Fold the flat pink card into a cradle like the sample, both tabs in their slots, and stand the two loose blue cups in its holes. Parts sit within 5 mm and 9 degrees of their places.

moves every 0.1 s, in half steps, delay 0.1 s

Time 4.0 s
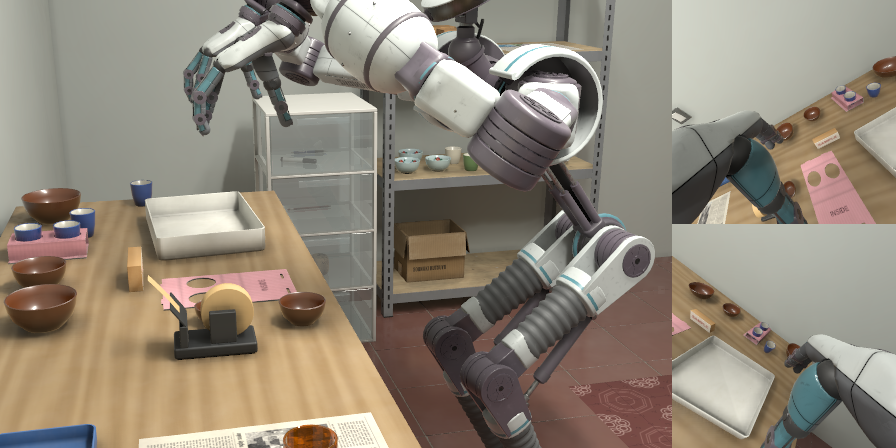C517 R439573733500600500405500470119t521486652i530630654m506630655e480567846 L462565612500600499595500530119t522514652i530370654m506370654e567564555

hold
B498500506
B493500521
B486499540
B481499553
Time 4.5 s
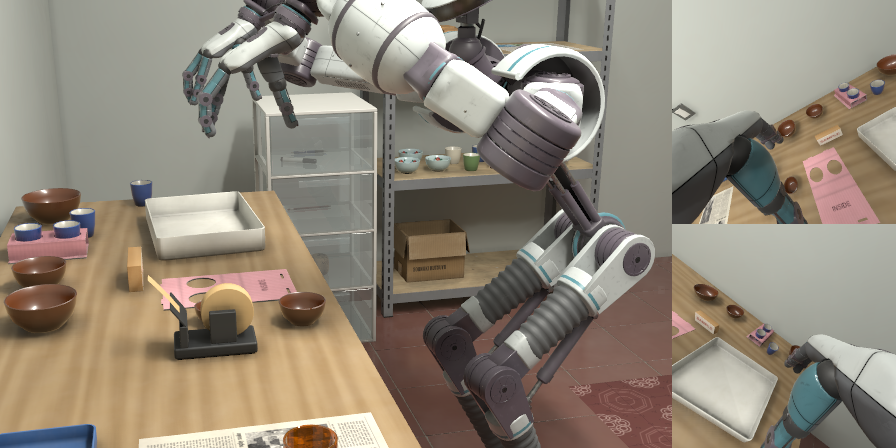C517 R439574728500600500406500467119t521486652i530630654m506630655e479567843 L467566608501600499594500534119t522514652i530370654m506370654e571564555

B480499555
B484500544
B491500525
hold
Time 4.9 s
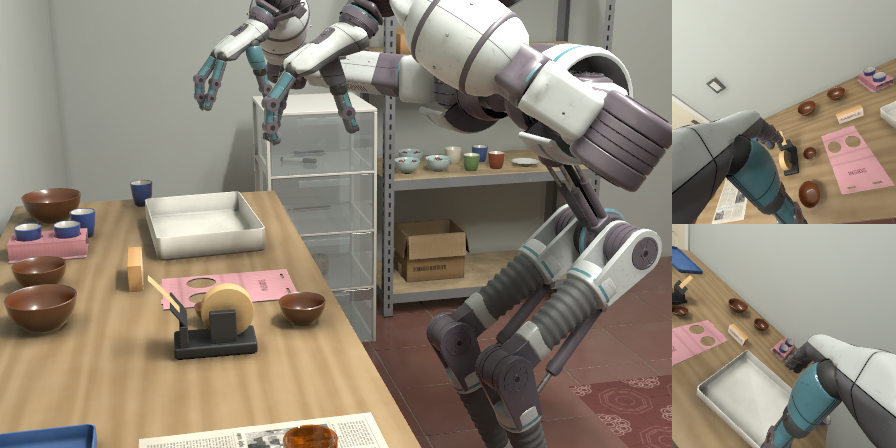C517 R449572706499600501411500454119t521486652i530630654m506630655e470567826 L493565591500600499589501546119t522514652i530370654m506370654e603564553

hold
hold
hold
hold
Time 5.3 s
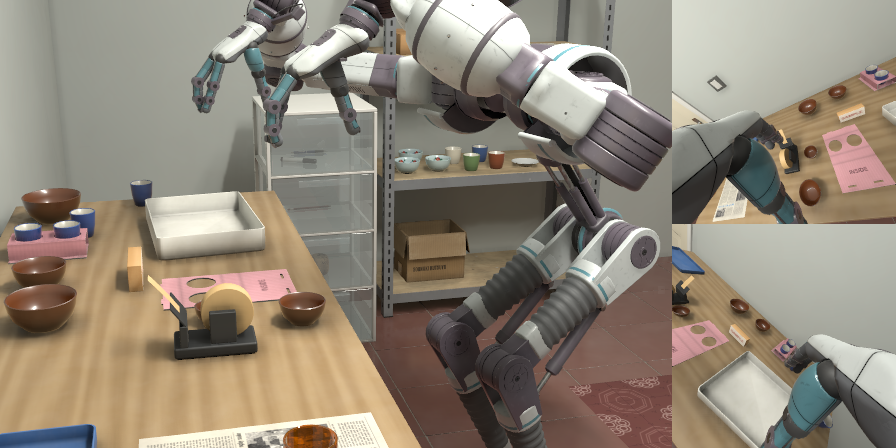C517 R448573706500600500411500454119t521486652i530630654m506630655e470567824 L492565591500600499589500547119t522514652i530370654m506370654e605564553

hold
hold
hold
hold
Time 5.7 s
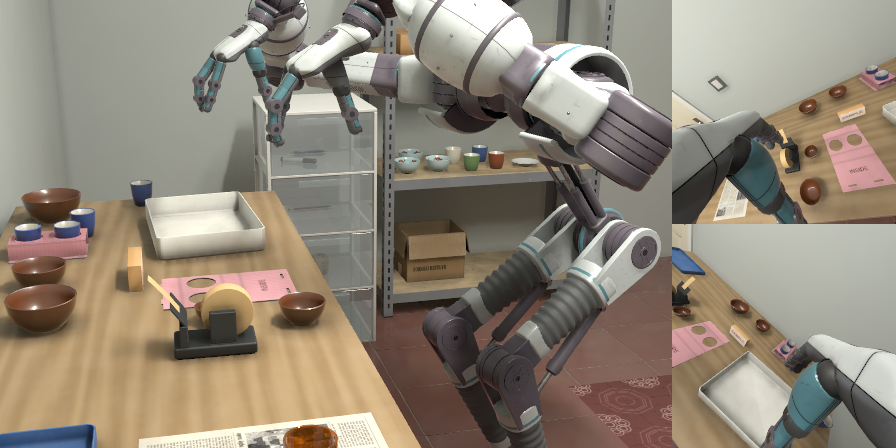C517 R448573706500600500411500454119t521486652i530630654m506630655e470567824 L493565591500600499588500547119t522514652i530370654m506370654e606564553

hold
hold
Ri498500500m500488500
Ri495500500m500458491
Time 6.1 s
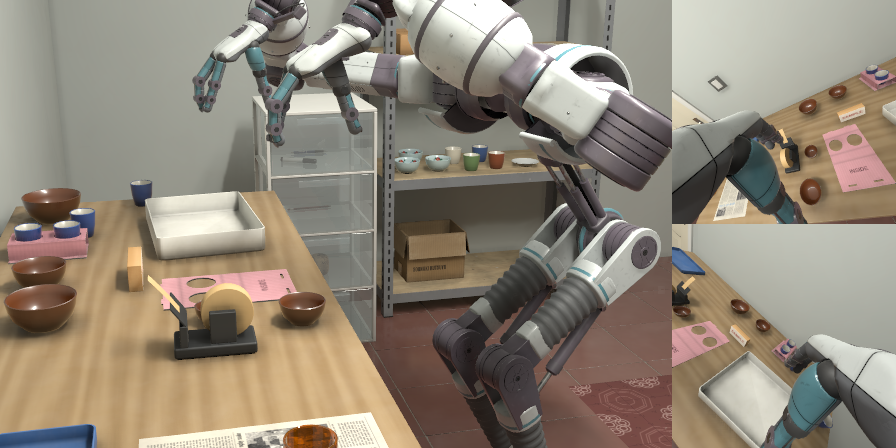C517 R448573706500600500411500454119t521486652i530630654m506630655e470567824 L493565591500600499588500547119t522514652i530370654m506370654e605564553

Ri493500499m501433464
Ri494500499m503442446
Rm501470455
Rm501492479
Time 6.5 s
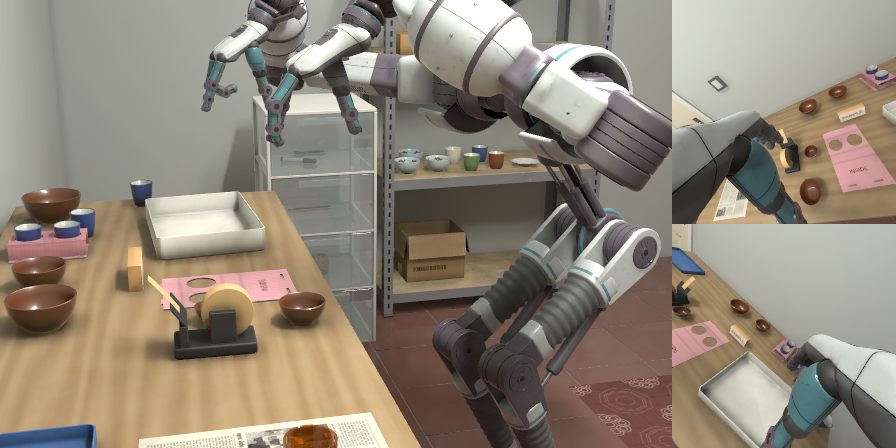C517 R448573706500600500411500454086t521486652i523629653m507558610e470567824 L493565591500600499588500547119t522514652i530370654m506370654e605564553

Rm501497491
Rm500500494
hold
hold
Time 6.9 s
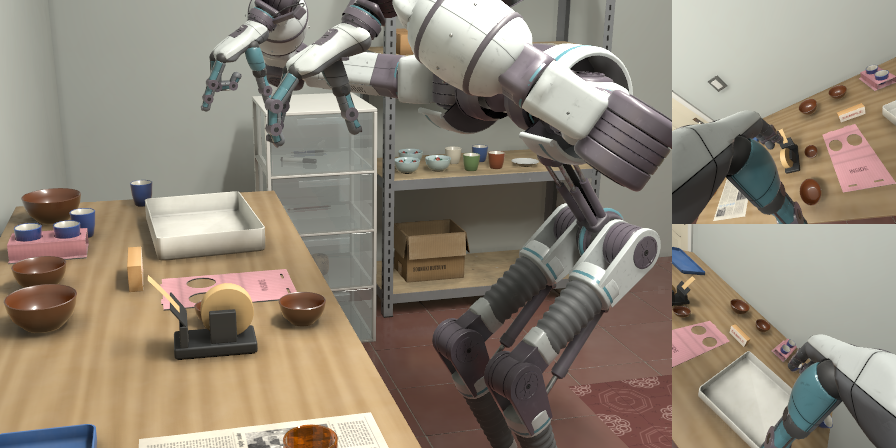C517 R448573706500600500411500454085t521486652i522629653m508554594e470567824 L493565591500600499588500547119t522514652i530370654m506370654e605564553

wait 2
Lt511494502i501495498m500498500
Lt549464500i502486494m500486498
Lt572427482i505467481m500467491
Lt558399457i506458470m500457482
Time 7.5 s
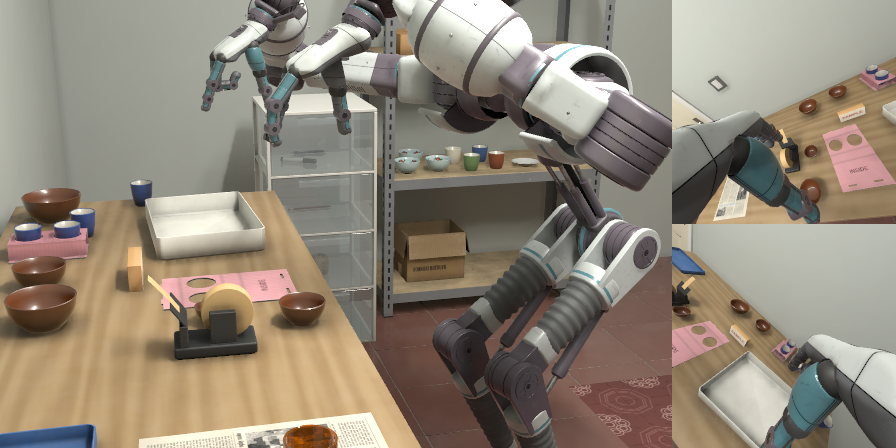C517 R448573706500600500411500454085t521486652i522629653m508555593e470567824 L493565591500600499588500547112t555494654i531362650m506360654e605564553

Lt507396442i505470476m501463480
Lt479430458i503487487m501475481
Lt482469480i501496496m500487488
Lt489492497i501502501m500498498
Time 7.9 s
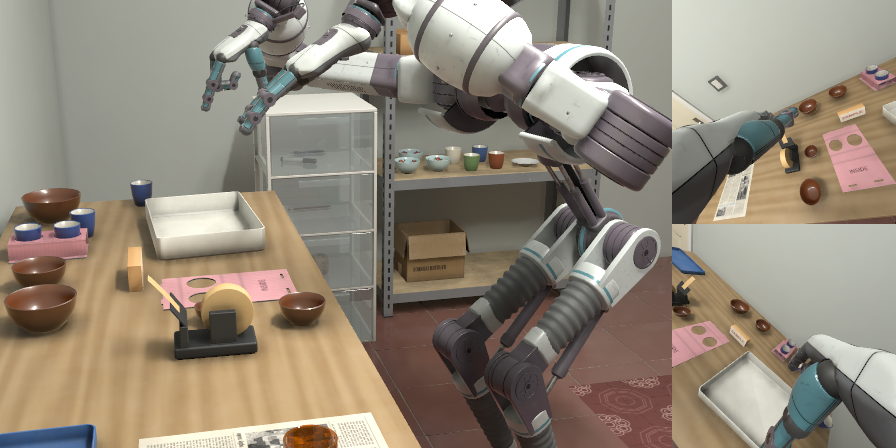C517 R448573706500600500411500454085t521486652i522629653m508555593e470567824 L493565591500600499588500547038t581378595i537326624m506313628e605564553

Lt492504508i502510510m500543526
Lt486514517i503519516m501610517
Lt478522519i503525518m501628462
Lt473521513i501525515m501585426
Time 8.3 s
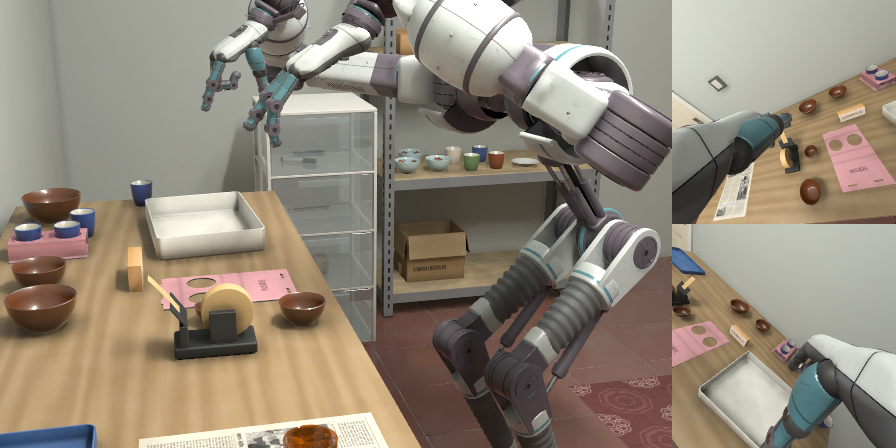C517 R448573706500600500411500454085t521486652i522629653m508555593e470567824 L493565591500600499588500547000t569386608i540340637m507396654e605564553

Lt479513505i500519510
Lt490502498
Lt498503501m500500494
hold
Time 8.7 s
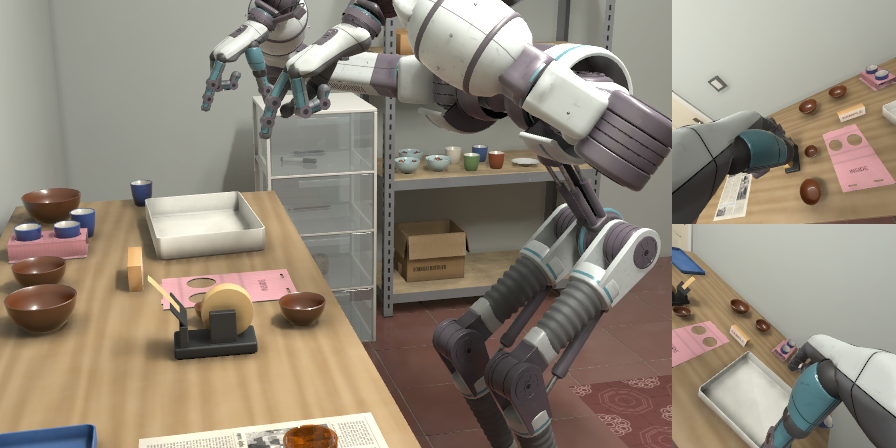C517 R448573706500600500411500454085t521486652i522629653m508555593e470567824 L493565591500600499588500547000t545401615i540363649m508450581e605564553

Lt500504502
hold
hold
R495508478498502498500t500502500i500491502 L497512503500504502500
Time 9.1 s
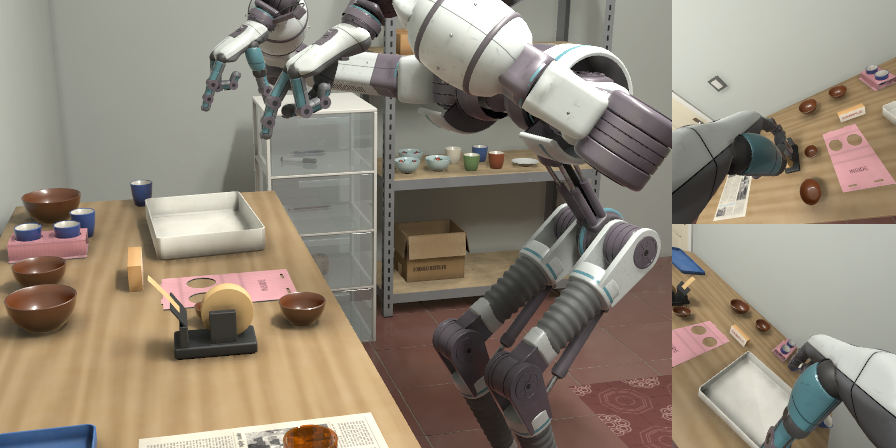C517 R448573706500600500411500454085t521486652i522629653m508555593e470567824 L493565591500600499588500547000t545404617i540364650m508450580e605564553

R490518453498504498500t500505501i500488502 L492528507499508504500
R484532423499506496500t500508501i500487501 L488544508499510504500
R480538405497508495500t500509501i500489500 L486552509499514506500
R478542395497510493500t500510500i500490500 L485560513499516506500
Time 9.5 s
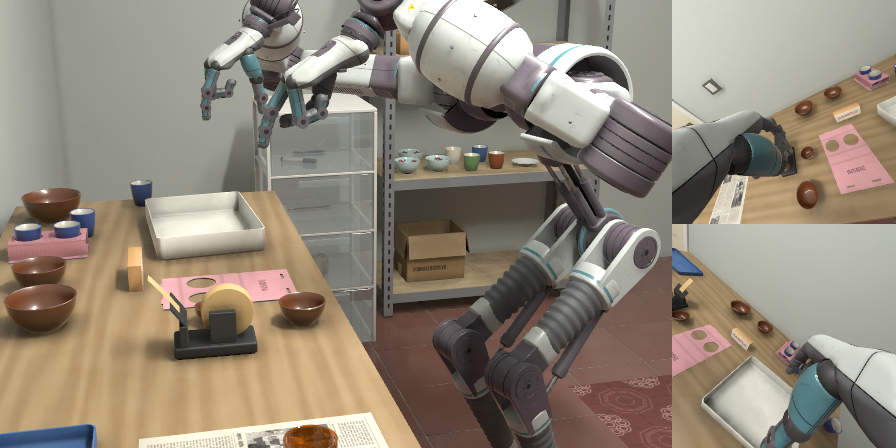C517 R446577696502600499410502457071t522493653i522615654m508555593e466568817 L491571592498600498591502542000t545405617i540364650m508450580e607567553

R476542394495510493500t500510500i500490498 L484566517500518508500
R478542395495510495500t500511500i500489493 L482570518500518508500e523532497
R478542395495510495500t500511500i501490487 L482572516500518510500e527530498
R478542395497510495500t500510497i502491484 L482570516498520510500
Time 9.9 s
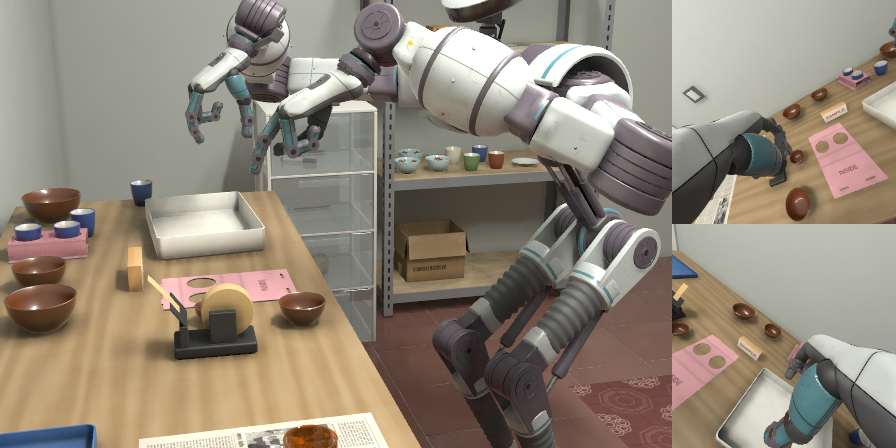C517 R442585674507600497407505463051t522506653i522600649m508555593e459571797 L487584596493600498595507530000t545405617i540364650m508450580e610573553

R476542394495510495500t501510490i501497492 L482570516498520510500
R478544395495510495500t502511483i501496494 L482570516500518508500
R476542394495510495500t502509483 L482570516500518508500
R478542395495508495500t501504491 L482570515500516508500
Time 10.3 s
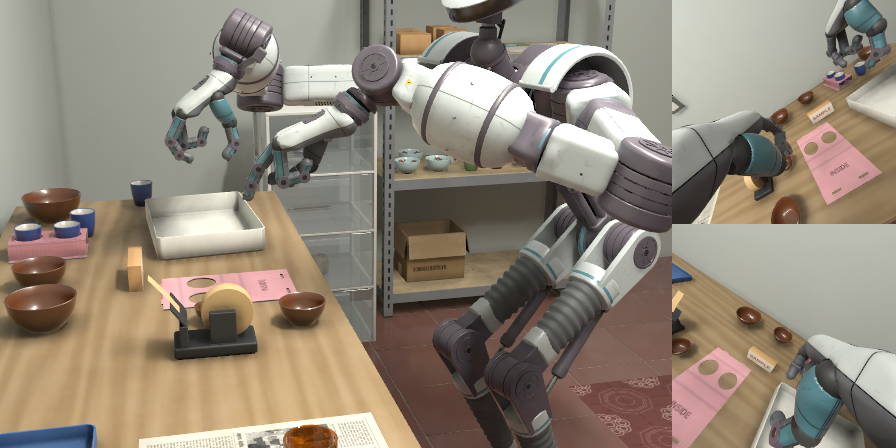C517 R438594653511599494405509469032t524521640i524593636m508555593e455575778 L483598599487599498598513517000t545405617i540364650m508450580e614580552

R478542395495508495500t500501498i500501500 L484570515499514506500e512524501
R478542395495510497500t499502501i500497499m500500499 L485568513499510504500
R478544395495510497500t500500499i500499500m501500500 L485564511499506504500
R479550401495510497500t500499500 L488566510
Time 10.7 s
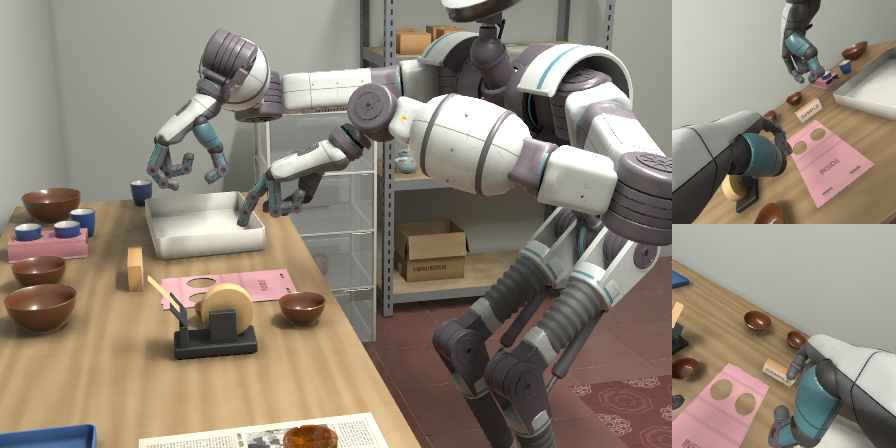C517 R433603629515598490404513475027t524524635i525590635m508555593e455579753 L479614602484599498598516508000t545405617i540364650m508450580e615587553

R479556409497508497500t501503498i501497499m500500498 L490564510
R484566425t500501499i500501500m499500500 L490562510
R487576438498502500500t500501499 L490560510
R489584450m500500501 L492558508
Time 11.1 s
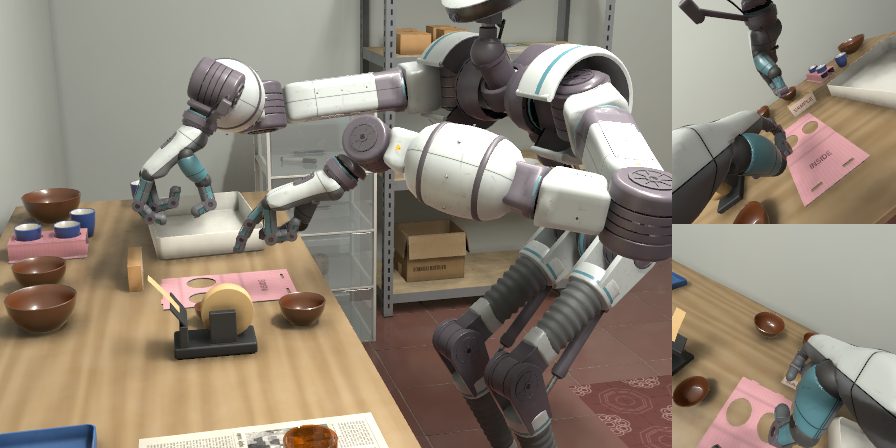C517 R431614614517598489403514479026t524526633i525590635m508555592e457582741 L477625603483599498598517508000t545405617i540364650m508450580e614591554

R489588457 L495554505e502514502
R491582467 L497546503e502512502
R495574476 L498534502
R496558489 L500526502
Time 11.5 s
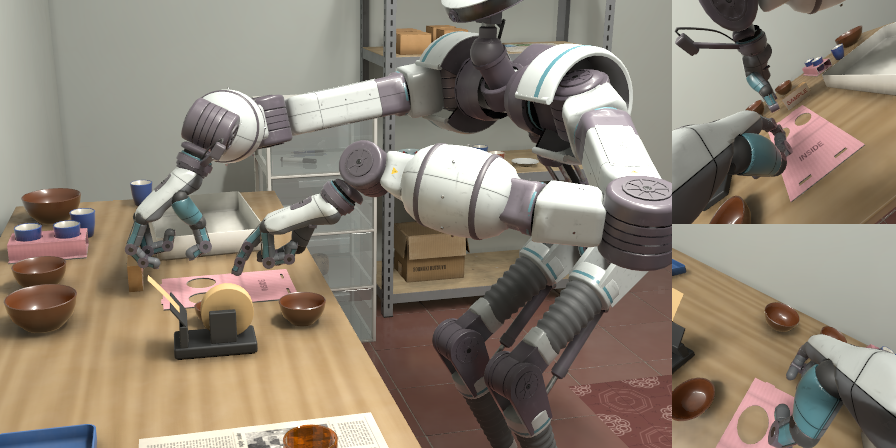C517 R429631606517598489403515479027t524525633i525591635m508555593e460589733 L476635605483599498598517508000t545405617i540364650m508450580e614595555

R498540498 L500518500
R498520502 L500510500
hold
hold
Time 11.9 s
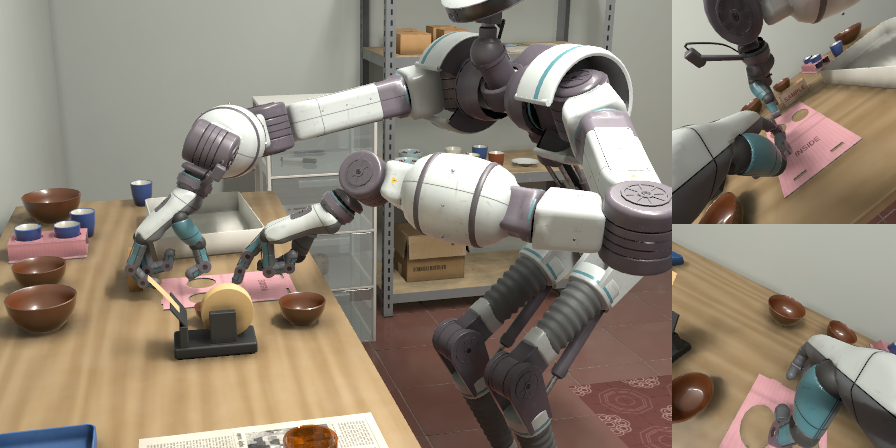C517 R429638605517598488403514479027t524525633i525591635m508555593e461593733 L476639605483599498598517508000t545405617i540364650m508450580e614597555

hold
R505506507498502500500 L494512499502502500500
R508512512 L489526495
R506516510 L491532496
R503512503 L494524499
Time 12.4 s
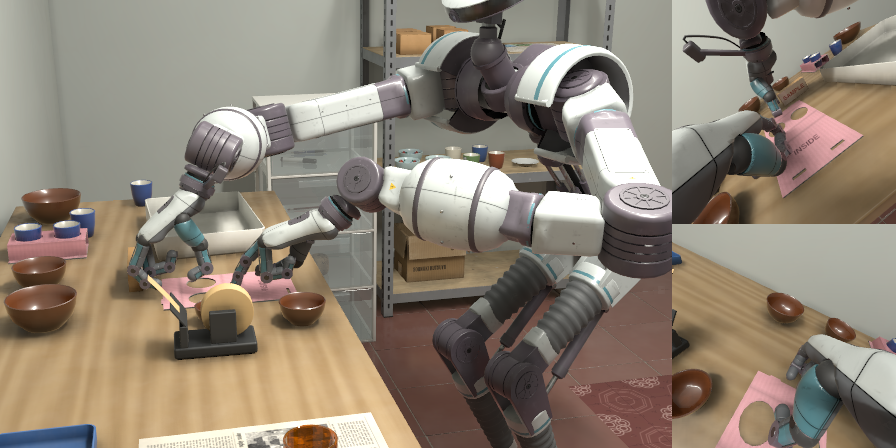C517 R429639607517598487403514479027t524525633i525591635m508555593e461594734 L475642604483599499598517507000t545405617i540364650m508450580e614598555

R502506498 L500518500
L502514498
L508514490
R498502500 L515510479
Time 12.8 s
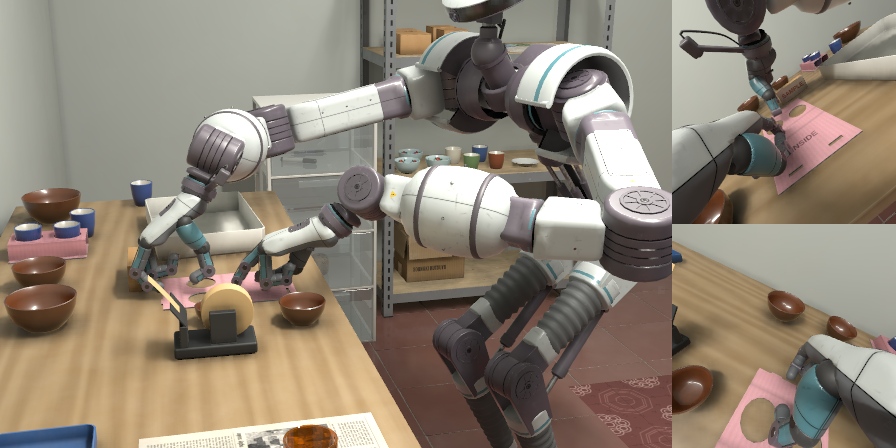C517 R430640606517598487403514479027t524525633i525591635m508555593e461595735 L475644604481598500598519507000t545405617i541361649m508450580e614600556

L521508472i499504502
L523508470i498506503
L515510481i497507503
L504512491
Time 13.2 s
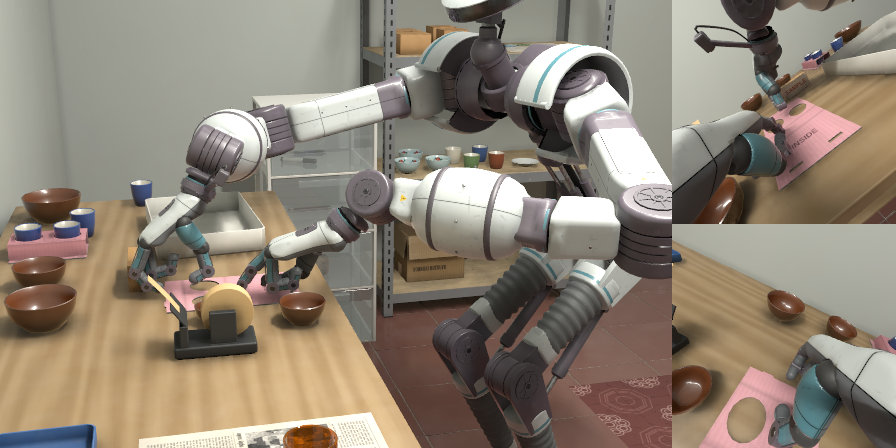C517 R430640607517598487403514479027t524525633i525591635m508555593e461595735 L478644599481598500598519507000t545405617i542359648m508450580e619599555

L495516497i497508503
L492520498i497509503
Li497510503e488498499
Li497509503
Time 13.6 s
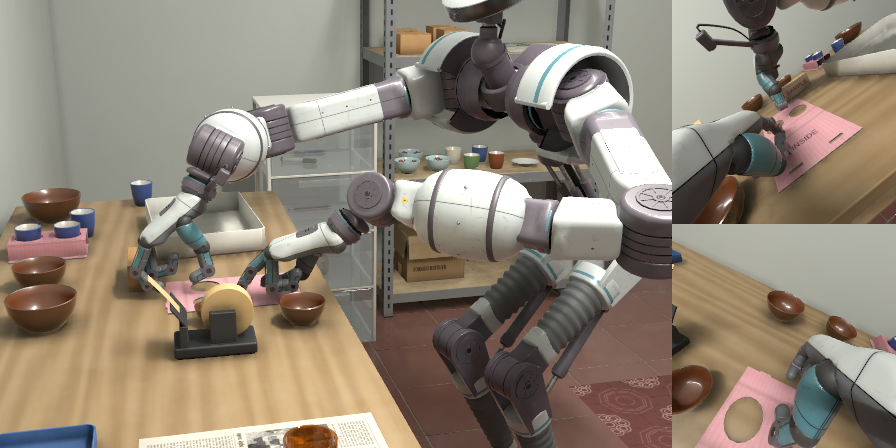C517 R430640607517598487403514479027t524525633i525591635m508555593e461595735 L477645599479598500598521506000t545405617i540362648m508450580e620599555

Li498509504
hold
Li498510504
hold
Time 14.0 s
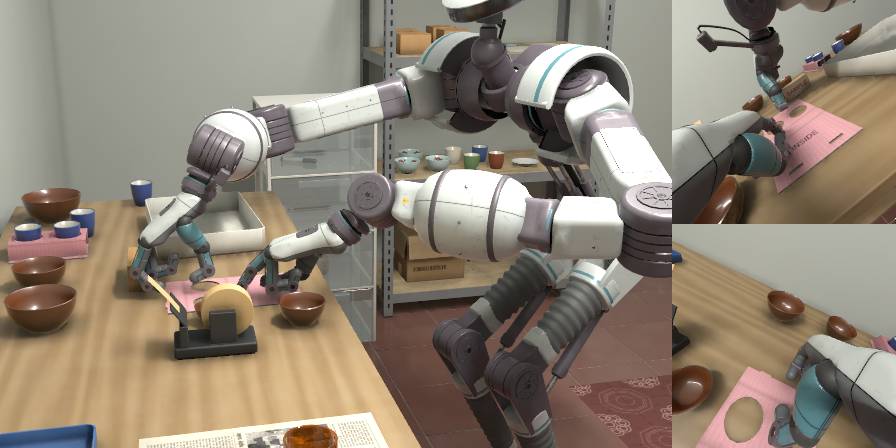C517 R430640607517598487403514479027t524525633i525591635m508555593e461595735 L477645599478598500597522506000t545405617i540362649m508450580e620598555

hold
R497506497
Li498510503
hold
Li498511504
hold
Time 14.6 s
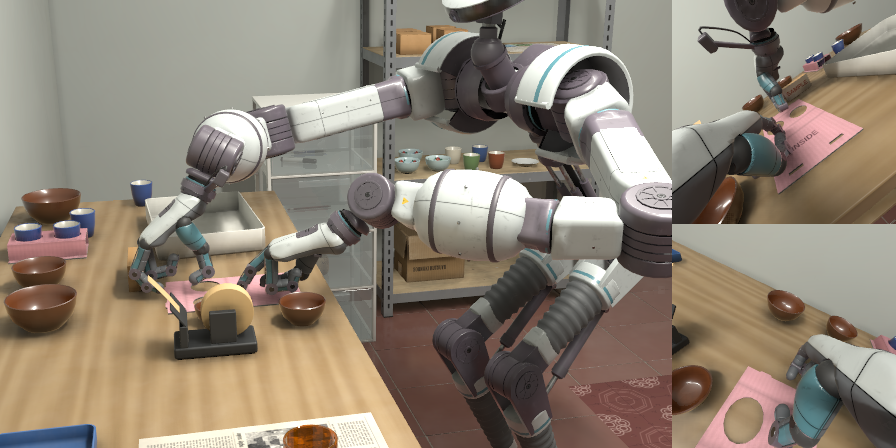C517 R430641606517598487403514479027t524525633i525591635m508555593e461595735 L477645599478598500597522506000t545405617i540363649m508450580e620598555

hold
L501520496
L501522496
L501524496i497511504
hold
L501524496i497512504
hold
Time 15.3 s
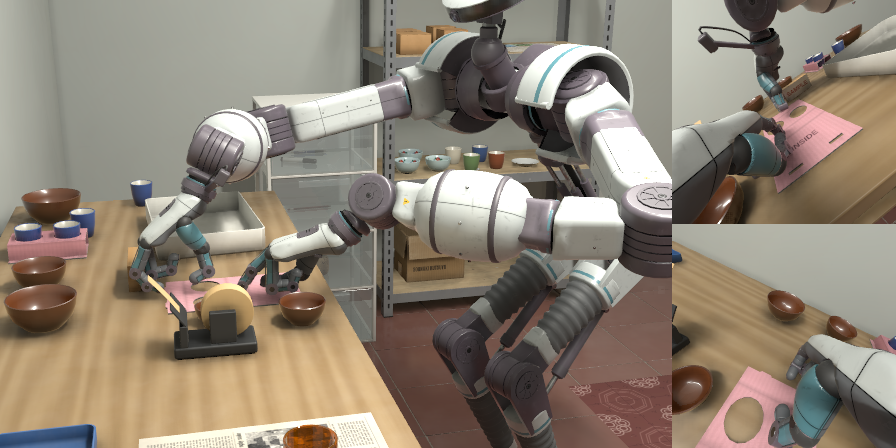C517 R430641607517598487403514479027t524525633i525591635m508555593e461595735 L477645599478597500597522506000t545405617i540363649m508450580e621598555

hold
R494508499 L499524496
R492514500 Li497513504
R490520500
R494520499 L501526496
R497516497
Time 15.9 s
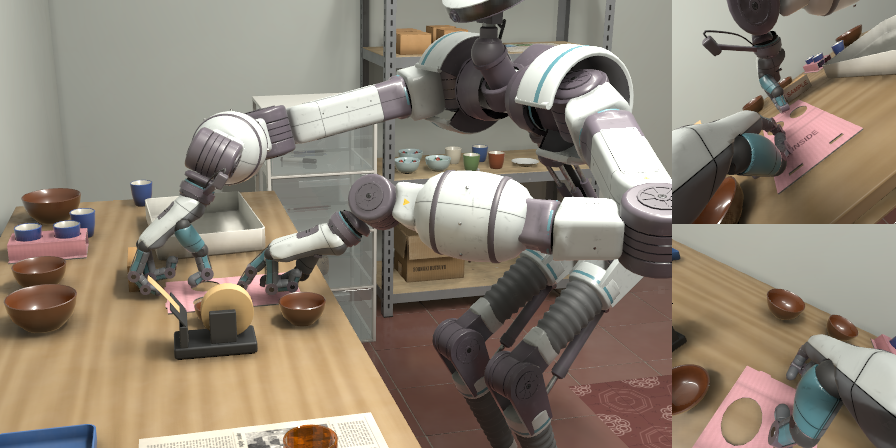C517 R429642607517598487403514479027t524525633i525591635m508555593e461596735 L477645599477597500597523506000t545405617i540363649m508450580e621599555

R498512498
R498512498
R498510498
R498508498 Li498514504
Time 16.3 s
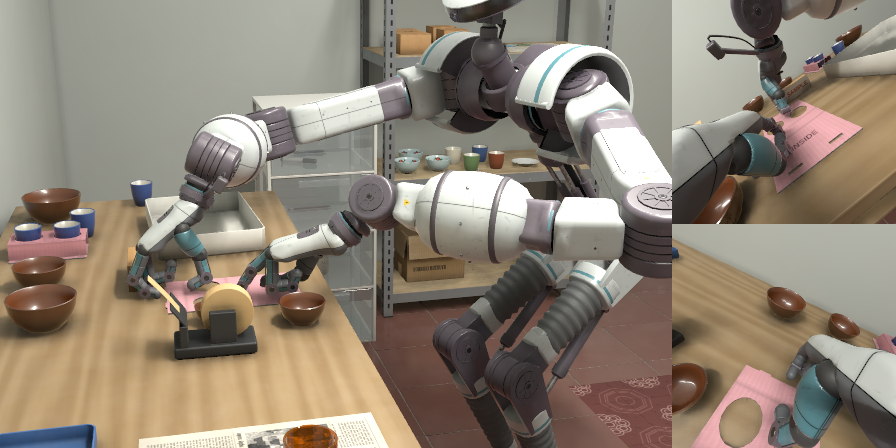C517 R429644607516598487403513479027t524525633i525591634m508555593e461597735 L477645599477597500597523506000t545405617i540363649m508450580e621599555

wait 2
Ri499501502
R502508498
R506508499502498498500 Li497515505
R508510500
R508510500i500500501
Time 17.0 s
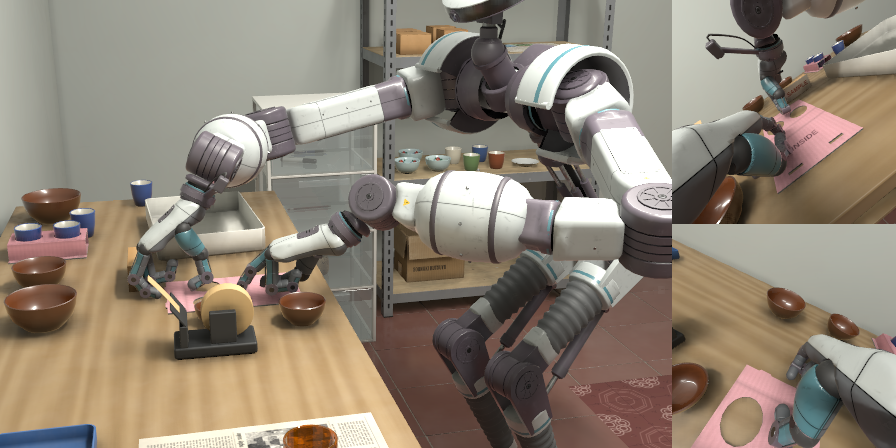C517 R429643607516598487403513479027t524525633i524591635m508555593e461596735 L477645599477597500597523506000t545405617i540363649m508450580e621599555

R506510501
R506510501
R506510499
R506510499i500499500 Li497516506
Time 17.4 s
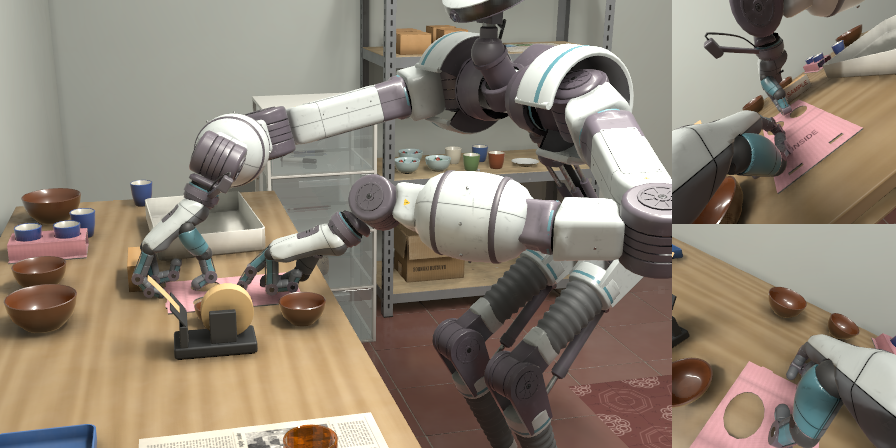C517 R431643607516598487403513479027t524525633i525592636m508555593e461597736 L477645599477597500597523506000t545405617i540363649m508450580e621599555

R506510499
R506510499
Li498515505
R497504497500500500500i500496500 Li498514504
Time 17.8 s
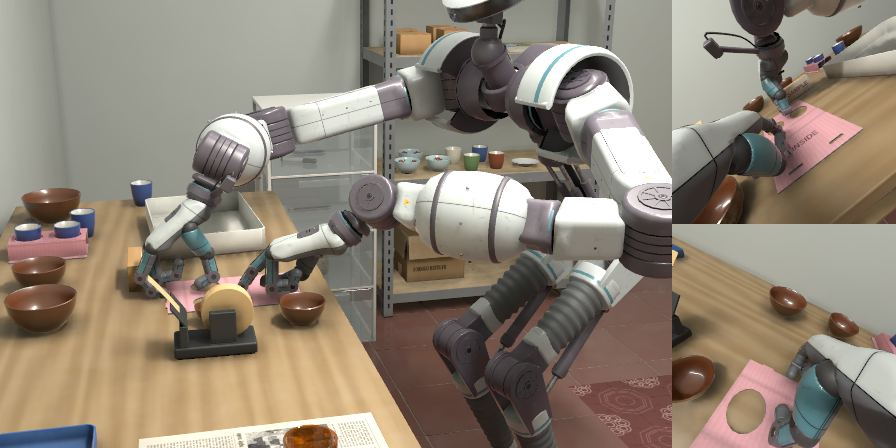C517 R432643607516598487403513479028t524525633i524594635m508555593e461597736 L477645599477597500597523506000t545405617i540364650m508450580e621599555

Ri500495500 Li498515504
Ri500495500 Li497513504
Li497515504
Ri500496499
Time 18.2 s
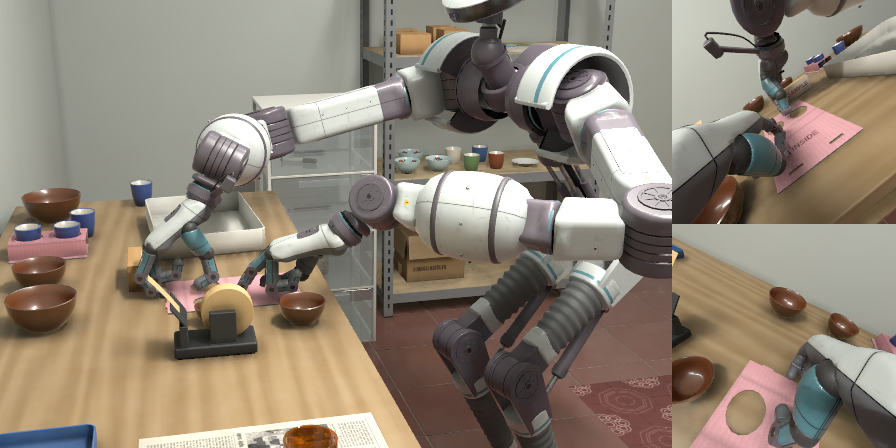C517 R431643607516598487403513479027t524525633i524592636m508555593e461597736 L477645599477597500597523506000t545405617i540364649m508450580e621599555

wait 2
R502504498
R504502499
R504498499i500496498
R504494499i501495498
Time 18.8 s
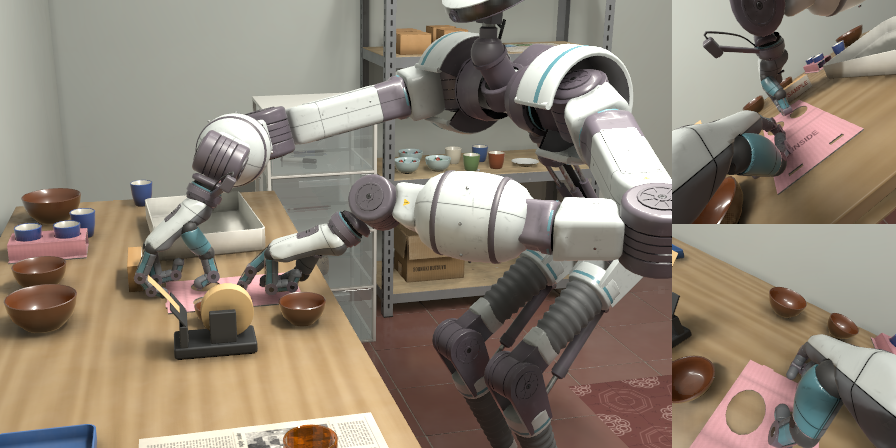C517 R432643607516598487403513479028t524525633i524592636m508555593e461597736 L477645599477597500597523506000t545405617i540364649m508450580e621599555

R502490498
R504488499i501494498 Li497514505
R506484499i501493498
R507482497500500502500
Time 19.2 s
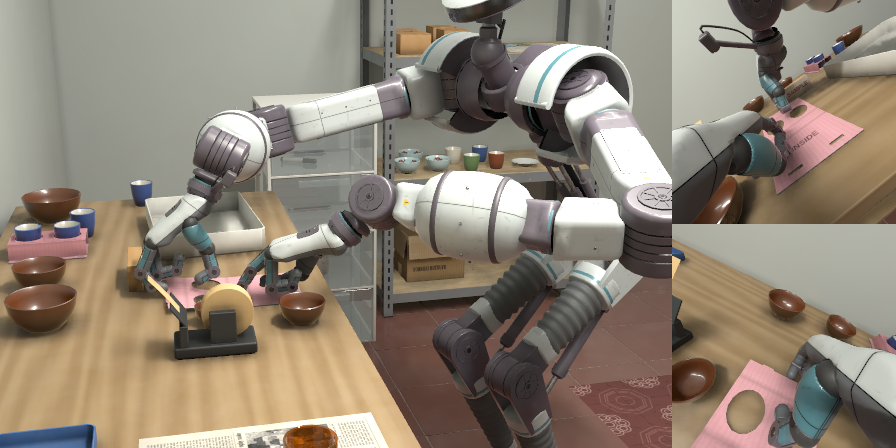C517 R432641608516598487403513479028t524525633i524593635m508555593e460596736 L477645599477597500597523506000t545405617i540364650m508450580e621599555

R509482498499500506500
R511482498498500508500i501492498
R511480498500500508500
R513478499500500508500 Li497513504
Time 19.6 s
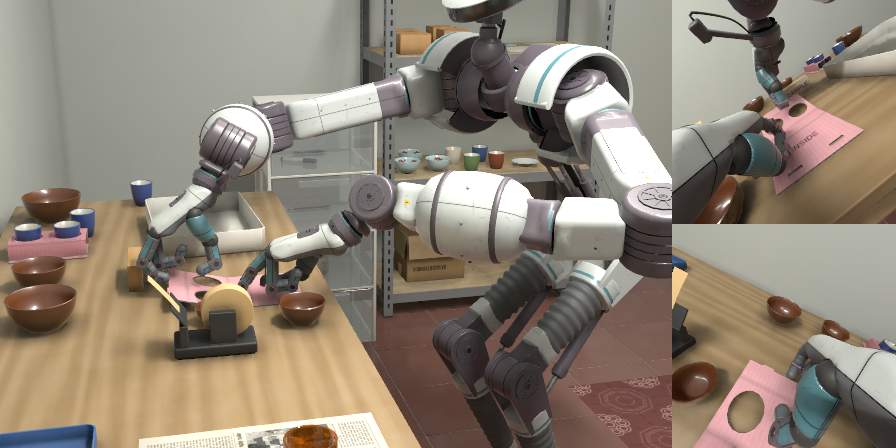C517 R433636608511598486403508479028t524525633i524593635m508555593e460594737 L477645599477597500597523506000t545405617i540365650m508450580e621599555

R515476499498498510500i501492497
R515476499498498510500i501491497
R515478499498500510500
R513482499498500510500
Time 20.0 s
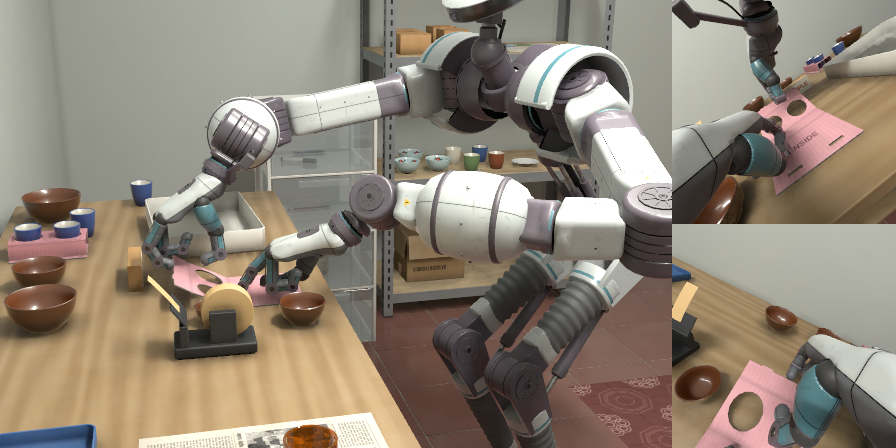C517 R435631608505599485402501479026t524525633i525590634m508555593e459591738 L477645599477597500597523506000t545405617i540365650m508450580e621599555

R511490498 Li498512503
Ri500496499
hold
Ri500497500
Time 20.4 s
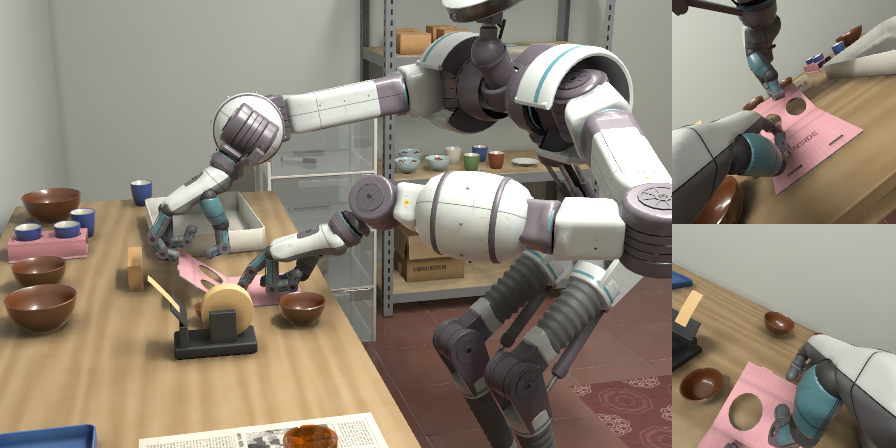C517 R436628609501599484402497479025t524525633i525588634m508555593e459590739 L477645599477597500597523506000t545405617i540364649m508450580e621599555

Ri500498500
R497508495i500498500
R485516493501500494500i500498500
R475526492503500488500i500499500
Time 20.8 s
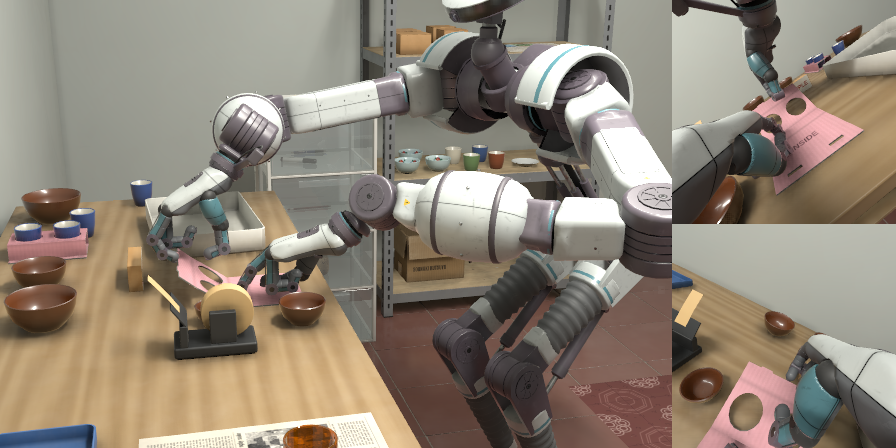C517 R436629608501599484402498478025t524525633i525588635m508555593e459590739 L477645599477597500597523506000t545405617i540364649m508450580e621599555

R471536493503500484500i500502500
R475544494503502484500i499503501 Li497513505
R482550496503502484500i499503501
R490546498503502486500i500502500
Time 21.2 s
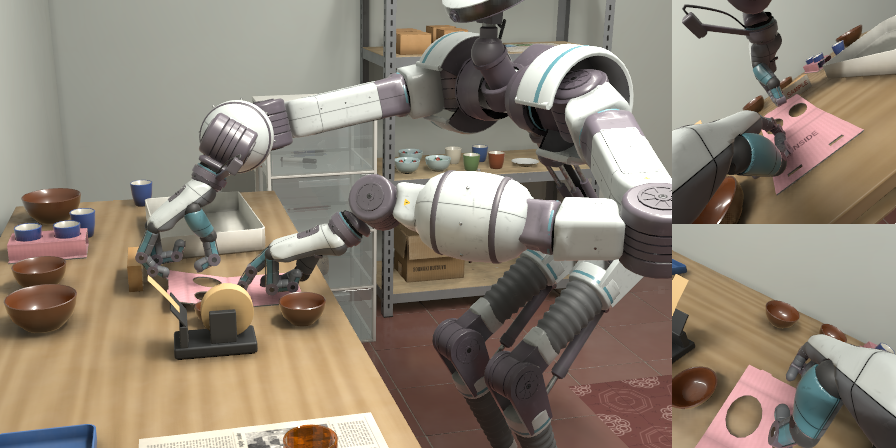C517 R432637607513598487403510479026t524525633i525590635m508555593e460593736 L477645599477597500597523506000t545405617i540364650m508450580e621599555

R498538500502502490500
R504526501
R514516501500500498500
R518500502 Li498512504
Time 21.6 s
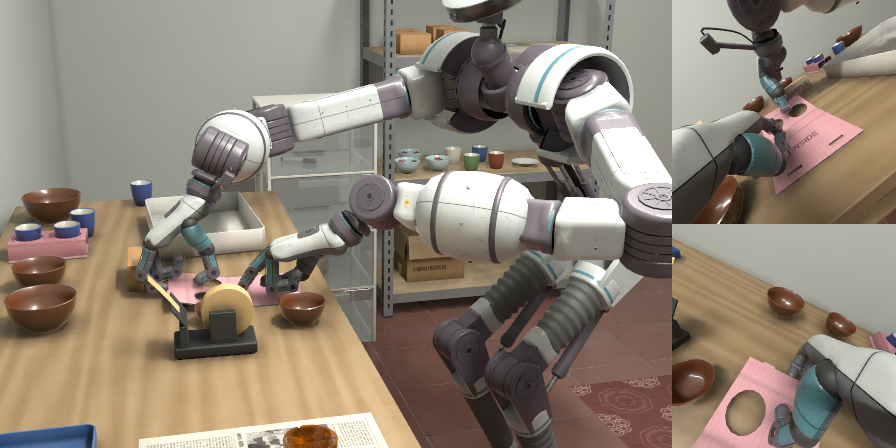C517 R432642608517598487403514480027t524525633i525591635m508555593e461595736 L477645599477597500597523506000t545405617i540364650m508450580e621599555

R518480502500500502500
R520464502499500506500m500499500
R526456502498500510500i500495499
R532456503499500514500i500494499
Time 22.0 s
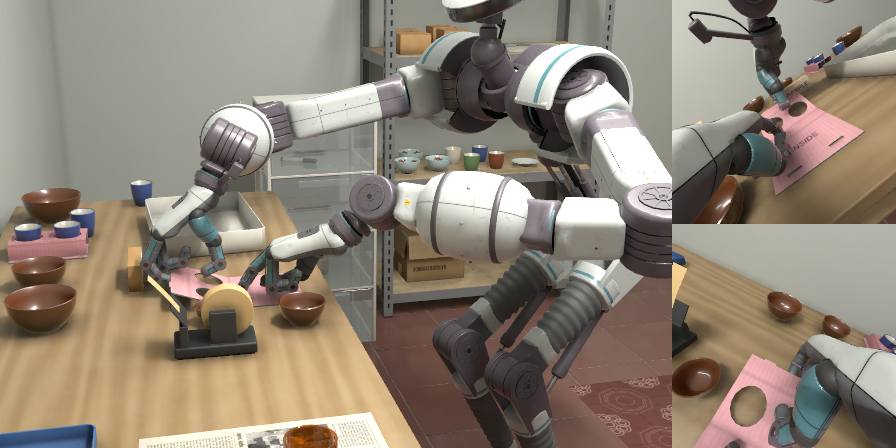C517 R435637609514598487403512480029t524525633i524595636m508555593e460593737 L477645599477597500597523506000t545405617i540365650m508450580e621599555

R538456504498500518500i501493499 Li497511503
R542462505497500522500i501492499
R546468506495500521500i501492498 Li497510503
R534478503497500516500i501491498
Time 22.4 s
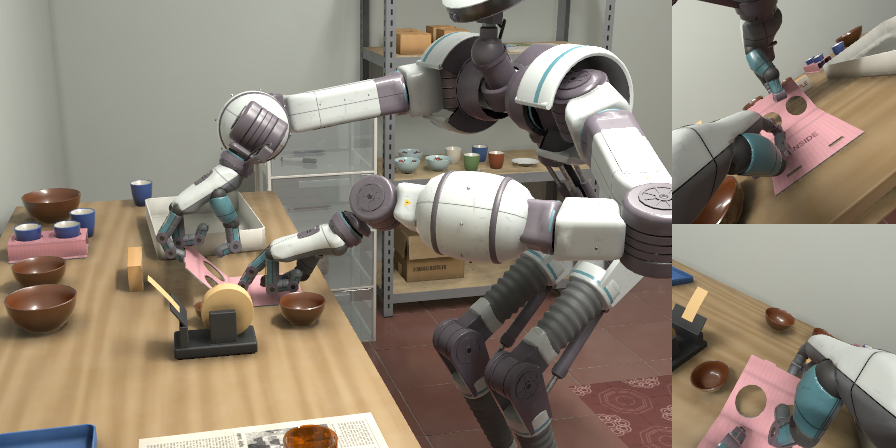C517 R442627610501599485402498481028t524525633i524594636m508554592e459589739 L477645599477597500597523506000t545405617i540365650m508450580e621599555

R508490500499498504500
R479502493501498494500i501493498
R457504488503500486500m500501502e503502488
R449492482510500484500e506490473
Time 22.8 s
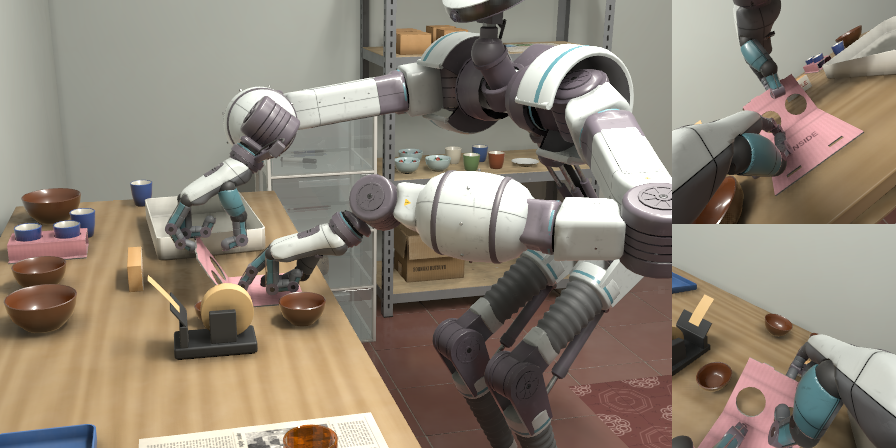C517 R442625610500599484402497480024t524525633i525586634m508554593e458587739 L477645599477597500597523506000t545405617i540364650m508450580e621599555

R449472478517500487500i500500499m500501500 Li498510504
R457456474522498493500i499502500
R464456476521498497500i499504501m500500499
R474468480517498498500i499504501 Li498510503
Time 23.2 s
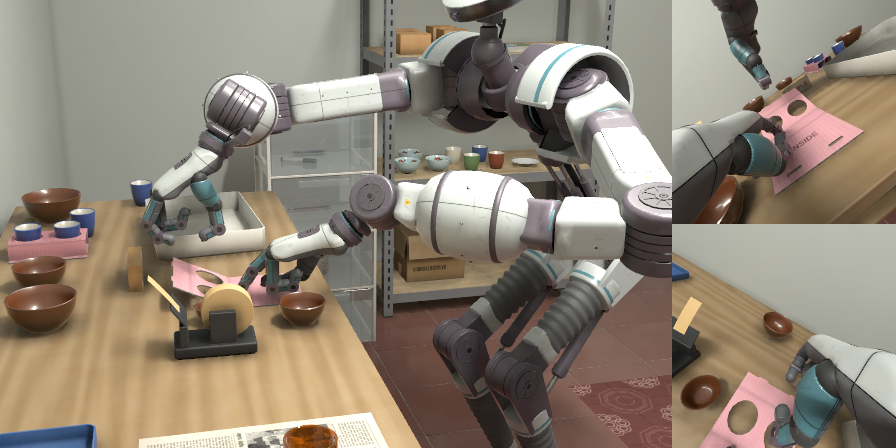C517 R434618607507600496402506480025t524525633i525587634m508555593e460582731 L477645599477597500597523506000t545405617i540364650m508450580e621598555

R486486491
hold
hold
hold
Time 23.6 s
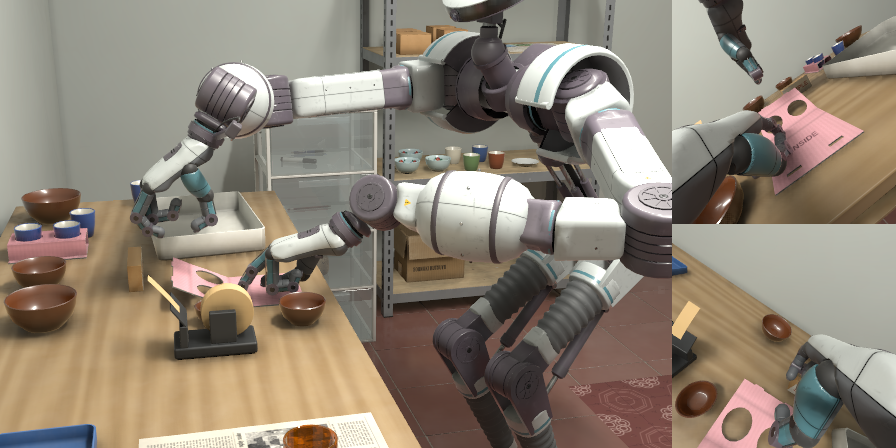C517 R432615605508600502402508480026t524525633i525590635m508555593e462576725 L477645599477597500597523506000t545405617i540364649m508450580e621598555

hold
hold
R495506497
hold
R495506495
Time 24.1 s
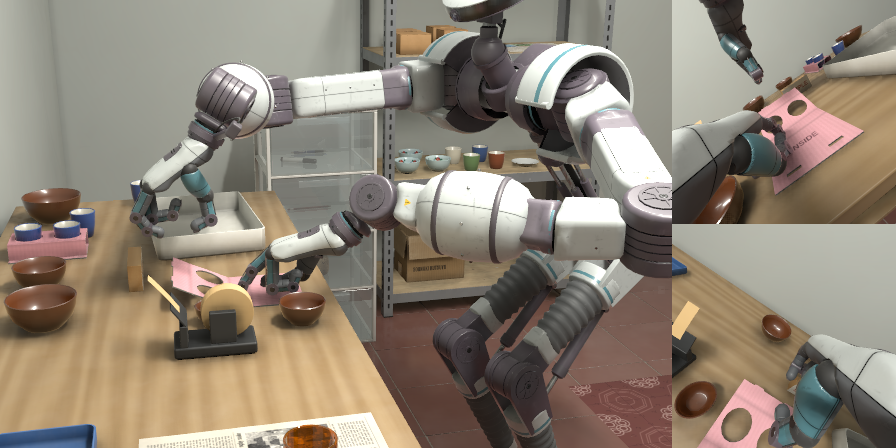C517 R431615605507600501402507480026t524525633i525590635m508555593e462577725 L477645599477597500597523506000t545405617i540364649m508450580e621598555

hold
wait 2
Ri500501501
Rt500498504i500503505m500500504
Rt500489514i500515516m499501522
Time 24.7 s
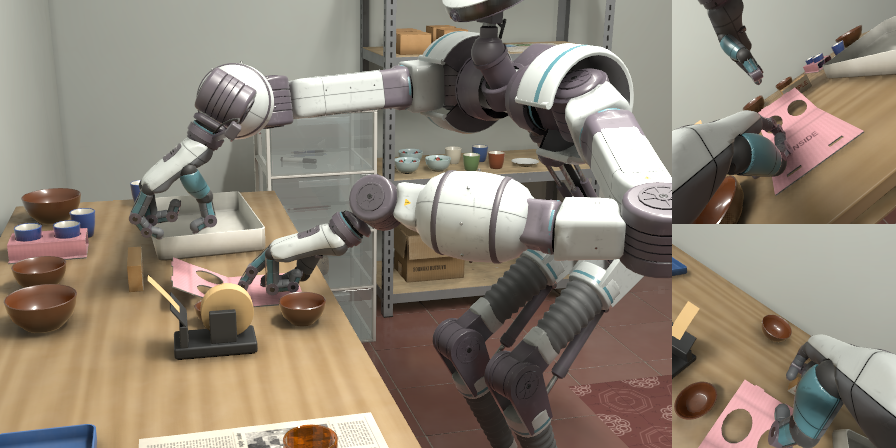C517 R431615605507600501402507480027t524525633i525591635m508555593e462577725 L477645599477597500597523506000t545405617i540364649m508450580e621598555

Rt502475519i502529518m498524548
Rt500468514i504532511m498560554 Li498510504
Rt499473504i505518503m499570536
Rt497486499m499551512
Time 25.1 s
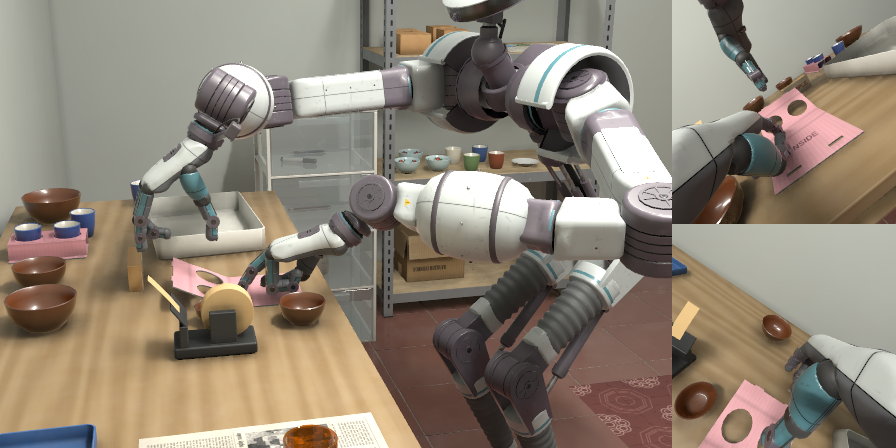C517 R431615605507600501402507480094t525495654i527626654m506594651e462577725 L477645599477597500597523506000t545405617i540364650m508450580e621598555

Rt497494498i502503499m500523500
Ri501503499
hold
hold
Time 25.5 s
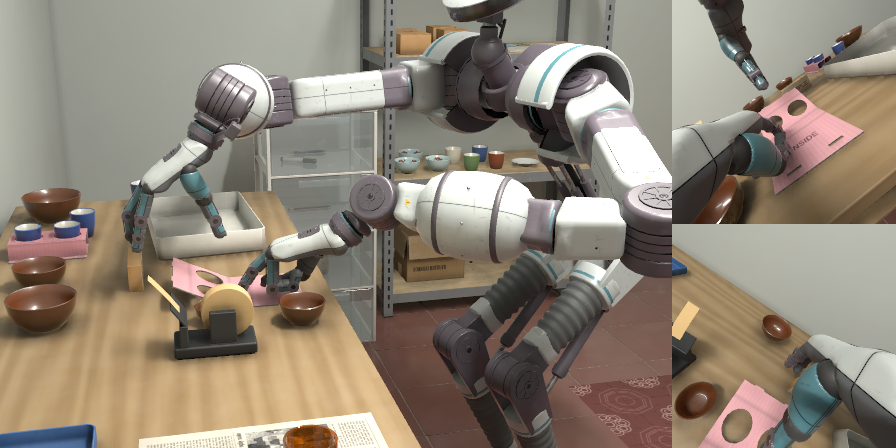C517 R431615605507600501402507480119t521486652i530629653m506630654e462577725 L477645599477597500597523506000t545405617i540364650m508450580e621598555

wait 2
R496506499500502498500t500509502i500494501m500498500 L497510493499502487500
R494508499501502496500t500512502i500490501m500494500 L496496491499504487500i498510503
R494512499t500514501i500489501m500491500 L493480492499504487500
R494510499501500494500t500512500i500490500m500489500 L495468497
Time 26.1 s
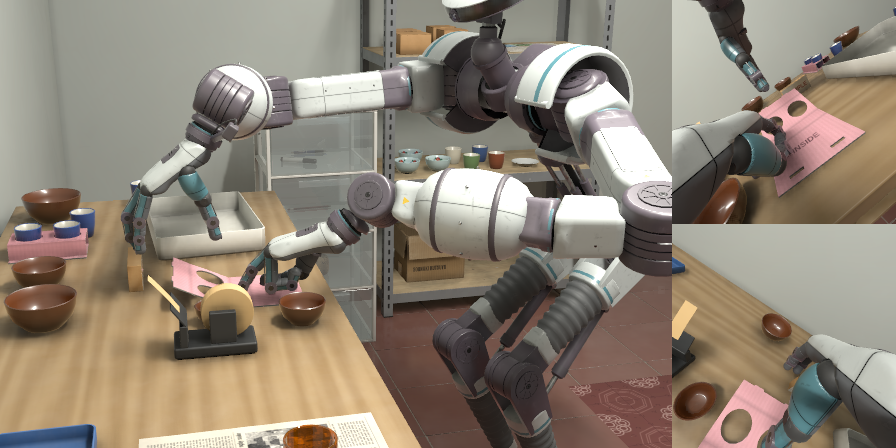C517 R431616605509600502402509481107t521496653i530621655m506626654e462577724 L477643598479598500598521504000t545405617i540368651m508450580e621598555

R496510501501500494500t500511500i500490500m500489500 L500464500
R496508501502500492500t500510500i500489500m500489500 L509468504i501494498
R496512501502500492500t500511500i500489500m500490500 L541482519i502491497
R496512499502502492500t500511500i500489500m500490500 L574492537
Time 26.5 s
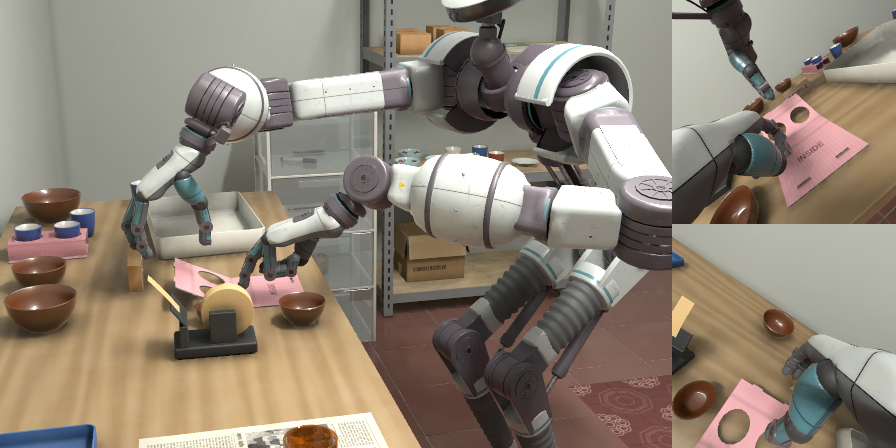C517 R430618605514599503403514481080t521510653i530608655m506612654e462578724 L478637599482598500598518504000t545405617i539370652m508450580e619595554

R496512499502502492500t500510500i500490500m500489500 L594504548e570482497
R498508500502502492500t500509500i500490500m500489500 L592510545e570482499
R496510501501500494500t500508500i500489500m500489500 L559520530i500499500e543490501
R494514501501500494500t500508500i500495500m500489500 L524530513
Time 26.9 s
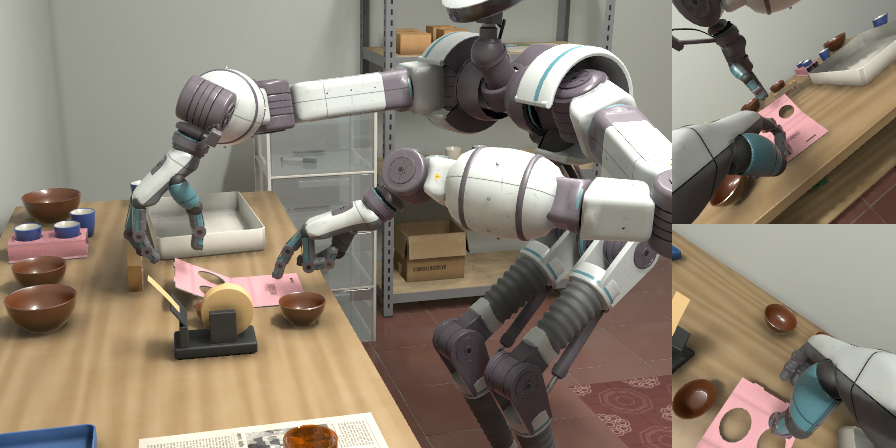C517 R430620605519598504403519482054t521522653i530594655m506598654e463579722 L495638607482598500598518504000t545405617i540365650m508450580e631592554

R492516500501500494500t500502500i500495500m500495500 L502538502
R494516501501502494500t500502500i500497500m500495500 L498540500
R498514500i500498500m500499500 L500532500
R500514500t501509498i500494499m500496499 L504526501
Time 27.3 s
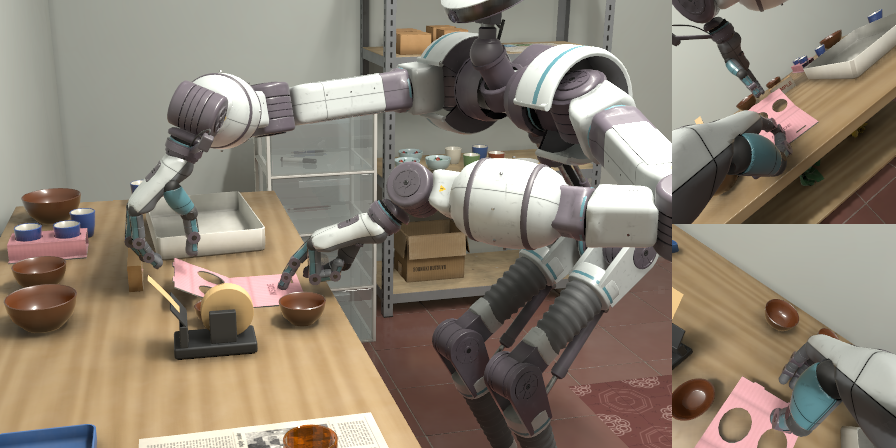C517 R428623605523597505404523483042t521526653i530588655m506590654e463580721 L496644608481598500598518504000t545405617i540362649m508450580e634593554

R500516500t500502500i500499500m500498500 L502524498
R498518500t500504500i500497500m500498500 Li500505502
R496518499t499498501i500502501 Li500507503
R496518499i500502500 Li499508503
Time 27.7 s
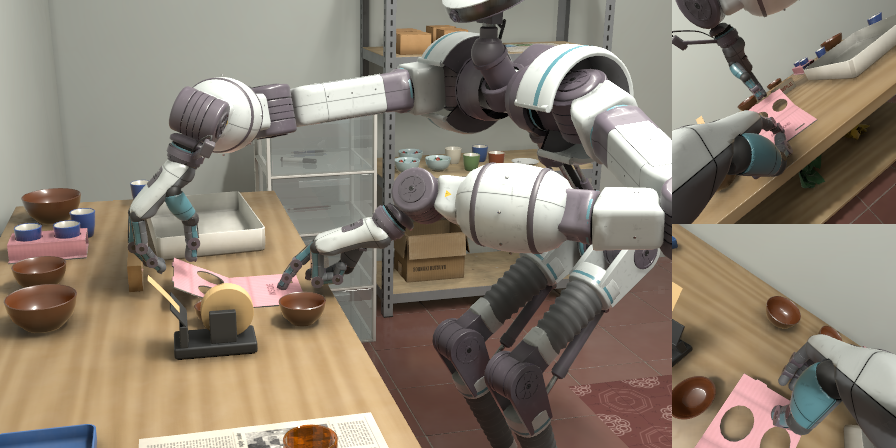C517 R429625605523597505404523483034t522531653i530585655m506587654e463581721 L497645608479598501598521504000t545405617i541359647m508450580e636594555

R498516500t500498500 Li499509503
R498516500 Li499510504
R498514500
R498512500 Li499510504
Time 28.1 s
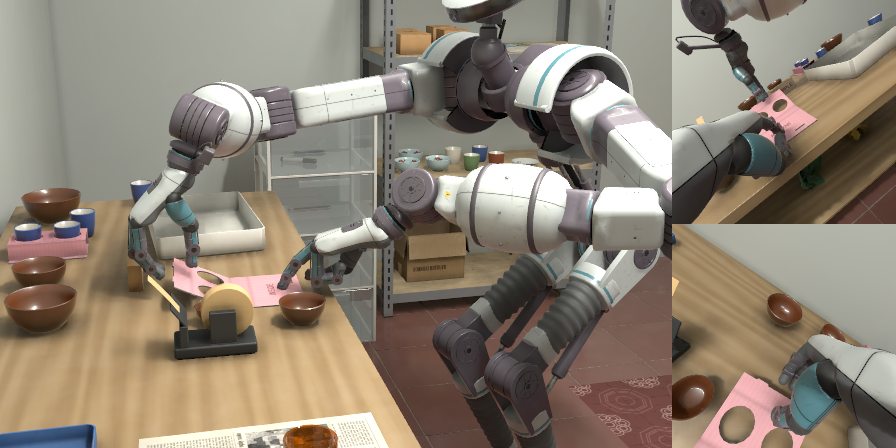C517 R429628606523597505404523483037t521529653i530587655m506587654e463582722 L496645608478598501598521504000t545405617i541359648m508450580e636594555

R498510498 Li499512504
R498508498 Li498513504
Li498513505
hold
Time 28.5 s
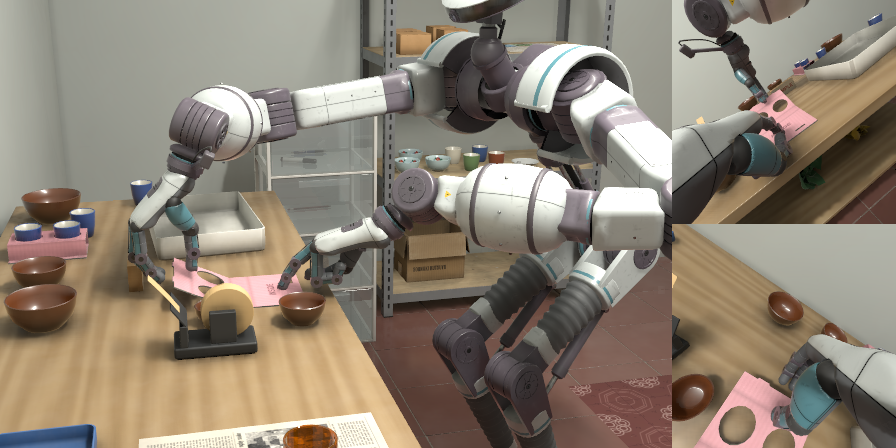C517 R429630606523597504404523483037t521529653i530587655m506587654e463583722 L496645608478598501598522504000t545405617i540361648m508450580e636594555

Rt500501500
Rt500505500i500497500m500499500 Li499514505
Rt500501500i500499500 L500518500i499515505
Rt500503500i500498500 Li498516505
Rt500499500m500499500
Li498516505
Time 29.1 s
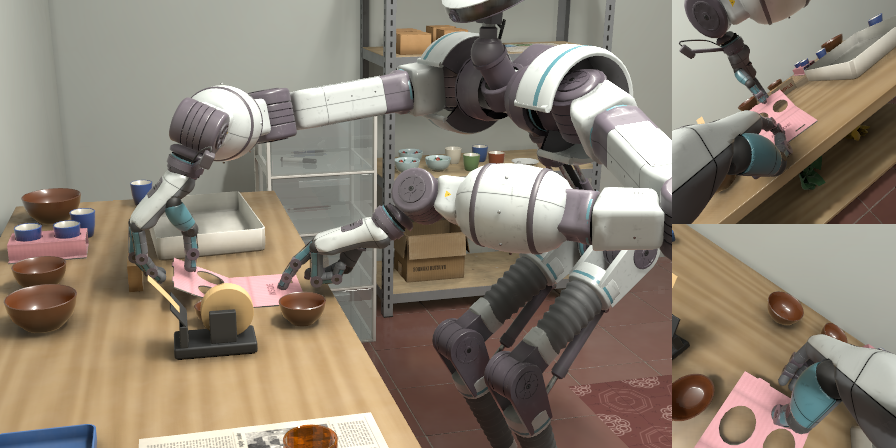C517 R429630605523597504404523483033t521532653i530585655m506586654e463583722 L496645608478598501598522504000t545405617i540361648m508450580e636594555

Li498516505
Li499517505
hold
Li499518506
hold
R500500500 Li498518506
hold
R500500500
Li498519505
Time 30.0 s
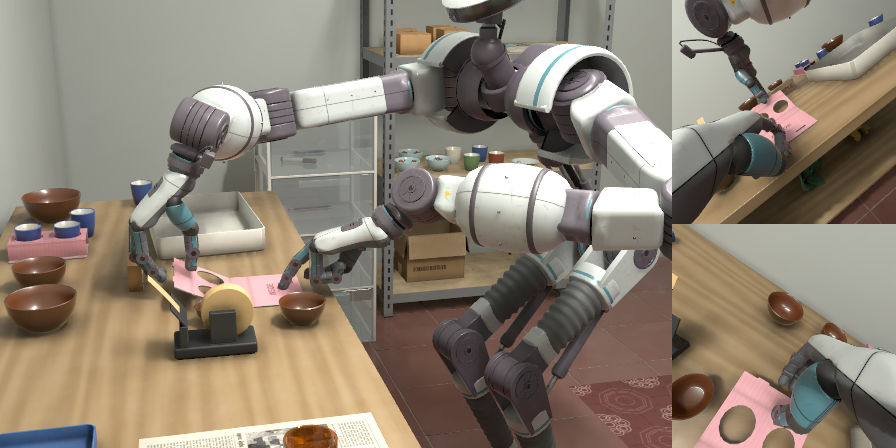C517 R429629606523597504404523483033t521531653i530584654m506585654e463583722 L496645608478598501597522504000t545405617i540362649m508450580e636594555

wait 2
R511510496499498496500t500503500i500497500m500498500 L502520498
R522518493500498492500t500504500i500495500m500496500 Li498519506
R526520495t500504500m500496500 L500520498
R523510499501500496500t500504500i500495500m500496500
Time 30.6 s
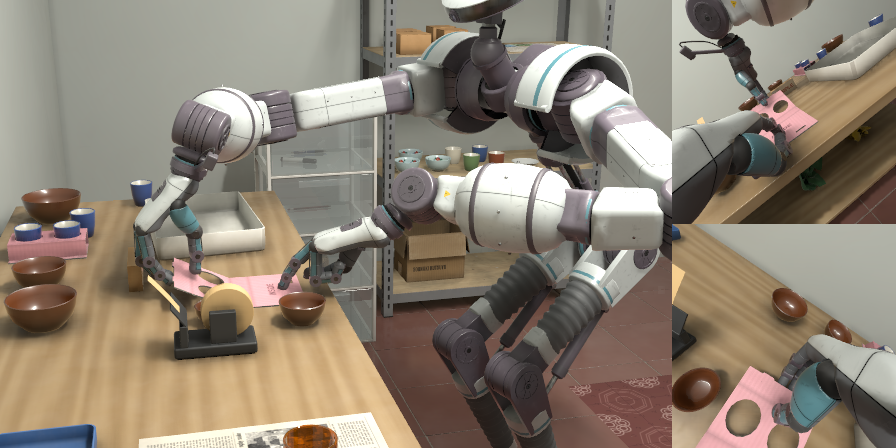C517 R432631605526596504405526482027t521534653i530581655m506583654e463584722 L496645608478598501597522504000t545405617i540363649m508450580e636594555

R520486502501500496500t500504500i500495500m500496500 Li498519505
R520466502501500494500t500504500i500495500m500496500 L500522498
R522452503501500494500t500504500i500501500m500496500 L500522498
R526454504501500494500t500504500i500502500m500496500 L500522498
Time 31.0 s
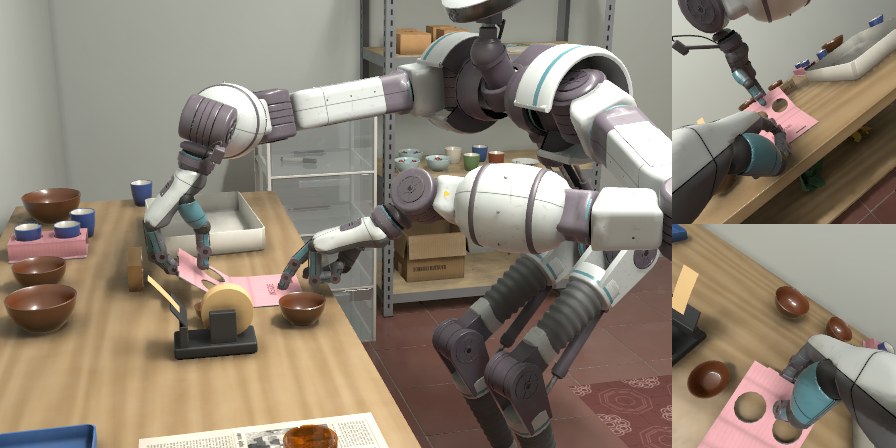C517 R437627606528596505406529483017t522539653i530576655m506578654e463584722 L495645608477597501597522504000t545405617i540365650m508450580e635594555

R530460503t500504500m500496500 L500522498
R530468503500498502500t500504500m500501500e497494503 L498522498
R530476503500498508500t500504500
R526484504500500510500t499504500 L498522498i497516504
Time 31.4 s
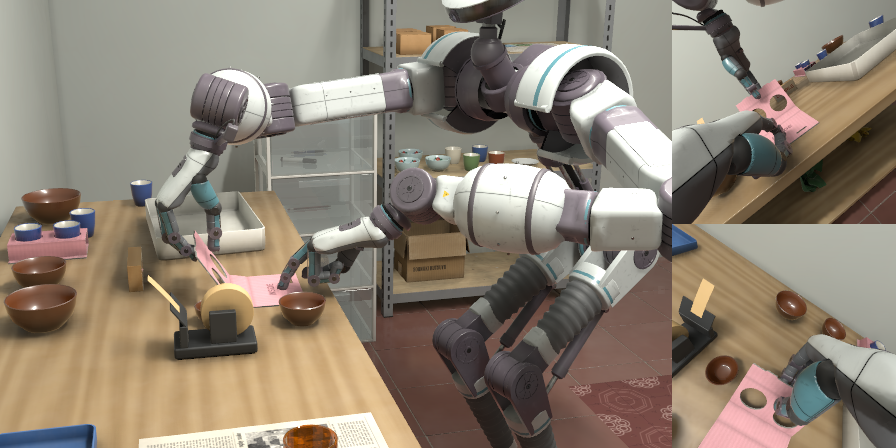C517 R444619607527596505406528482014t522544653i530579655m506578655e462581724 L495644608477597501597523504000t545405617i540366650m508450580e635595555

R516492502500500508500t499504500 Li497515504
Rt500504500
Rt500504500 Li498514504
R498502498t500504500 Li498513504
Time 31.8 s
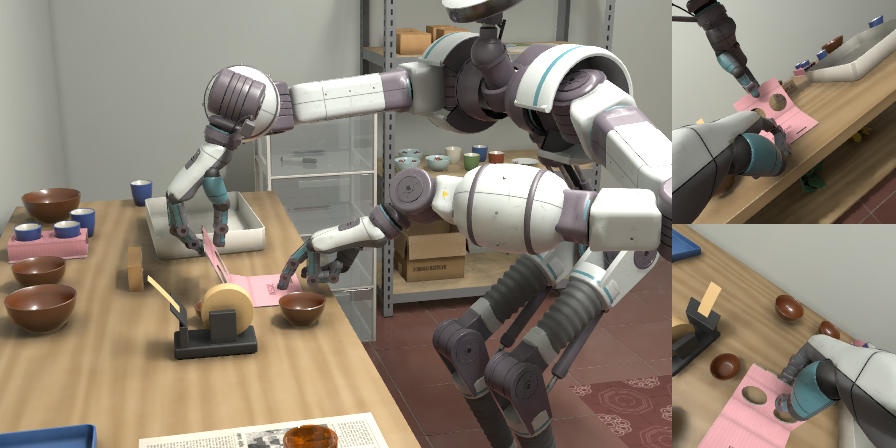C517 R446618607524597504405524482010t521548653i530579655m506579655e462580724 L495644608477597501597523504000t545405617i540367650m508450580e635595555

Rt500501499i500497499m500498499
Rt501505497i500493498m500496498 Li498512504
R498502500t501509496i500491497m500494498 Li498512504
Rt501509496i500492497 Li498511504
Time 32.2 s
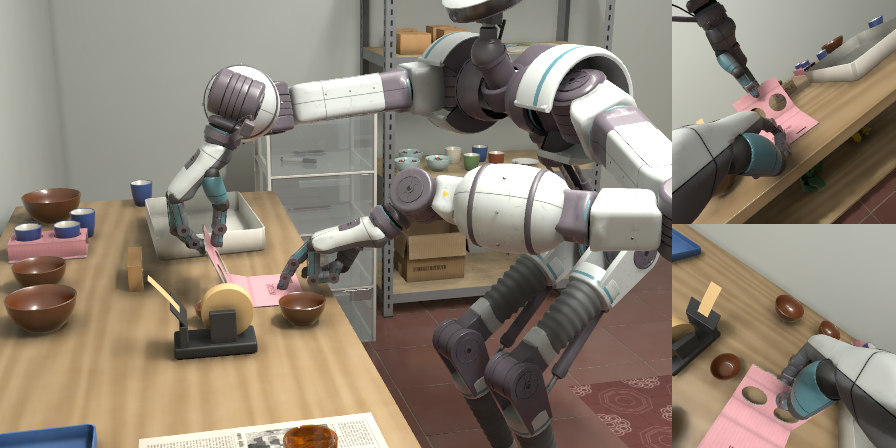C517 R446618607524597505405524482002t522553651i530576654m506576654e462580724 L495644608477597501597523503000t545405617i540366650m508450580e635595555

Ri500494498
Li499510503
R520500502497502512500t500506498
R546496506494502525500
R556496508495502532500 L500524498i498509503
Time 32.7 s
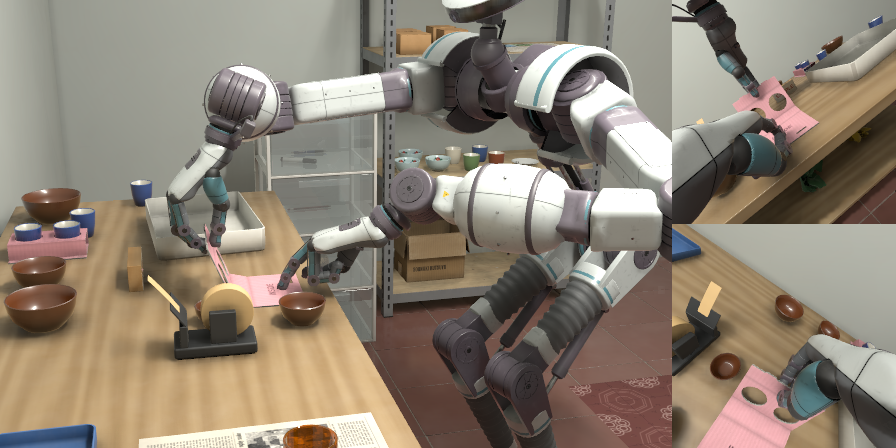C517 R448618608519598503403519482000t522555650i530574653m506575654e461580726 L495644608477597501597523503000t545405617i540366650m508450580e635595555

R548502507496500528500
R536504504497500522500 Li499509503
R534504505498500520500t501506498e497482503 Li499509503
R542504505497500524500e498464502
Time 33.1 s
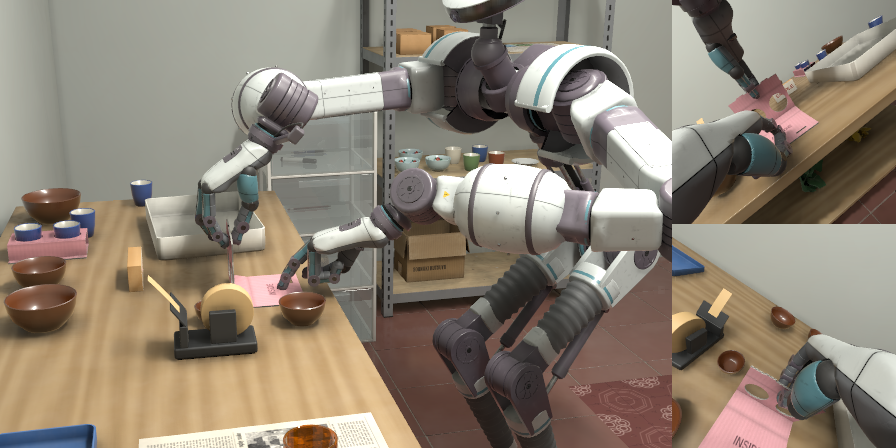C517 R456617609502600500402501482000t522555651i530574653m506575654e461579728 L495645608477597501597523503000t545405617i540365650m508450580e635595555

R552504507495500530500e501448494 Li499508503
R550500507497500522500e504442491
R540494505e504440491 Li499508502
R530490503500500500500e503448495 Li499508502
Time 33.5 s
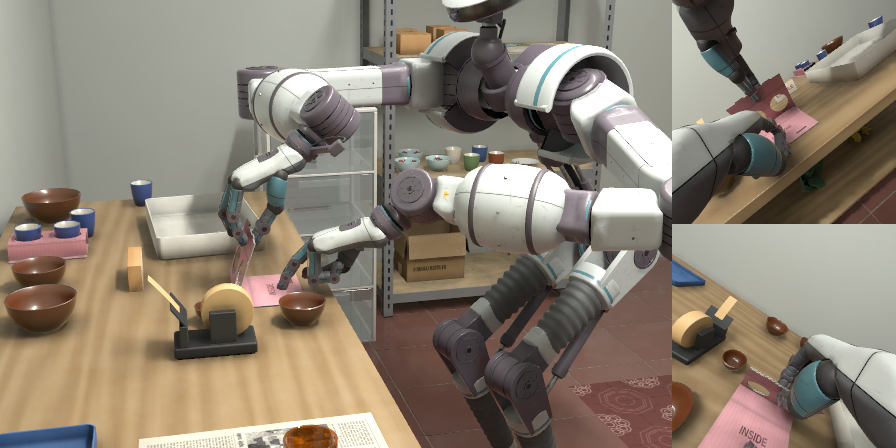C517 R464617611483599497403483482000t522554651i530574653m506575654e461570727 L495645608477597501597523503000t545405617i540365650m508450580e635594555

R526488502e503460497
R518488502e503474497 Li499508503
R512494501t501507498i500495499e503486495
R493494496t500503499i500498500m500499500
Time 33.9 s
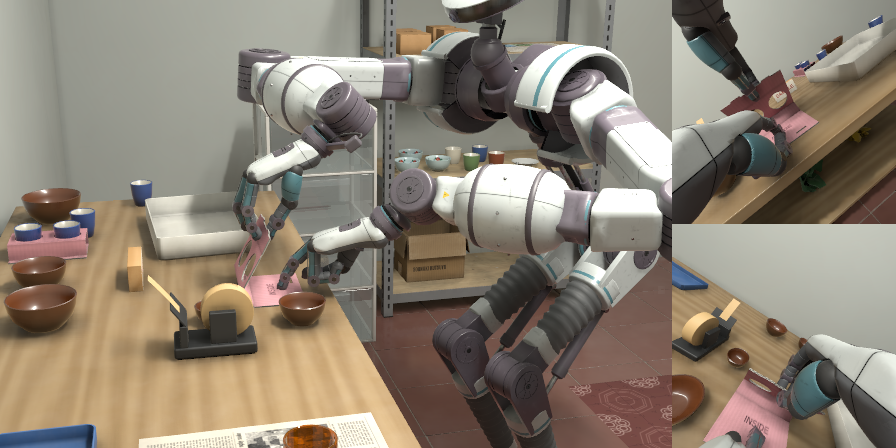C517 R470615612483598496403482482001t522554651i530574653m506575654e461562726 L495645608477597501597523504000t545405617i540365649m508450580e635595555

R471492493t500500499i500501500m500501500 Li499508503
R451496489t500499500
R439502487t500499500m500501500 L498522498
R431510487t500499500i500501500m500501500 Li499507503
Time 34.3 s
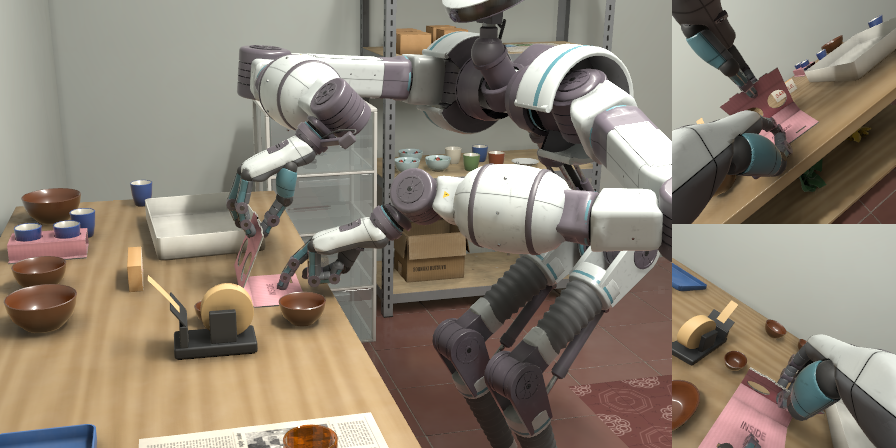C517 R466614611483599497403483482003t522553651i530576654m506576654e461560727 L495645608477597501597523504000t545405617i540364649m508450580e635595555

R429518488t500497500i500503500m500502500
R433528487t500491501i500507500m500506500
R439534488t500483501i500511500m500509500
R445538490t500482501i500512500m500511500
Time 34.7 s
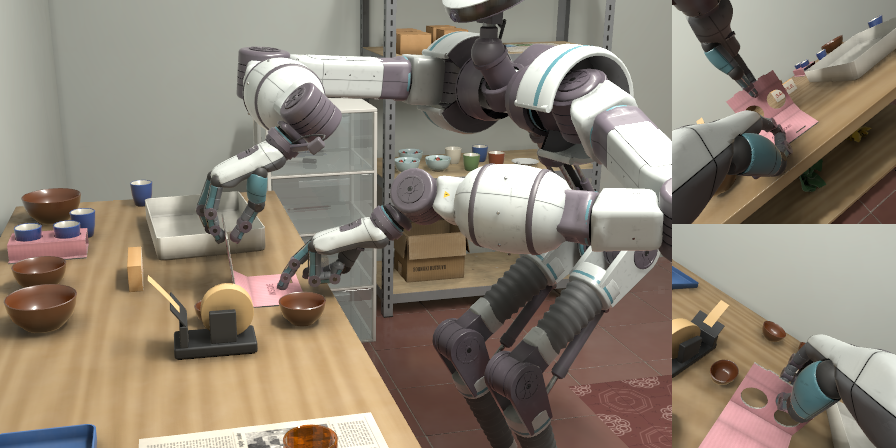C517 R453616609484599497403483482010t522549652i530579654m506579654e461562728 L495645608477597501597523504000t545405617i540364650m508450580e635595555

R451538491t499486501i500508501 Li499508503
R466530495i500503501m500503500
R484516497i500499500m500499500
Ri500498500m500498500
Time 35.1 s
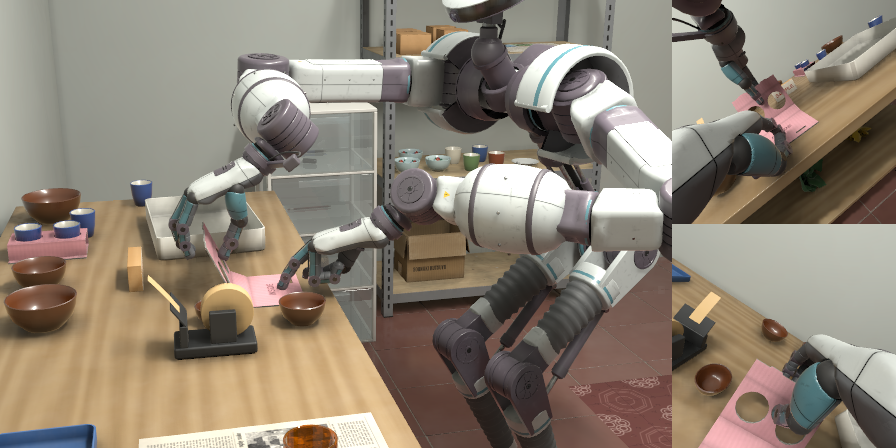C517 R444623607484599497403483482039t521531653i530591655m506590654e460566728 L495645608477597501597523503000t545405617i540364650m508450580e635595555

Rt500499500i500497500m500498500
Ri500497500
hold
hold
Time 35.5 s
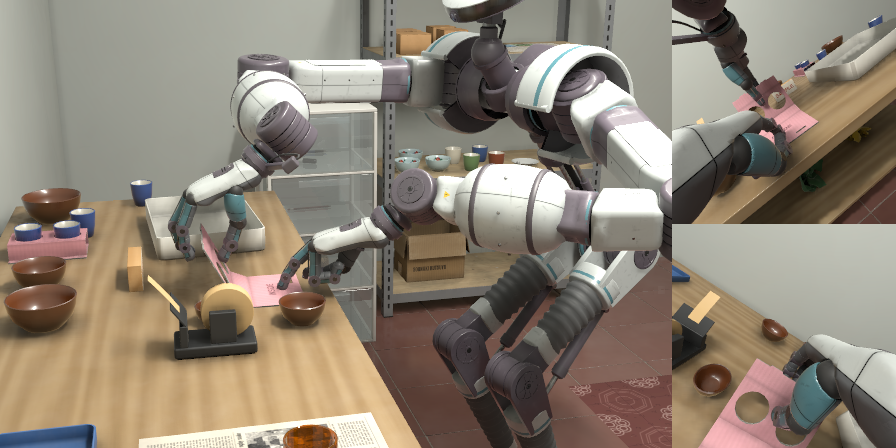C517 R443623607483599497403483482037t521529653i530587654m506587654e460566728 L495645608477597501597523504000t545405617i540364650m508450580e635595555

R497504497
R495504497
hold
hold
hold
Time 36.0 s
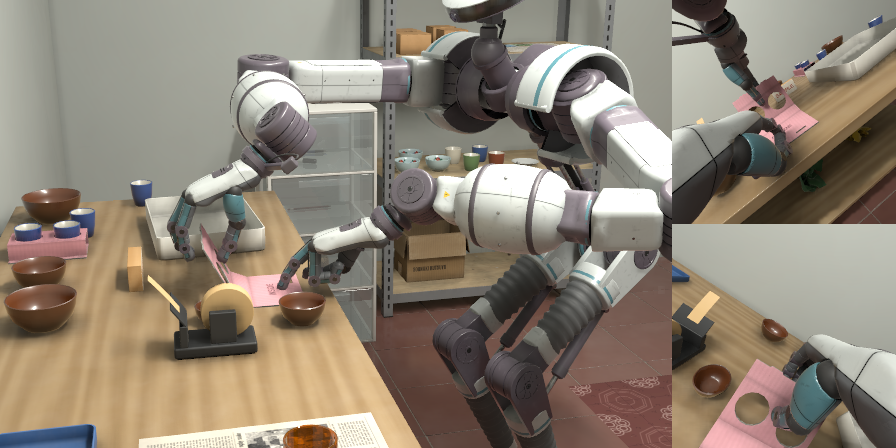C517 R443623607483599497403483482037t521529653i530587654m506587654e460566728 L495645608477597501597523503000t545405617i540364650m508450580e635595555

R486518499500500498500
R476532499501500496500
R468544497501500494500 L497524497
R473542494
R479536495500500500500 L498524498
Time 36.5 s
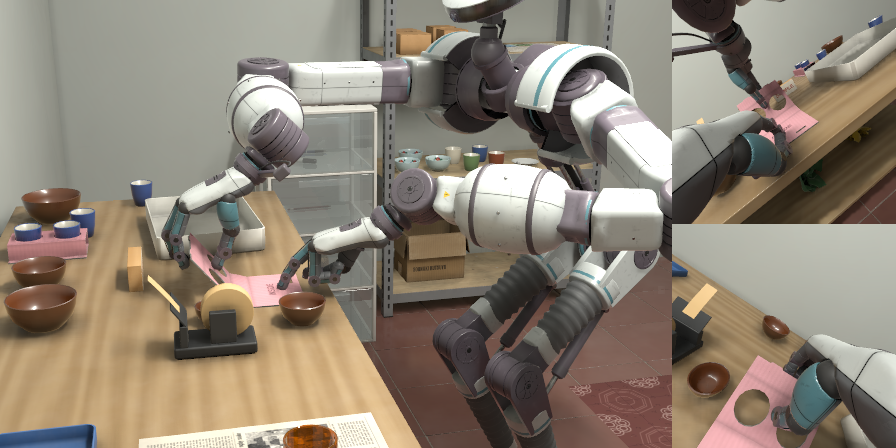C517 R440627607485599497403485482037t521529653i530587654m506587654e460568728 L495645608477597501597523503000t545405617i540364650m508450580e635595555

R487530495499500506500
R490528498498500510500
R492530498498500510500t501503500
R492532498t501507499i500495499m500499500 Li499508502
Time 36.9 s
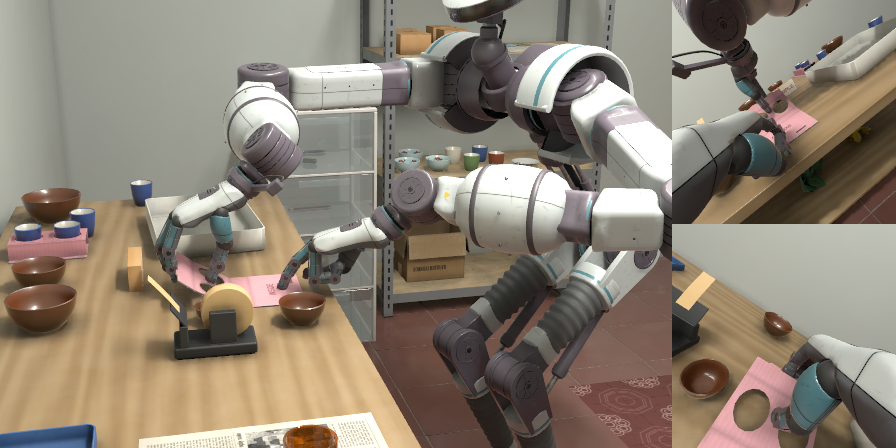C517 R437633606483598496403482482040t521527653i530589655m506587654e460571728 L495645608477597501597523504000t545405617i540363650m508450580e635595555

R494536499501500506500t501511498i499491498m500497499
R496536499t502513498i499490498
R500532500500500508500
R502528500t502509499i500494499 Li499510504
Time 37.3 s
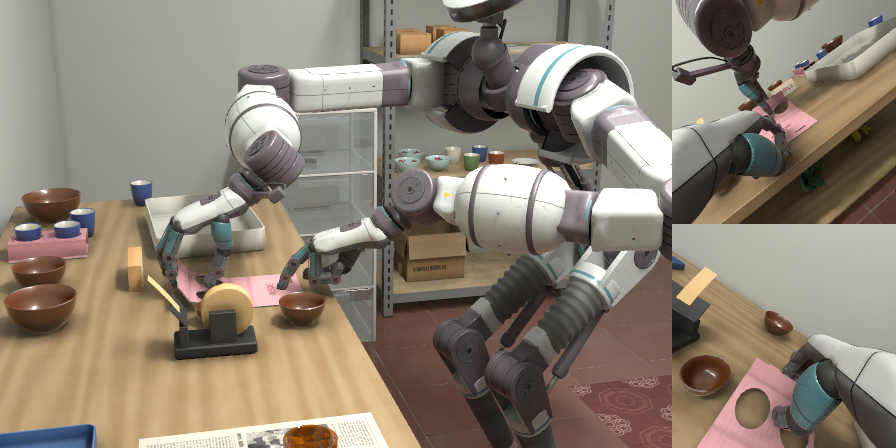C517 R437635606482598496403481482035t521531652i530586654m506586654e460572728 L495645608477597501597523504000t545405617i540363649m508450580e635595555

R504524501500500510500t502506499i500496499
R506520501499502514500t501502500i500497500m500498500 Li499511504
R510516500499502514500t501499501i500498500m500499500 Li499510504
R514514501t501497501
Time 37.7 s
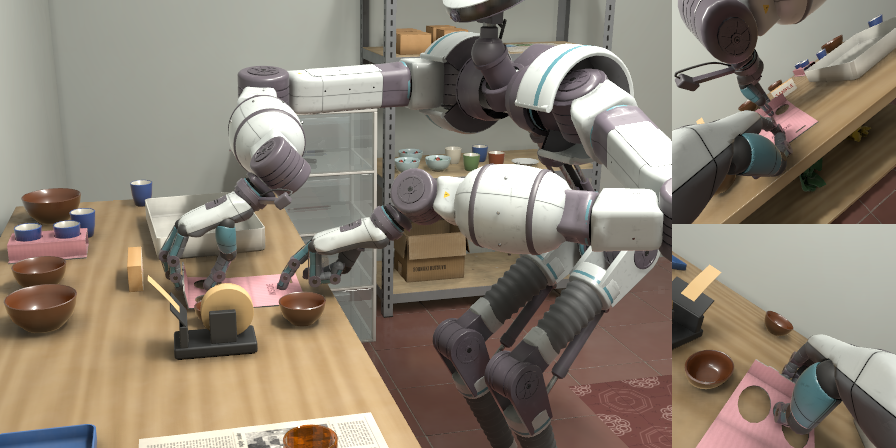C517 R438637606478597495404477482031t521536651i530587655m506588655e460573728 L495645608477597501597523504000t545405617i540363649m508450580e635595555

R516512502t501495501i500497499m500498499 Li499510504
R520512502502500498500t500492502i500497499m500498499
R524510503502500492500t500489502i500498499m500498499
R520508502504500482500t500488502i500498499m500498499
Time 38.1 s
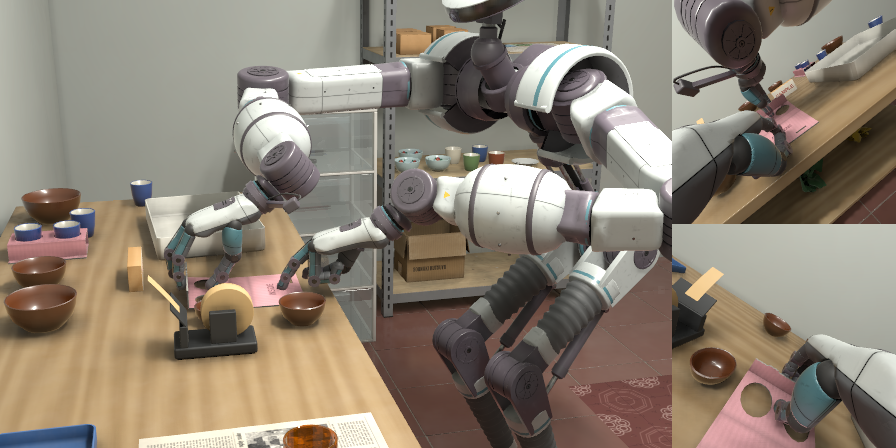C517 R440637607475597495405475483032t522539651i530591655m506592655e460573727 L495645608477597501597523503000t545405617i540364650m508450580e635595555

R516506502506498473500t500489502
R512504501507498469500t500491502i500494500m500494499
R512504501505500468500t500497500i499492499m500492498
R510506500505500470500i499491499m500490498
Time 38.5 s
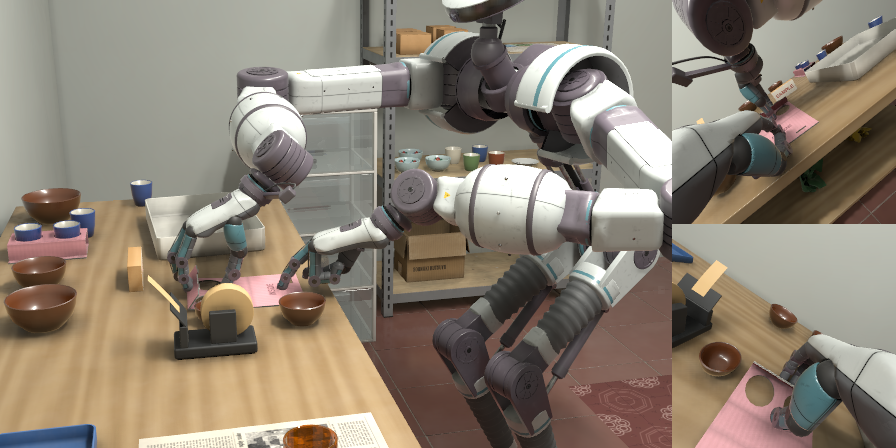C517 R444637608492600499402492482050t522526654i530596655m506597656e460573729 L495645608477597501597523503000t545405617i540364650m508450580e636595555

R511508498504500472500t500501500i499489499m500488497
R511510498i500491499m500486497
R511512498502500490500m500485496
hold
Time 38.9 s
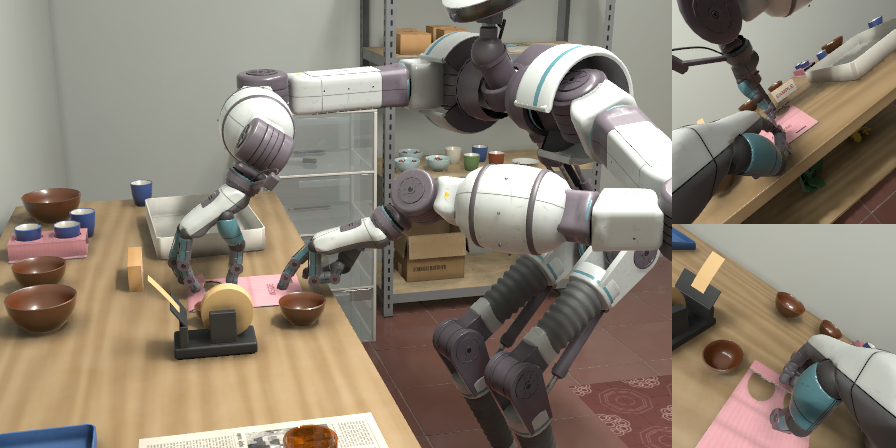C517 R445636608505600501402505482043t522526653i529588655m506590654e460574729 L495645608477597501597523504000t545405617i540364650m508450580e636595555

Rm500501501 Li499509503
Rm500506502
Rm500506502
R497502497t500499500i501499499m500506501
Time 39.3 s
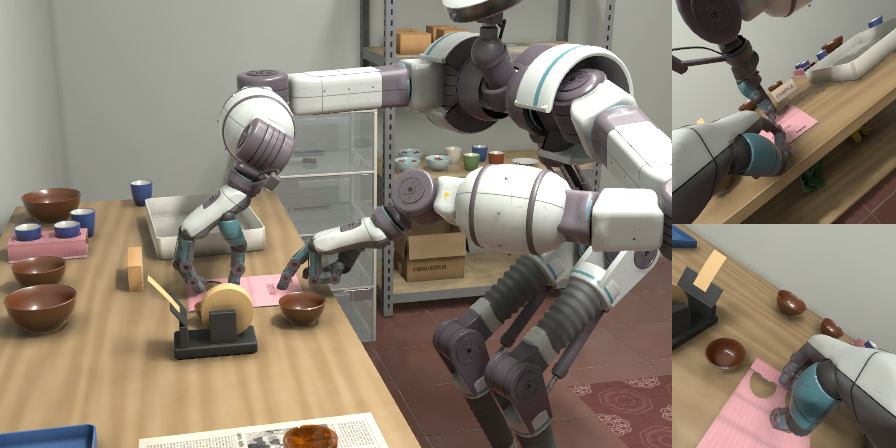C517 R446637608506600501402506482040t522526654i529588655m506585654e460574728 L495645608477597501597523504000t545405617i540364650m508450580e635595555

R489492495
R479478495501500496500t500504499i500497500m500497500
R469464493t500508499m500498500
R461452491502500492500t500511499i499497500m500497500
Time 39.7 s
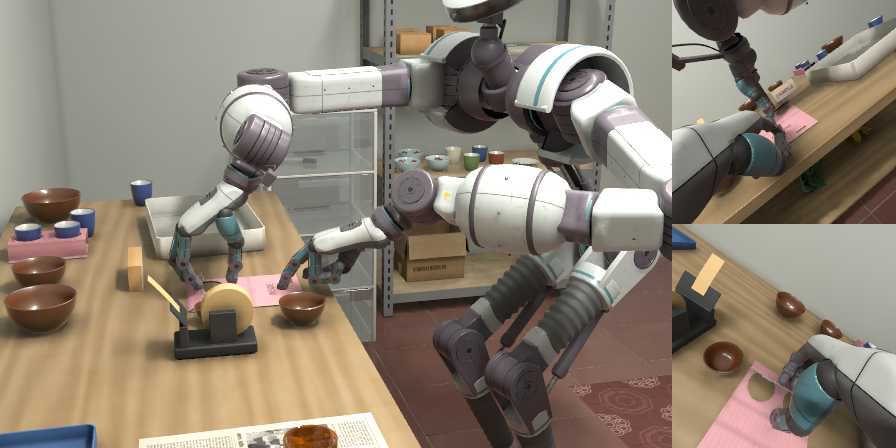C517 R444634608507600501402507482041t522526653i530586654m506589654e460573728 L495645608477597501597523504000t545405617i540364650m508450580e635595555

R457440490503498486500t500505499i500499500
R447444490505500479500t500504500i500498500m500498500
R435454488504500472500t500503500i500497500m500497500
R432484485505500470500t500497501i500501501m500500501 L497516497
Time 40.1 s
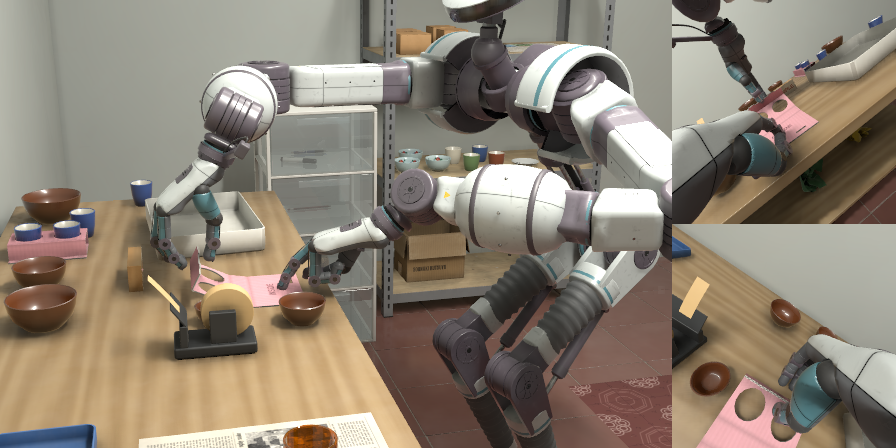C517 R437623606516599503403516482029t522535652i530583654m506586654e461568726 L495645608477597501597523504000t545405617i540364650m508450580e635595555

R439520487503500476500t500499501i500499501m500497501 L497502497
R461554491503500484500t500502500i500495500m500494500 L495488497
R482572496502500490500t500504500m500490500 L494474499
R498572500t500504500i500494500m500494500 L512470501i499505501
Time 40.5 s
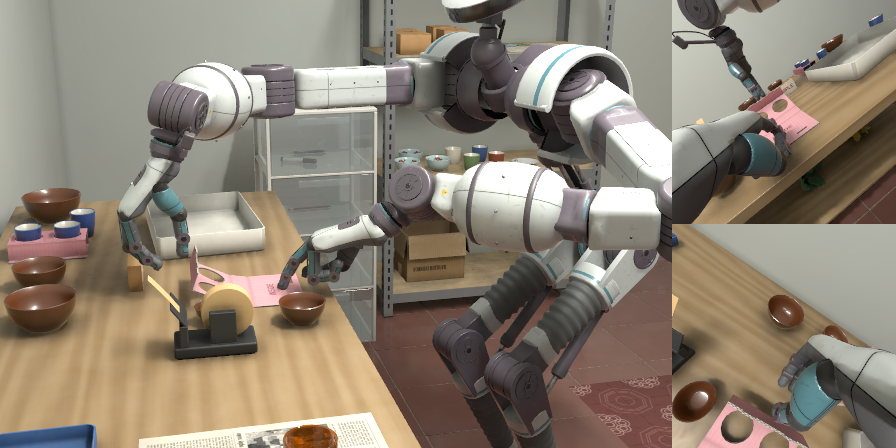C517 R426624604533594506407534483026t522535653i530581655m506582655e464570717 L495644608479598501598521504000t545405617i540367651m508450580e634594555

R504560501498500498500t499503500i500495500m500494500 L544478506i500498499
R503538503t499503500 L554494506i501493498
R502518500t500501499m500498499 L534508503i501493498
Rt501510497i500493498m500496498 L508522502
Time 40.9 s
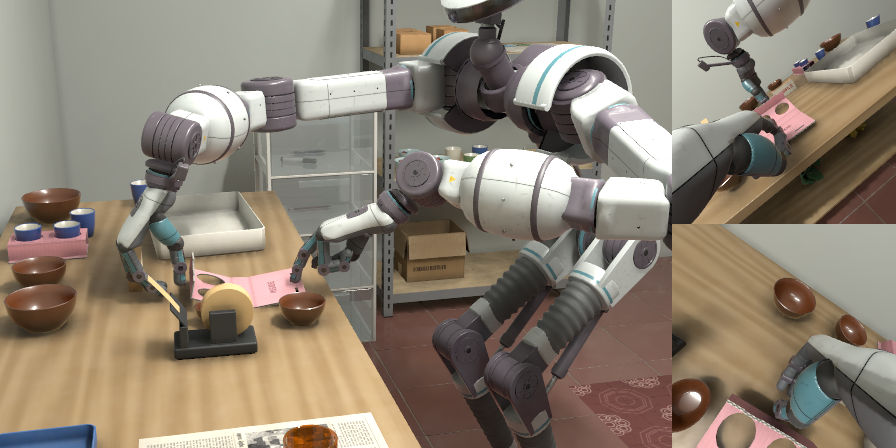C517 R426636604536593507409537483013t521540653i530574655m506574655e465576717 L501639609482598500598518504000t545405617i540369651m508450580e639591554

Rt500500501i500499500m499500500 L498534502i500498499e496506501
Rt500498501m500501500 L498538500e498506502
Rt500504499i500497499m500498500 L502532500e500506502
Rt500501500i500502500m500501500 L504528499
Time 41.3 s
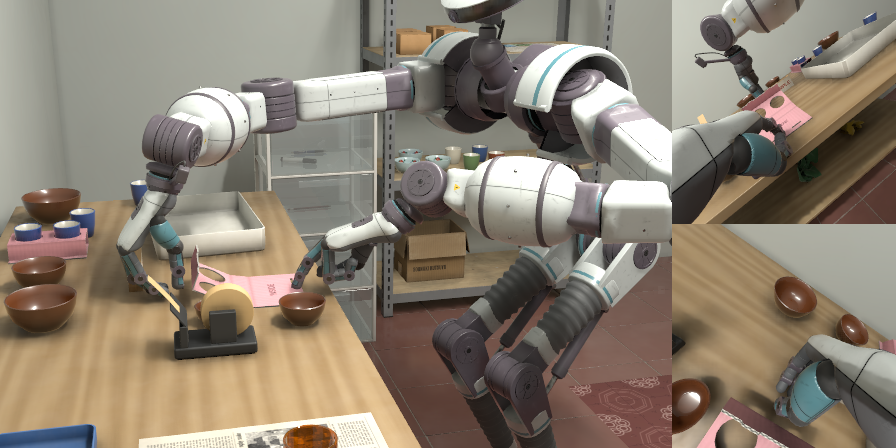C517 R426637604536593506408536483009t521542653i530571654m506573654e465576717 L502644609482598500598518504000t545405617i541362649m508450580e640591555

Rt500500501 L502524498
Li500506503
Li499510504
Li500508504
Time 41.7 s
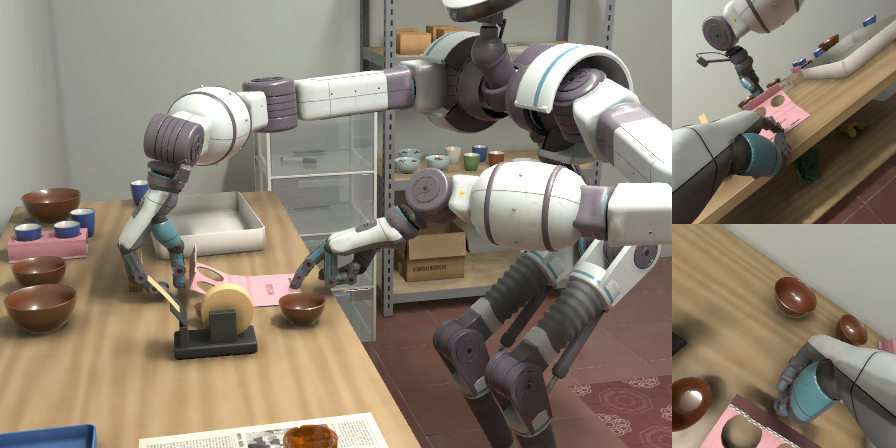C517 R426637604535593506408536483010t521543653i530573654m506573654e465576717 L502646609479598501598521504000t545405617i541357646m508450580e642592555

Li499509504
Li499510504
R503502503500502498500 Li499512505
R512500511502504498500 L497518497i499513505
R513496513504506493500 L495518497
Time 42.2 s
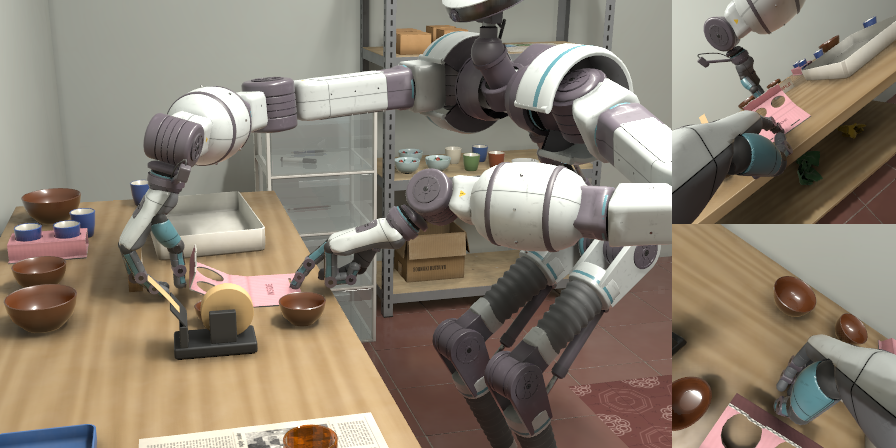C517 R427636605536593506408537484010t521543654i530573654m506574654e465576717 L502646609478598501597522504000t545405617i540358647m508450580e642592555

R511492507503504484500 Li499514505
R510490500503500478500 L495520497i499515505
R515488499502498480500 L495520497
R520482502503500486500 L495520497i499515505
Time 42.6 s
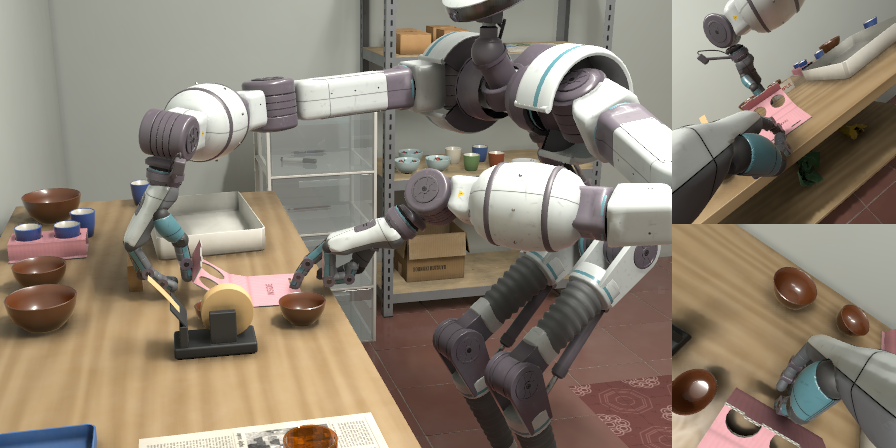C517 R430634606546589507412546486010t521543654i530573654m506574654e465576717 L501645609477597501597523504000t545405617i541361648m508450580e641592555

R528478504 L494522499
R536478504t500498499i500501500m500501500 Li498514505
R542482505500500502500t500497499 Li498514505
R544484506499500506500t500494499i500503500m500503500
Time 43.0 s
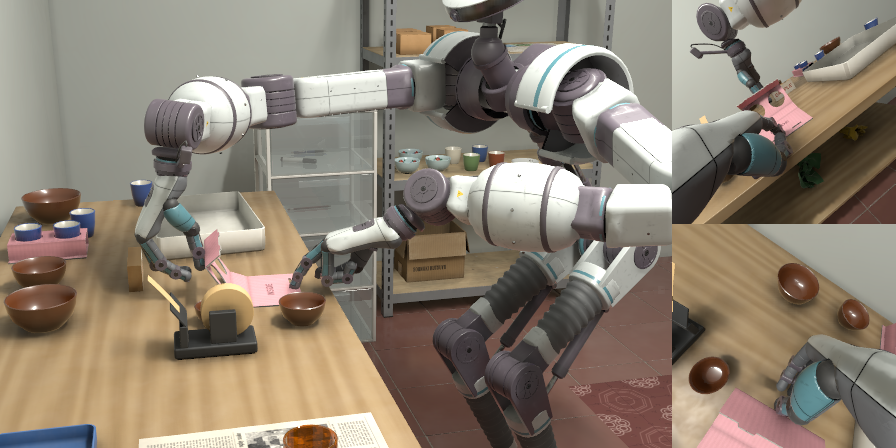C517 R437629607549587508414549487010t521543653i530574654m506574654e464575718 L501645609477597501597523504000t545405617i541364649m508450580e641592555

R546484506499500512500t500494500
R546488506499500514500t500493501i500504501m500504501
R544494504500500510500t500493501i500503500m500503500
R542502505t500492501i500505500m500505500e495506513
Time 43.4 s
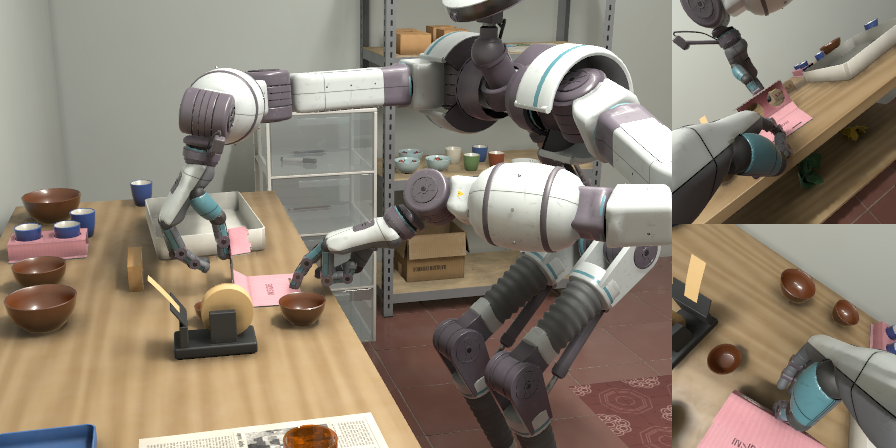C517 R446626609541591506410542487020t522538653i530578655m506578655e462573724 L501645609477597501597523504000t545405617i540364650m508450580e641592555

R538506504500498502500t499492501
R530510503500498500500
R516508500
R504506499 Li498512505
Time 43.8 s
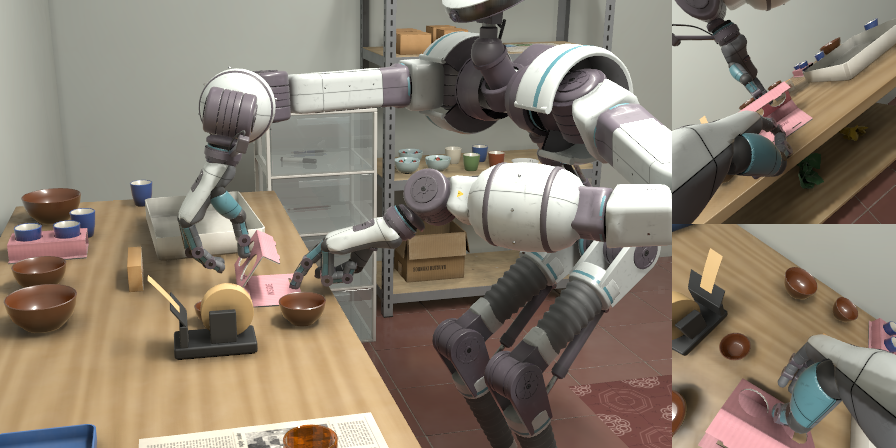C517 R453627610540592506410540486028t522533653i530582654m505582654e461574726 L501645609477597501597523504000t545405617i540364650m508450580e641592555

hold
hold
R506506499500500498500 L497530493498502491500
R515510499501502496500t499497500 L498534491497504497500i498513504
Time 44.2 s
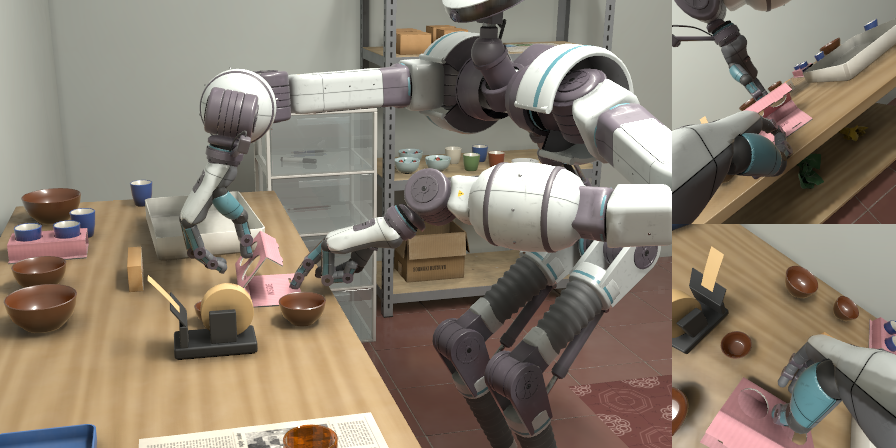C517 R453627610540591506410541486029t521532653i530582654m505582654e461574726 L501645609476597501597524503000t545405617i540364651m508450580e641592555

R518514500501500494500 L498536491498504502500
R516516500501500494500t500498501 L497538493498500502500
R510520500501500494500t500499501 L497536495498498502500i498512503
R504524499 L499536496498498500500
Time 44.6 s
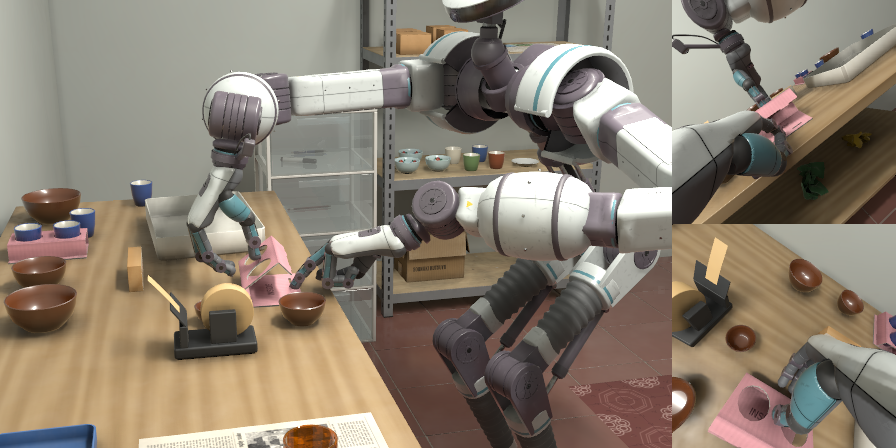C517 R458629610544590507411544487030t521531654i530582654m505582654e461576727 L500647608466594501594534501000t545405617i540364650m508450580e646593556

R498524498501500496500 L499532496497498495500i499510503
R497522497t500502500 L499528496498498491500i499512504
R497516497t501503500
hold
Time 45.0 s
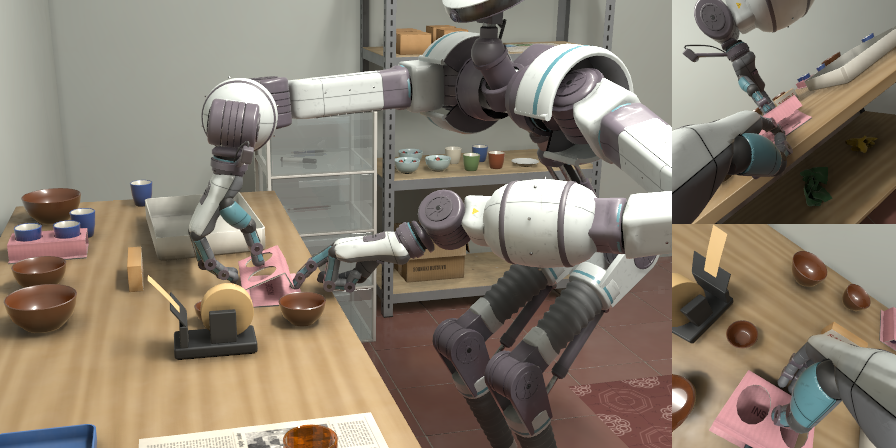C517 R458632610546589507412546487031t520530654i530582654m505582654e461577726 L500648608462593501593538501000t545405617i540362649m508450580e647594556

R496508499t501504499
Rt502504499 Li498514504
Rt502504499
hold
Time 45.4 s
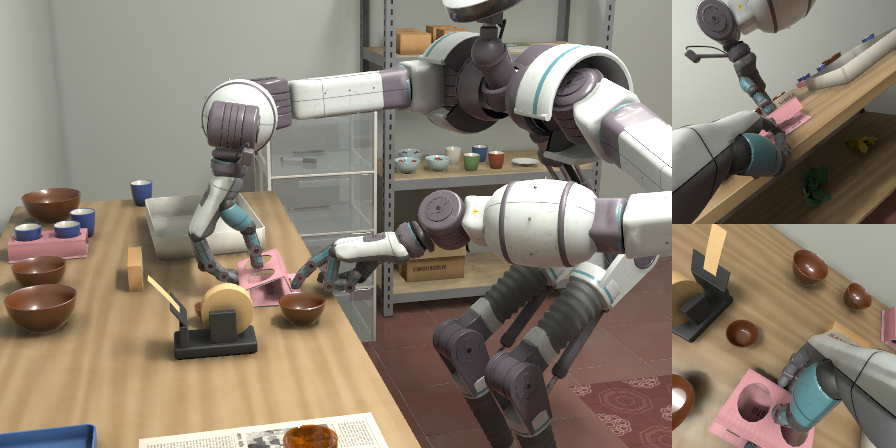C517 R458632611546589507412546487029t521533653i530582654m505582654e461578727 L500648608462593501593538501000t545405617i540363649m508450580e647594556

hold
Rt501503500 Li498515505
hold
L495514495
Rt501503499 L495500497
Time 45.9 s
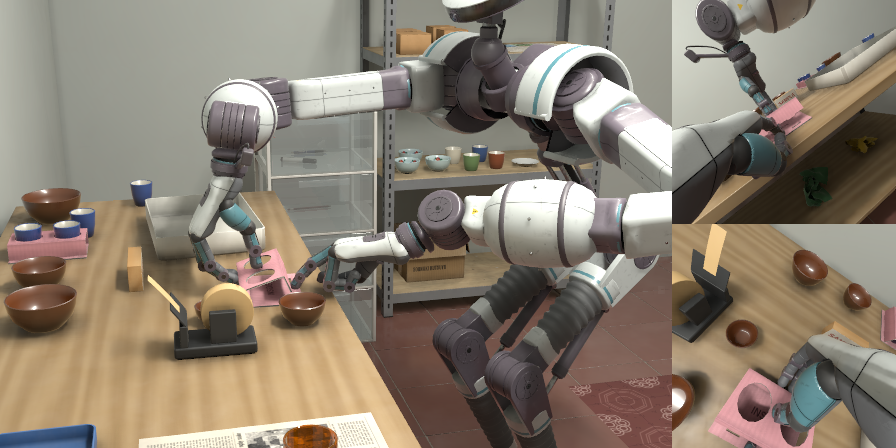C517 R458632611546589507412546487028t521534653i530582654m505582654e461578727 L500648608462593501593538501000t545405617i540363649m508450580e647594556

L493488496i498515505
R498504498m501499500 L495480497
L511480498498500491500i498509503
L528484502498500491500i499507502
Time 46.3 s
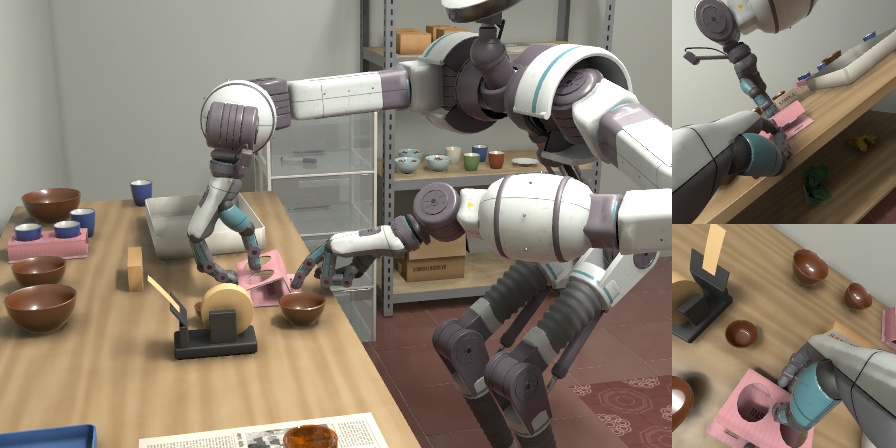C517 R457633610546589507412546487026t522535653i530582654m506582654e461578727 L499645608465594501594535501000t545405617i539373653m508450580e646593556

Rt500501500 L532494505500500492500
Rm499500500 L521504505499500494500i501491497
R504504501t499500501 L510512500499500494500i501489497
R510504502t499499501 L504516499501500494500i501488496
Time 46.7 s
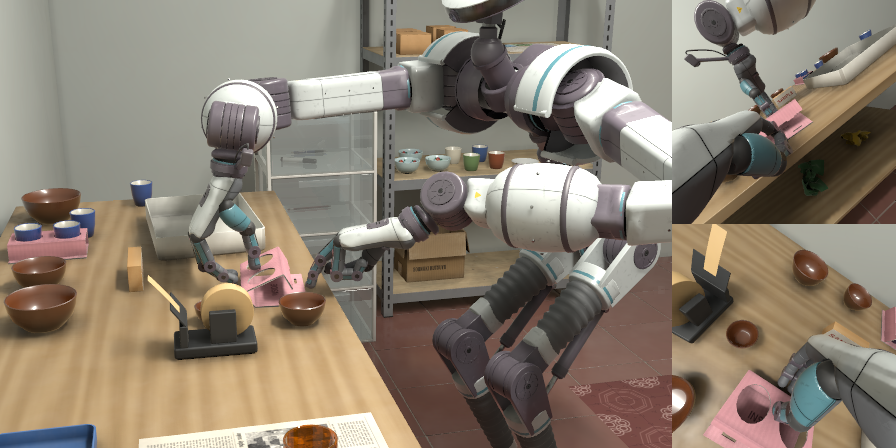C517 R458632610546589507412546487025t522536653i530582654m506581654e461578726 L505644609470595500595530501000t545405617i538377654m508450580e649590556

R516502503 L500514500501500496500i501493497
R522502503t499498500 L500512500i501496498
R524504503 L498510500i501496499
R522506503t499497500
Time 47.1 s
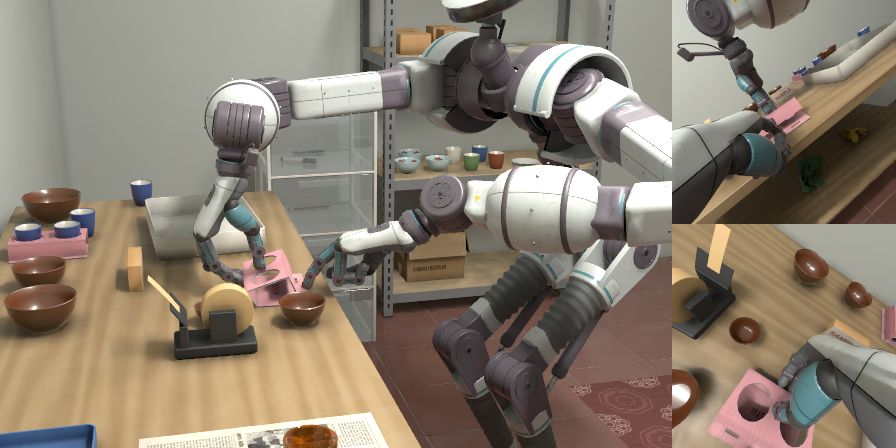C517 R461632611545589507412546487025t522537653i530582654m505582654e461578727 L505646609471596500596529500000t545405617i539366650m508450580e648590556

R514506501 Li501497499
Rt500498500m501500500 Li501496499
R502504500i500499500
Li501497499
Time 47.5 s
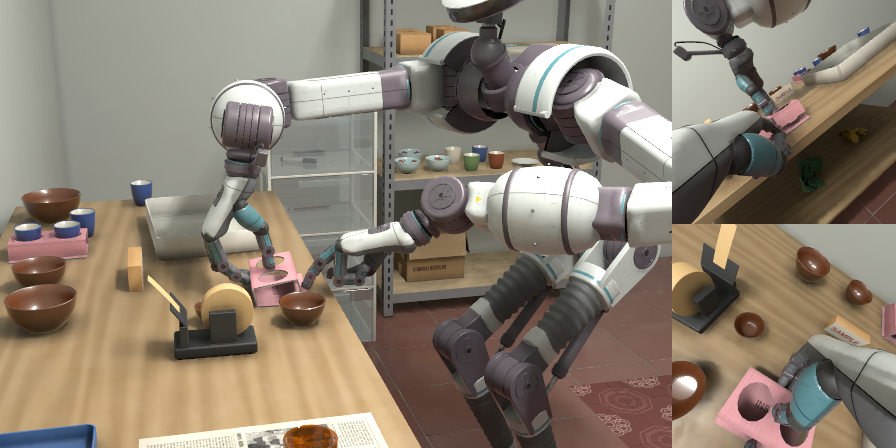C517 R464633611545589507412546487028t521534653i530583655m506582654e461578727 L505646609471596500596529500000t545405617i540365650m508450580e649590556

Ri500499500
Rt500501500
R502502498500500502500i500499500
R508500500499500504500
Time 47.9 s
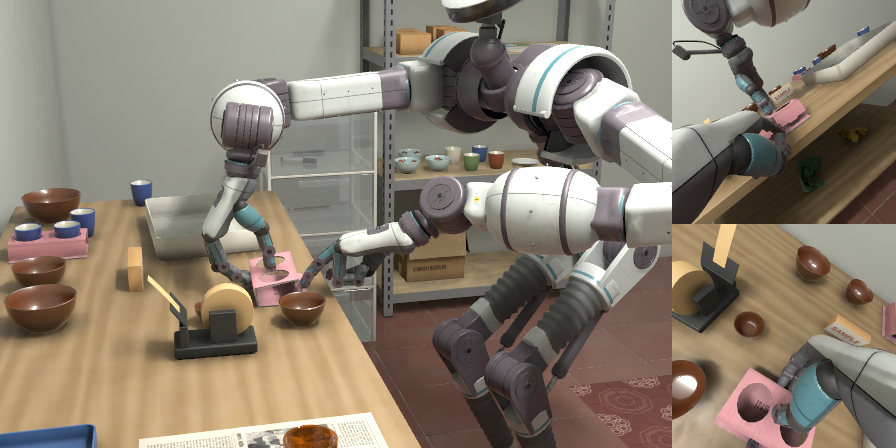C517 R464633611546589507412546487029t521533653i530582655m506582655e461578728 L505646609471596500596529500000t545405617i541361649m508450580e648591556

R512502501501502506500m499499500 Li499502500
R510508500 Li499502501
R508512500499500504500 Li499503501
R504514501499498506500t501501501i500498500
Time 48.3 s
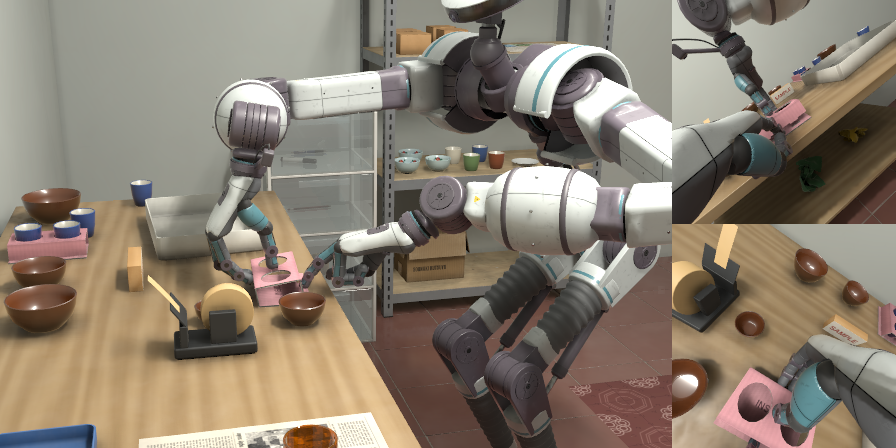C517 R465633611543590506411543488029t521533653i530583655m506583655e461578727 L505646609471596500596529500000t545405617i541363649m508450580e648591556

R502514500 L496504499i499501500
R502514500501500504500t501503500 L494500501
Ri500501500 L492496500
Rt501504499 L490492500i499499500
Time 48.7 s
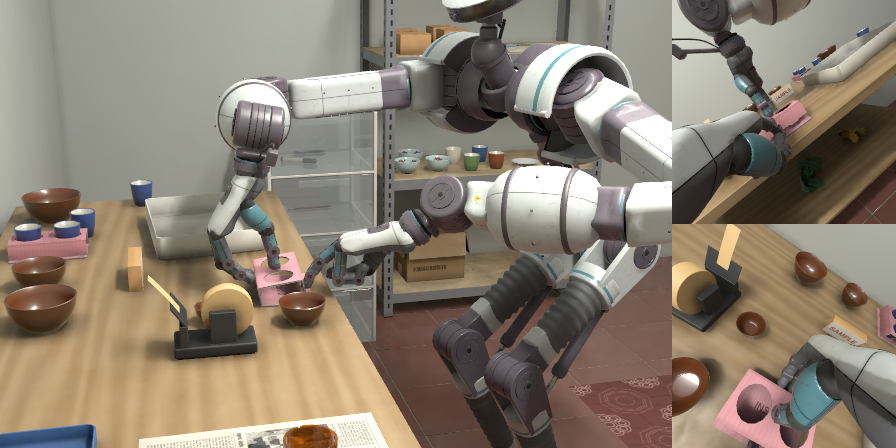C517 R465633611541591506410542487029t521532654i530581655m505582655e461577728 L505645609471596500596529500000t545405617i540366650m508450580e648591556

L490492498
Rt501504499 L488494497i500496499e486494497
L488496497500500500500i500493498e488494497
L488496497e490500498
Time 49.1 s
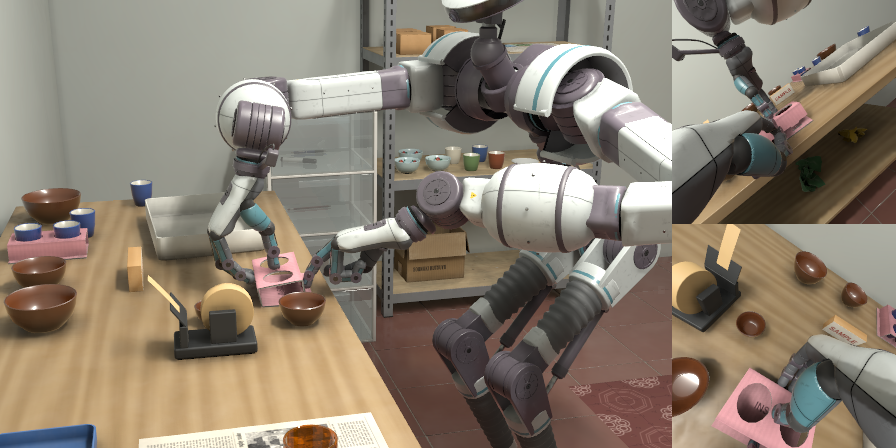C517 R465633611541591506410542487028t521533653i530582655m505582655e460577728 L504644609472596500596528500000t545405617i539371652m508450580e646591556

Rt501504500m501500500 L490498498i500491497
L492498498i500490497
Li501489496
Rt501505499 Li501488496
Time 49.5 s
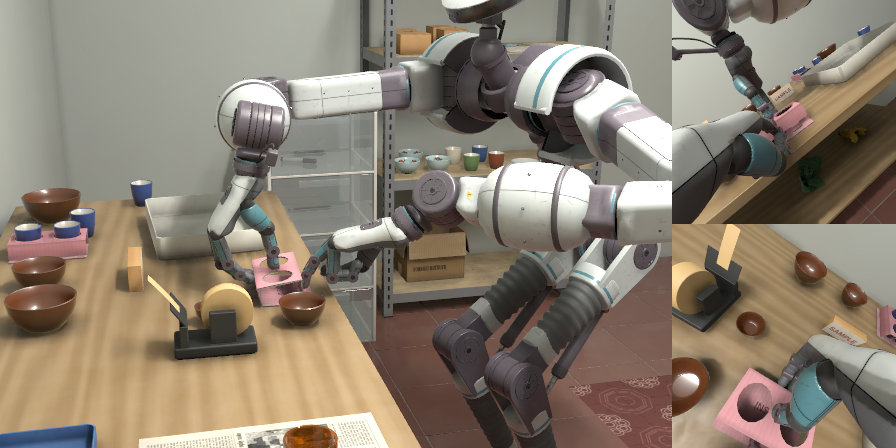C517 R465632611541591506410542487029t521533653i530582655m506582655e460578728 L503644609473596500596527500000t545405617i539371652m508450580e645591555

Ri500499499m500499499 Li501487495
Li501486495
Li501487494
Ri500499500 Li501487494
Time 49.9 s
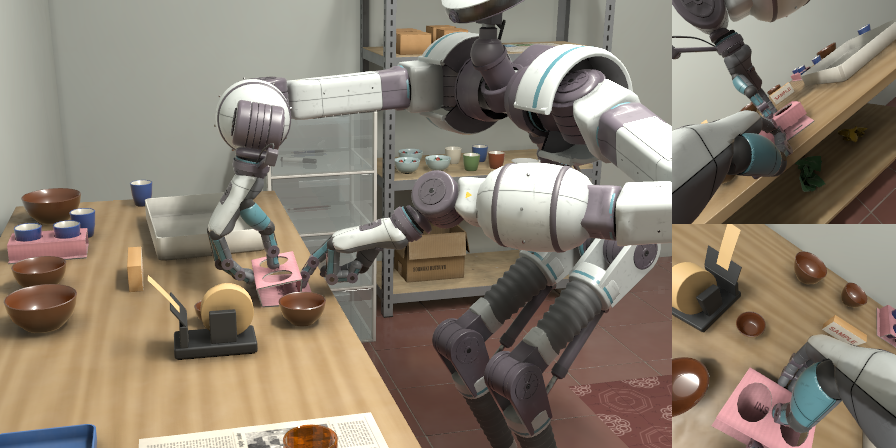C517 R465632611541591506410542487028t521533653i530582654m506582654e460577728 L503645609474596500596526500000t545405617i539367651m508450580e644591555

Rm499499500 Li502488494
R502516500
Rt502506499i500499500
hold
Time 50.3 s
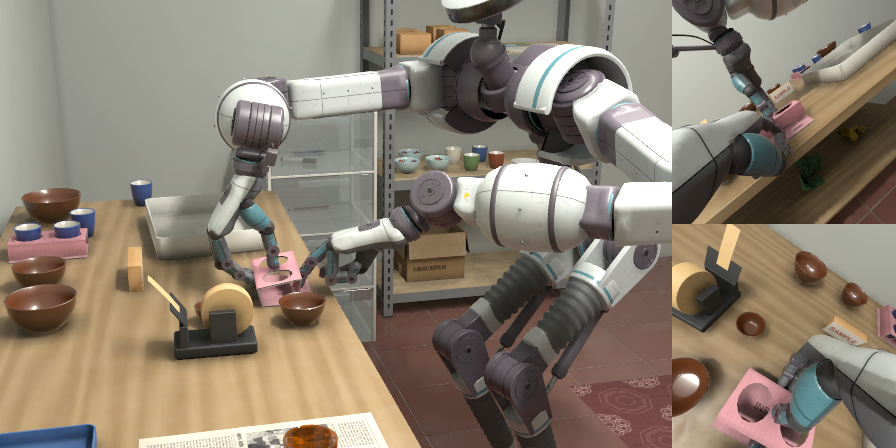C517 R465632611542591506410542487029t521533653i530582654m505582654e460577728 L502645609474597500597526500000t545405617i539363649m508450580e644591555

Li502491496
Rt502507499
L500494500
R502512500m501499500 L506494499i503492497
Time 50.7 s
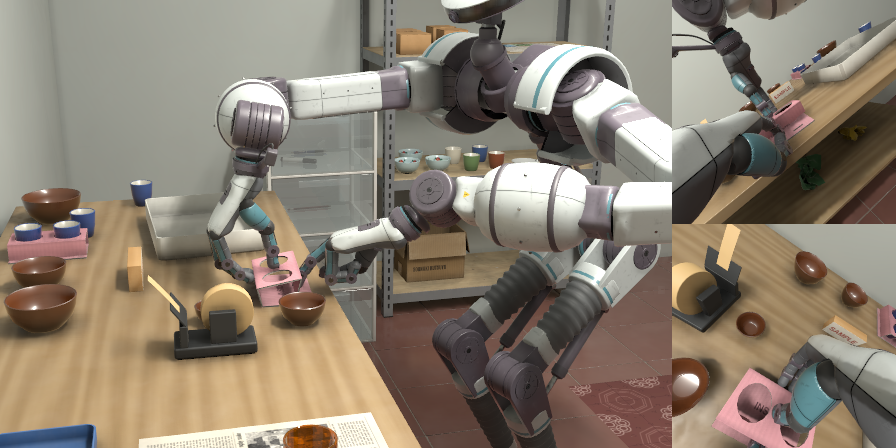C517 R465632611542591506410542487028t521533653i530582655m505582654e460577728 L502645609475597500597525501000t545405617i539362649m508450580e644591555

R502508500 L510494500i503493497
R502506500t502508499 L512492501
R502506500 L514492501
L518492502i502494497
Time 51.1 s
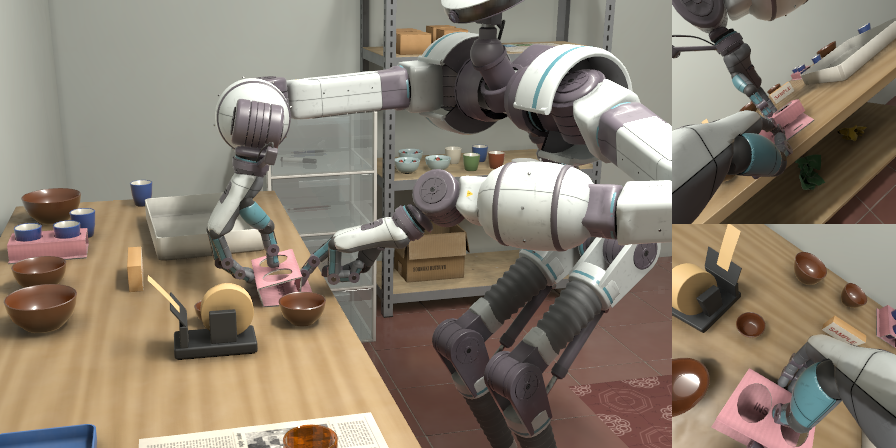C517 R465632611542591506410542487028t521533653i530582655m506582655e460577728 L504644609474597500597526501000t545405617i540362649m508450580e645590555

R502508500 L522494503i502495498
Ri500498500 L524498503500500502500
Rt503507499 L522502503500500498500
Rm499498499 L514508501i501496498
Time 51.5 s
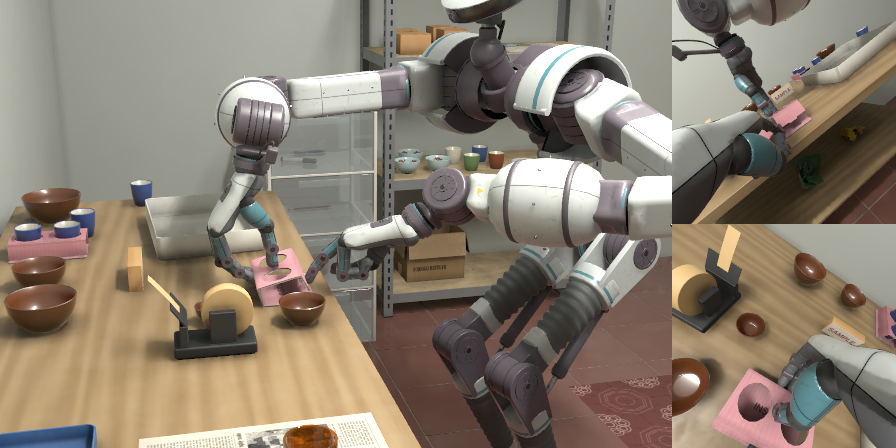C517 R465631611541591506410542487027t521535653i530582655m506583655e460577728 L508643609474596500596526501000t545405617i541360648m508450580e650588556

Rt502504499 L506516499501500496500
Rt501502500 L502520498i498504502
Rt500501500m500499500 L498516500i498507503
Rt499500500 L496512499i498504502
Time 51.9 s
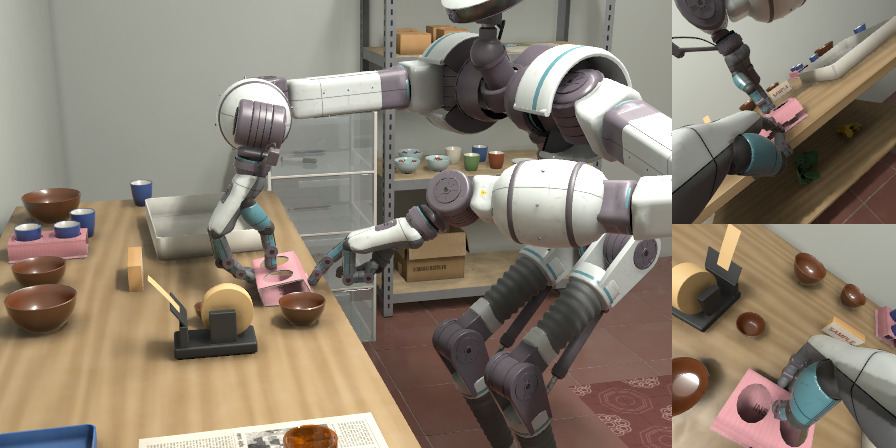C517 R465632611541591506410541487022t523538653i530581655m505581654e460577728 L510646610476597500597524501000t545405617i542357647m508450580e651588556

Rt499499500 Li498505502
Rt499498500i501500500 L498510498i498506502
Rt499497500 Li499507503
Rt499497500m501500500 Li498509503
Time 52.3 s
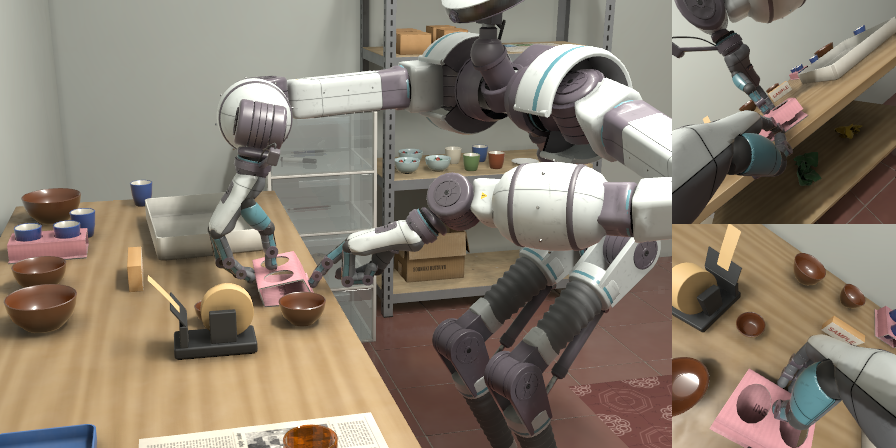C517 R465632611540591506410541487022t523538653i530581655m505581654e460577728 L509646610474597501597526500000t545405617i541359647m508450580e651588556

Rt498497500i499501499 Li498510504
Rt498497501i499501500m500501501 Li498511504
R502504498m500501500 Li498511504
R504506499t499497500 Li498511504
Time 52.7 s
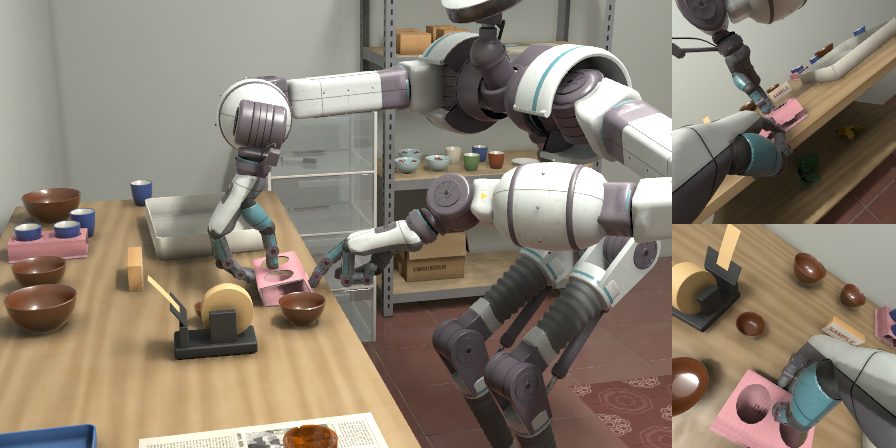C517 R465632611540591506410541487026t522535653i530582654m506581655e460577728 L509646610473596501596527500000t545405617i541360648m508450580e651588556

R506508499t499498500 Li498512504
R506508499
R508508500 Li498511504
R508506500500498500500
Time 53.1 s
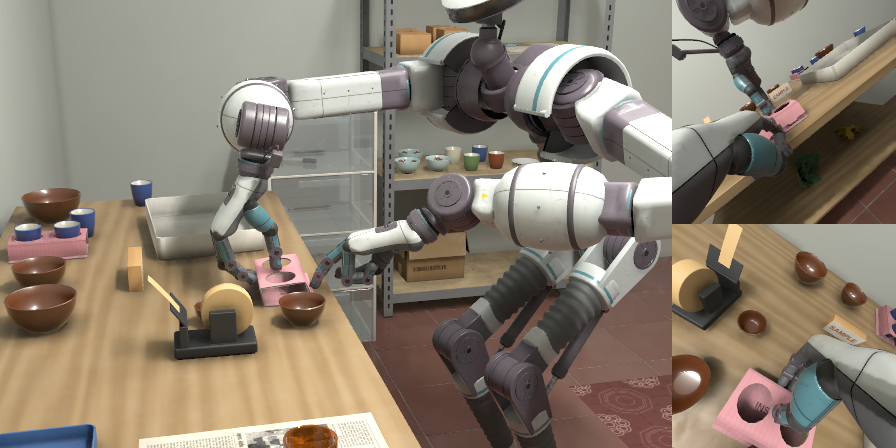C517 R467633611540591506410541487028t521533653i530582655m506582654e461578728 L509646610473596501596527500000t545405617i540364649m508450580e651588556

R506506499
R506508499
hold
Rt501500500m499499500
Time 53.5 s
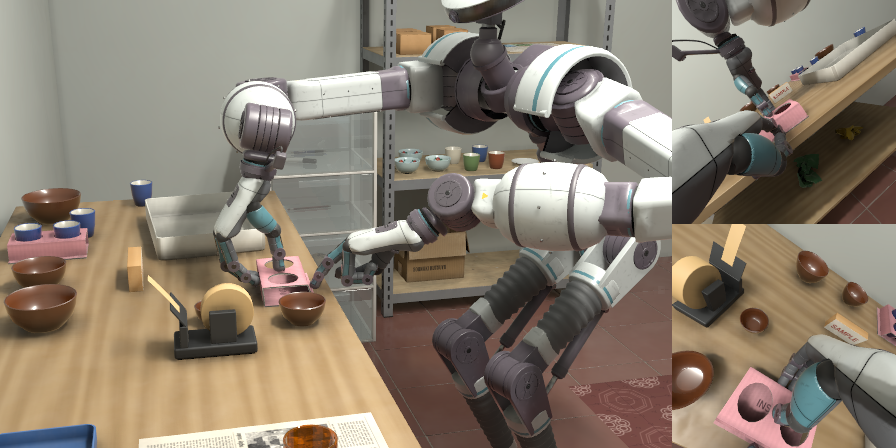C517 R468634612540591506410541486029t521533653i530582655m506582654e460578728 L509646610473596501596527500000t545405617i540365650m508450580e651588556

hold
Rt501501500i500499499 Li498508502
hold
Li498507502
R502508500t501502500 L498504498499500496500
Rt501506499i500497500m501498500 L498500498498498498500
R500510500 L497496497498498500500
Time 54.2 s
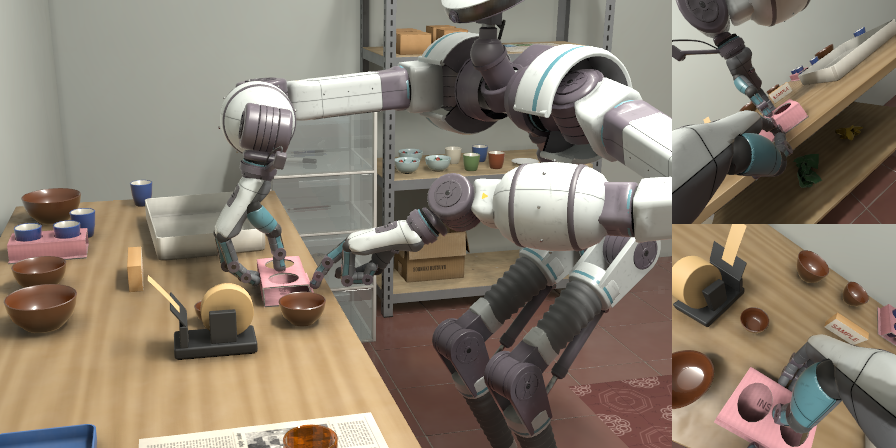C517 R468634612540591506410541486029t521533653i530583654m505582654e460578728 L509646610473596501596527500000t545405617i540365650m508450580e651588556

Rt501507499 L492494498500498500500
Ri500497499m500498499 L490494498500500502500i500503501
L490496498500500502500i501496499
L492498498500500502500i502494499
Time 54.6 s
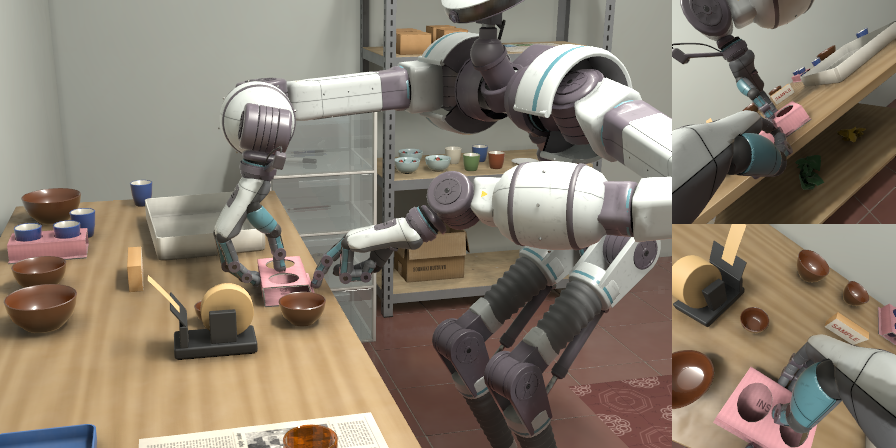C517 R468634612541591506410541486028t521533653i530581654m506581654e460578728 L508644610471596500596529501000t545405617i538372652m508450580e651589556

Rt501506499i500498500 L490500498
Ri500498500 L488500497i502490497
Rt501505499 L486500499i502489496
Ri500498500 L488502499i501488495
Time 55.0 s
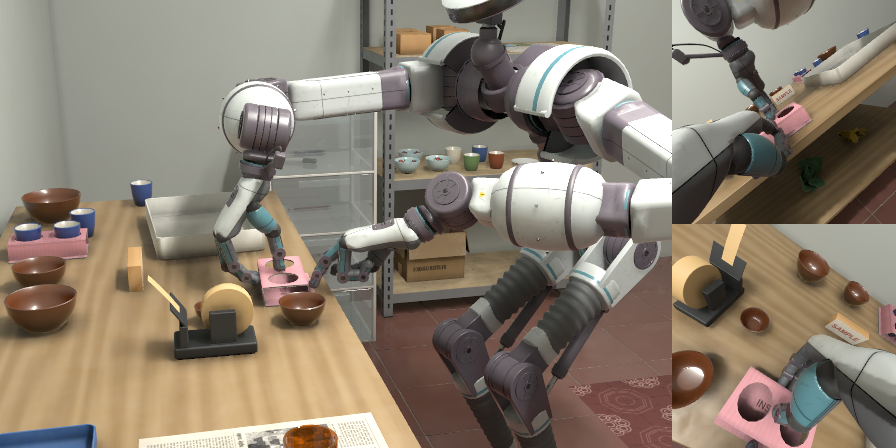C517 R468634612541591506410542486028t521533653i530582655m506582654e460578728 L507644609471596500596529501000t545405617i539372653m508450580e650589556

Rt501503500i500499500m500499500 L490502498
Li501490496
Rt501502500 Li501488496
L494502499i501487495
Rt500501500i500499500m500499500 Li501486495
Li501485494
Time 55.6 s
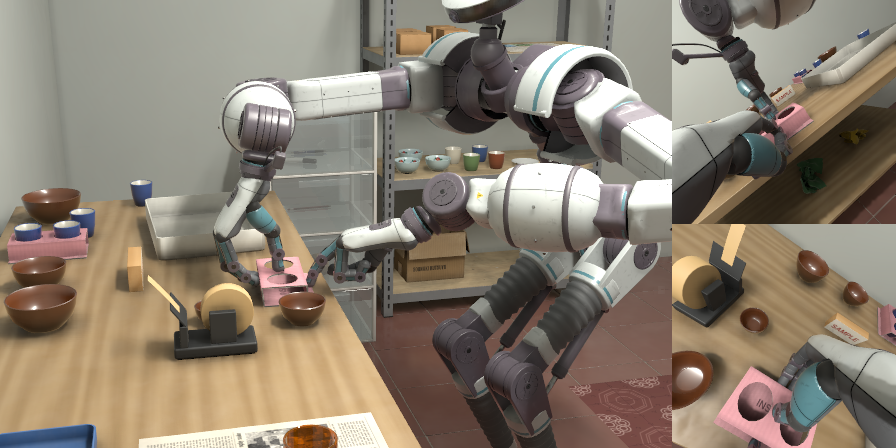C517 R468634612541591506410541486027t521534653i530583655m506582655e460578728 L506644609470595500595530500000t545405617i540370652m508450580e649590556

R502504498t500498500i500502500m500502500 L498498500501500496500i501484494
R500494498t500489500i500510500m500510500 L504490499500500490500i501483493
R496474499t500481500i500515500m500516500 L511476498500500484500i501484493
R492452500t501482500i500515500m500511500 L515462497499500477500
R485428505i500511499m500511499 L516442491500500473500i500497499
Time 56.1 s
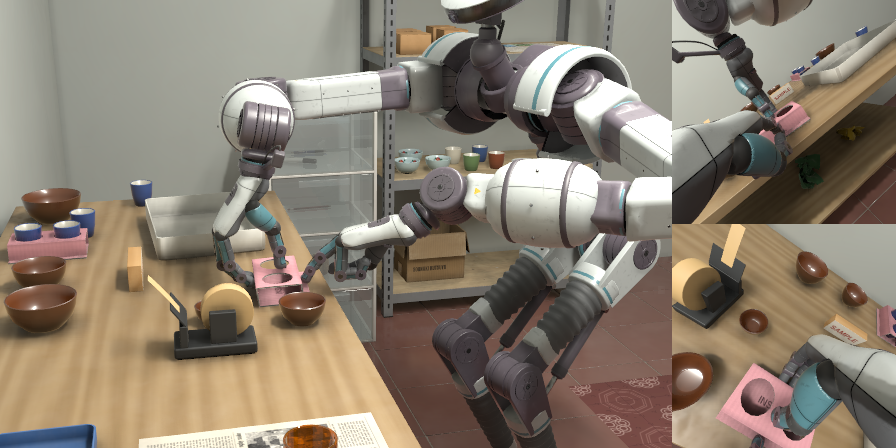C517 R467631611540591507410541486054t521521653i530595655m506595655e460575728 L507641609477597500597523500000t545405617i541354645m508450580e647588555

R479414510t500495500i500505500m500506500 L514426485500500471500i499508504e474468490
R474406517i500501500m500503500 L510414474500500473500i499511505
R468406524 L504410464499500475500i499509504
R460418534500500502500 L494410452500500480500
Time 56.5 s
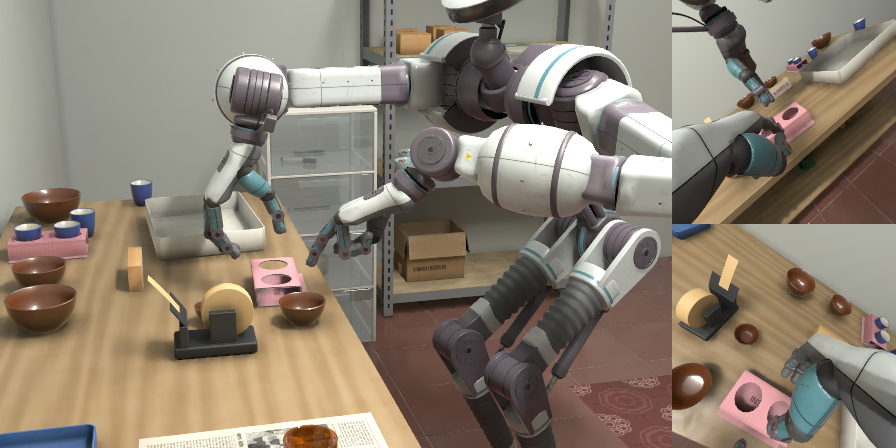C517 R463616613540591506410541486069t521513653i530603655m506603655e460568729 L511629606493600500600507500000t545405617i540360648m508450580e644583554

R448434542499500504500 L487412440501500486500
R435462553501502506500 L476420425500498492500i500501500
R424480563500502510500 L468432415499496496500
R417496570499502512500 L462448405498494498500
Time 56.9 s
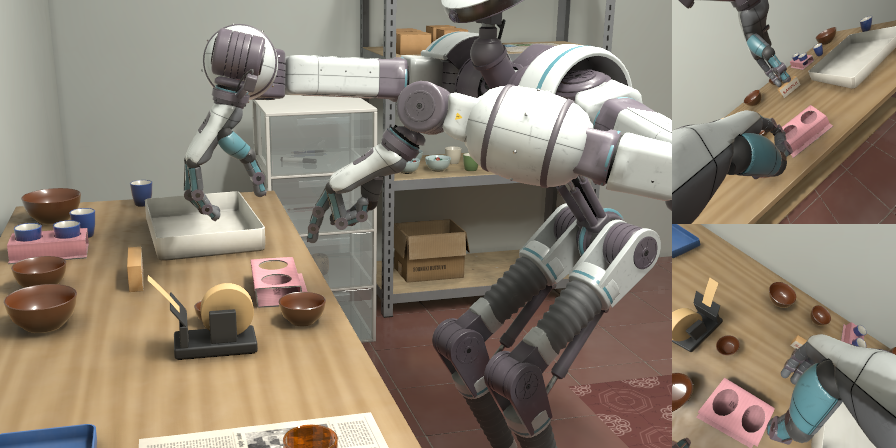C517 R453602621538592506409538487069t521513653i530603655m506602655e458561736 L509611595503600501600497500000t545405617i540364650m508450580e638579553

R412498573497502512500 L457460398500492502500e478490497
R414500573499500512500 L456466394499490504500e480490498
R414500573499500512500 L456468392499488506500
R414500571499502512500 L458468394497488505500
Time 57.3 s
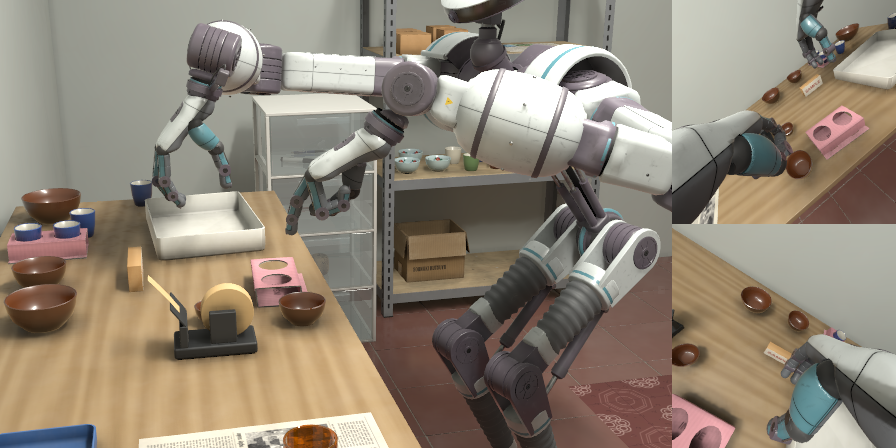C517 R436602635530595505406531487069t521513653i530603655m506602655e456561751 L501602575503600501600497505000t545405617i540364650m508450580e633578552

R414502571497502512500 L457472398497490503500
R414500571497502512500 L464476414497492503500
R414500573499502512500 L472482434497492503500
R414500573499502514500 L486490462
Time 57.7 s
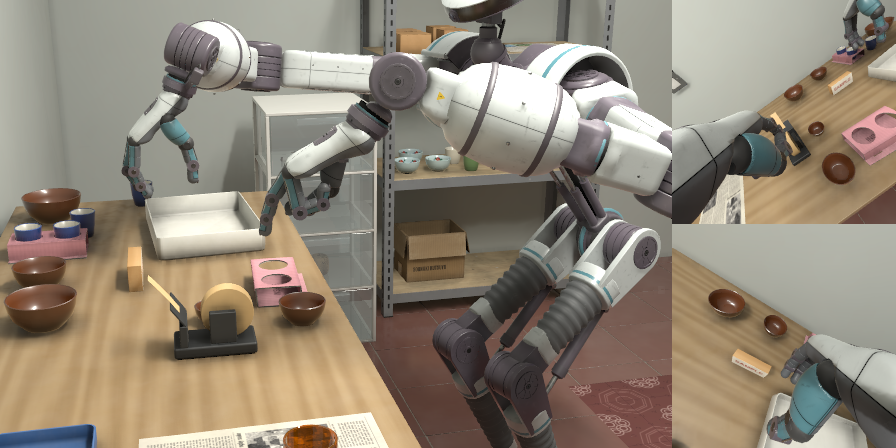C517 R418602650523597503403523487069t521513653i530603655m506602655e455561764 L493596555501600501599499512000t545405617i540364650m508450580e626577552

R414498573499502514500 L495496485
R414500573497502512500
R414500571497502512500
R414502571499502512500 L498502500500500500500
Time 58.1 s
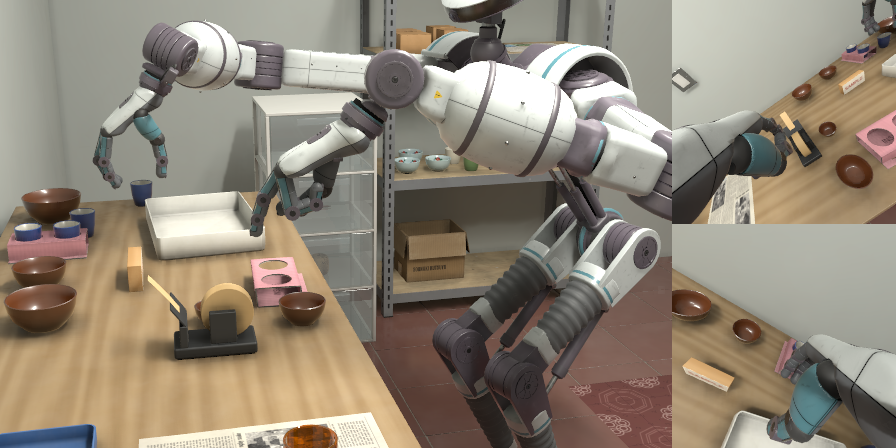C517 R398601666514599502402514489069t521513653i530603655m506602655e455562778 L491595550500600500599500514000t545405617i540364650m508450580e625577552

R414502571499502514500
R416502572499502514500 L500500500
R417504570499502512500
R427514562498502510500
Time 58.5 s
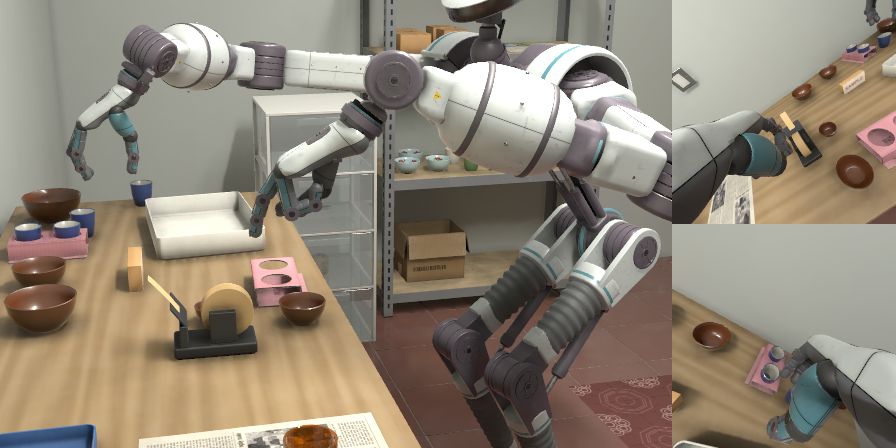C517 R380602680505600501401505490069t521513653i530603655m506602655e456564786 L491595550500600500599500514000t545405617i540364650m508450580e625578552

R440528550498502508500
R454544539499500506500
R467554528
R475562519
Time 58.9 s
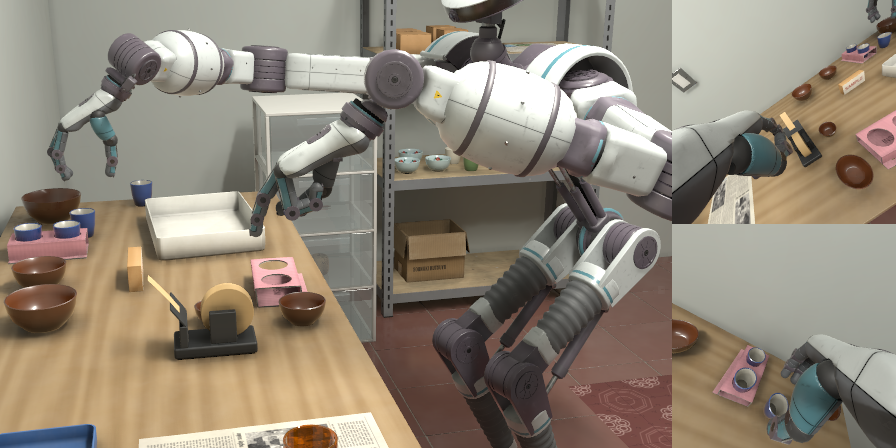C517 R369606689501600500400501490069t521513653i530603655m506602655e457566790 L491595550500600500599500514000t545405617i540364650m508450580e625578552

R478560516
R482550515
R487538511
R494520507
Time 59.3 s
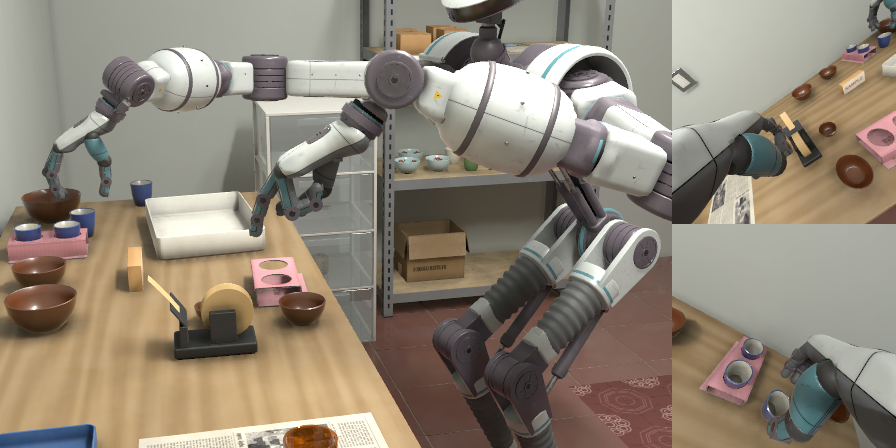C517 R365618693501600500401501490069t521513653i530603655m506602655e457572791 L491595550500600500599500514000t545405617i540364650m508450580e625578552

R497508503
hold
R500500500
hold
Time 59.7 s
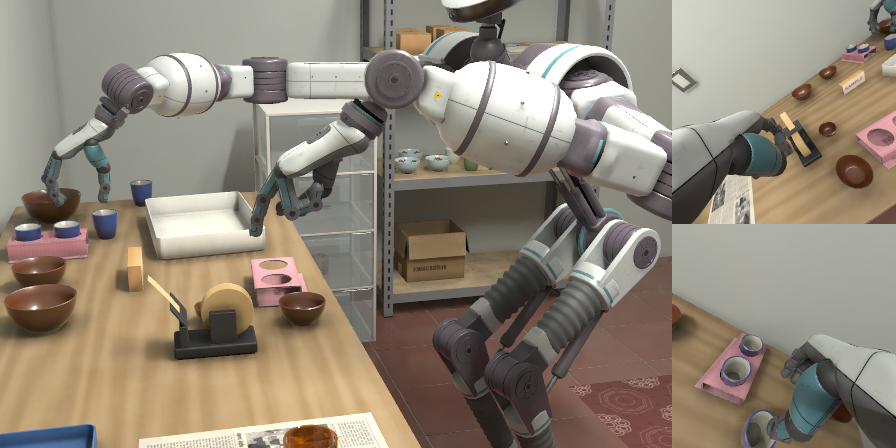C517 R364621694500600500401501490069t521513653i530603655m506602655e457573792 L491595550500600500599500514000t545405617i540364650m508450580e625577552

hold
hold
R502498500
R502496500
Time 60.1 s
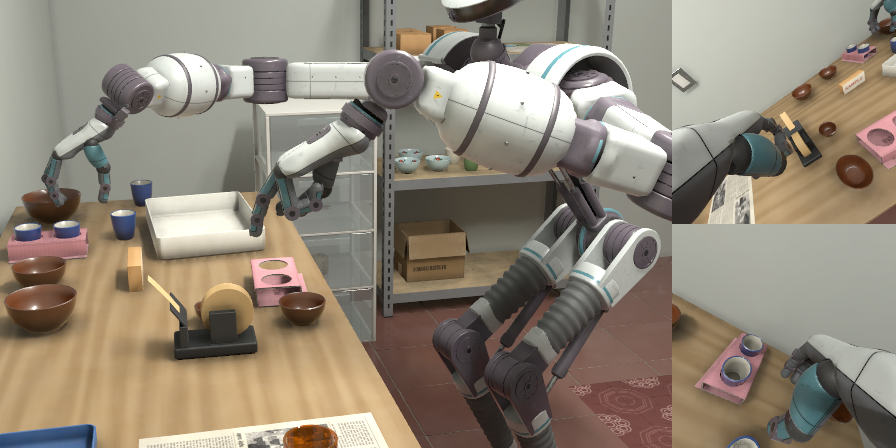C517 R364621694500600500401500490069t521513653i530603655m506602655e457573792 L491595550500600500599500514000t545405617i540364650m508450580e625578552

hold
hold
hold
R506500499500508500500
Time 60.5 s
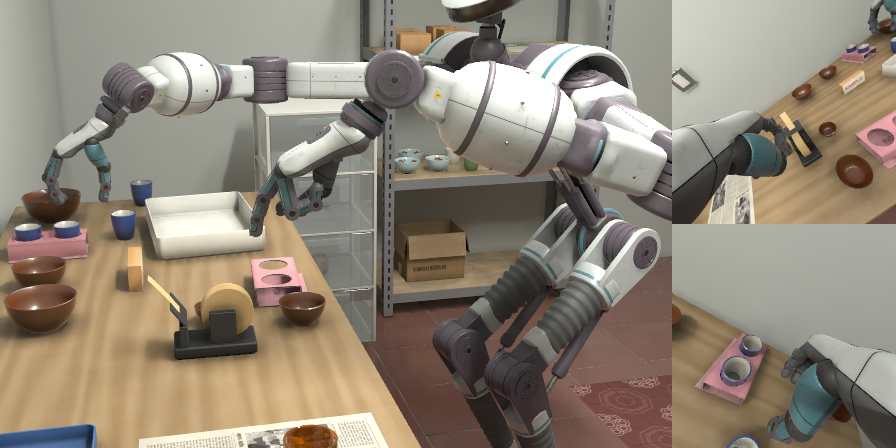C517 R364620694500600500401500490069t521513653i530603655m506602655e457573792 L491595550500600500599500514000t545405617i540364650m508450580e625578552

R515500499500516500500e500490500
R523500497500524500500 Le500496500
R527500498502530500500
R530500496502534500500
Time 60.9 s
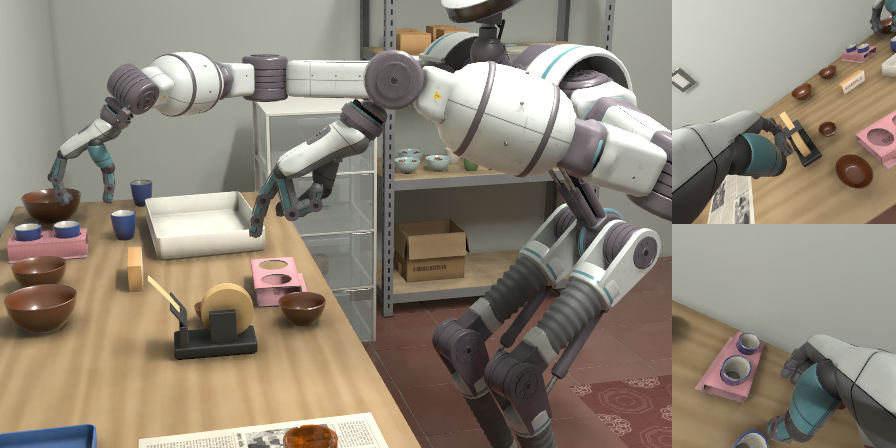C517 R367620694500600500400500502069t521513653i530603655m506602655e457571792 L491595550500600500599500514000t545405617i540364650m508450580e625578552

R531502497502536500500
R530502496500536500500
R530500494500536498500
R532502495502534498500
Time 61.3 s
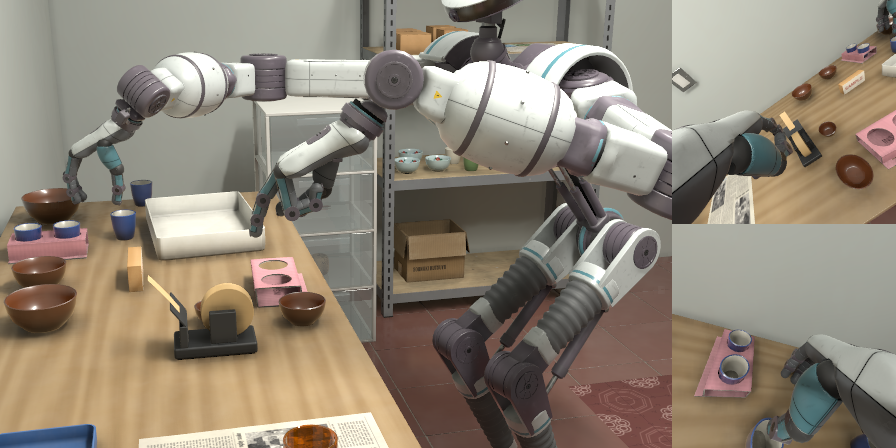C517 R373620693499600499404499527069t521513653i530603655m506602655e457571789 L491595550500600500599500514000t545405617i540364650m508450580e625577552

R532500495502534498500
R531500497502536498500
R531500497502536498500
R530502496502534498500
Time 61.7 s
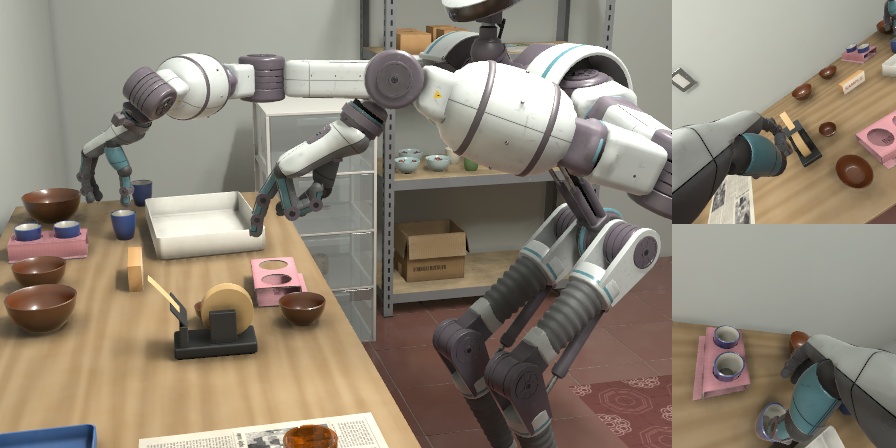C517 R380620692499600500413500550069t521513653i530603655m506602655e456570784 L491595550500600500599500514000t545405617i540364650m508450580e625577552

R528502496502530498500
R521500497500524498500
R515500497500518498500
R508500500
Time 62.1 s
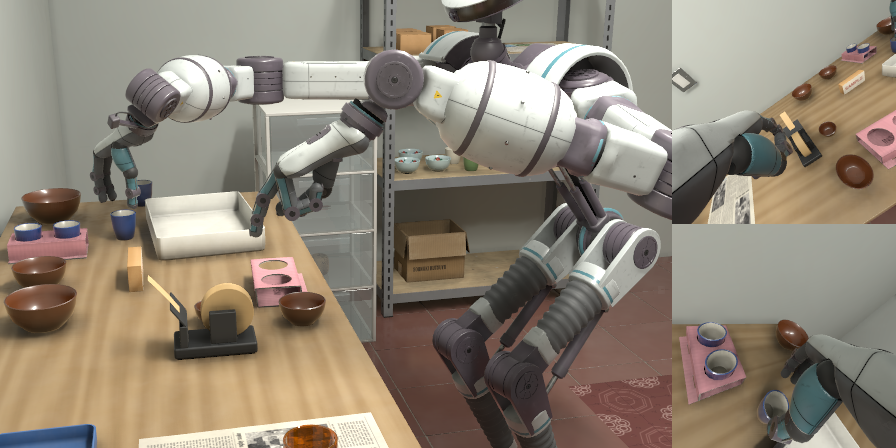C517 R385620692500600500425500566069t521513653i530603655m506602655e455571779 L491595550500600500599500514000t545405617i540364650m508450580e625577552

hold
hold
hold
R498512498
R498524498t500502500i500499500m500498500
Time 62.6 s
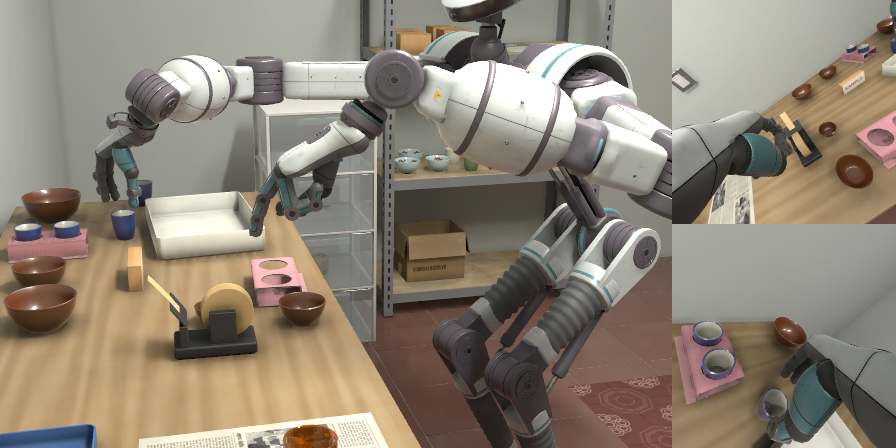C517 R385621692500600500426500567069t521513653i530603655m506602655e455571778 L491595550500600500599500514000t545405617i540364650m508450580e625577552

R498538498t500503500m500499500
R498540498t501508500i500496500m500498500
R498536498t500501500i500500499m500499500
R498526500i500499500
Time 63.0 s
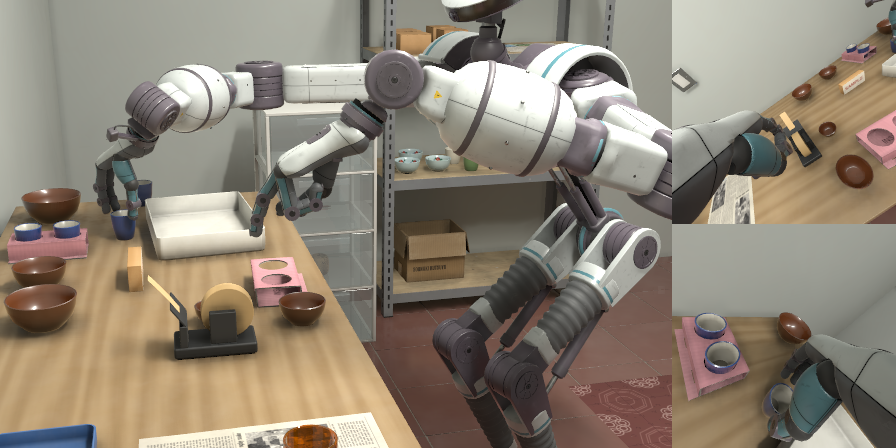C517 R385628691500600500426500567062t522518653i530600655m506601655e455574777 L491595550500600500599500514000t545405617i540364650m508450580e625577552

hold
hold
R502500500
hold
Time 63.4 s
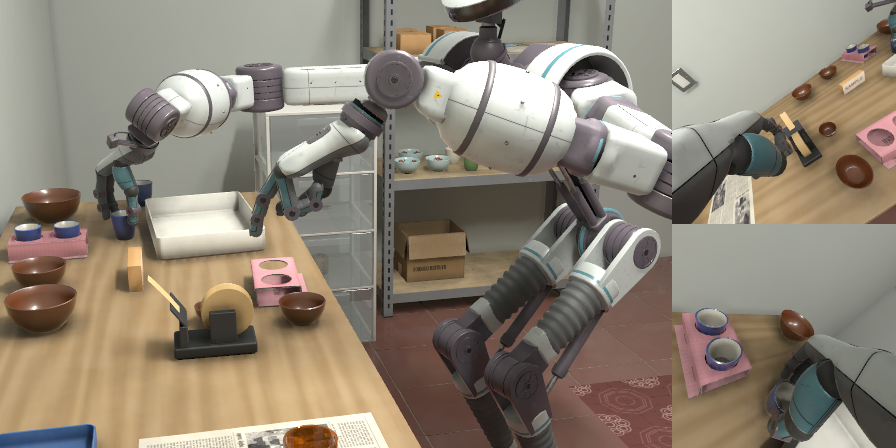C517 R385630691500600500426500567064t521516653i530600655m506600655e455575777 L491595550500600500599500514000t545405617i540364650m508450580e625577552

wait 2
Rt500501500i500498500m500498500
Rt500505500i500495500m500494500
Rt500508500i500492500m500491500
Rt500511500i500490500m500490500
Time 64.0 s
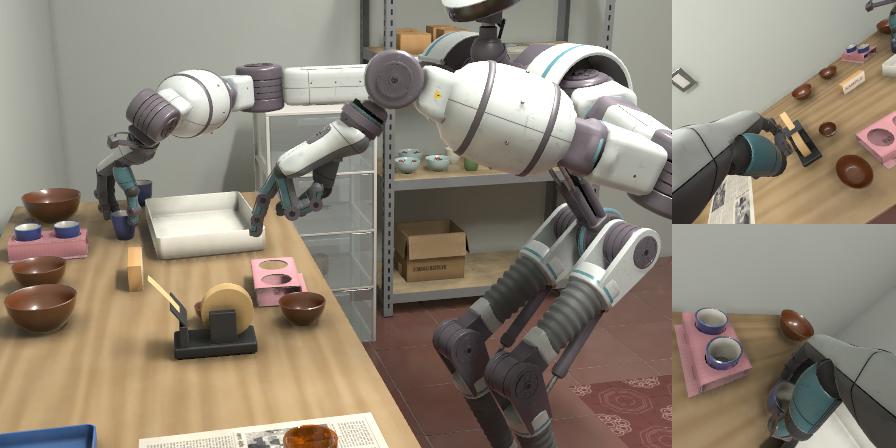C517 R385630691500600500426500567057t521519653i530597655m506596655e455575778 L491595550500600500599500514000t545405617i540364650m508450580e625577552

Rt500510500i500494500m500495500
Rt500498500i500494500
Rt500501499i500497499m500498499
Rt500506499i500495499m500496499
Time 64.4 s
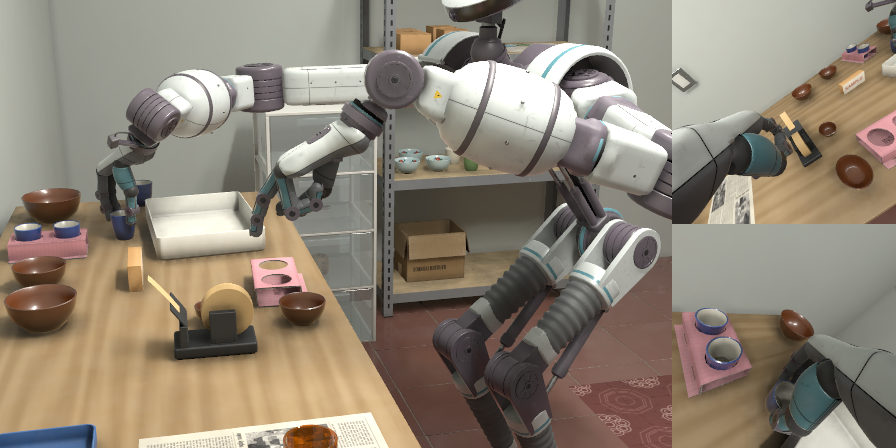C517 R385630691500600500426500567046t521523654i530589655m506591655e455575778 L491595550500600500599500514000t545405617i540364650m508450580e625577552

Rt501513498i500494499m500496499
Ri500494499
Rt501513498i500492499m500495499
Rm500494499
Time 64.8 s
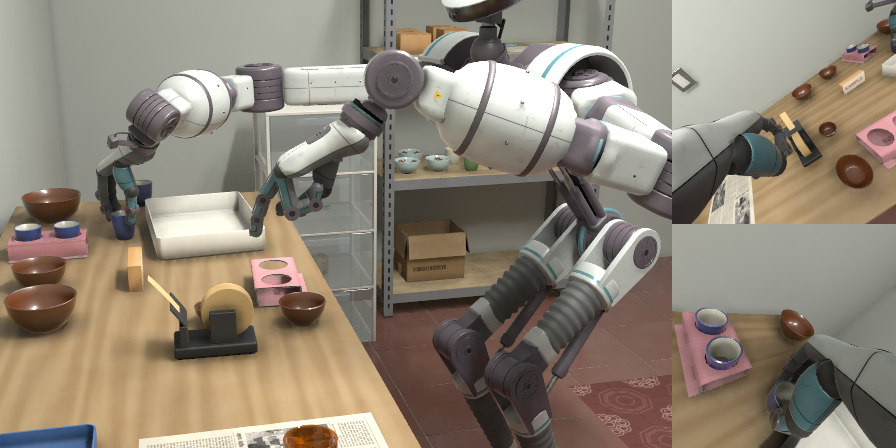C517 R385630691500600500426500567043t522525653i530588655m505590655e455575778 L491595550500600500599500514000t545405617i540364650m508450580e625577552

hold
Rt500512498
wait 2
R498484500
R500464500
R503442497
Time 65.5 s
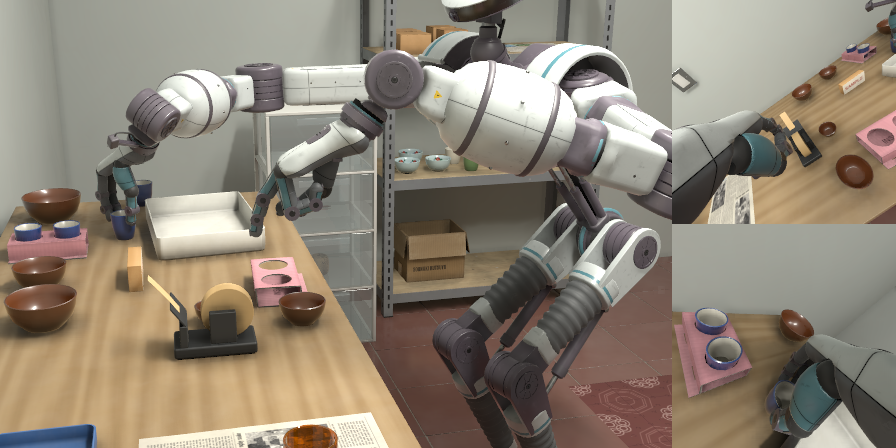C517 R385630691500600500426500567043t521525653i530588655m505589655e455575777 L491595550500600500599500514000t545405617i540364650m508450580e625577552

R508428493
R513414487e501436494
R519406480e503404486
R527404471500498500500e508382481
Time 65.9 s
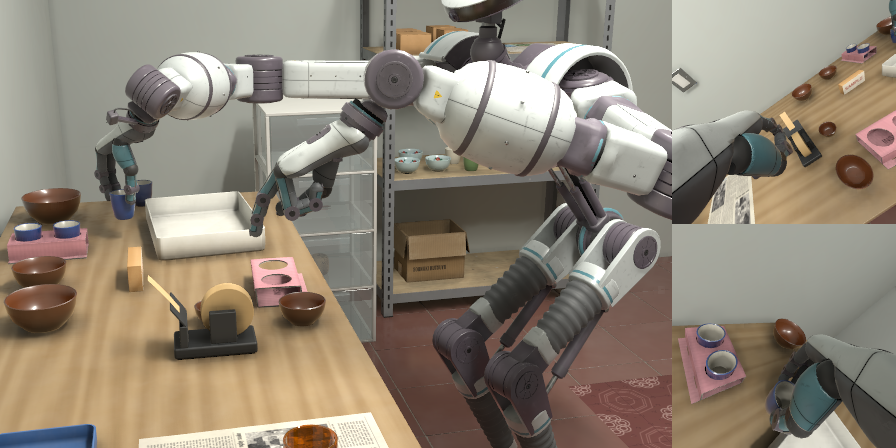C517 R386616690500600500426500567043t521525653i530588655m505589655e455568777 L491595550500600500599500514000t545405617i540364650m508450580e625577552

R536412465500496500500e515388481
R549432454500490500500e515404477
R558454441500486500500e515426477
R568480433500480498500e508462473
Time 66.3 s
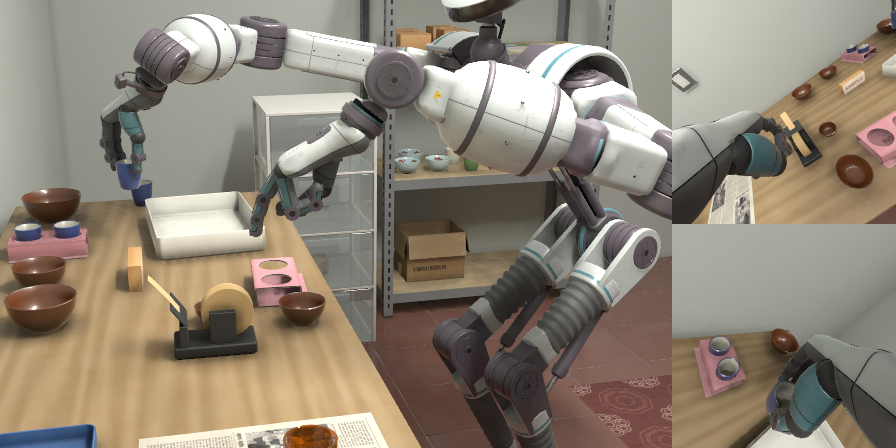C517 R393599683499600500424500565043t521525653i530588655m505589655e457546773 L491595550500600500599500514000t545405617i540364650m508450580e625577552

R576490425500476500500e504480472
R581500422500474500500e502490466
R581498420500474500500
R581498420498474498500
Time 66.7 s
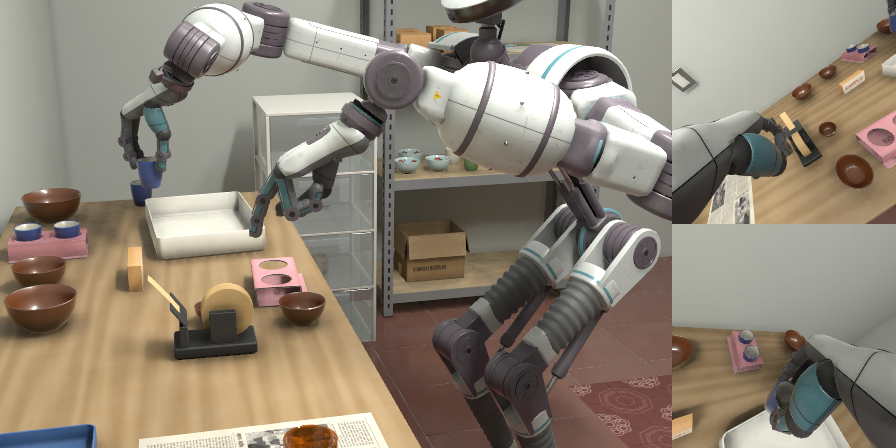C517 R408596669499600500415499553043t521525653i530588655m505589655e458540767 L491595550500600500599500514000t545405617i540364650m508450580e625577552

R581500420498474498500
R581500422500474500500
R581500422500474500500
R581498422498474500500
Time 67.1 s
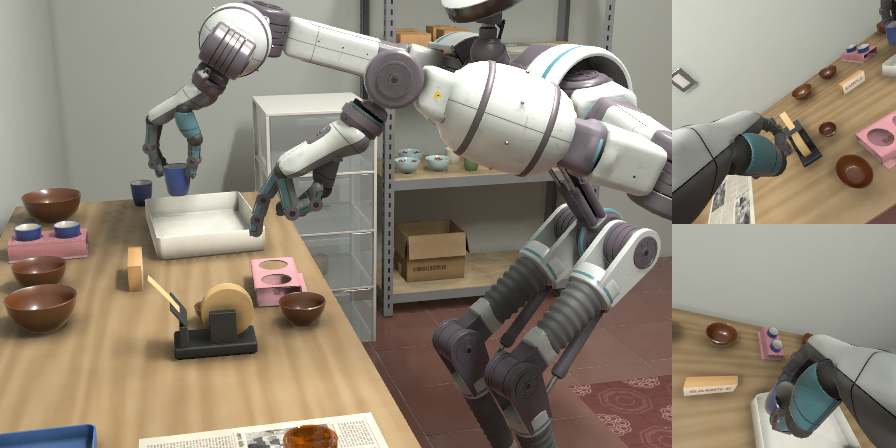C517 R425596653499600500407499536043t521525653i530588655m505589655e459539758 L491595550500600500599500514000t545405617i540364650m508450580e625577552

R581500422498474498500
R581498422500474500500e511490443
R581498422500474500500e513488441
R581498420498472500500e513494443
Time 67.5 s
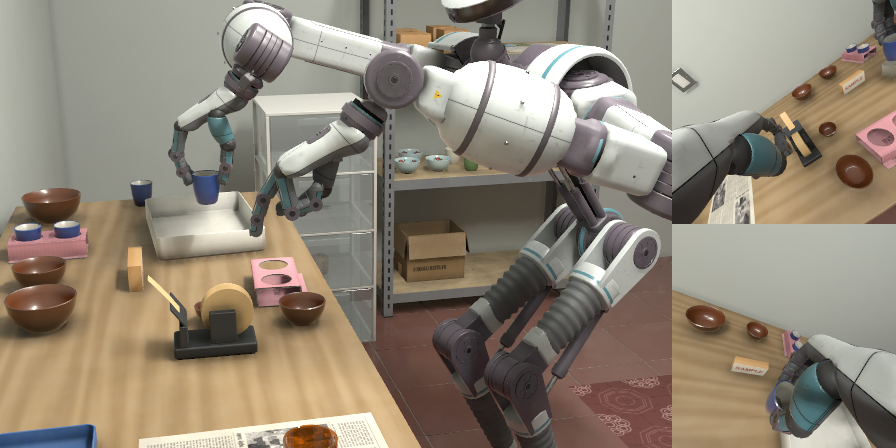C517 R441596637499600500402499519043t521525653i530588655m505589655e461538747 L491595550500600500599500514000t545405617i540364650m508450580e625577552

R581500422498474498500e513500443
R581500422498474498500e516498438
R581500422498474500500e518498436
R575506429498478500500e520498439
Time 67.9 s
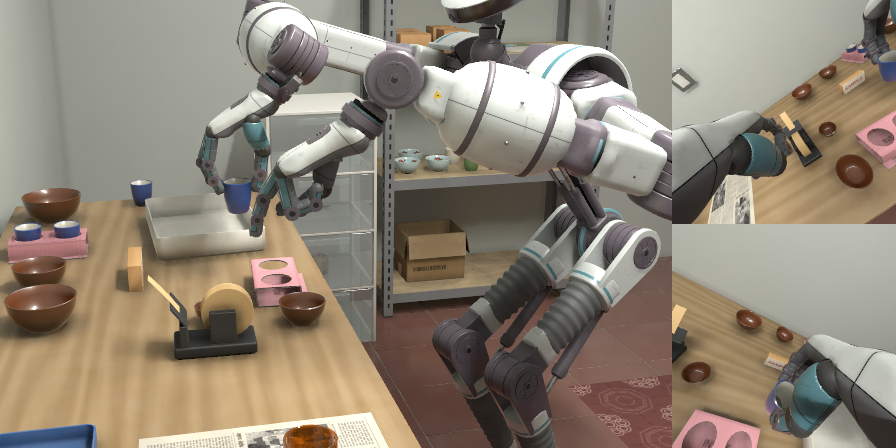C517 R457596621500600500400500500043t521525653i530588655m505589655e464536735 L491595550500600500599500514000t545405617i540364650m508450580e625577552

R565518437500482500500e516508446
R548532451500488500500e512514456
R537546463498492500500
R526554473
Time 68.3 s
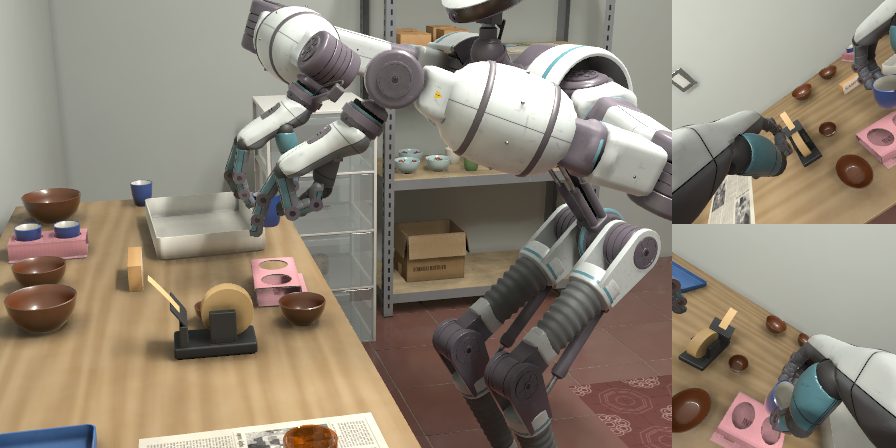C517 R472601607499600500401500486043t521525653i530588655m505589655e468538722 L491595550500600500599500514000t545405617i540364650m508450580e625577552

R523554479
R518544484
R513532489
R508516493
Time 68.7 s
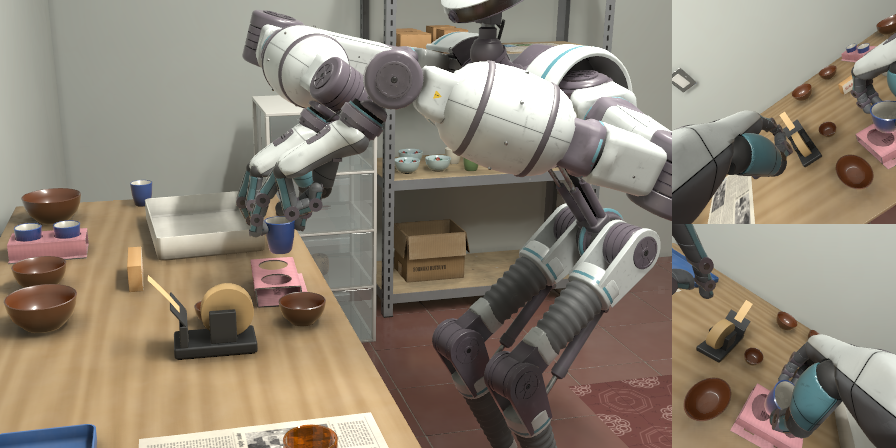C517 R476610603500600500401500486043t521525653i530588655m505589655e468543718 L491595550500600500599500514000t545405617i540364650m508450580e625577552

hold
hold
hold
R492514498
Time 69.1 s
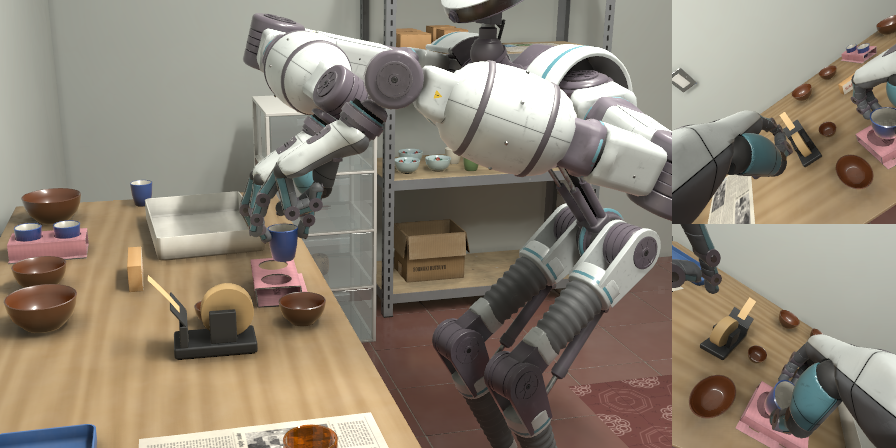C517 R477612602500600499401500486043t521525653i530588655m505589655e468544716 L491595550500600500599500514000t545405617i540364650m508450580e625577552

R486528497
R484542498
R486544499500502500500
R492546500
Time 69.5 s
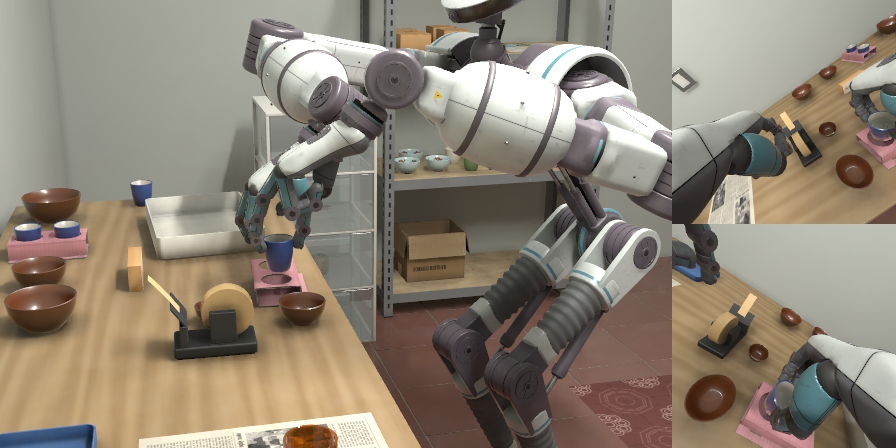C517 R474618602500600500401500486043t521525653i530588655m505589655e468546716 L491595550500600500599500514000t545405617i540364650m508450580e625577552

R498542500
R500538498
R500534498
R500526500
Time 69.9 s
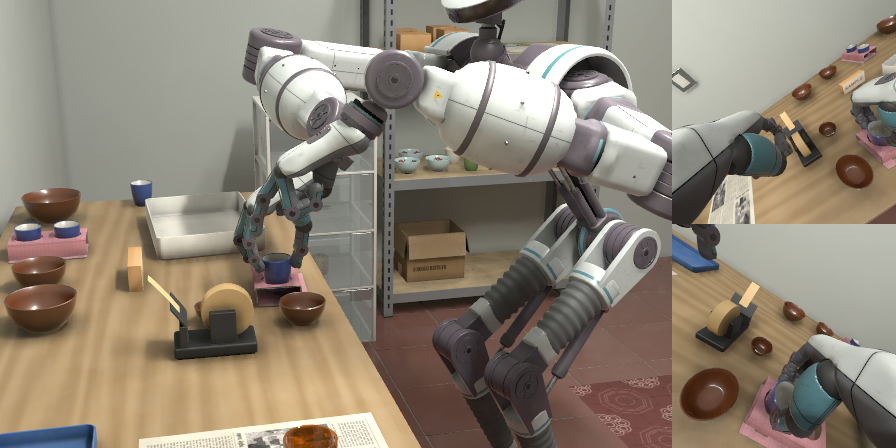C517 R474626602500600500401500486043t521525653i530588655m505589655e467551715 L491595550500600500599500514000t545405617i540364650m508450580e625577552

R500516502
hold
R500502500
hold
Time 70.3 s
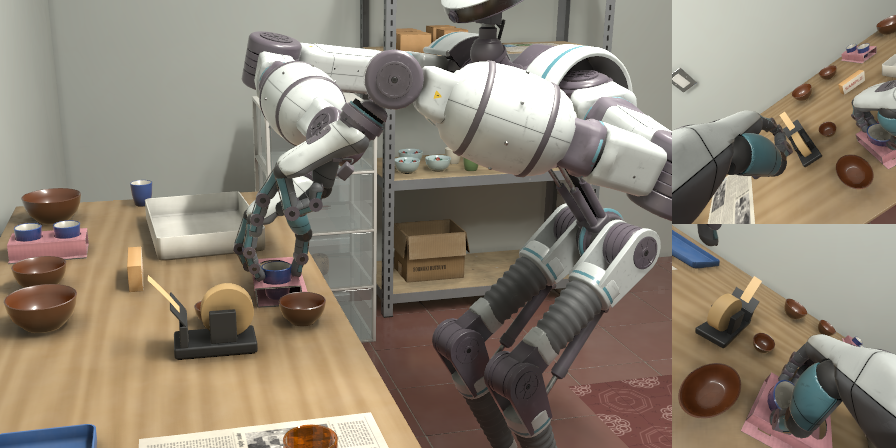C517 R474629602500600499401500486043t521525653i530588655m505589655e467553715 L491595550500600500599500514000t545405617i540364650m508450580e625577552

hold
Rt501506499i499496499m501497499
Rt500501500i500499500m500499500
Rt500499500i500501500m500501500
hold
Rt500499500i500501500m500501500
Ri500501500m500502500
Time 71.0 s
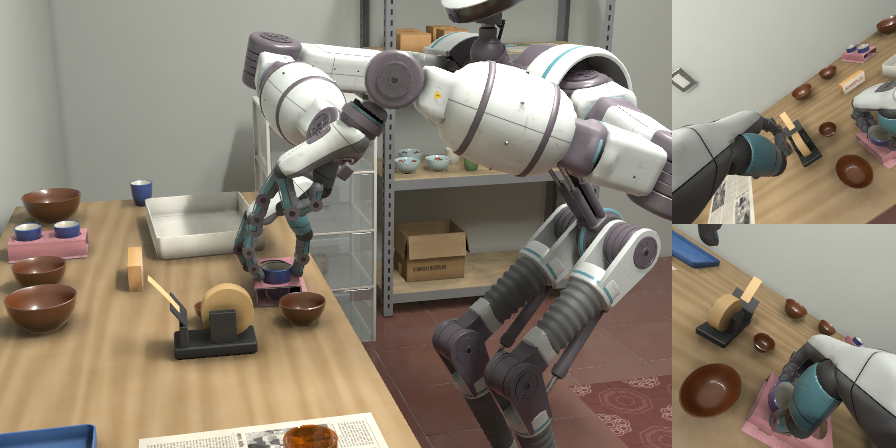C517 R474629602500600499401500486047t521523653i530589655m505591655e467553715 L491595550500600500599500514000t545405617i540364650m508450580e625577552

Rt500496500i500506500m500506500
Rt500492500i500510500m500508500
Ri500509500m500507500
Rt500496500
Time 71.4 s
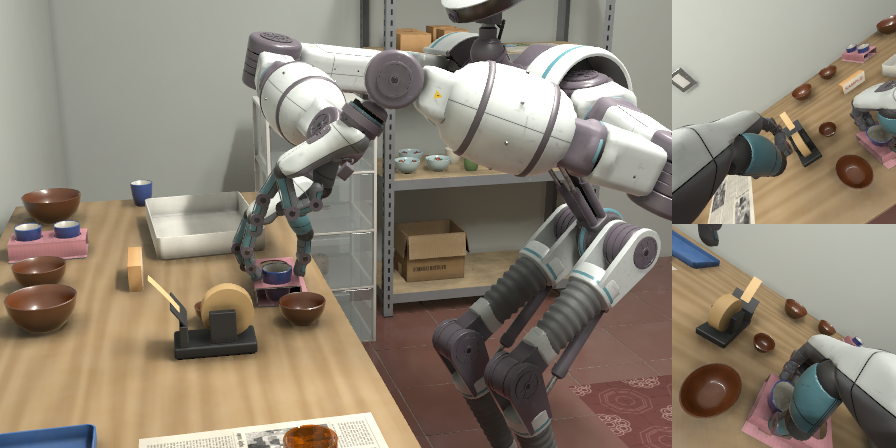C517 R474629602500600499401500486059t521517653i530597655m505597655e467553715 L491595550500600500599500514000t545405617i540364650m508450580e625577552

Rt500500499
Rt500501500
R500490500t500499500i500502499m501502499
R500476500t500498500m501503499
R499454504t500498500
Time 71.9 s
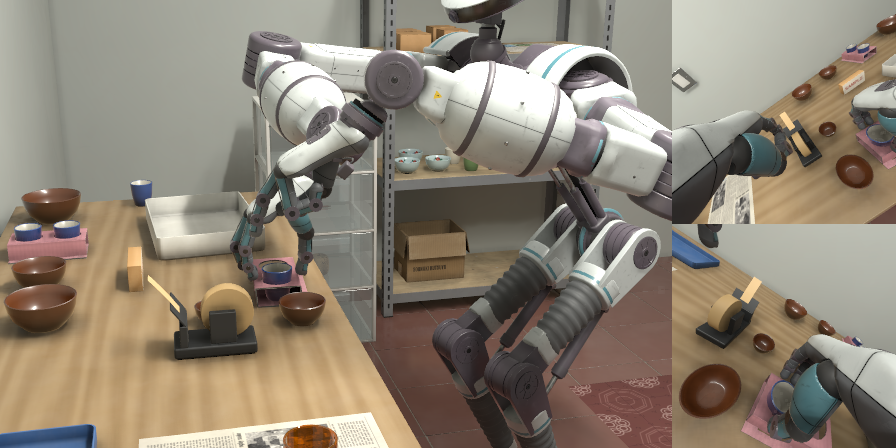C517 R474628602500600499401500486065t521515653i530601655m506601655e467553715 L491595550500600500599500514000t545405617i540364650m508450580e625577552

R496436507m500501500
R490418516
R484412525
R476416542
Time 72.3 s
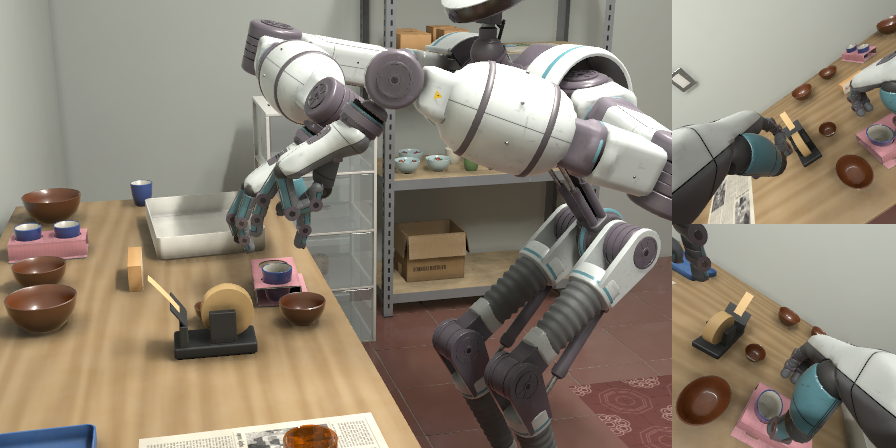C517 R472615604500600499401500486068t521514653i530602654m506602654e467547718 L491595550500600500599500514000t545405617i540364650m508450580e625577552

R467428556
R457450572
R448474585
R444490594
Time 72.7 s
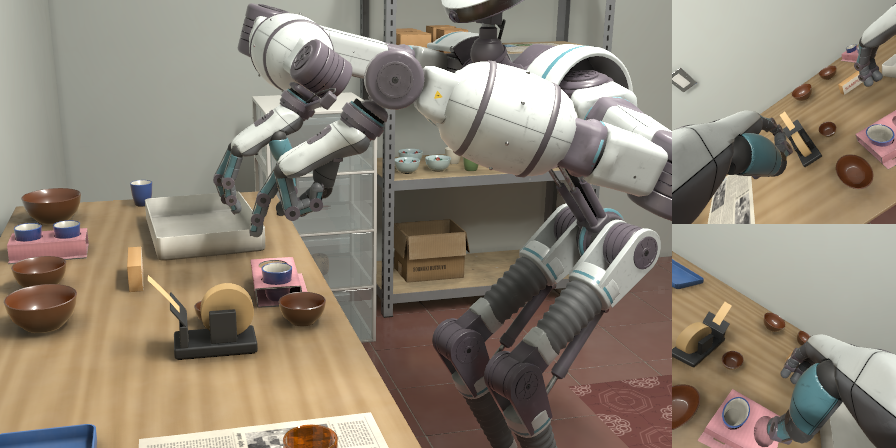C517 R465602616500600499401500486068t521514653i530602654m506602654e464539730 L491595550500600500599500514000t545405617i540364650m508450580e625577552

R441498600e479498604
R441500600e484496607
R441500600502502500500 Le498494500
R441500600
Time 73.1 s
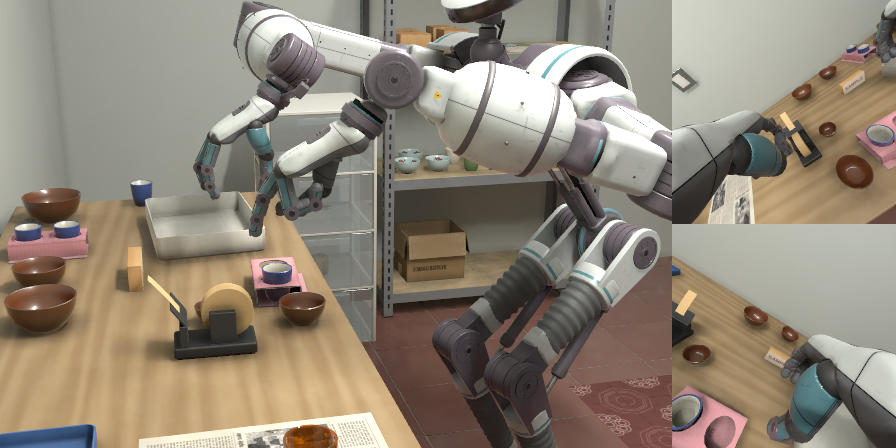C517 R454601636500600499401500486068t521514653i530602654m506602654e460539751 L491595550500600500599500514000t545405617i540364650m508450580e625577552

R441498600
R441502601
R441502601
R441500600
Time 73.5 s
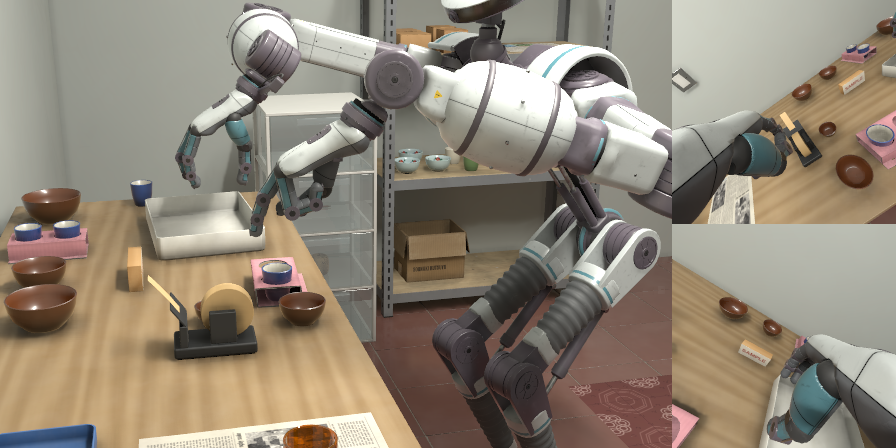C517 R442601656500600500401500487068t521514653i530602654m506602654e458541773 L491595550500600500599500514000t545405617i540364650m508450580e625577552

R441500600e515510600
R441500600500502500500
R441500600
R443500600
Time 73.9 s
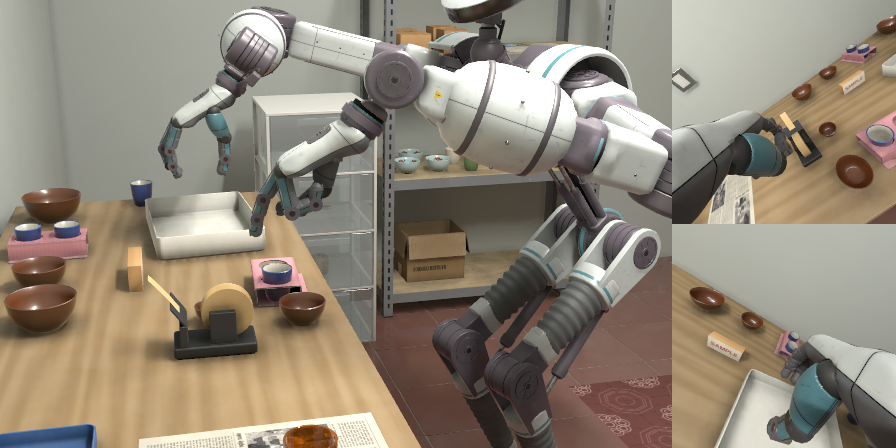C517 R430601676500600500401500488068t521514653i530602654m506602654e461544794 L491595550500600500599500514000t545405617i540364650m508450580e625577552

R441500600502502500500e528514588
R441500601e530514585
R441498600e533516583
R441498600e534520579
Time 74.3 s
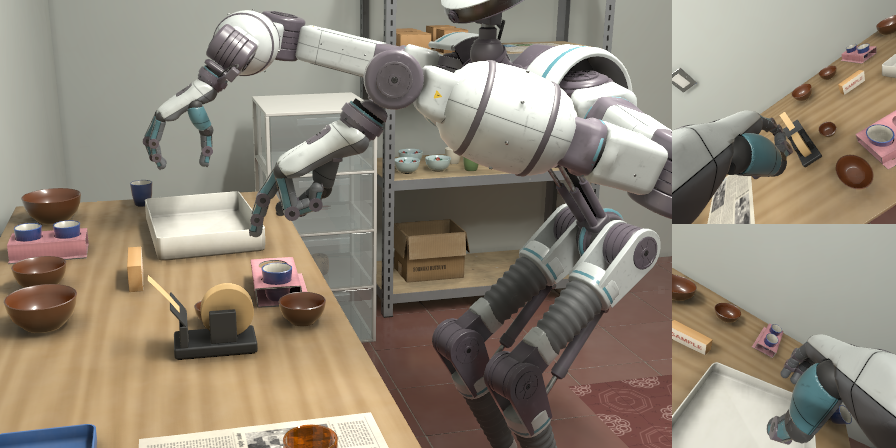C517 R418601696500600500401500489068t521514653i530602654m506602654e466547812 L491595550500600500599500514000t545405617i540364650m508450580e625577552

R441500600e535518573
R441500601e536520569
R441502600500502500500e535520563
R441500600e534518557
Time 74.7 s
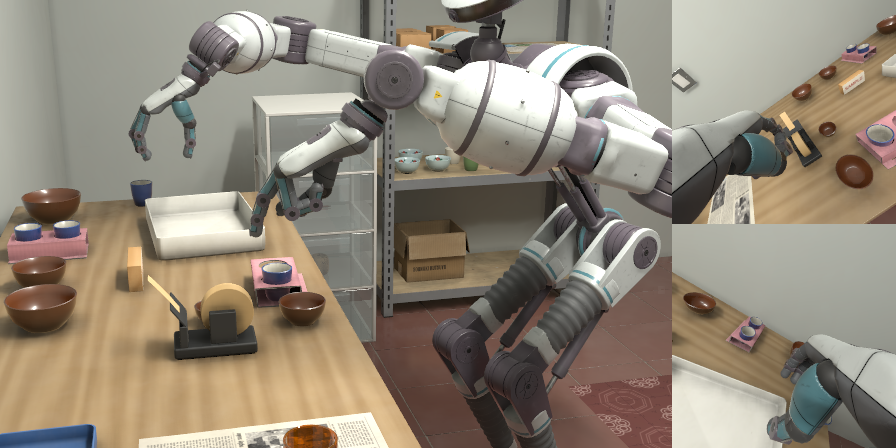C517 R406601717500600500401500489068t521514653i530602654m506602654e473551827 L491595550500600500599500514000t545405617i540364650m508450580e625577552

R441500600e533518553
R443500600e532518548
R443502598e531516544
R447510591
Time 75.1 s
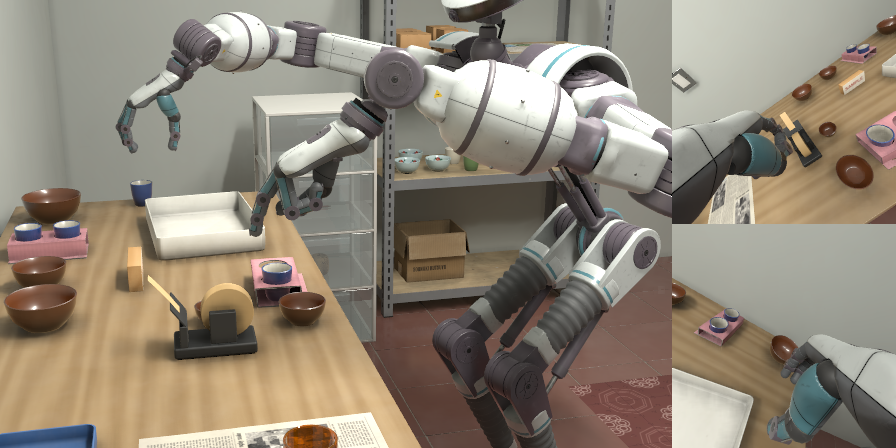C517 R394601737501600500401501489068t521514653i530602654m506602654e480555838 L491595550500600500599500514000t545405617i540364650m508450580e625576552

R454520576500502502500
R467538556
R476552542
R481560529
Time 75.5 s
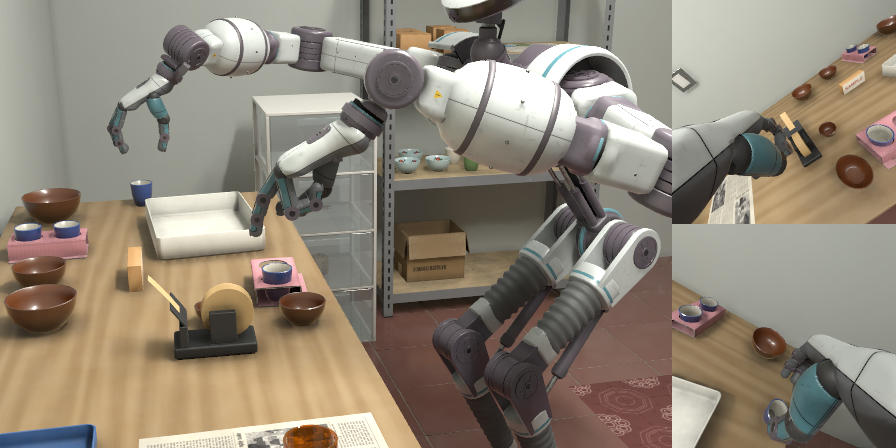C517 R386607751500600500401500490068t521514653i530602654m506602654e484559844 L491595550500600500599500514000t545405617i540364650m508450580e625577552

R484562525
R487554520
R492542517
R496526509
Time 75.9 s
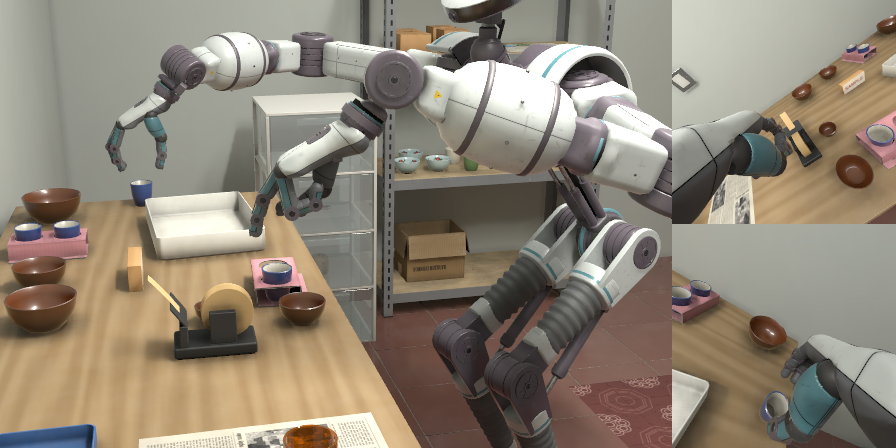C517 R383618756500600500401500490068t521514653i530602654m506602654e486563846 L491595550500600500599500514000t545405617i540364650m508450580e625577552

R497512503
hold
R500500500
hold
hold
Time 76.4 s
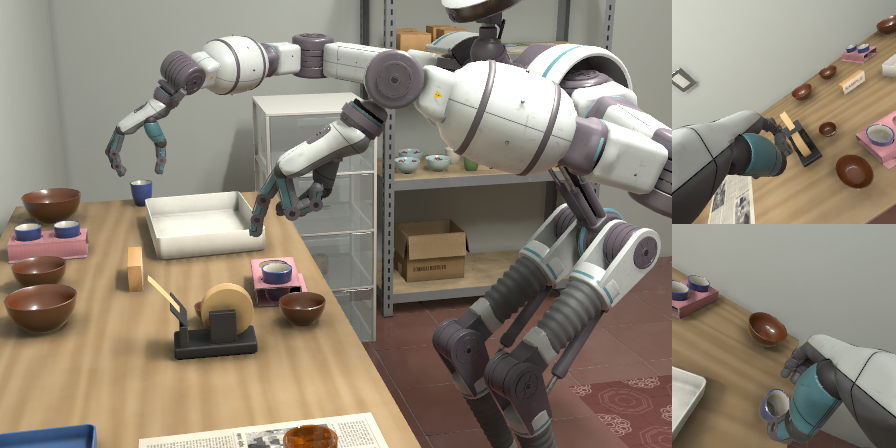C517 R382621757500600500401500490068t521514653i530602654m506602654e486564846 L491595550500600500599500514000t545405617i540364650m508450580e625577552

R500510502
R502522502t500502500i500499500m500498500e500498502
R502534502t500504500i500498500m500499500
R502536500t500507500i499495500m500498500
R500534500t500501500i500499500m500499500
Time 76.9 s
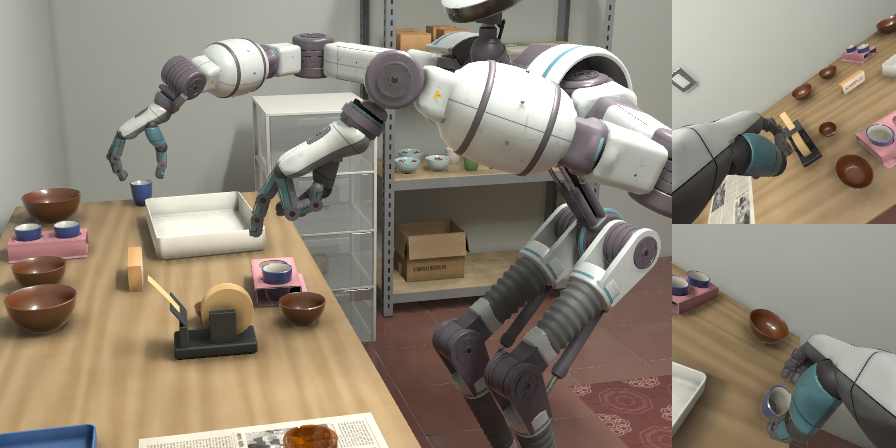C517 R382624757500600500401500490065t521515653i530601654m506601654e486564847 L491595550500600500599500514000t545405617i540364650m508450580e625577552

R500526500t500498500
R500514500
R500504500
hold
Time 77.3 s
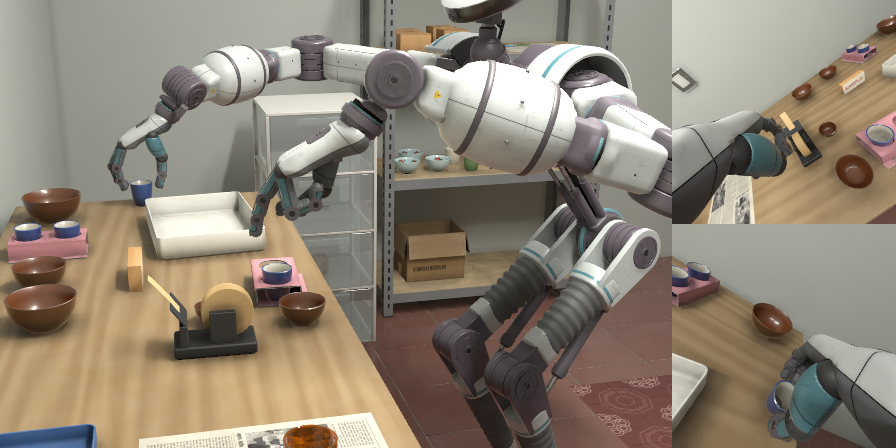C517 R382630757500600500401500490063t521516653i530600654m506601654e486565847 L491595550500600500599500514000t545405617i540364650m508450580e625577552

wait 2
Rt500504500i500497500m500497500
Rt500507500i500493500m500493500
Rt500510500i500490500m500490500
Rt500511500i500489500m500489500
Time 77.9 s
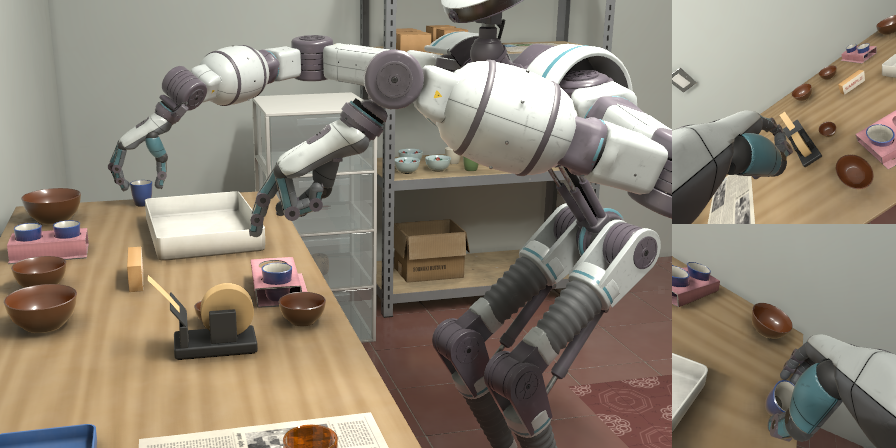C517 R382630757500600500401500490058t521519653i530597654m506597654e486565847 L491595550500600500599500514000t545405617i540364650m508450580e625577552

Rt500501500i499500500m499500500
Rt500503499i499500500m500501499
Rt501508498i500498499m500500499
Rt501509498i500495499m500497499
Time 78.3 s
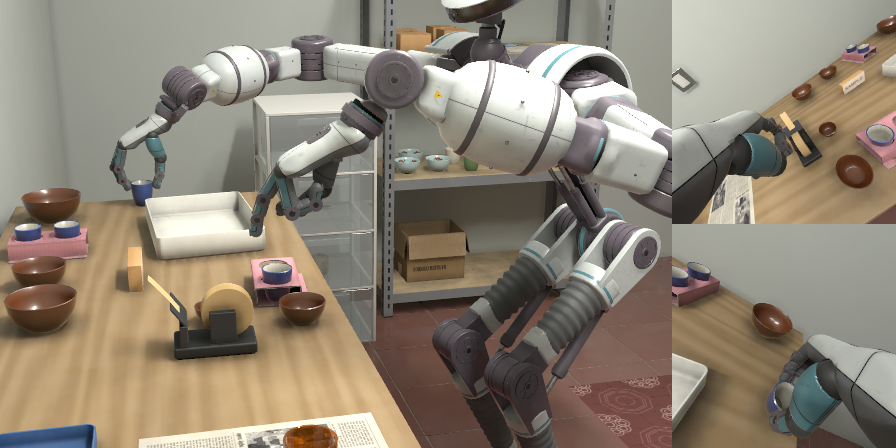C517 R382630757500600500401500490048t521524653i529592654m505593654e486565847 L491595550500600500599500514000t545405617i540364650m508450580e625577552

Rt500510499i500492499m500494499
hold
hold
Rt500511498
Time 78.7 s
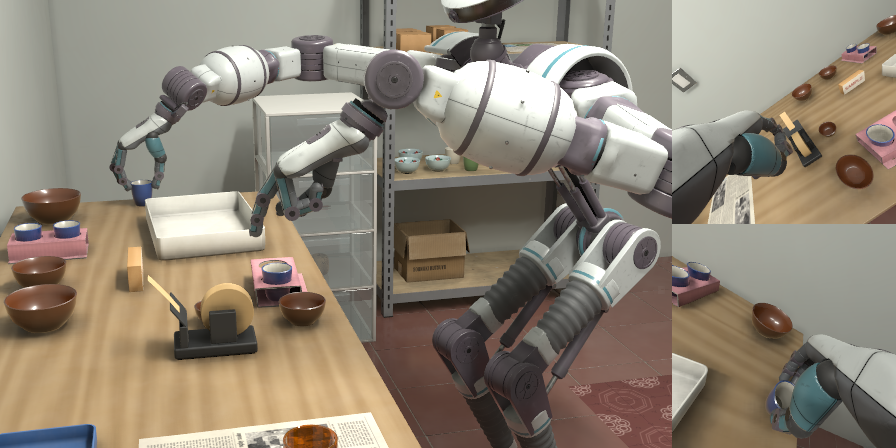C517 R382630757500600500401500490045t521525653i530590654m505591654e486565847 L491595550500600500599500514000t545405617i540364650m508450580e625577552

hold
R500496500
R500482500
R500464500
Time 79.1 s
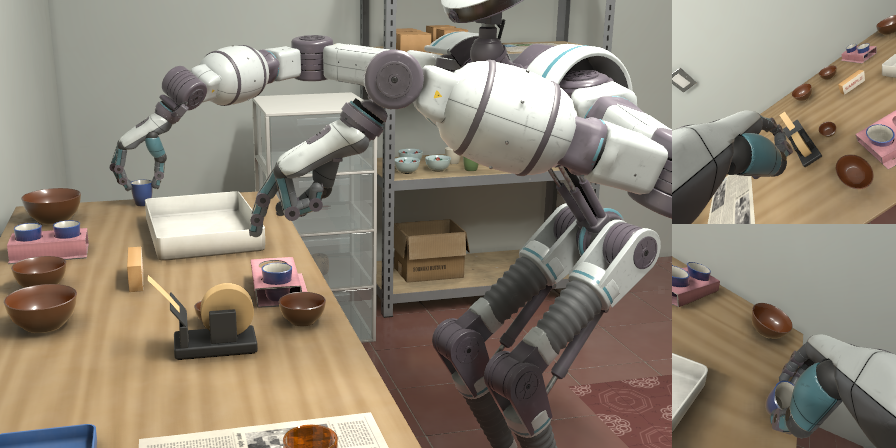C517 R382629757500600500401500490044t521526653i530590654m505592654e486565847 L491595550500600500599500514000t545405617i540364650m508450580e625577552

R503440497
R506422491
R512406482e497474493
R518402473e496468491
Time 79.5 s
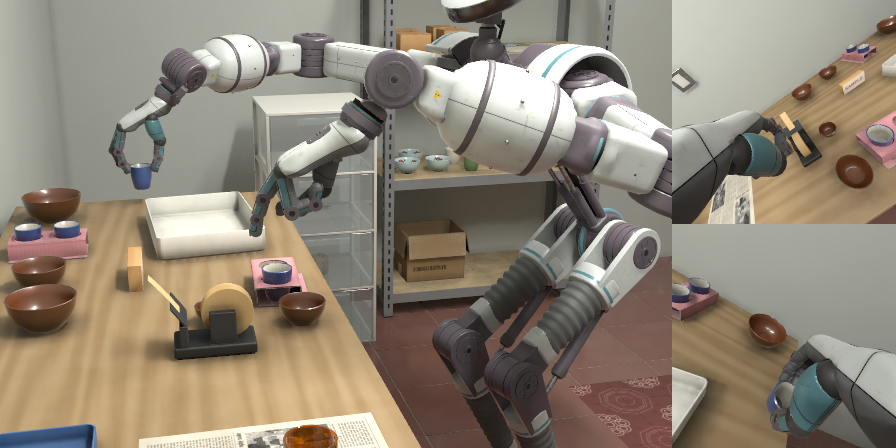C517 R383614756500600500400500490044t521526653i530590654m505592654e486562847 L491595550500600500599500514000t545405617i540364650m508450580e625577552

R525404461
R534420450
R541442435
R550466421
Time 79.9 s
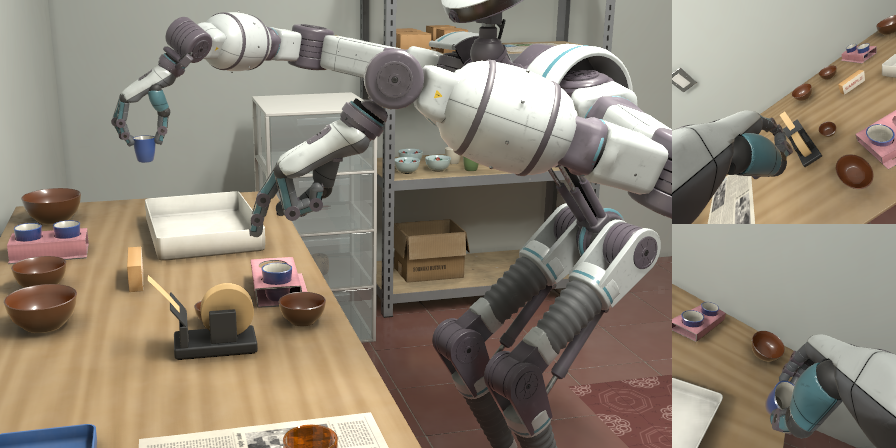C517 R389599748500600500400500490044t521526653i530590654m505592654e485558844 L491595550500600500599500514000t545405617i540364650m508450580e625577552

R559486409e473480463
R563496401e472474459
R566500398500498500500
R566500398
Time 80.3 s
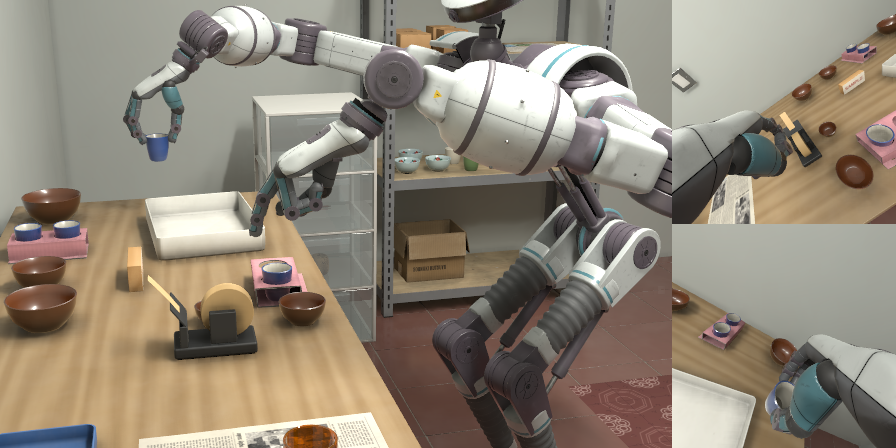C517 R401596729500600500400500490044t521526653i530590654m505592654e480553837 L491595550500600500599500514000t545405617i540364650m508450580e625577552

R565500400500498498500
R563500399e465474437
R563500399e466472433
R565500400500498500500e467472427
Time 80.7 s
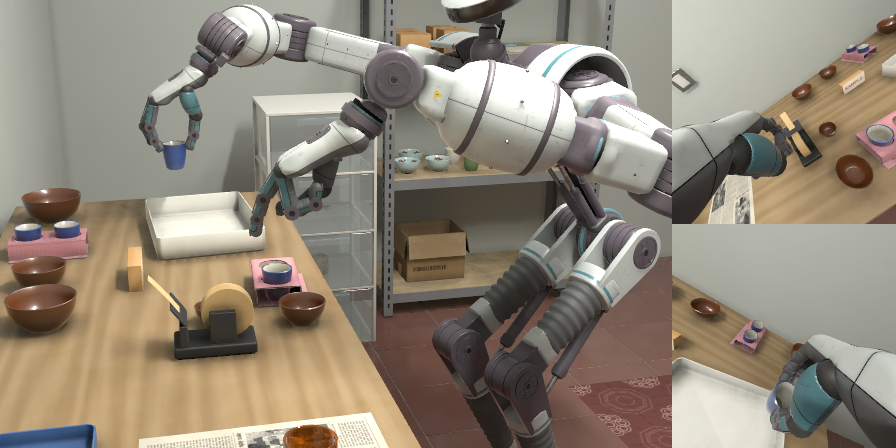C517 R414596709500600500401500489044t521526653i530590654m505592654e473550826 L491595550500600500599500514000t545405617i540364650m508450580e625577552

R565500400e466480423
R565498400e469476419
R565498400e470476413
R565500400500498498500e473474408
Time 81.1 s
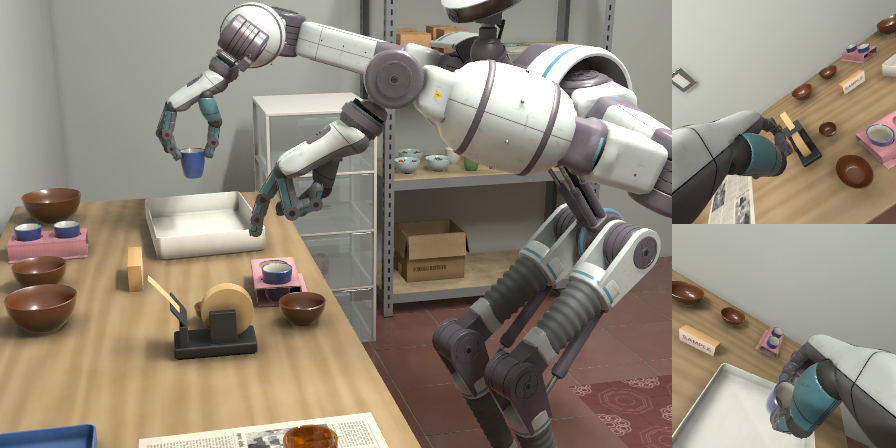C517 R427596689499600500401499488044t521526653i530590654m505592654e466545811 L491595550500600500599500514000t545405617i540364650m508450580e625577552

R565500400
R565500400
R565500400
R565500400e487484395
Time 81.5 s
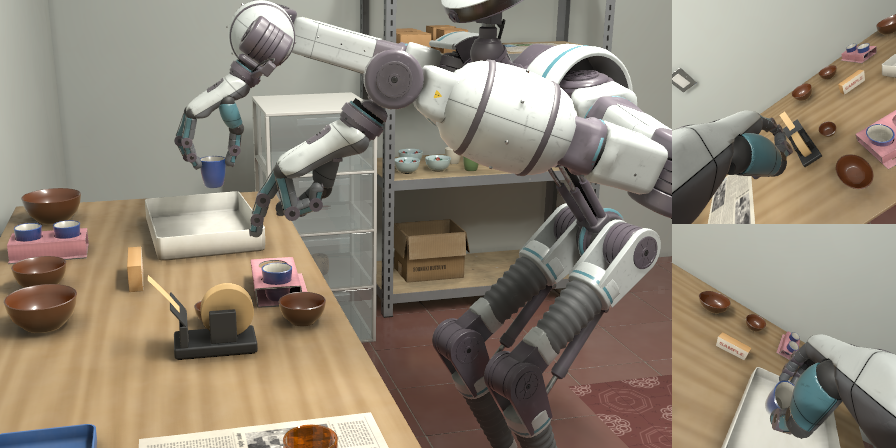C517 R440596669500600501401500488044t521526653i530590654m505592654e461540791 L491595550500600500599500514000t545405617i540364650m508450580e625577552

R565500400500498500500e494478390
R565498400
R565498400498498500500
R565502402
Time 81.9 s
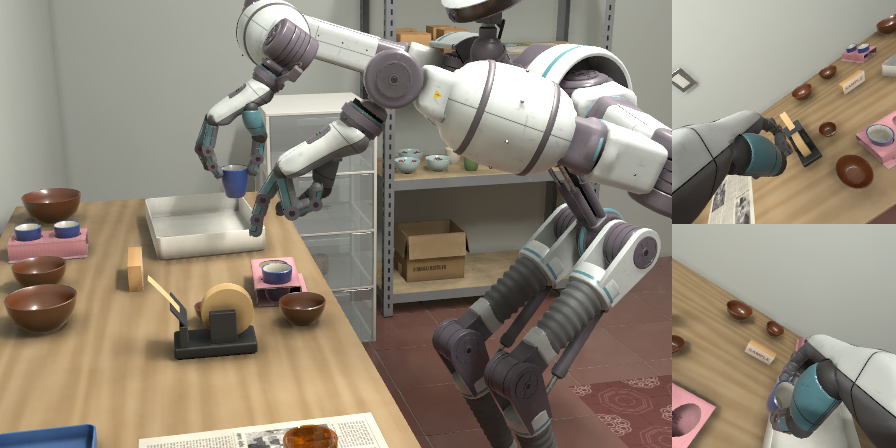C517 R453596649500600501401500487044t521526653i530590654m505592654e460536769 L491595550500600500599500514000t545405617i540364650m508450580e625577552

R560506405
R556512414
R546528430
R535542446e508514436
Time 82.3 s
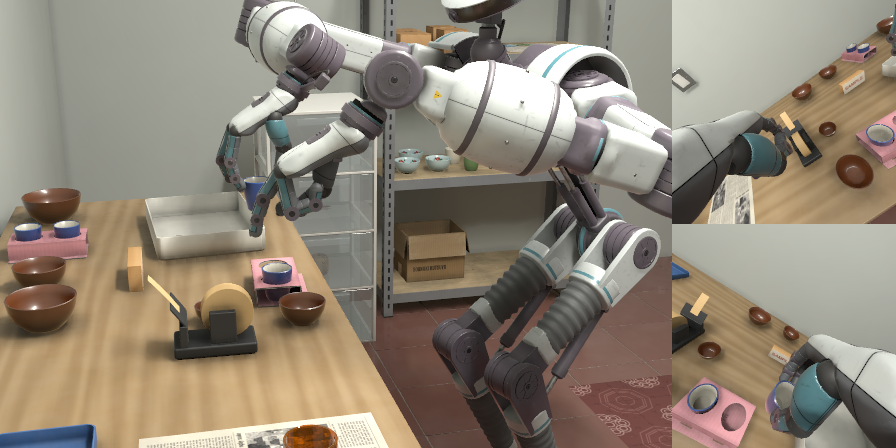C517 R465598630500600500401500487044t521526653i530590654m505592654e461536748 L491595550500600500599500514000t545405617i540364650m508450580e625577552

R525554461e505520452
R519556469e503524460
R515548479e500524473
R509534486e500518482
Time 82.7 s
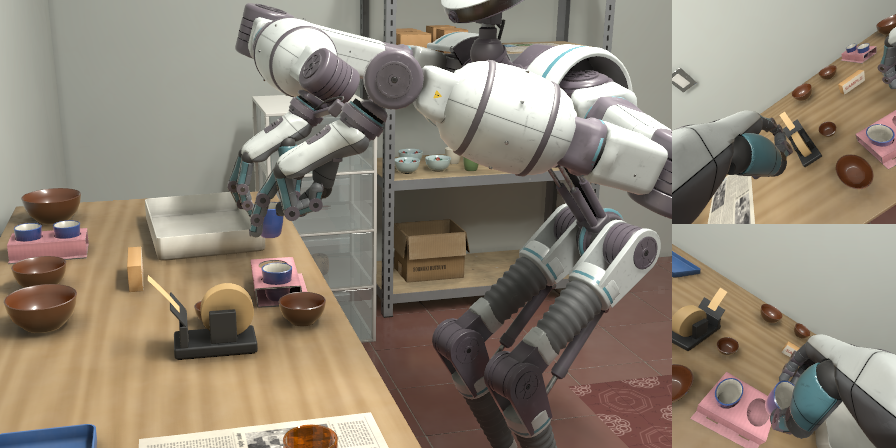C517 R470609622500600500401500487044t521526653i530590654m505592654e462540737 L491595550500600500599500514000t545405617i540364650m508450580e625577552

R506516493e500510490
Re500500498
hold
hold
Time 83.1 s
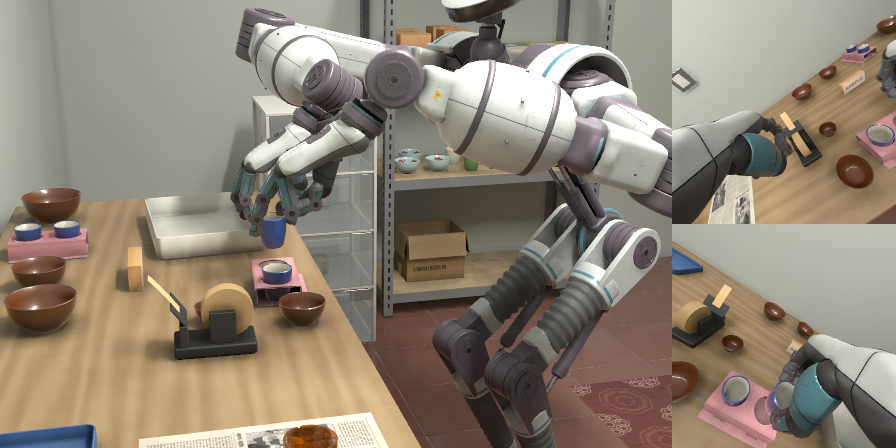C517 R471612621500600500401500486044t521526653i530590654m505592654e462542734 L491595550500600500599500514000t545405617i540364650m508450580e625576552

R500500500
R500508500
R500522500t499510499i500493499
R500538500502498500500
R498546500
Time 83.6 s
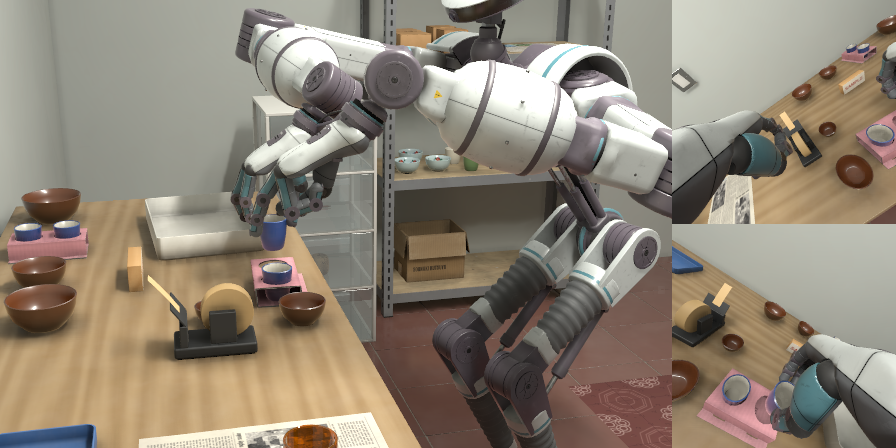C517 R471613621500600500401500486044t521526653i530589654m505592654e462543734 L491595550500600500599500514000t545405617i540364650m508450580e625577552

R498548500
R498544500
R500542500
R500536500
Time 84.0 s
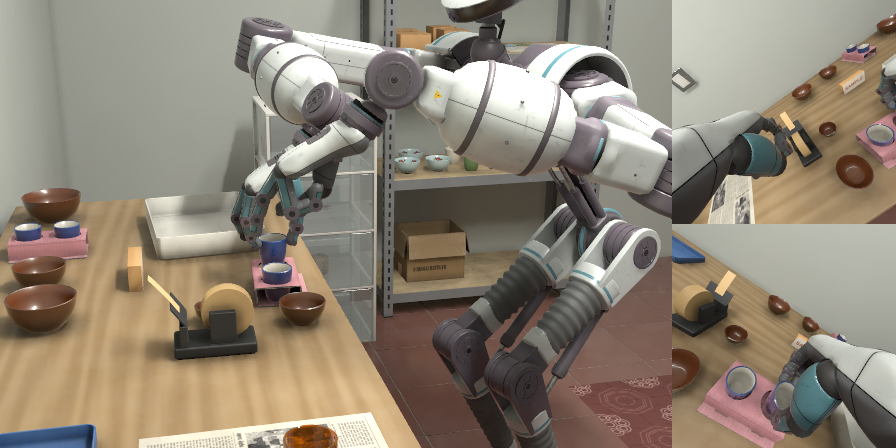C517 R471623621500600501401500485044t520525653i530589654m505592654e461547733 L491595550500600500599500514000t545405617i540364650m508450580e625577552

R500528500t502511498m501495499
R500518500
R502512500
hold
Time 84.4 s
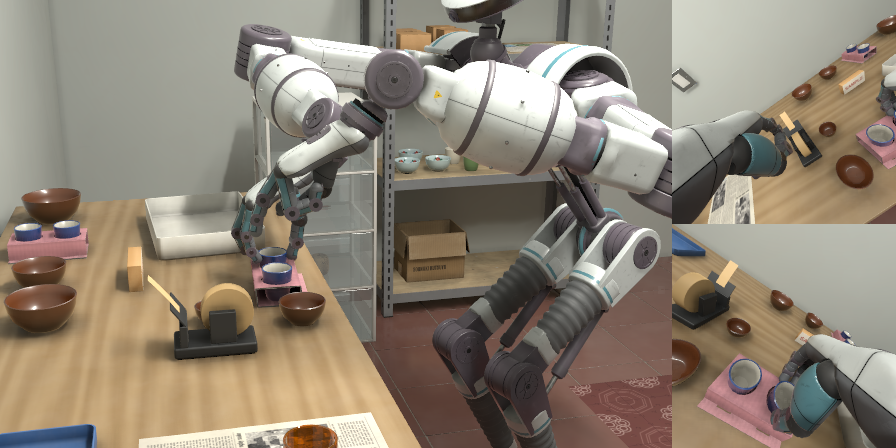C517 R471629621500600501401500485044t520525653i530589654m506591654e461551732 L491595550500600500599500514000t545405617i540364650m508450580e625577552

hold
hold
Rt500505499i500497499m500498499
Rt500500501i500500501m500499500
Rt500499500i500501500m500501500
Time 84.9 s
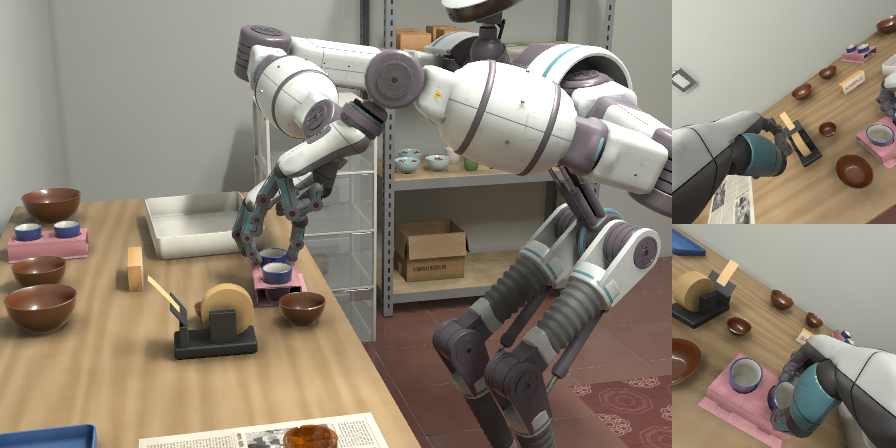C517 R471629621499600500401500485044t521525653i530589654m506592654e461551732 L491595550500600500599500514000t545405617i540364650m508450580e625577552

hold
Rt500499499i500501499m500501500
Rt500499500i500502500m500502500
Rt500495500i500506500m500505500
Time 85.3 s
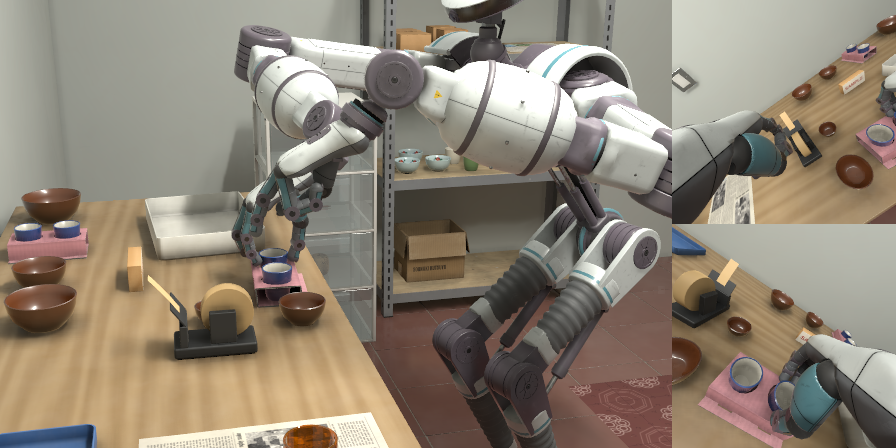C517 R471629621500600500401500485048t520523653i530591654m506593654e461551732 L491595550500600500599500514000t545405617i540364650m508450580e625577552

Rt500493500i500509500m500507500
Rt501494500m500505500
hold
hold
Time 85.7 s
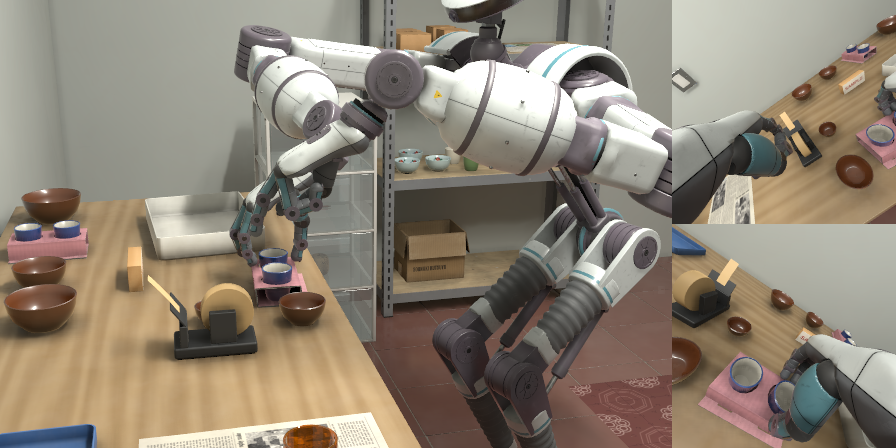C517 R471629621500600500401500485062t521517653i530600654m506600654e461551732 L491595550500600500599500514000t545405617i540364650m508450580e625577552

hold
R500492500t500497500i499502500m500502500
R500476500
R499454504m500502500
R500438510
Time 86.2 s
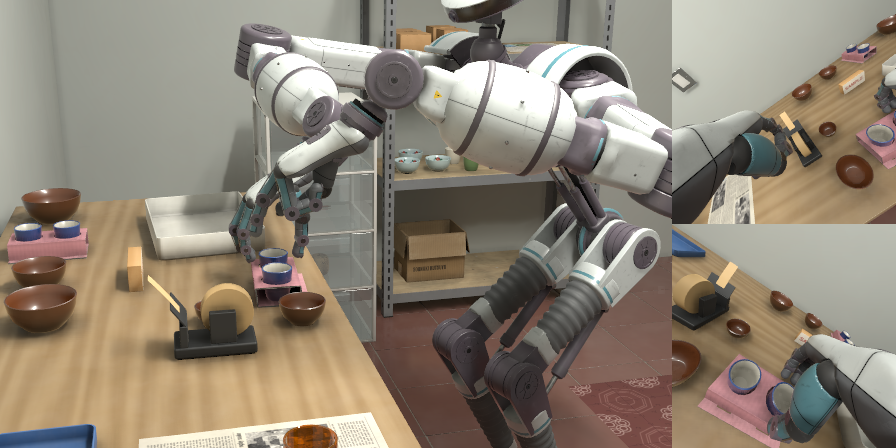C517 R471625621500600500401500486067t521514653i530601654m506602654e461549733 L491595550500600500599500514000t545405617i540364650m508450580e625577552

R499426524
R498424545
R498430565
R498442584
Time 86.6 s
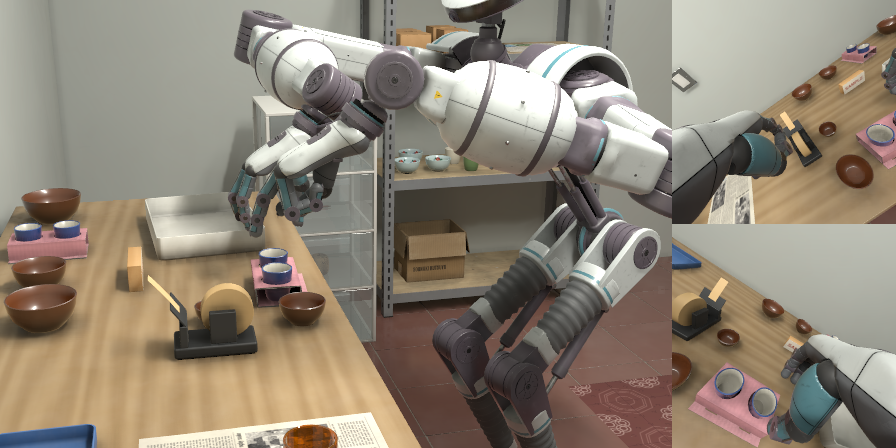C517 R471612627499600500401499486067t521514653i529602654m506602654e461543738 L491595550500600501599500514000t545405617i540364650m508450580e625577552

R497454598e493472597
R496464608e496472608
R498470612
R498474612
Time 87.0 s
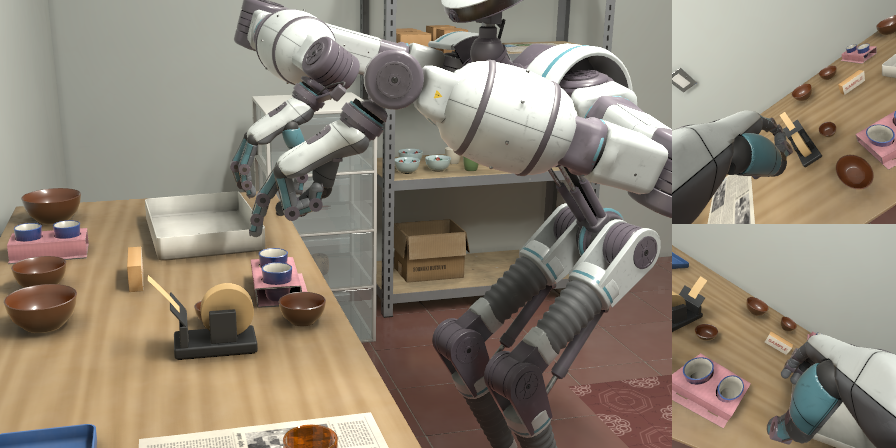C517 R470603647499600500401499486067t521514653i529602654m506602654e460537757 L491595550500600500599500514000t545405617i540364650m508450580e625577552

R496472610
R496474608
R498478594
R498484571e514496573
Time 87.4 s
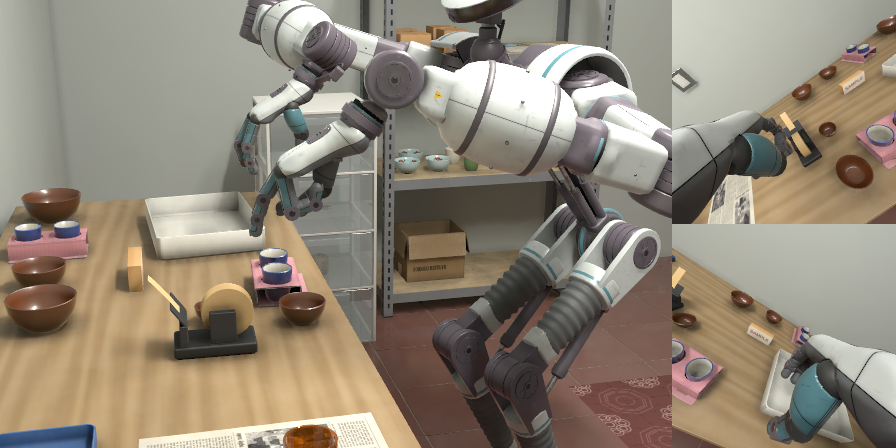C517 R470598669500600500401500486067t521514653i529602654m506602654e460536780 L491595550500600500599500514000t545405617i540364650m508450580e625577552

R499492543
hold
R500500502
hold
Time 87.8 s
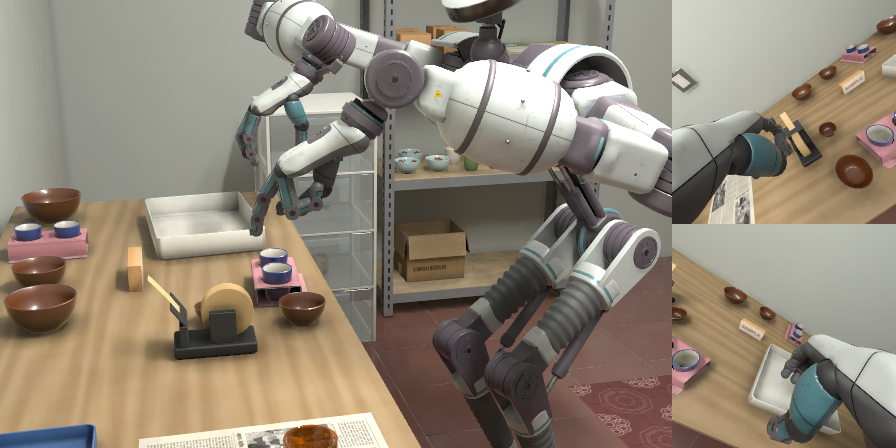C517 R470596676500600500401500486067t521514653i529602654m506602654e462536791 L491595550500600500599500514000t545405617i540364650m508450580e625577552

hold
hold
hold
hold
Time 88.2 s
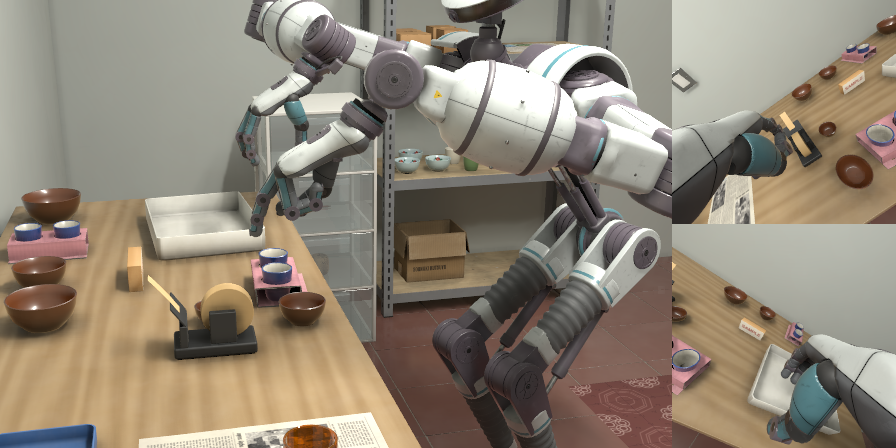C517 R470596676500600500401500486067t521514653i529602654m506602654e462536791 L491595550500600500599500514000t545405617i540364650m508450580e625577552

hold
hold
hold
hold
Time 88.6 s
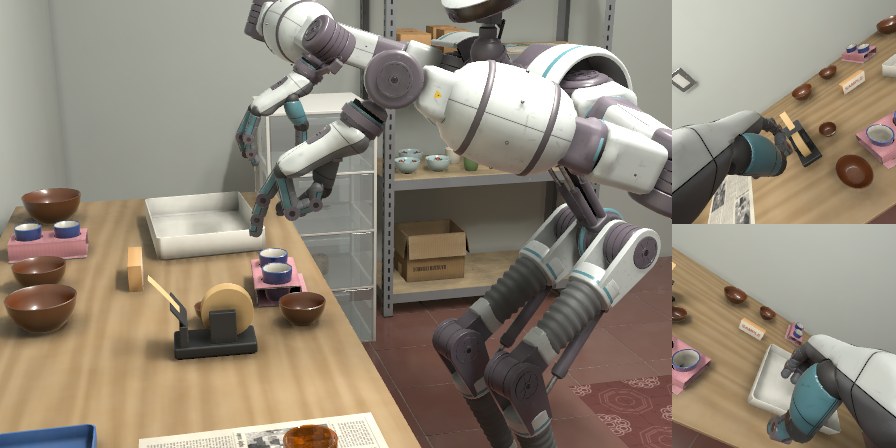C517 R470596676500600500401500486067t521514653i529602654m506602654e462536791 L491595550500600500599500514000t545405617i540364650m508450580e625577552

hold
hold
hold
hold
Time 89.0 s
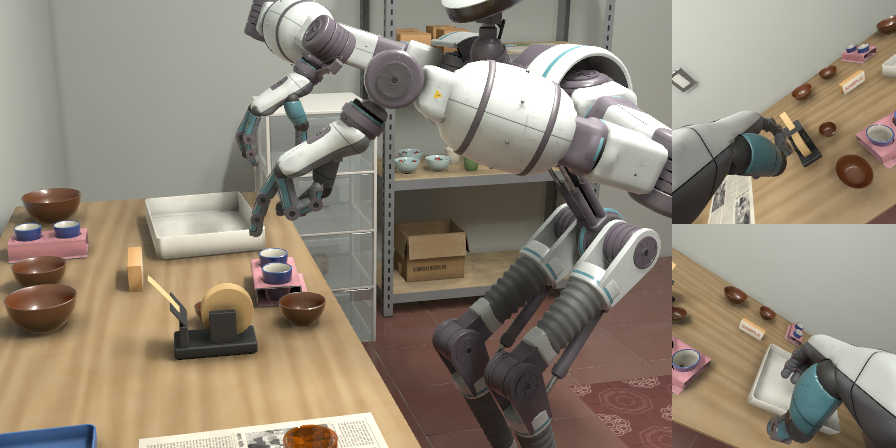C517 R470596676500600500401500486067t521514653i529602654m506602654e462536791 L491595550500600500599500514000t545405617i540364650m508450580e625577552

done
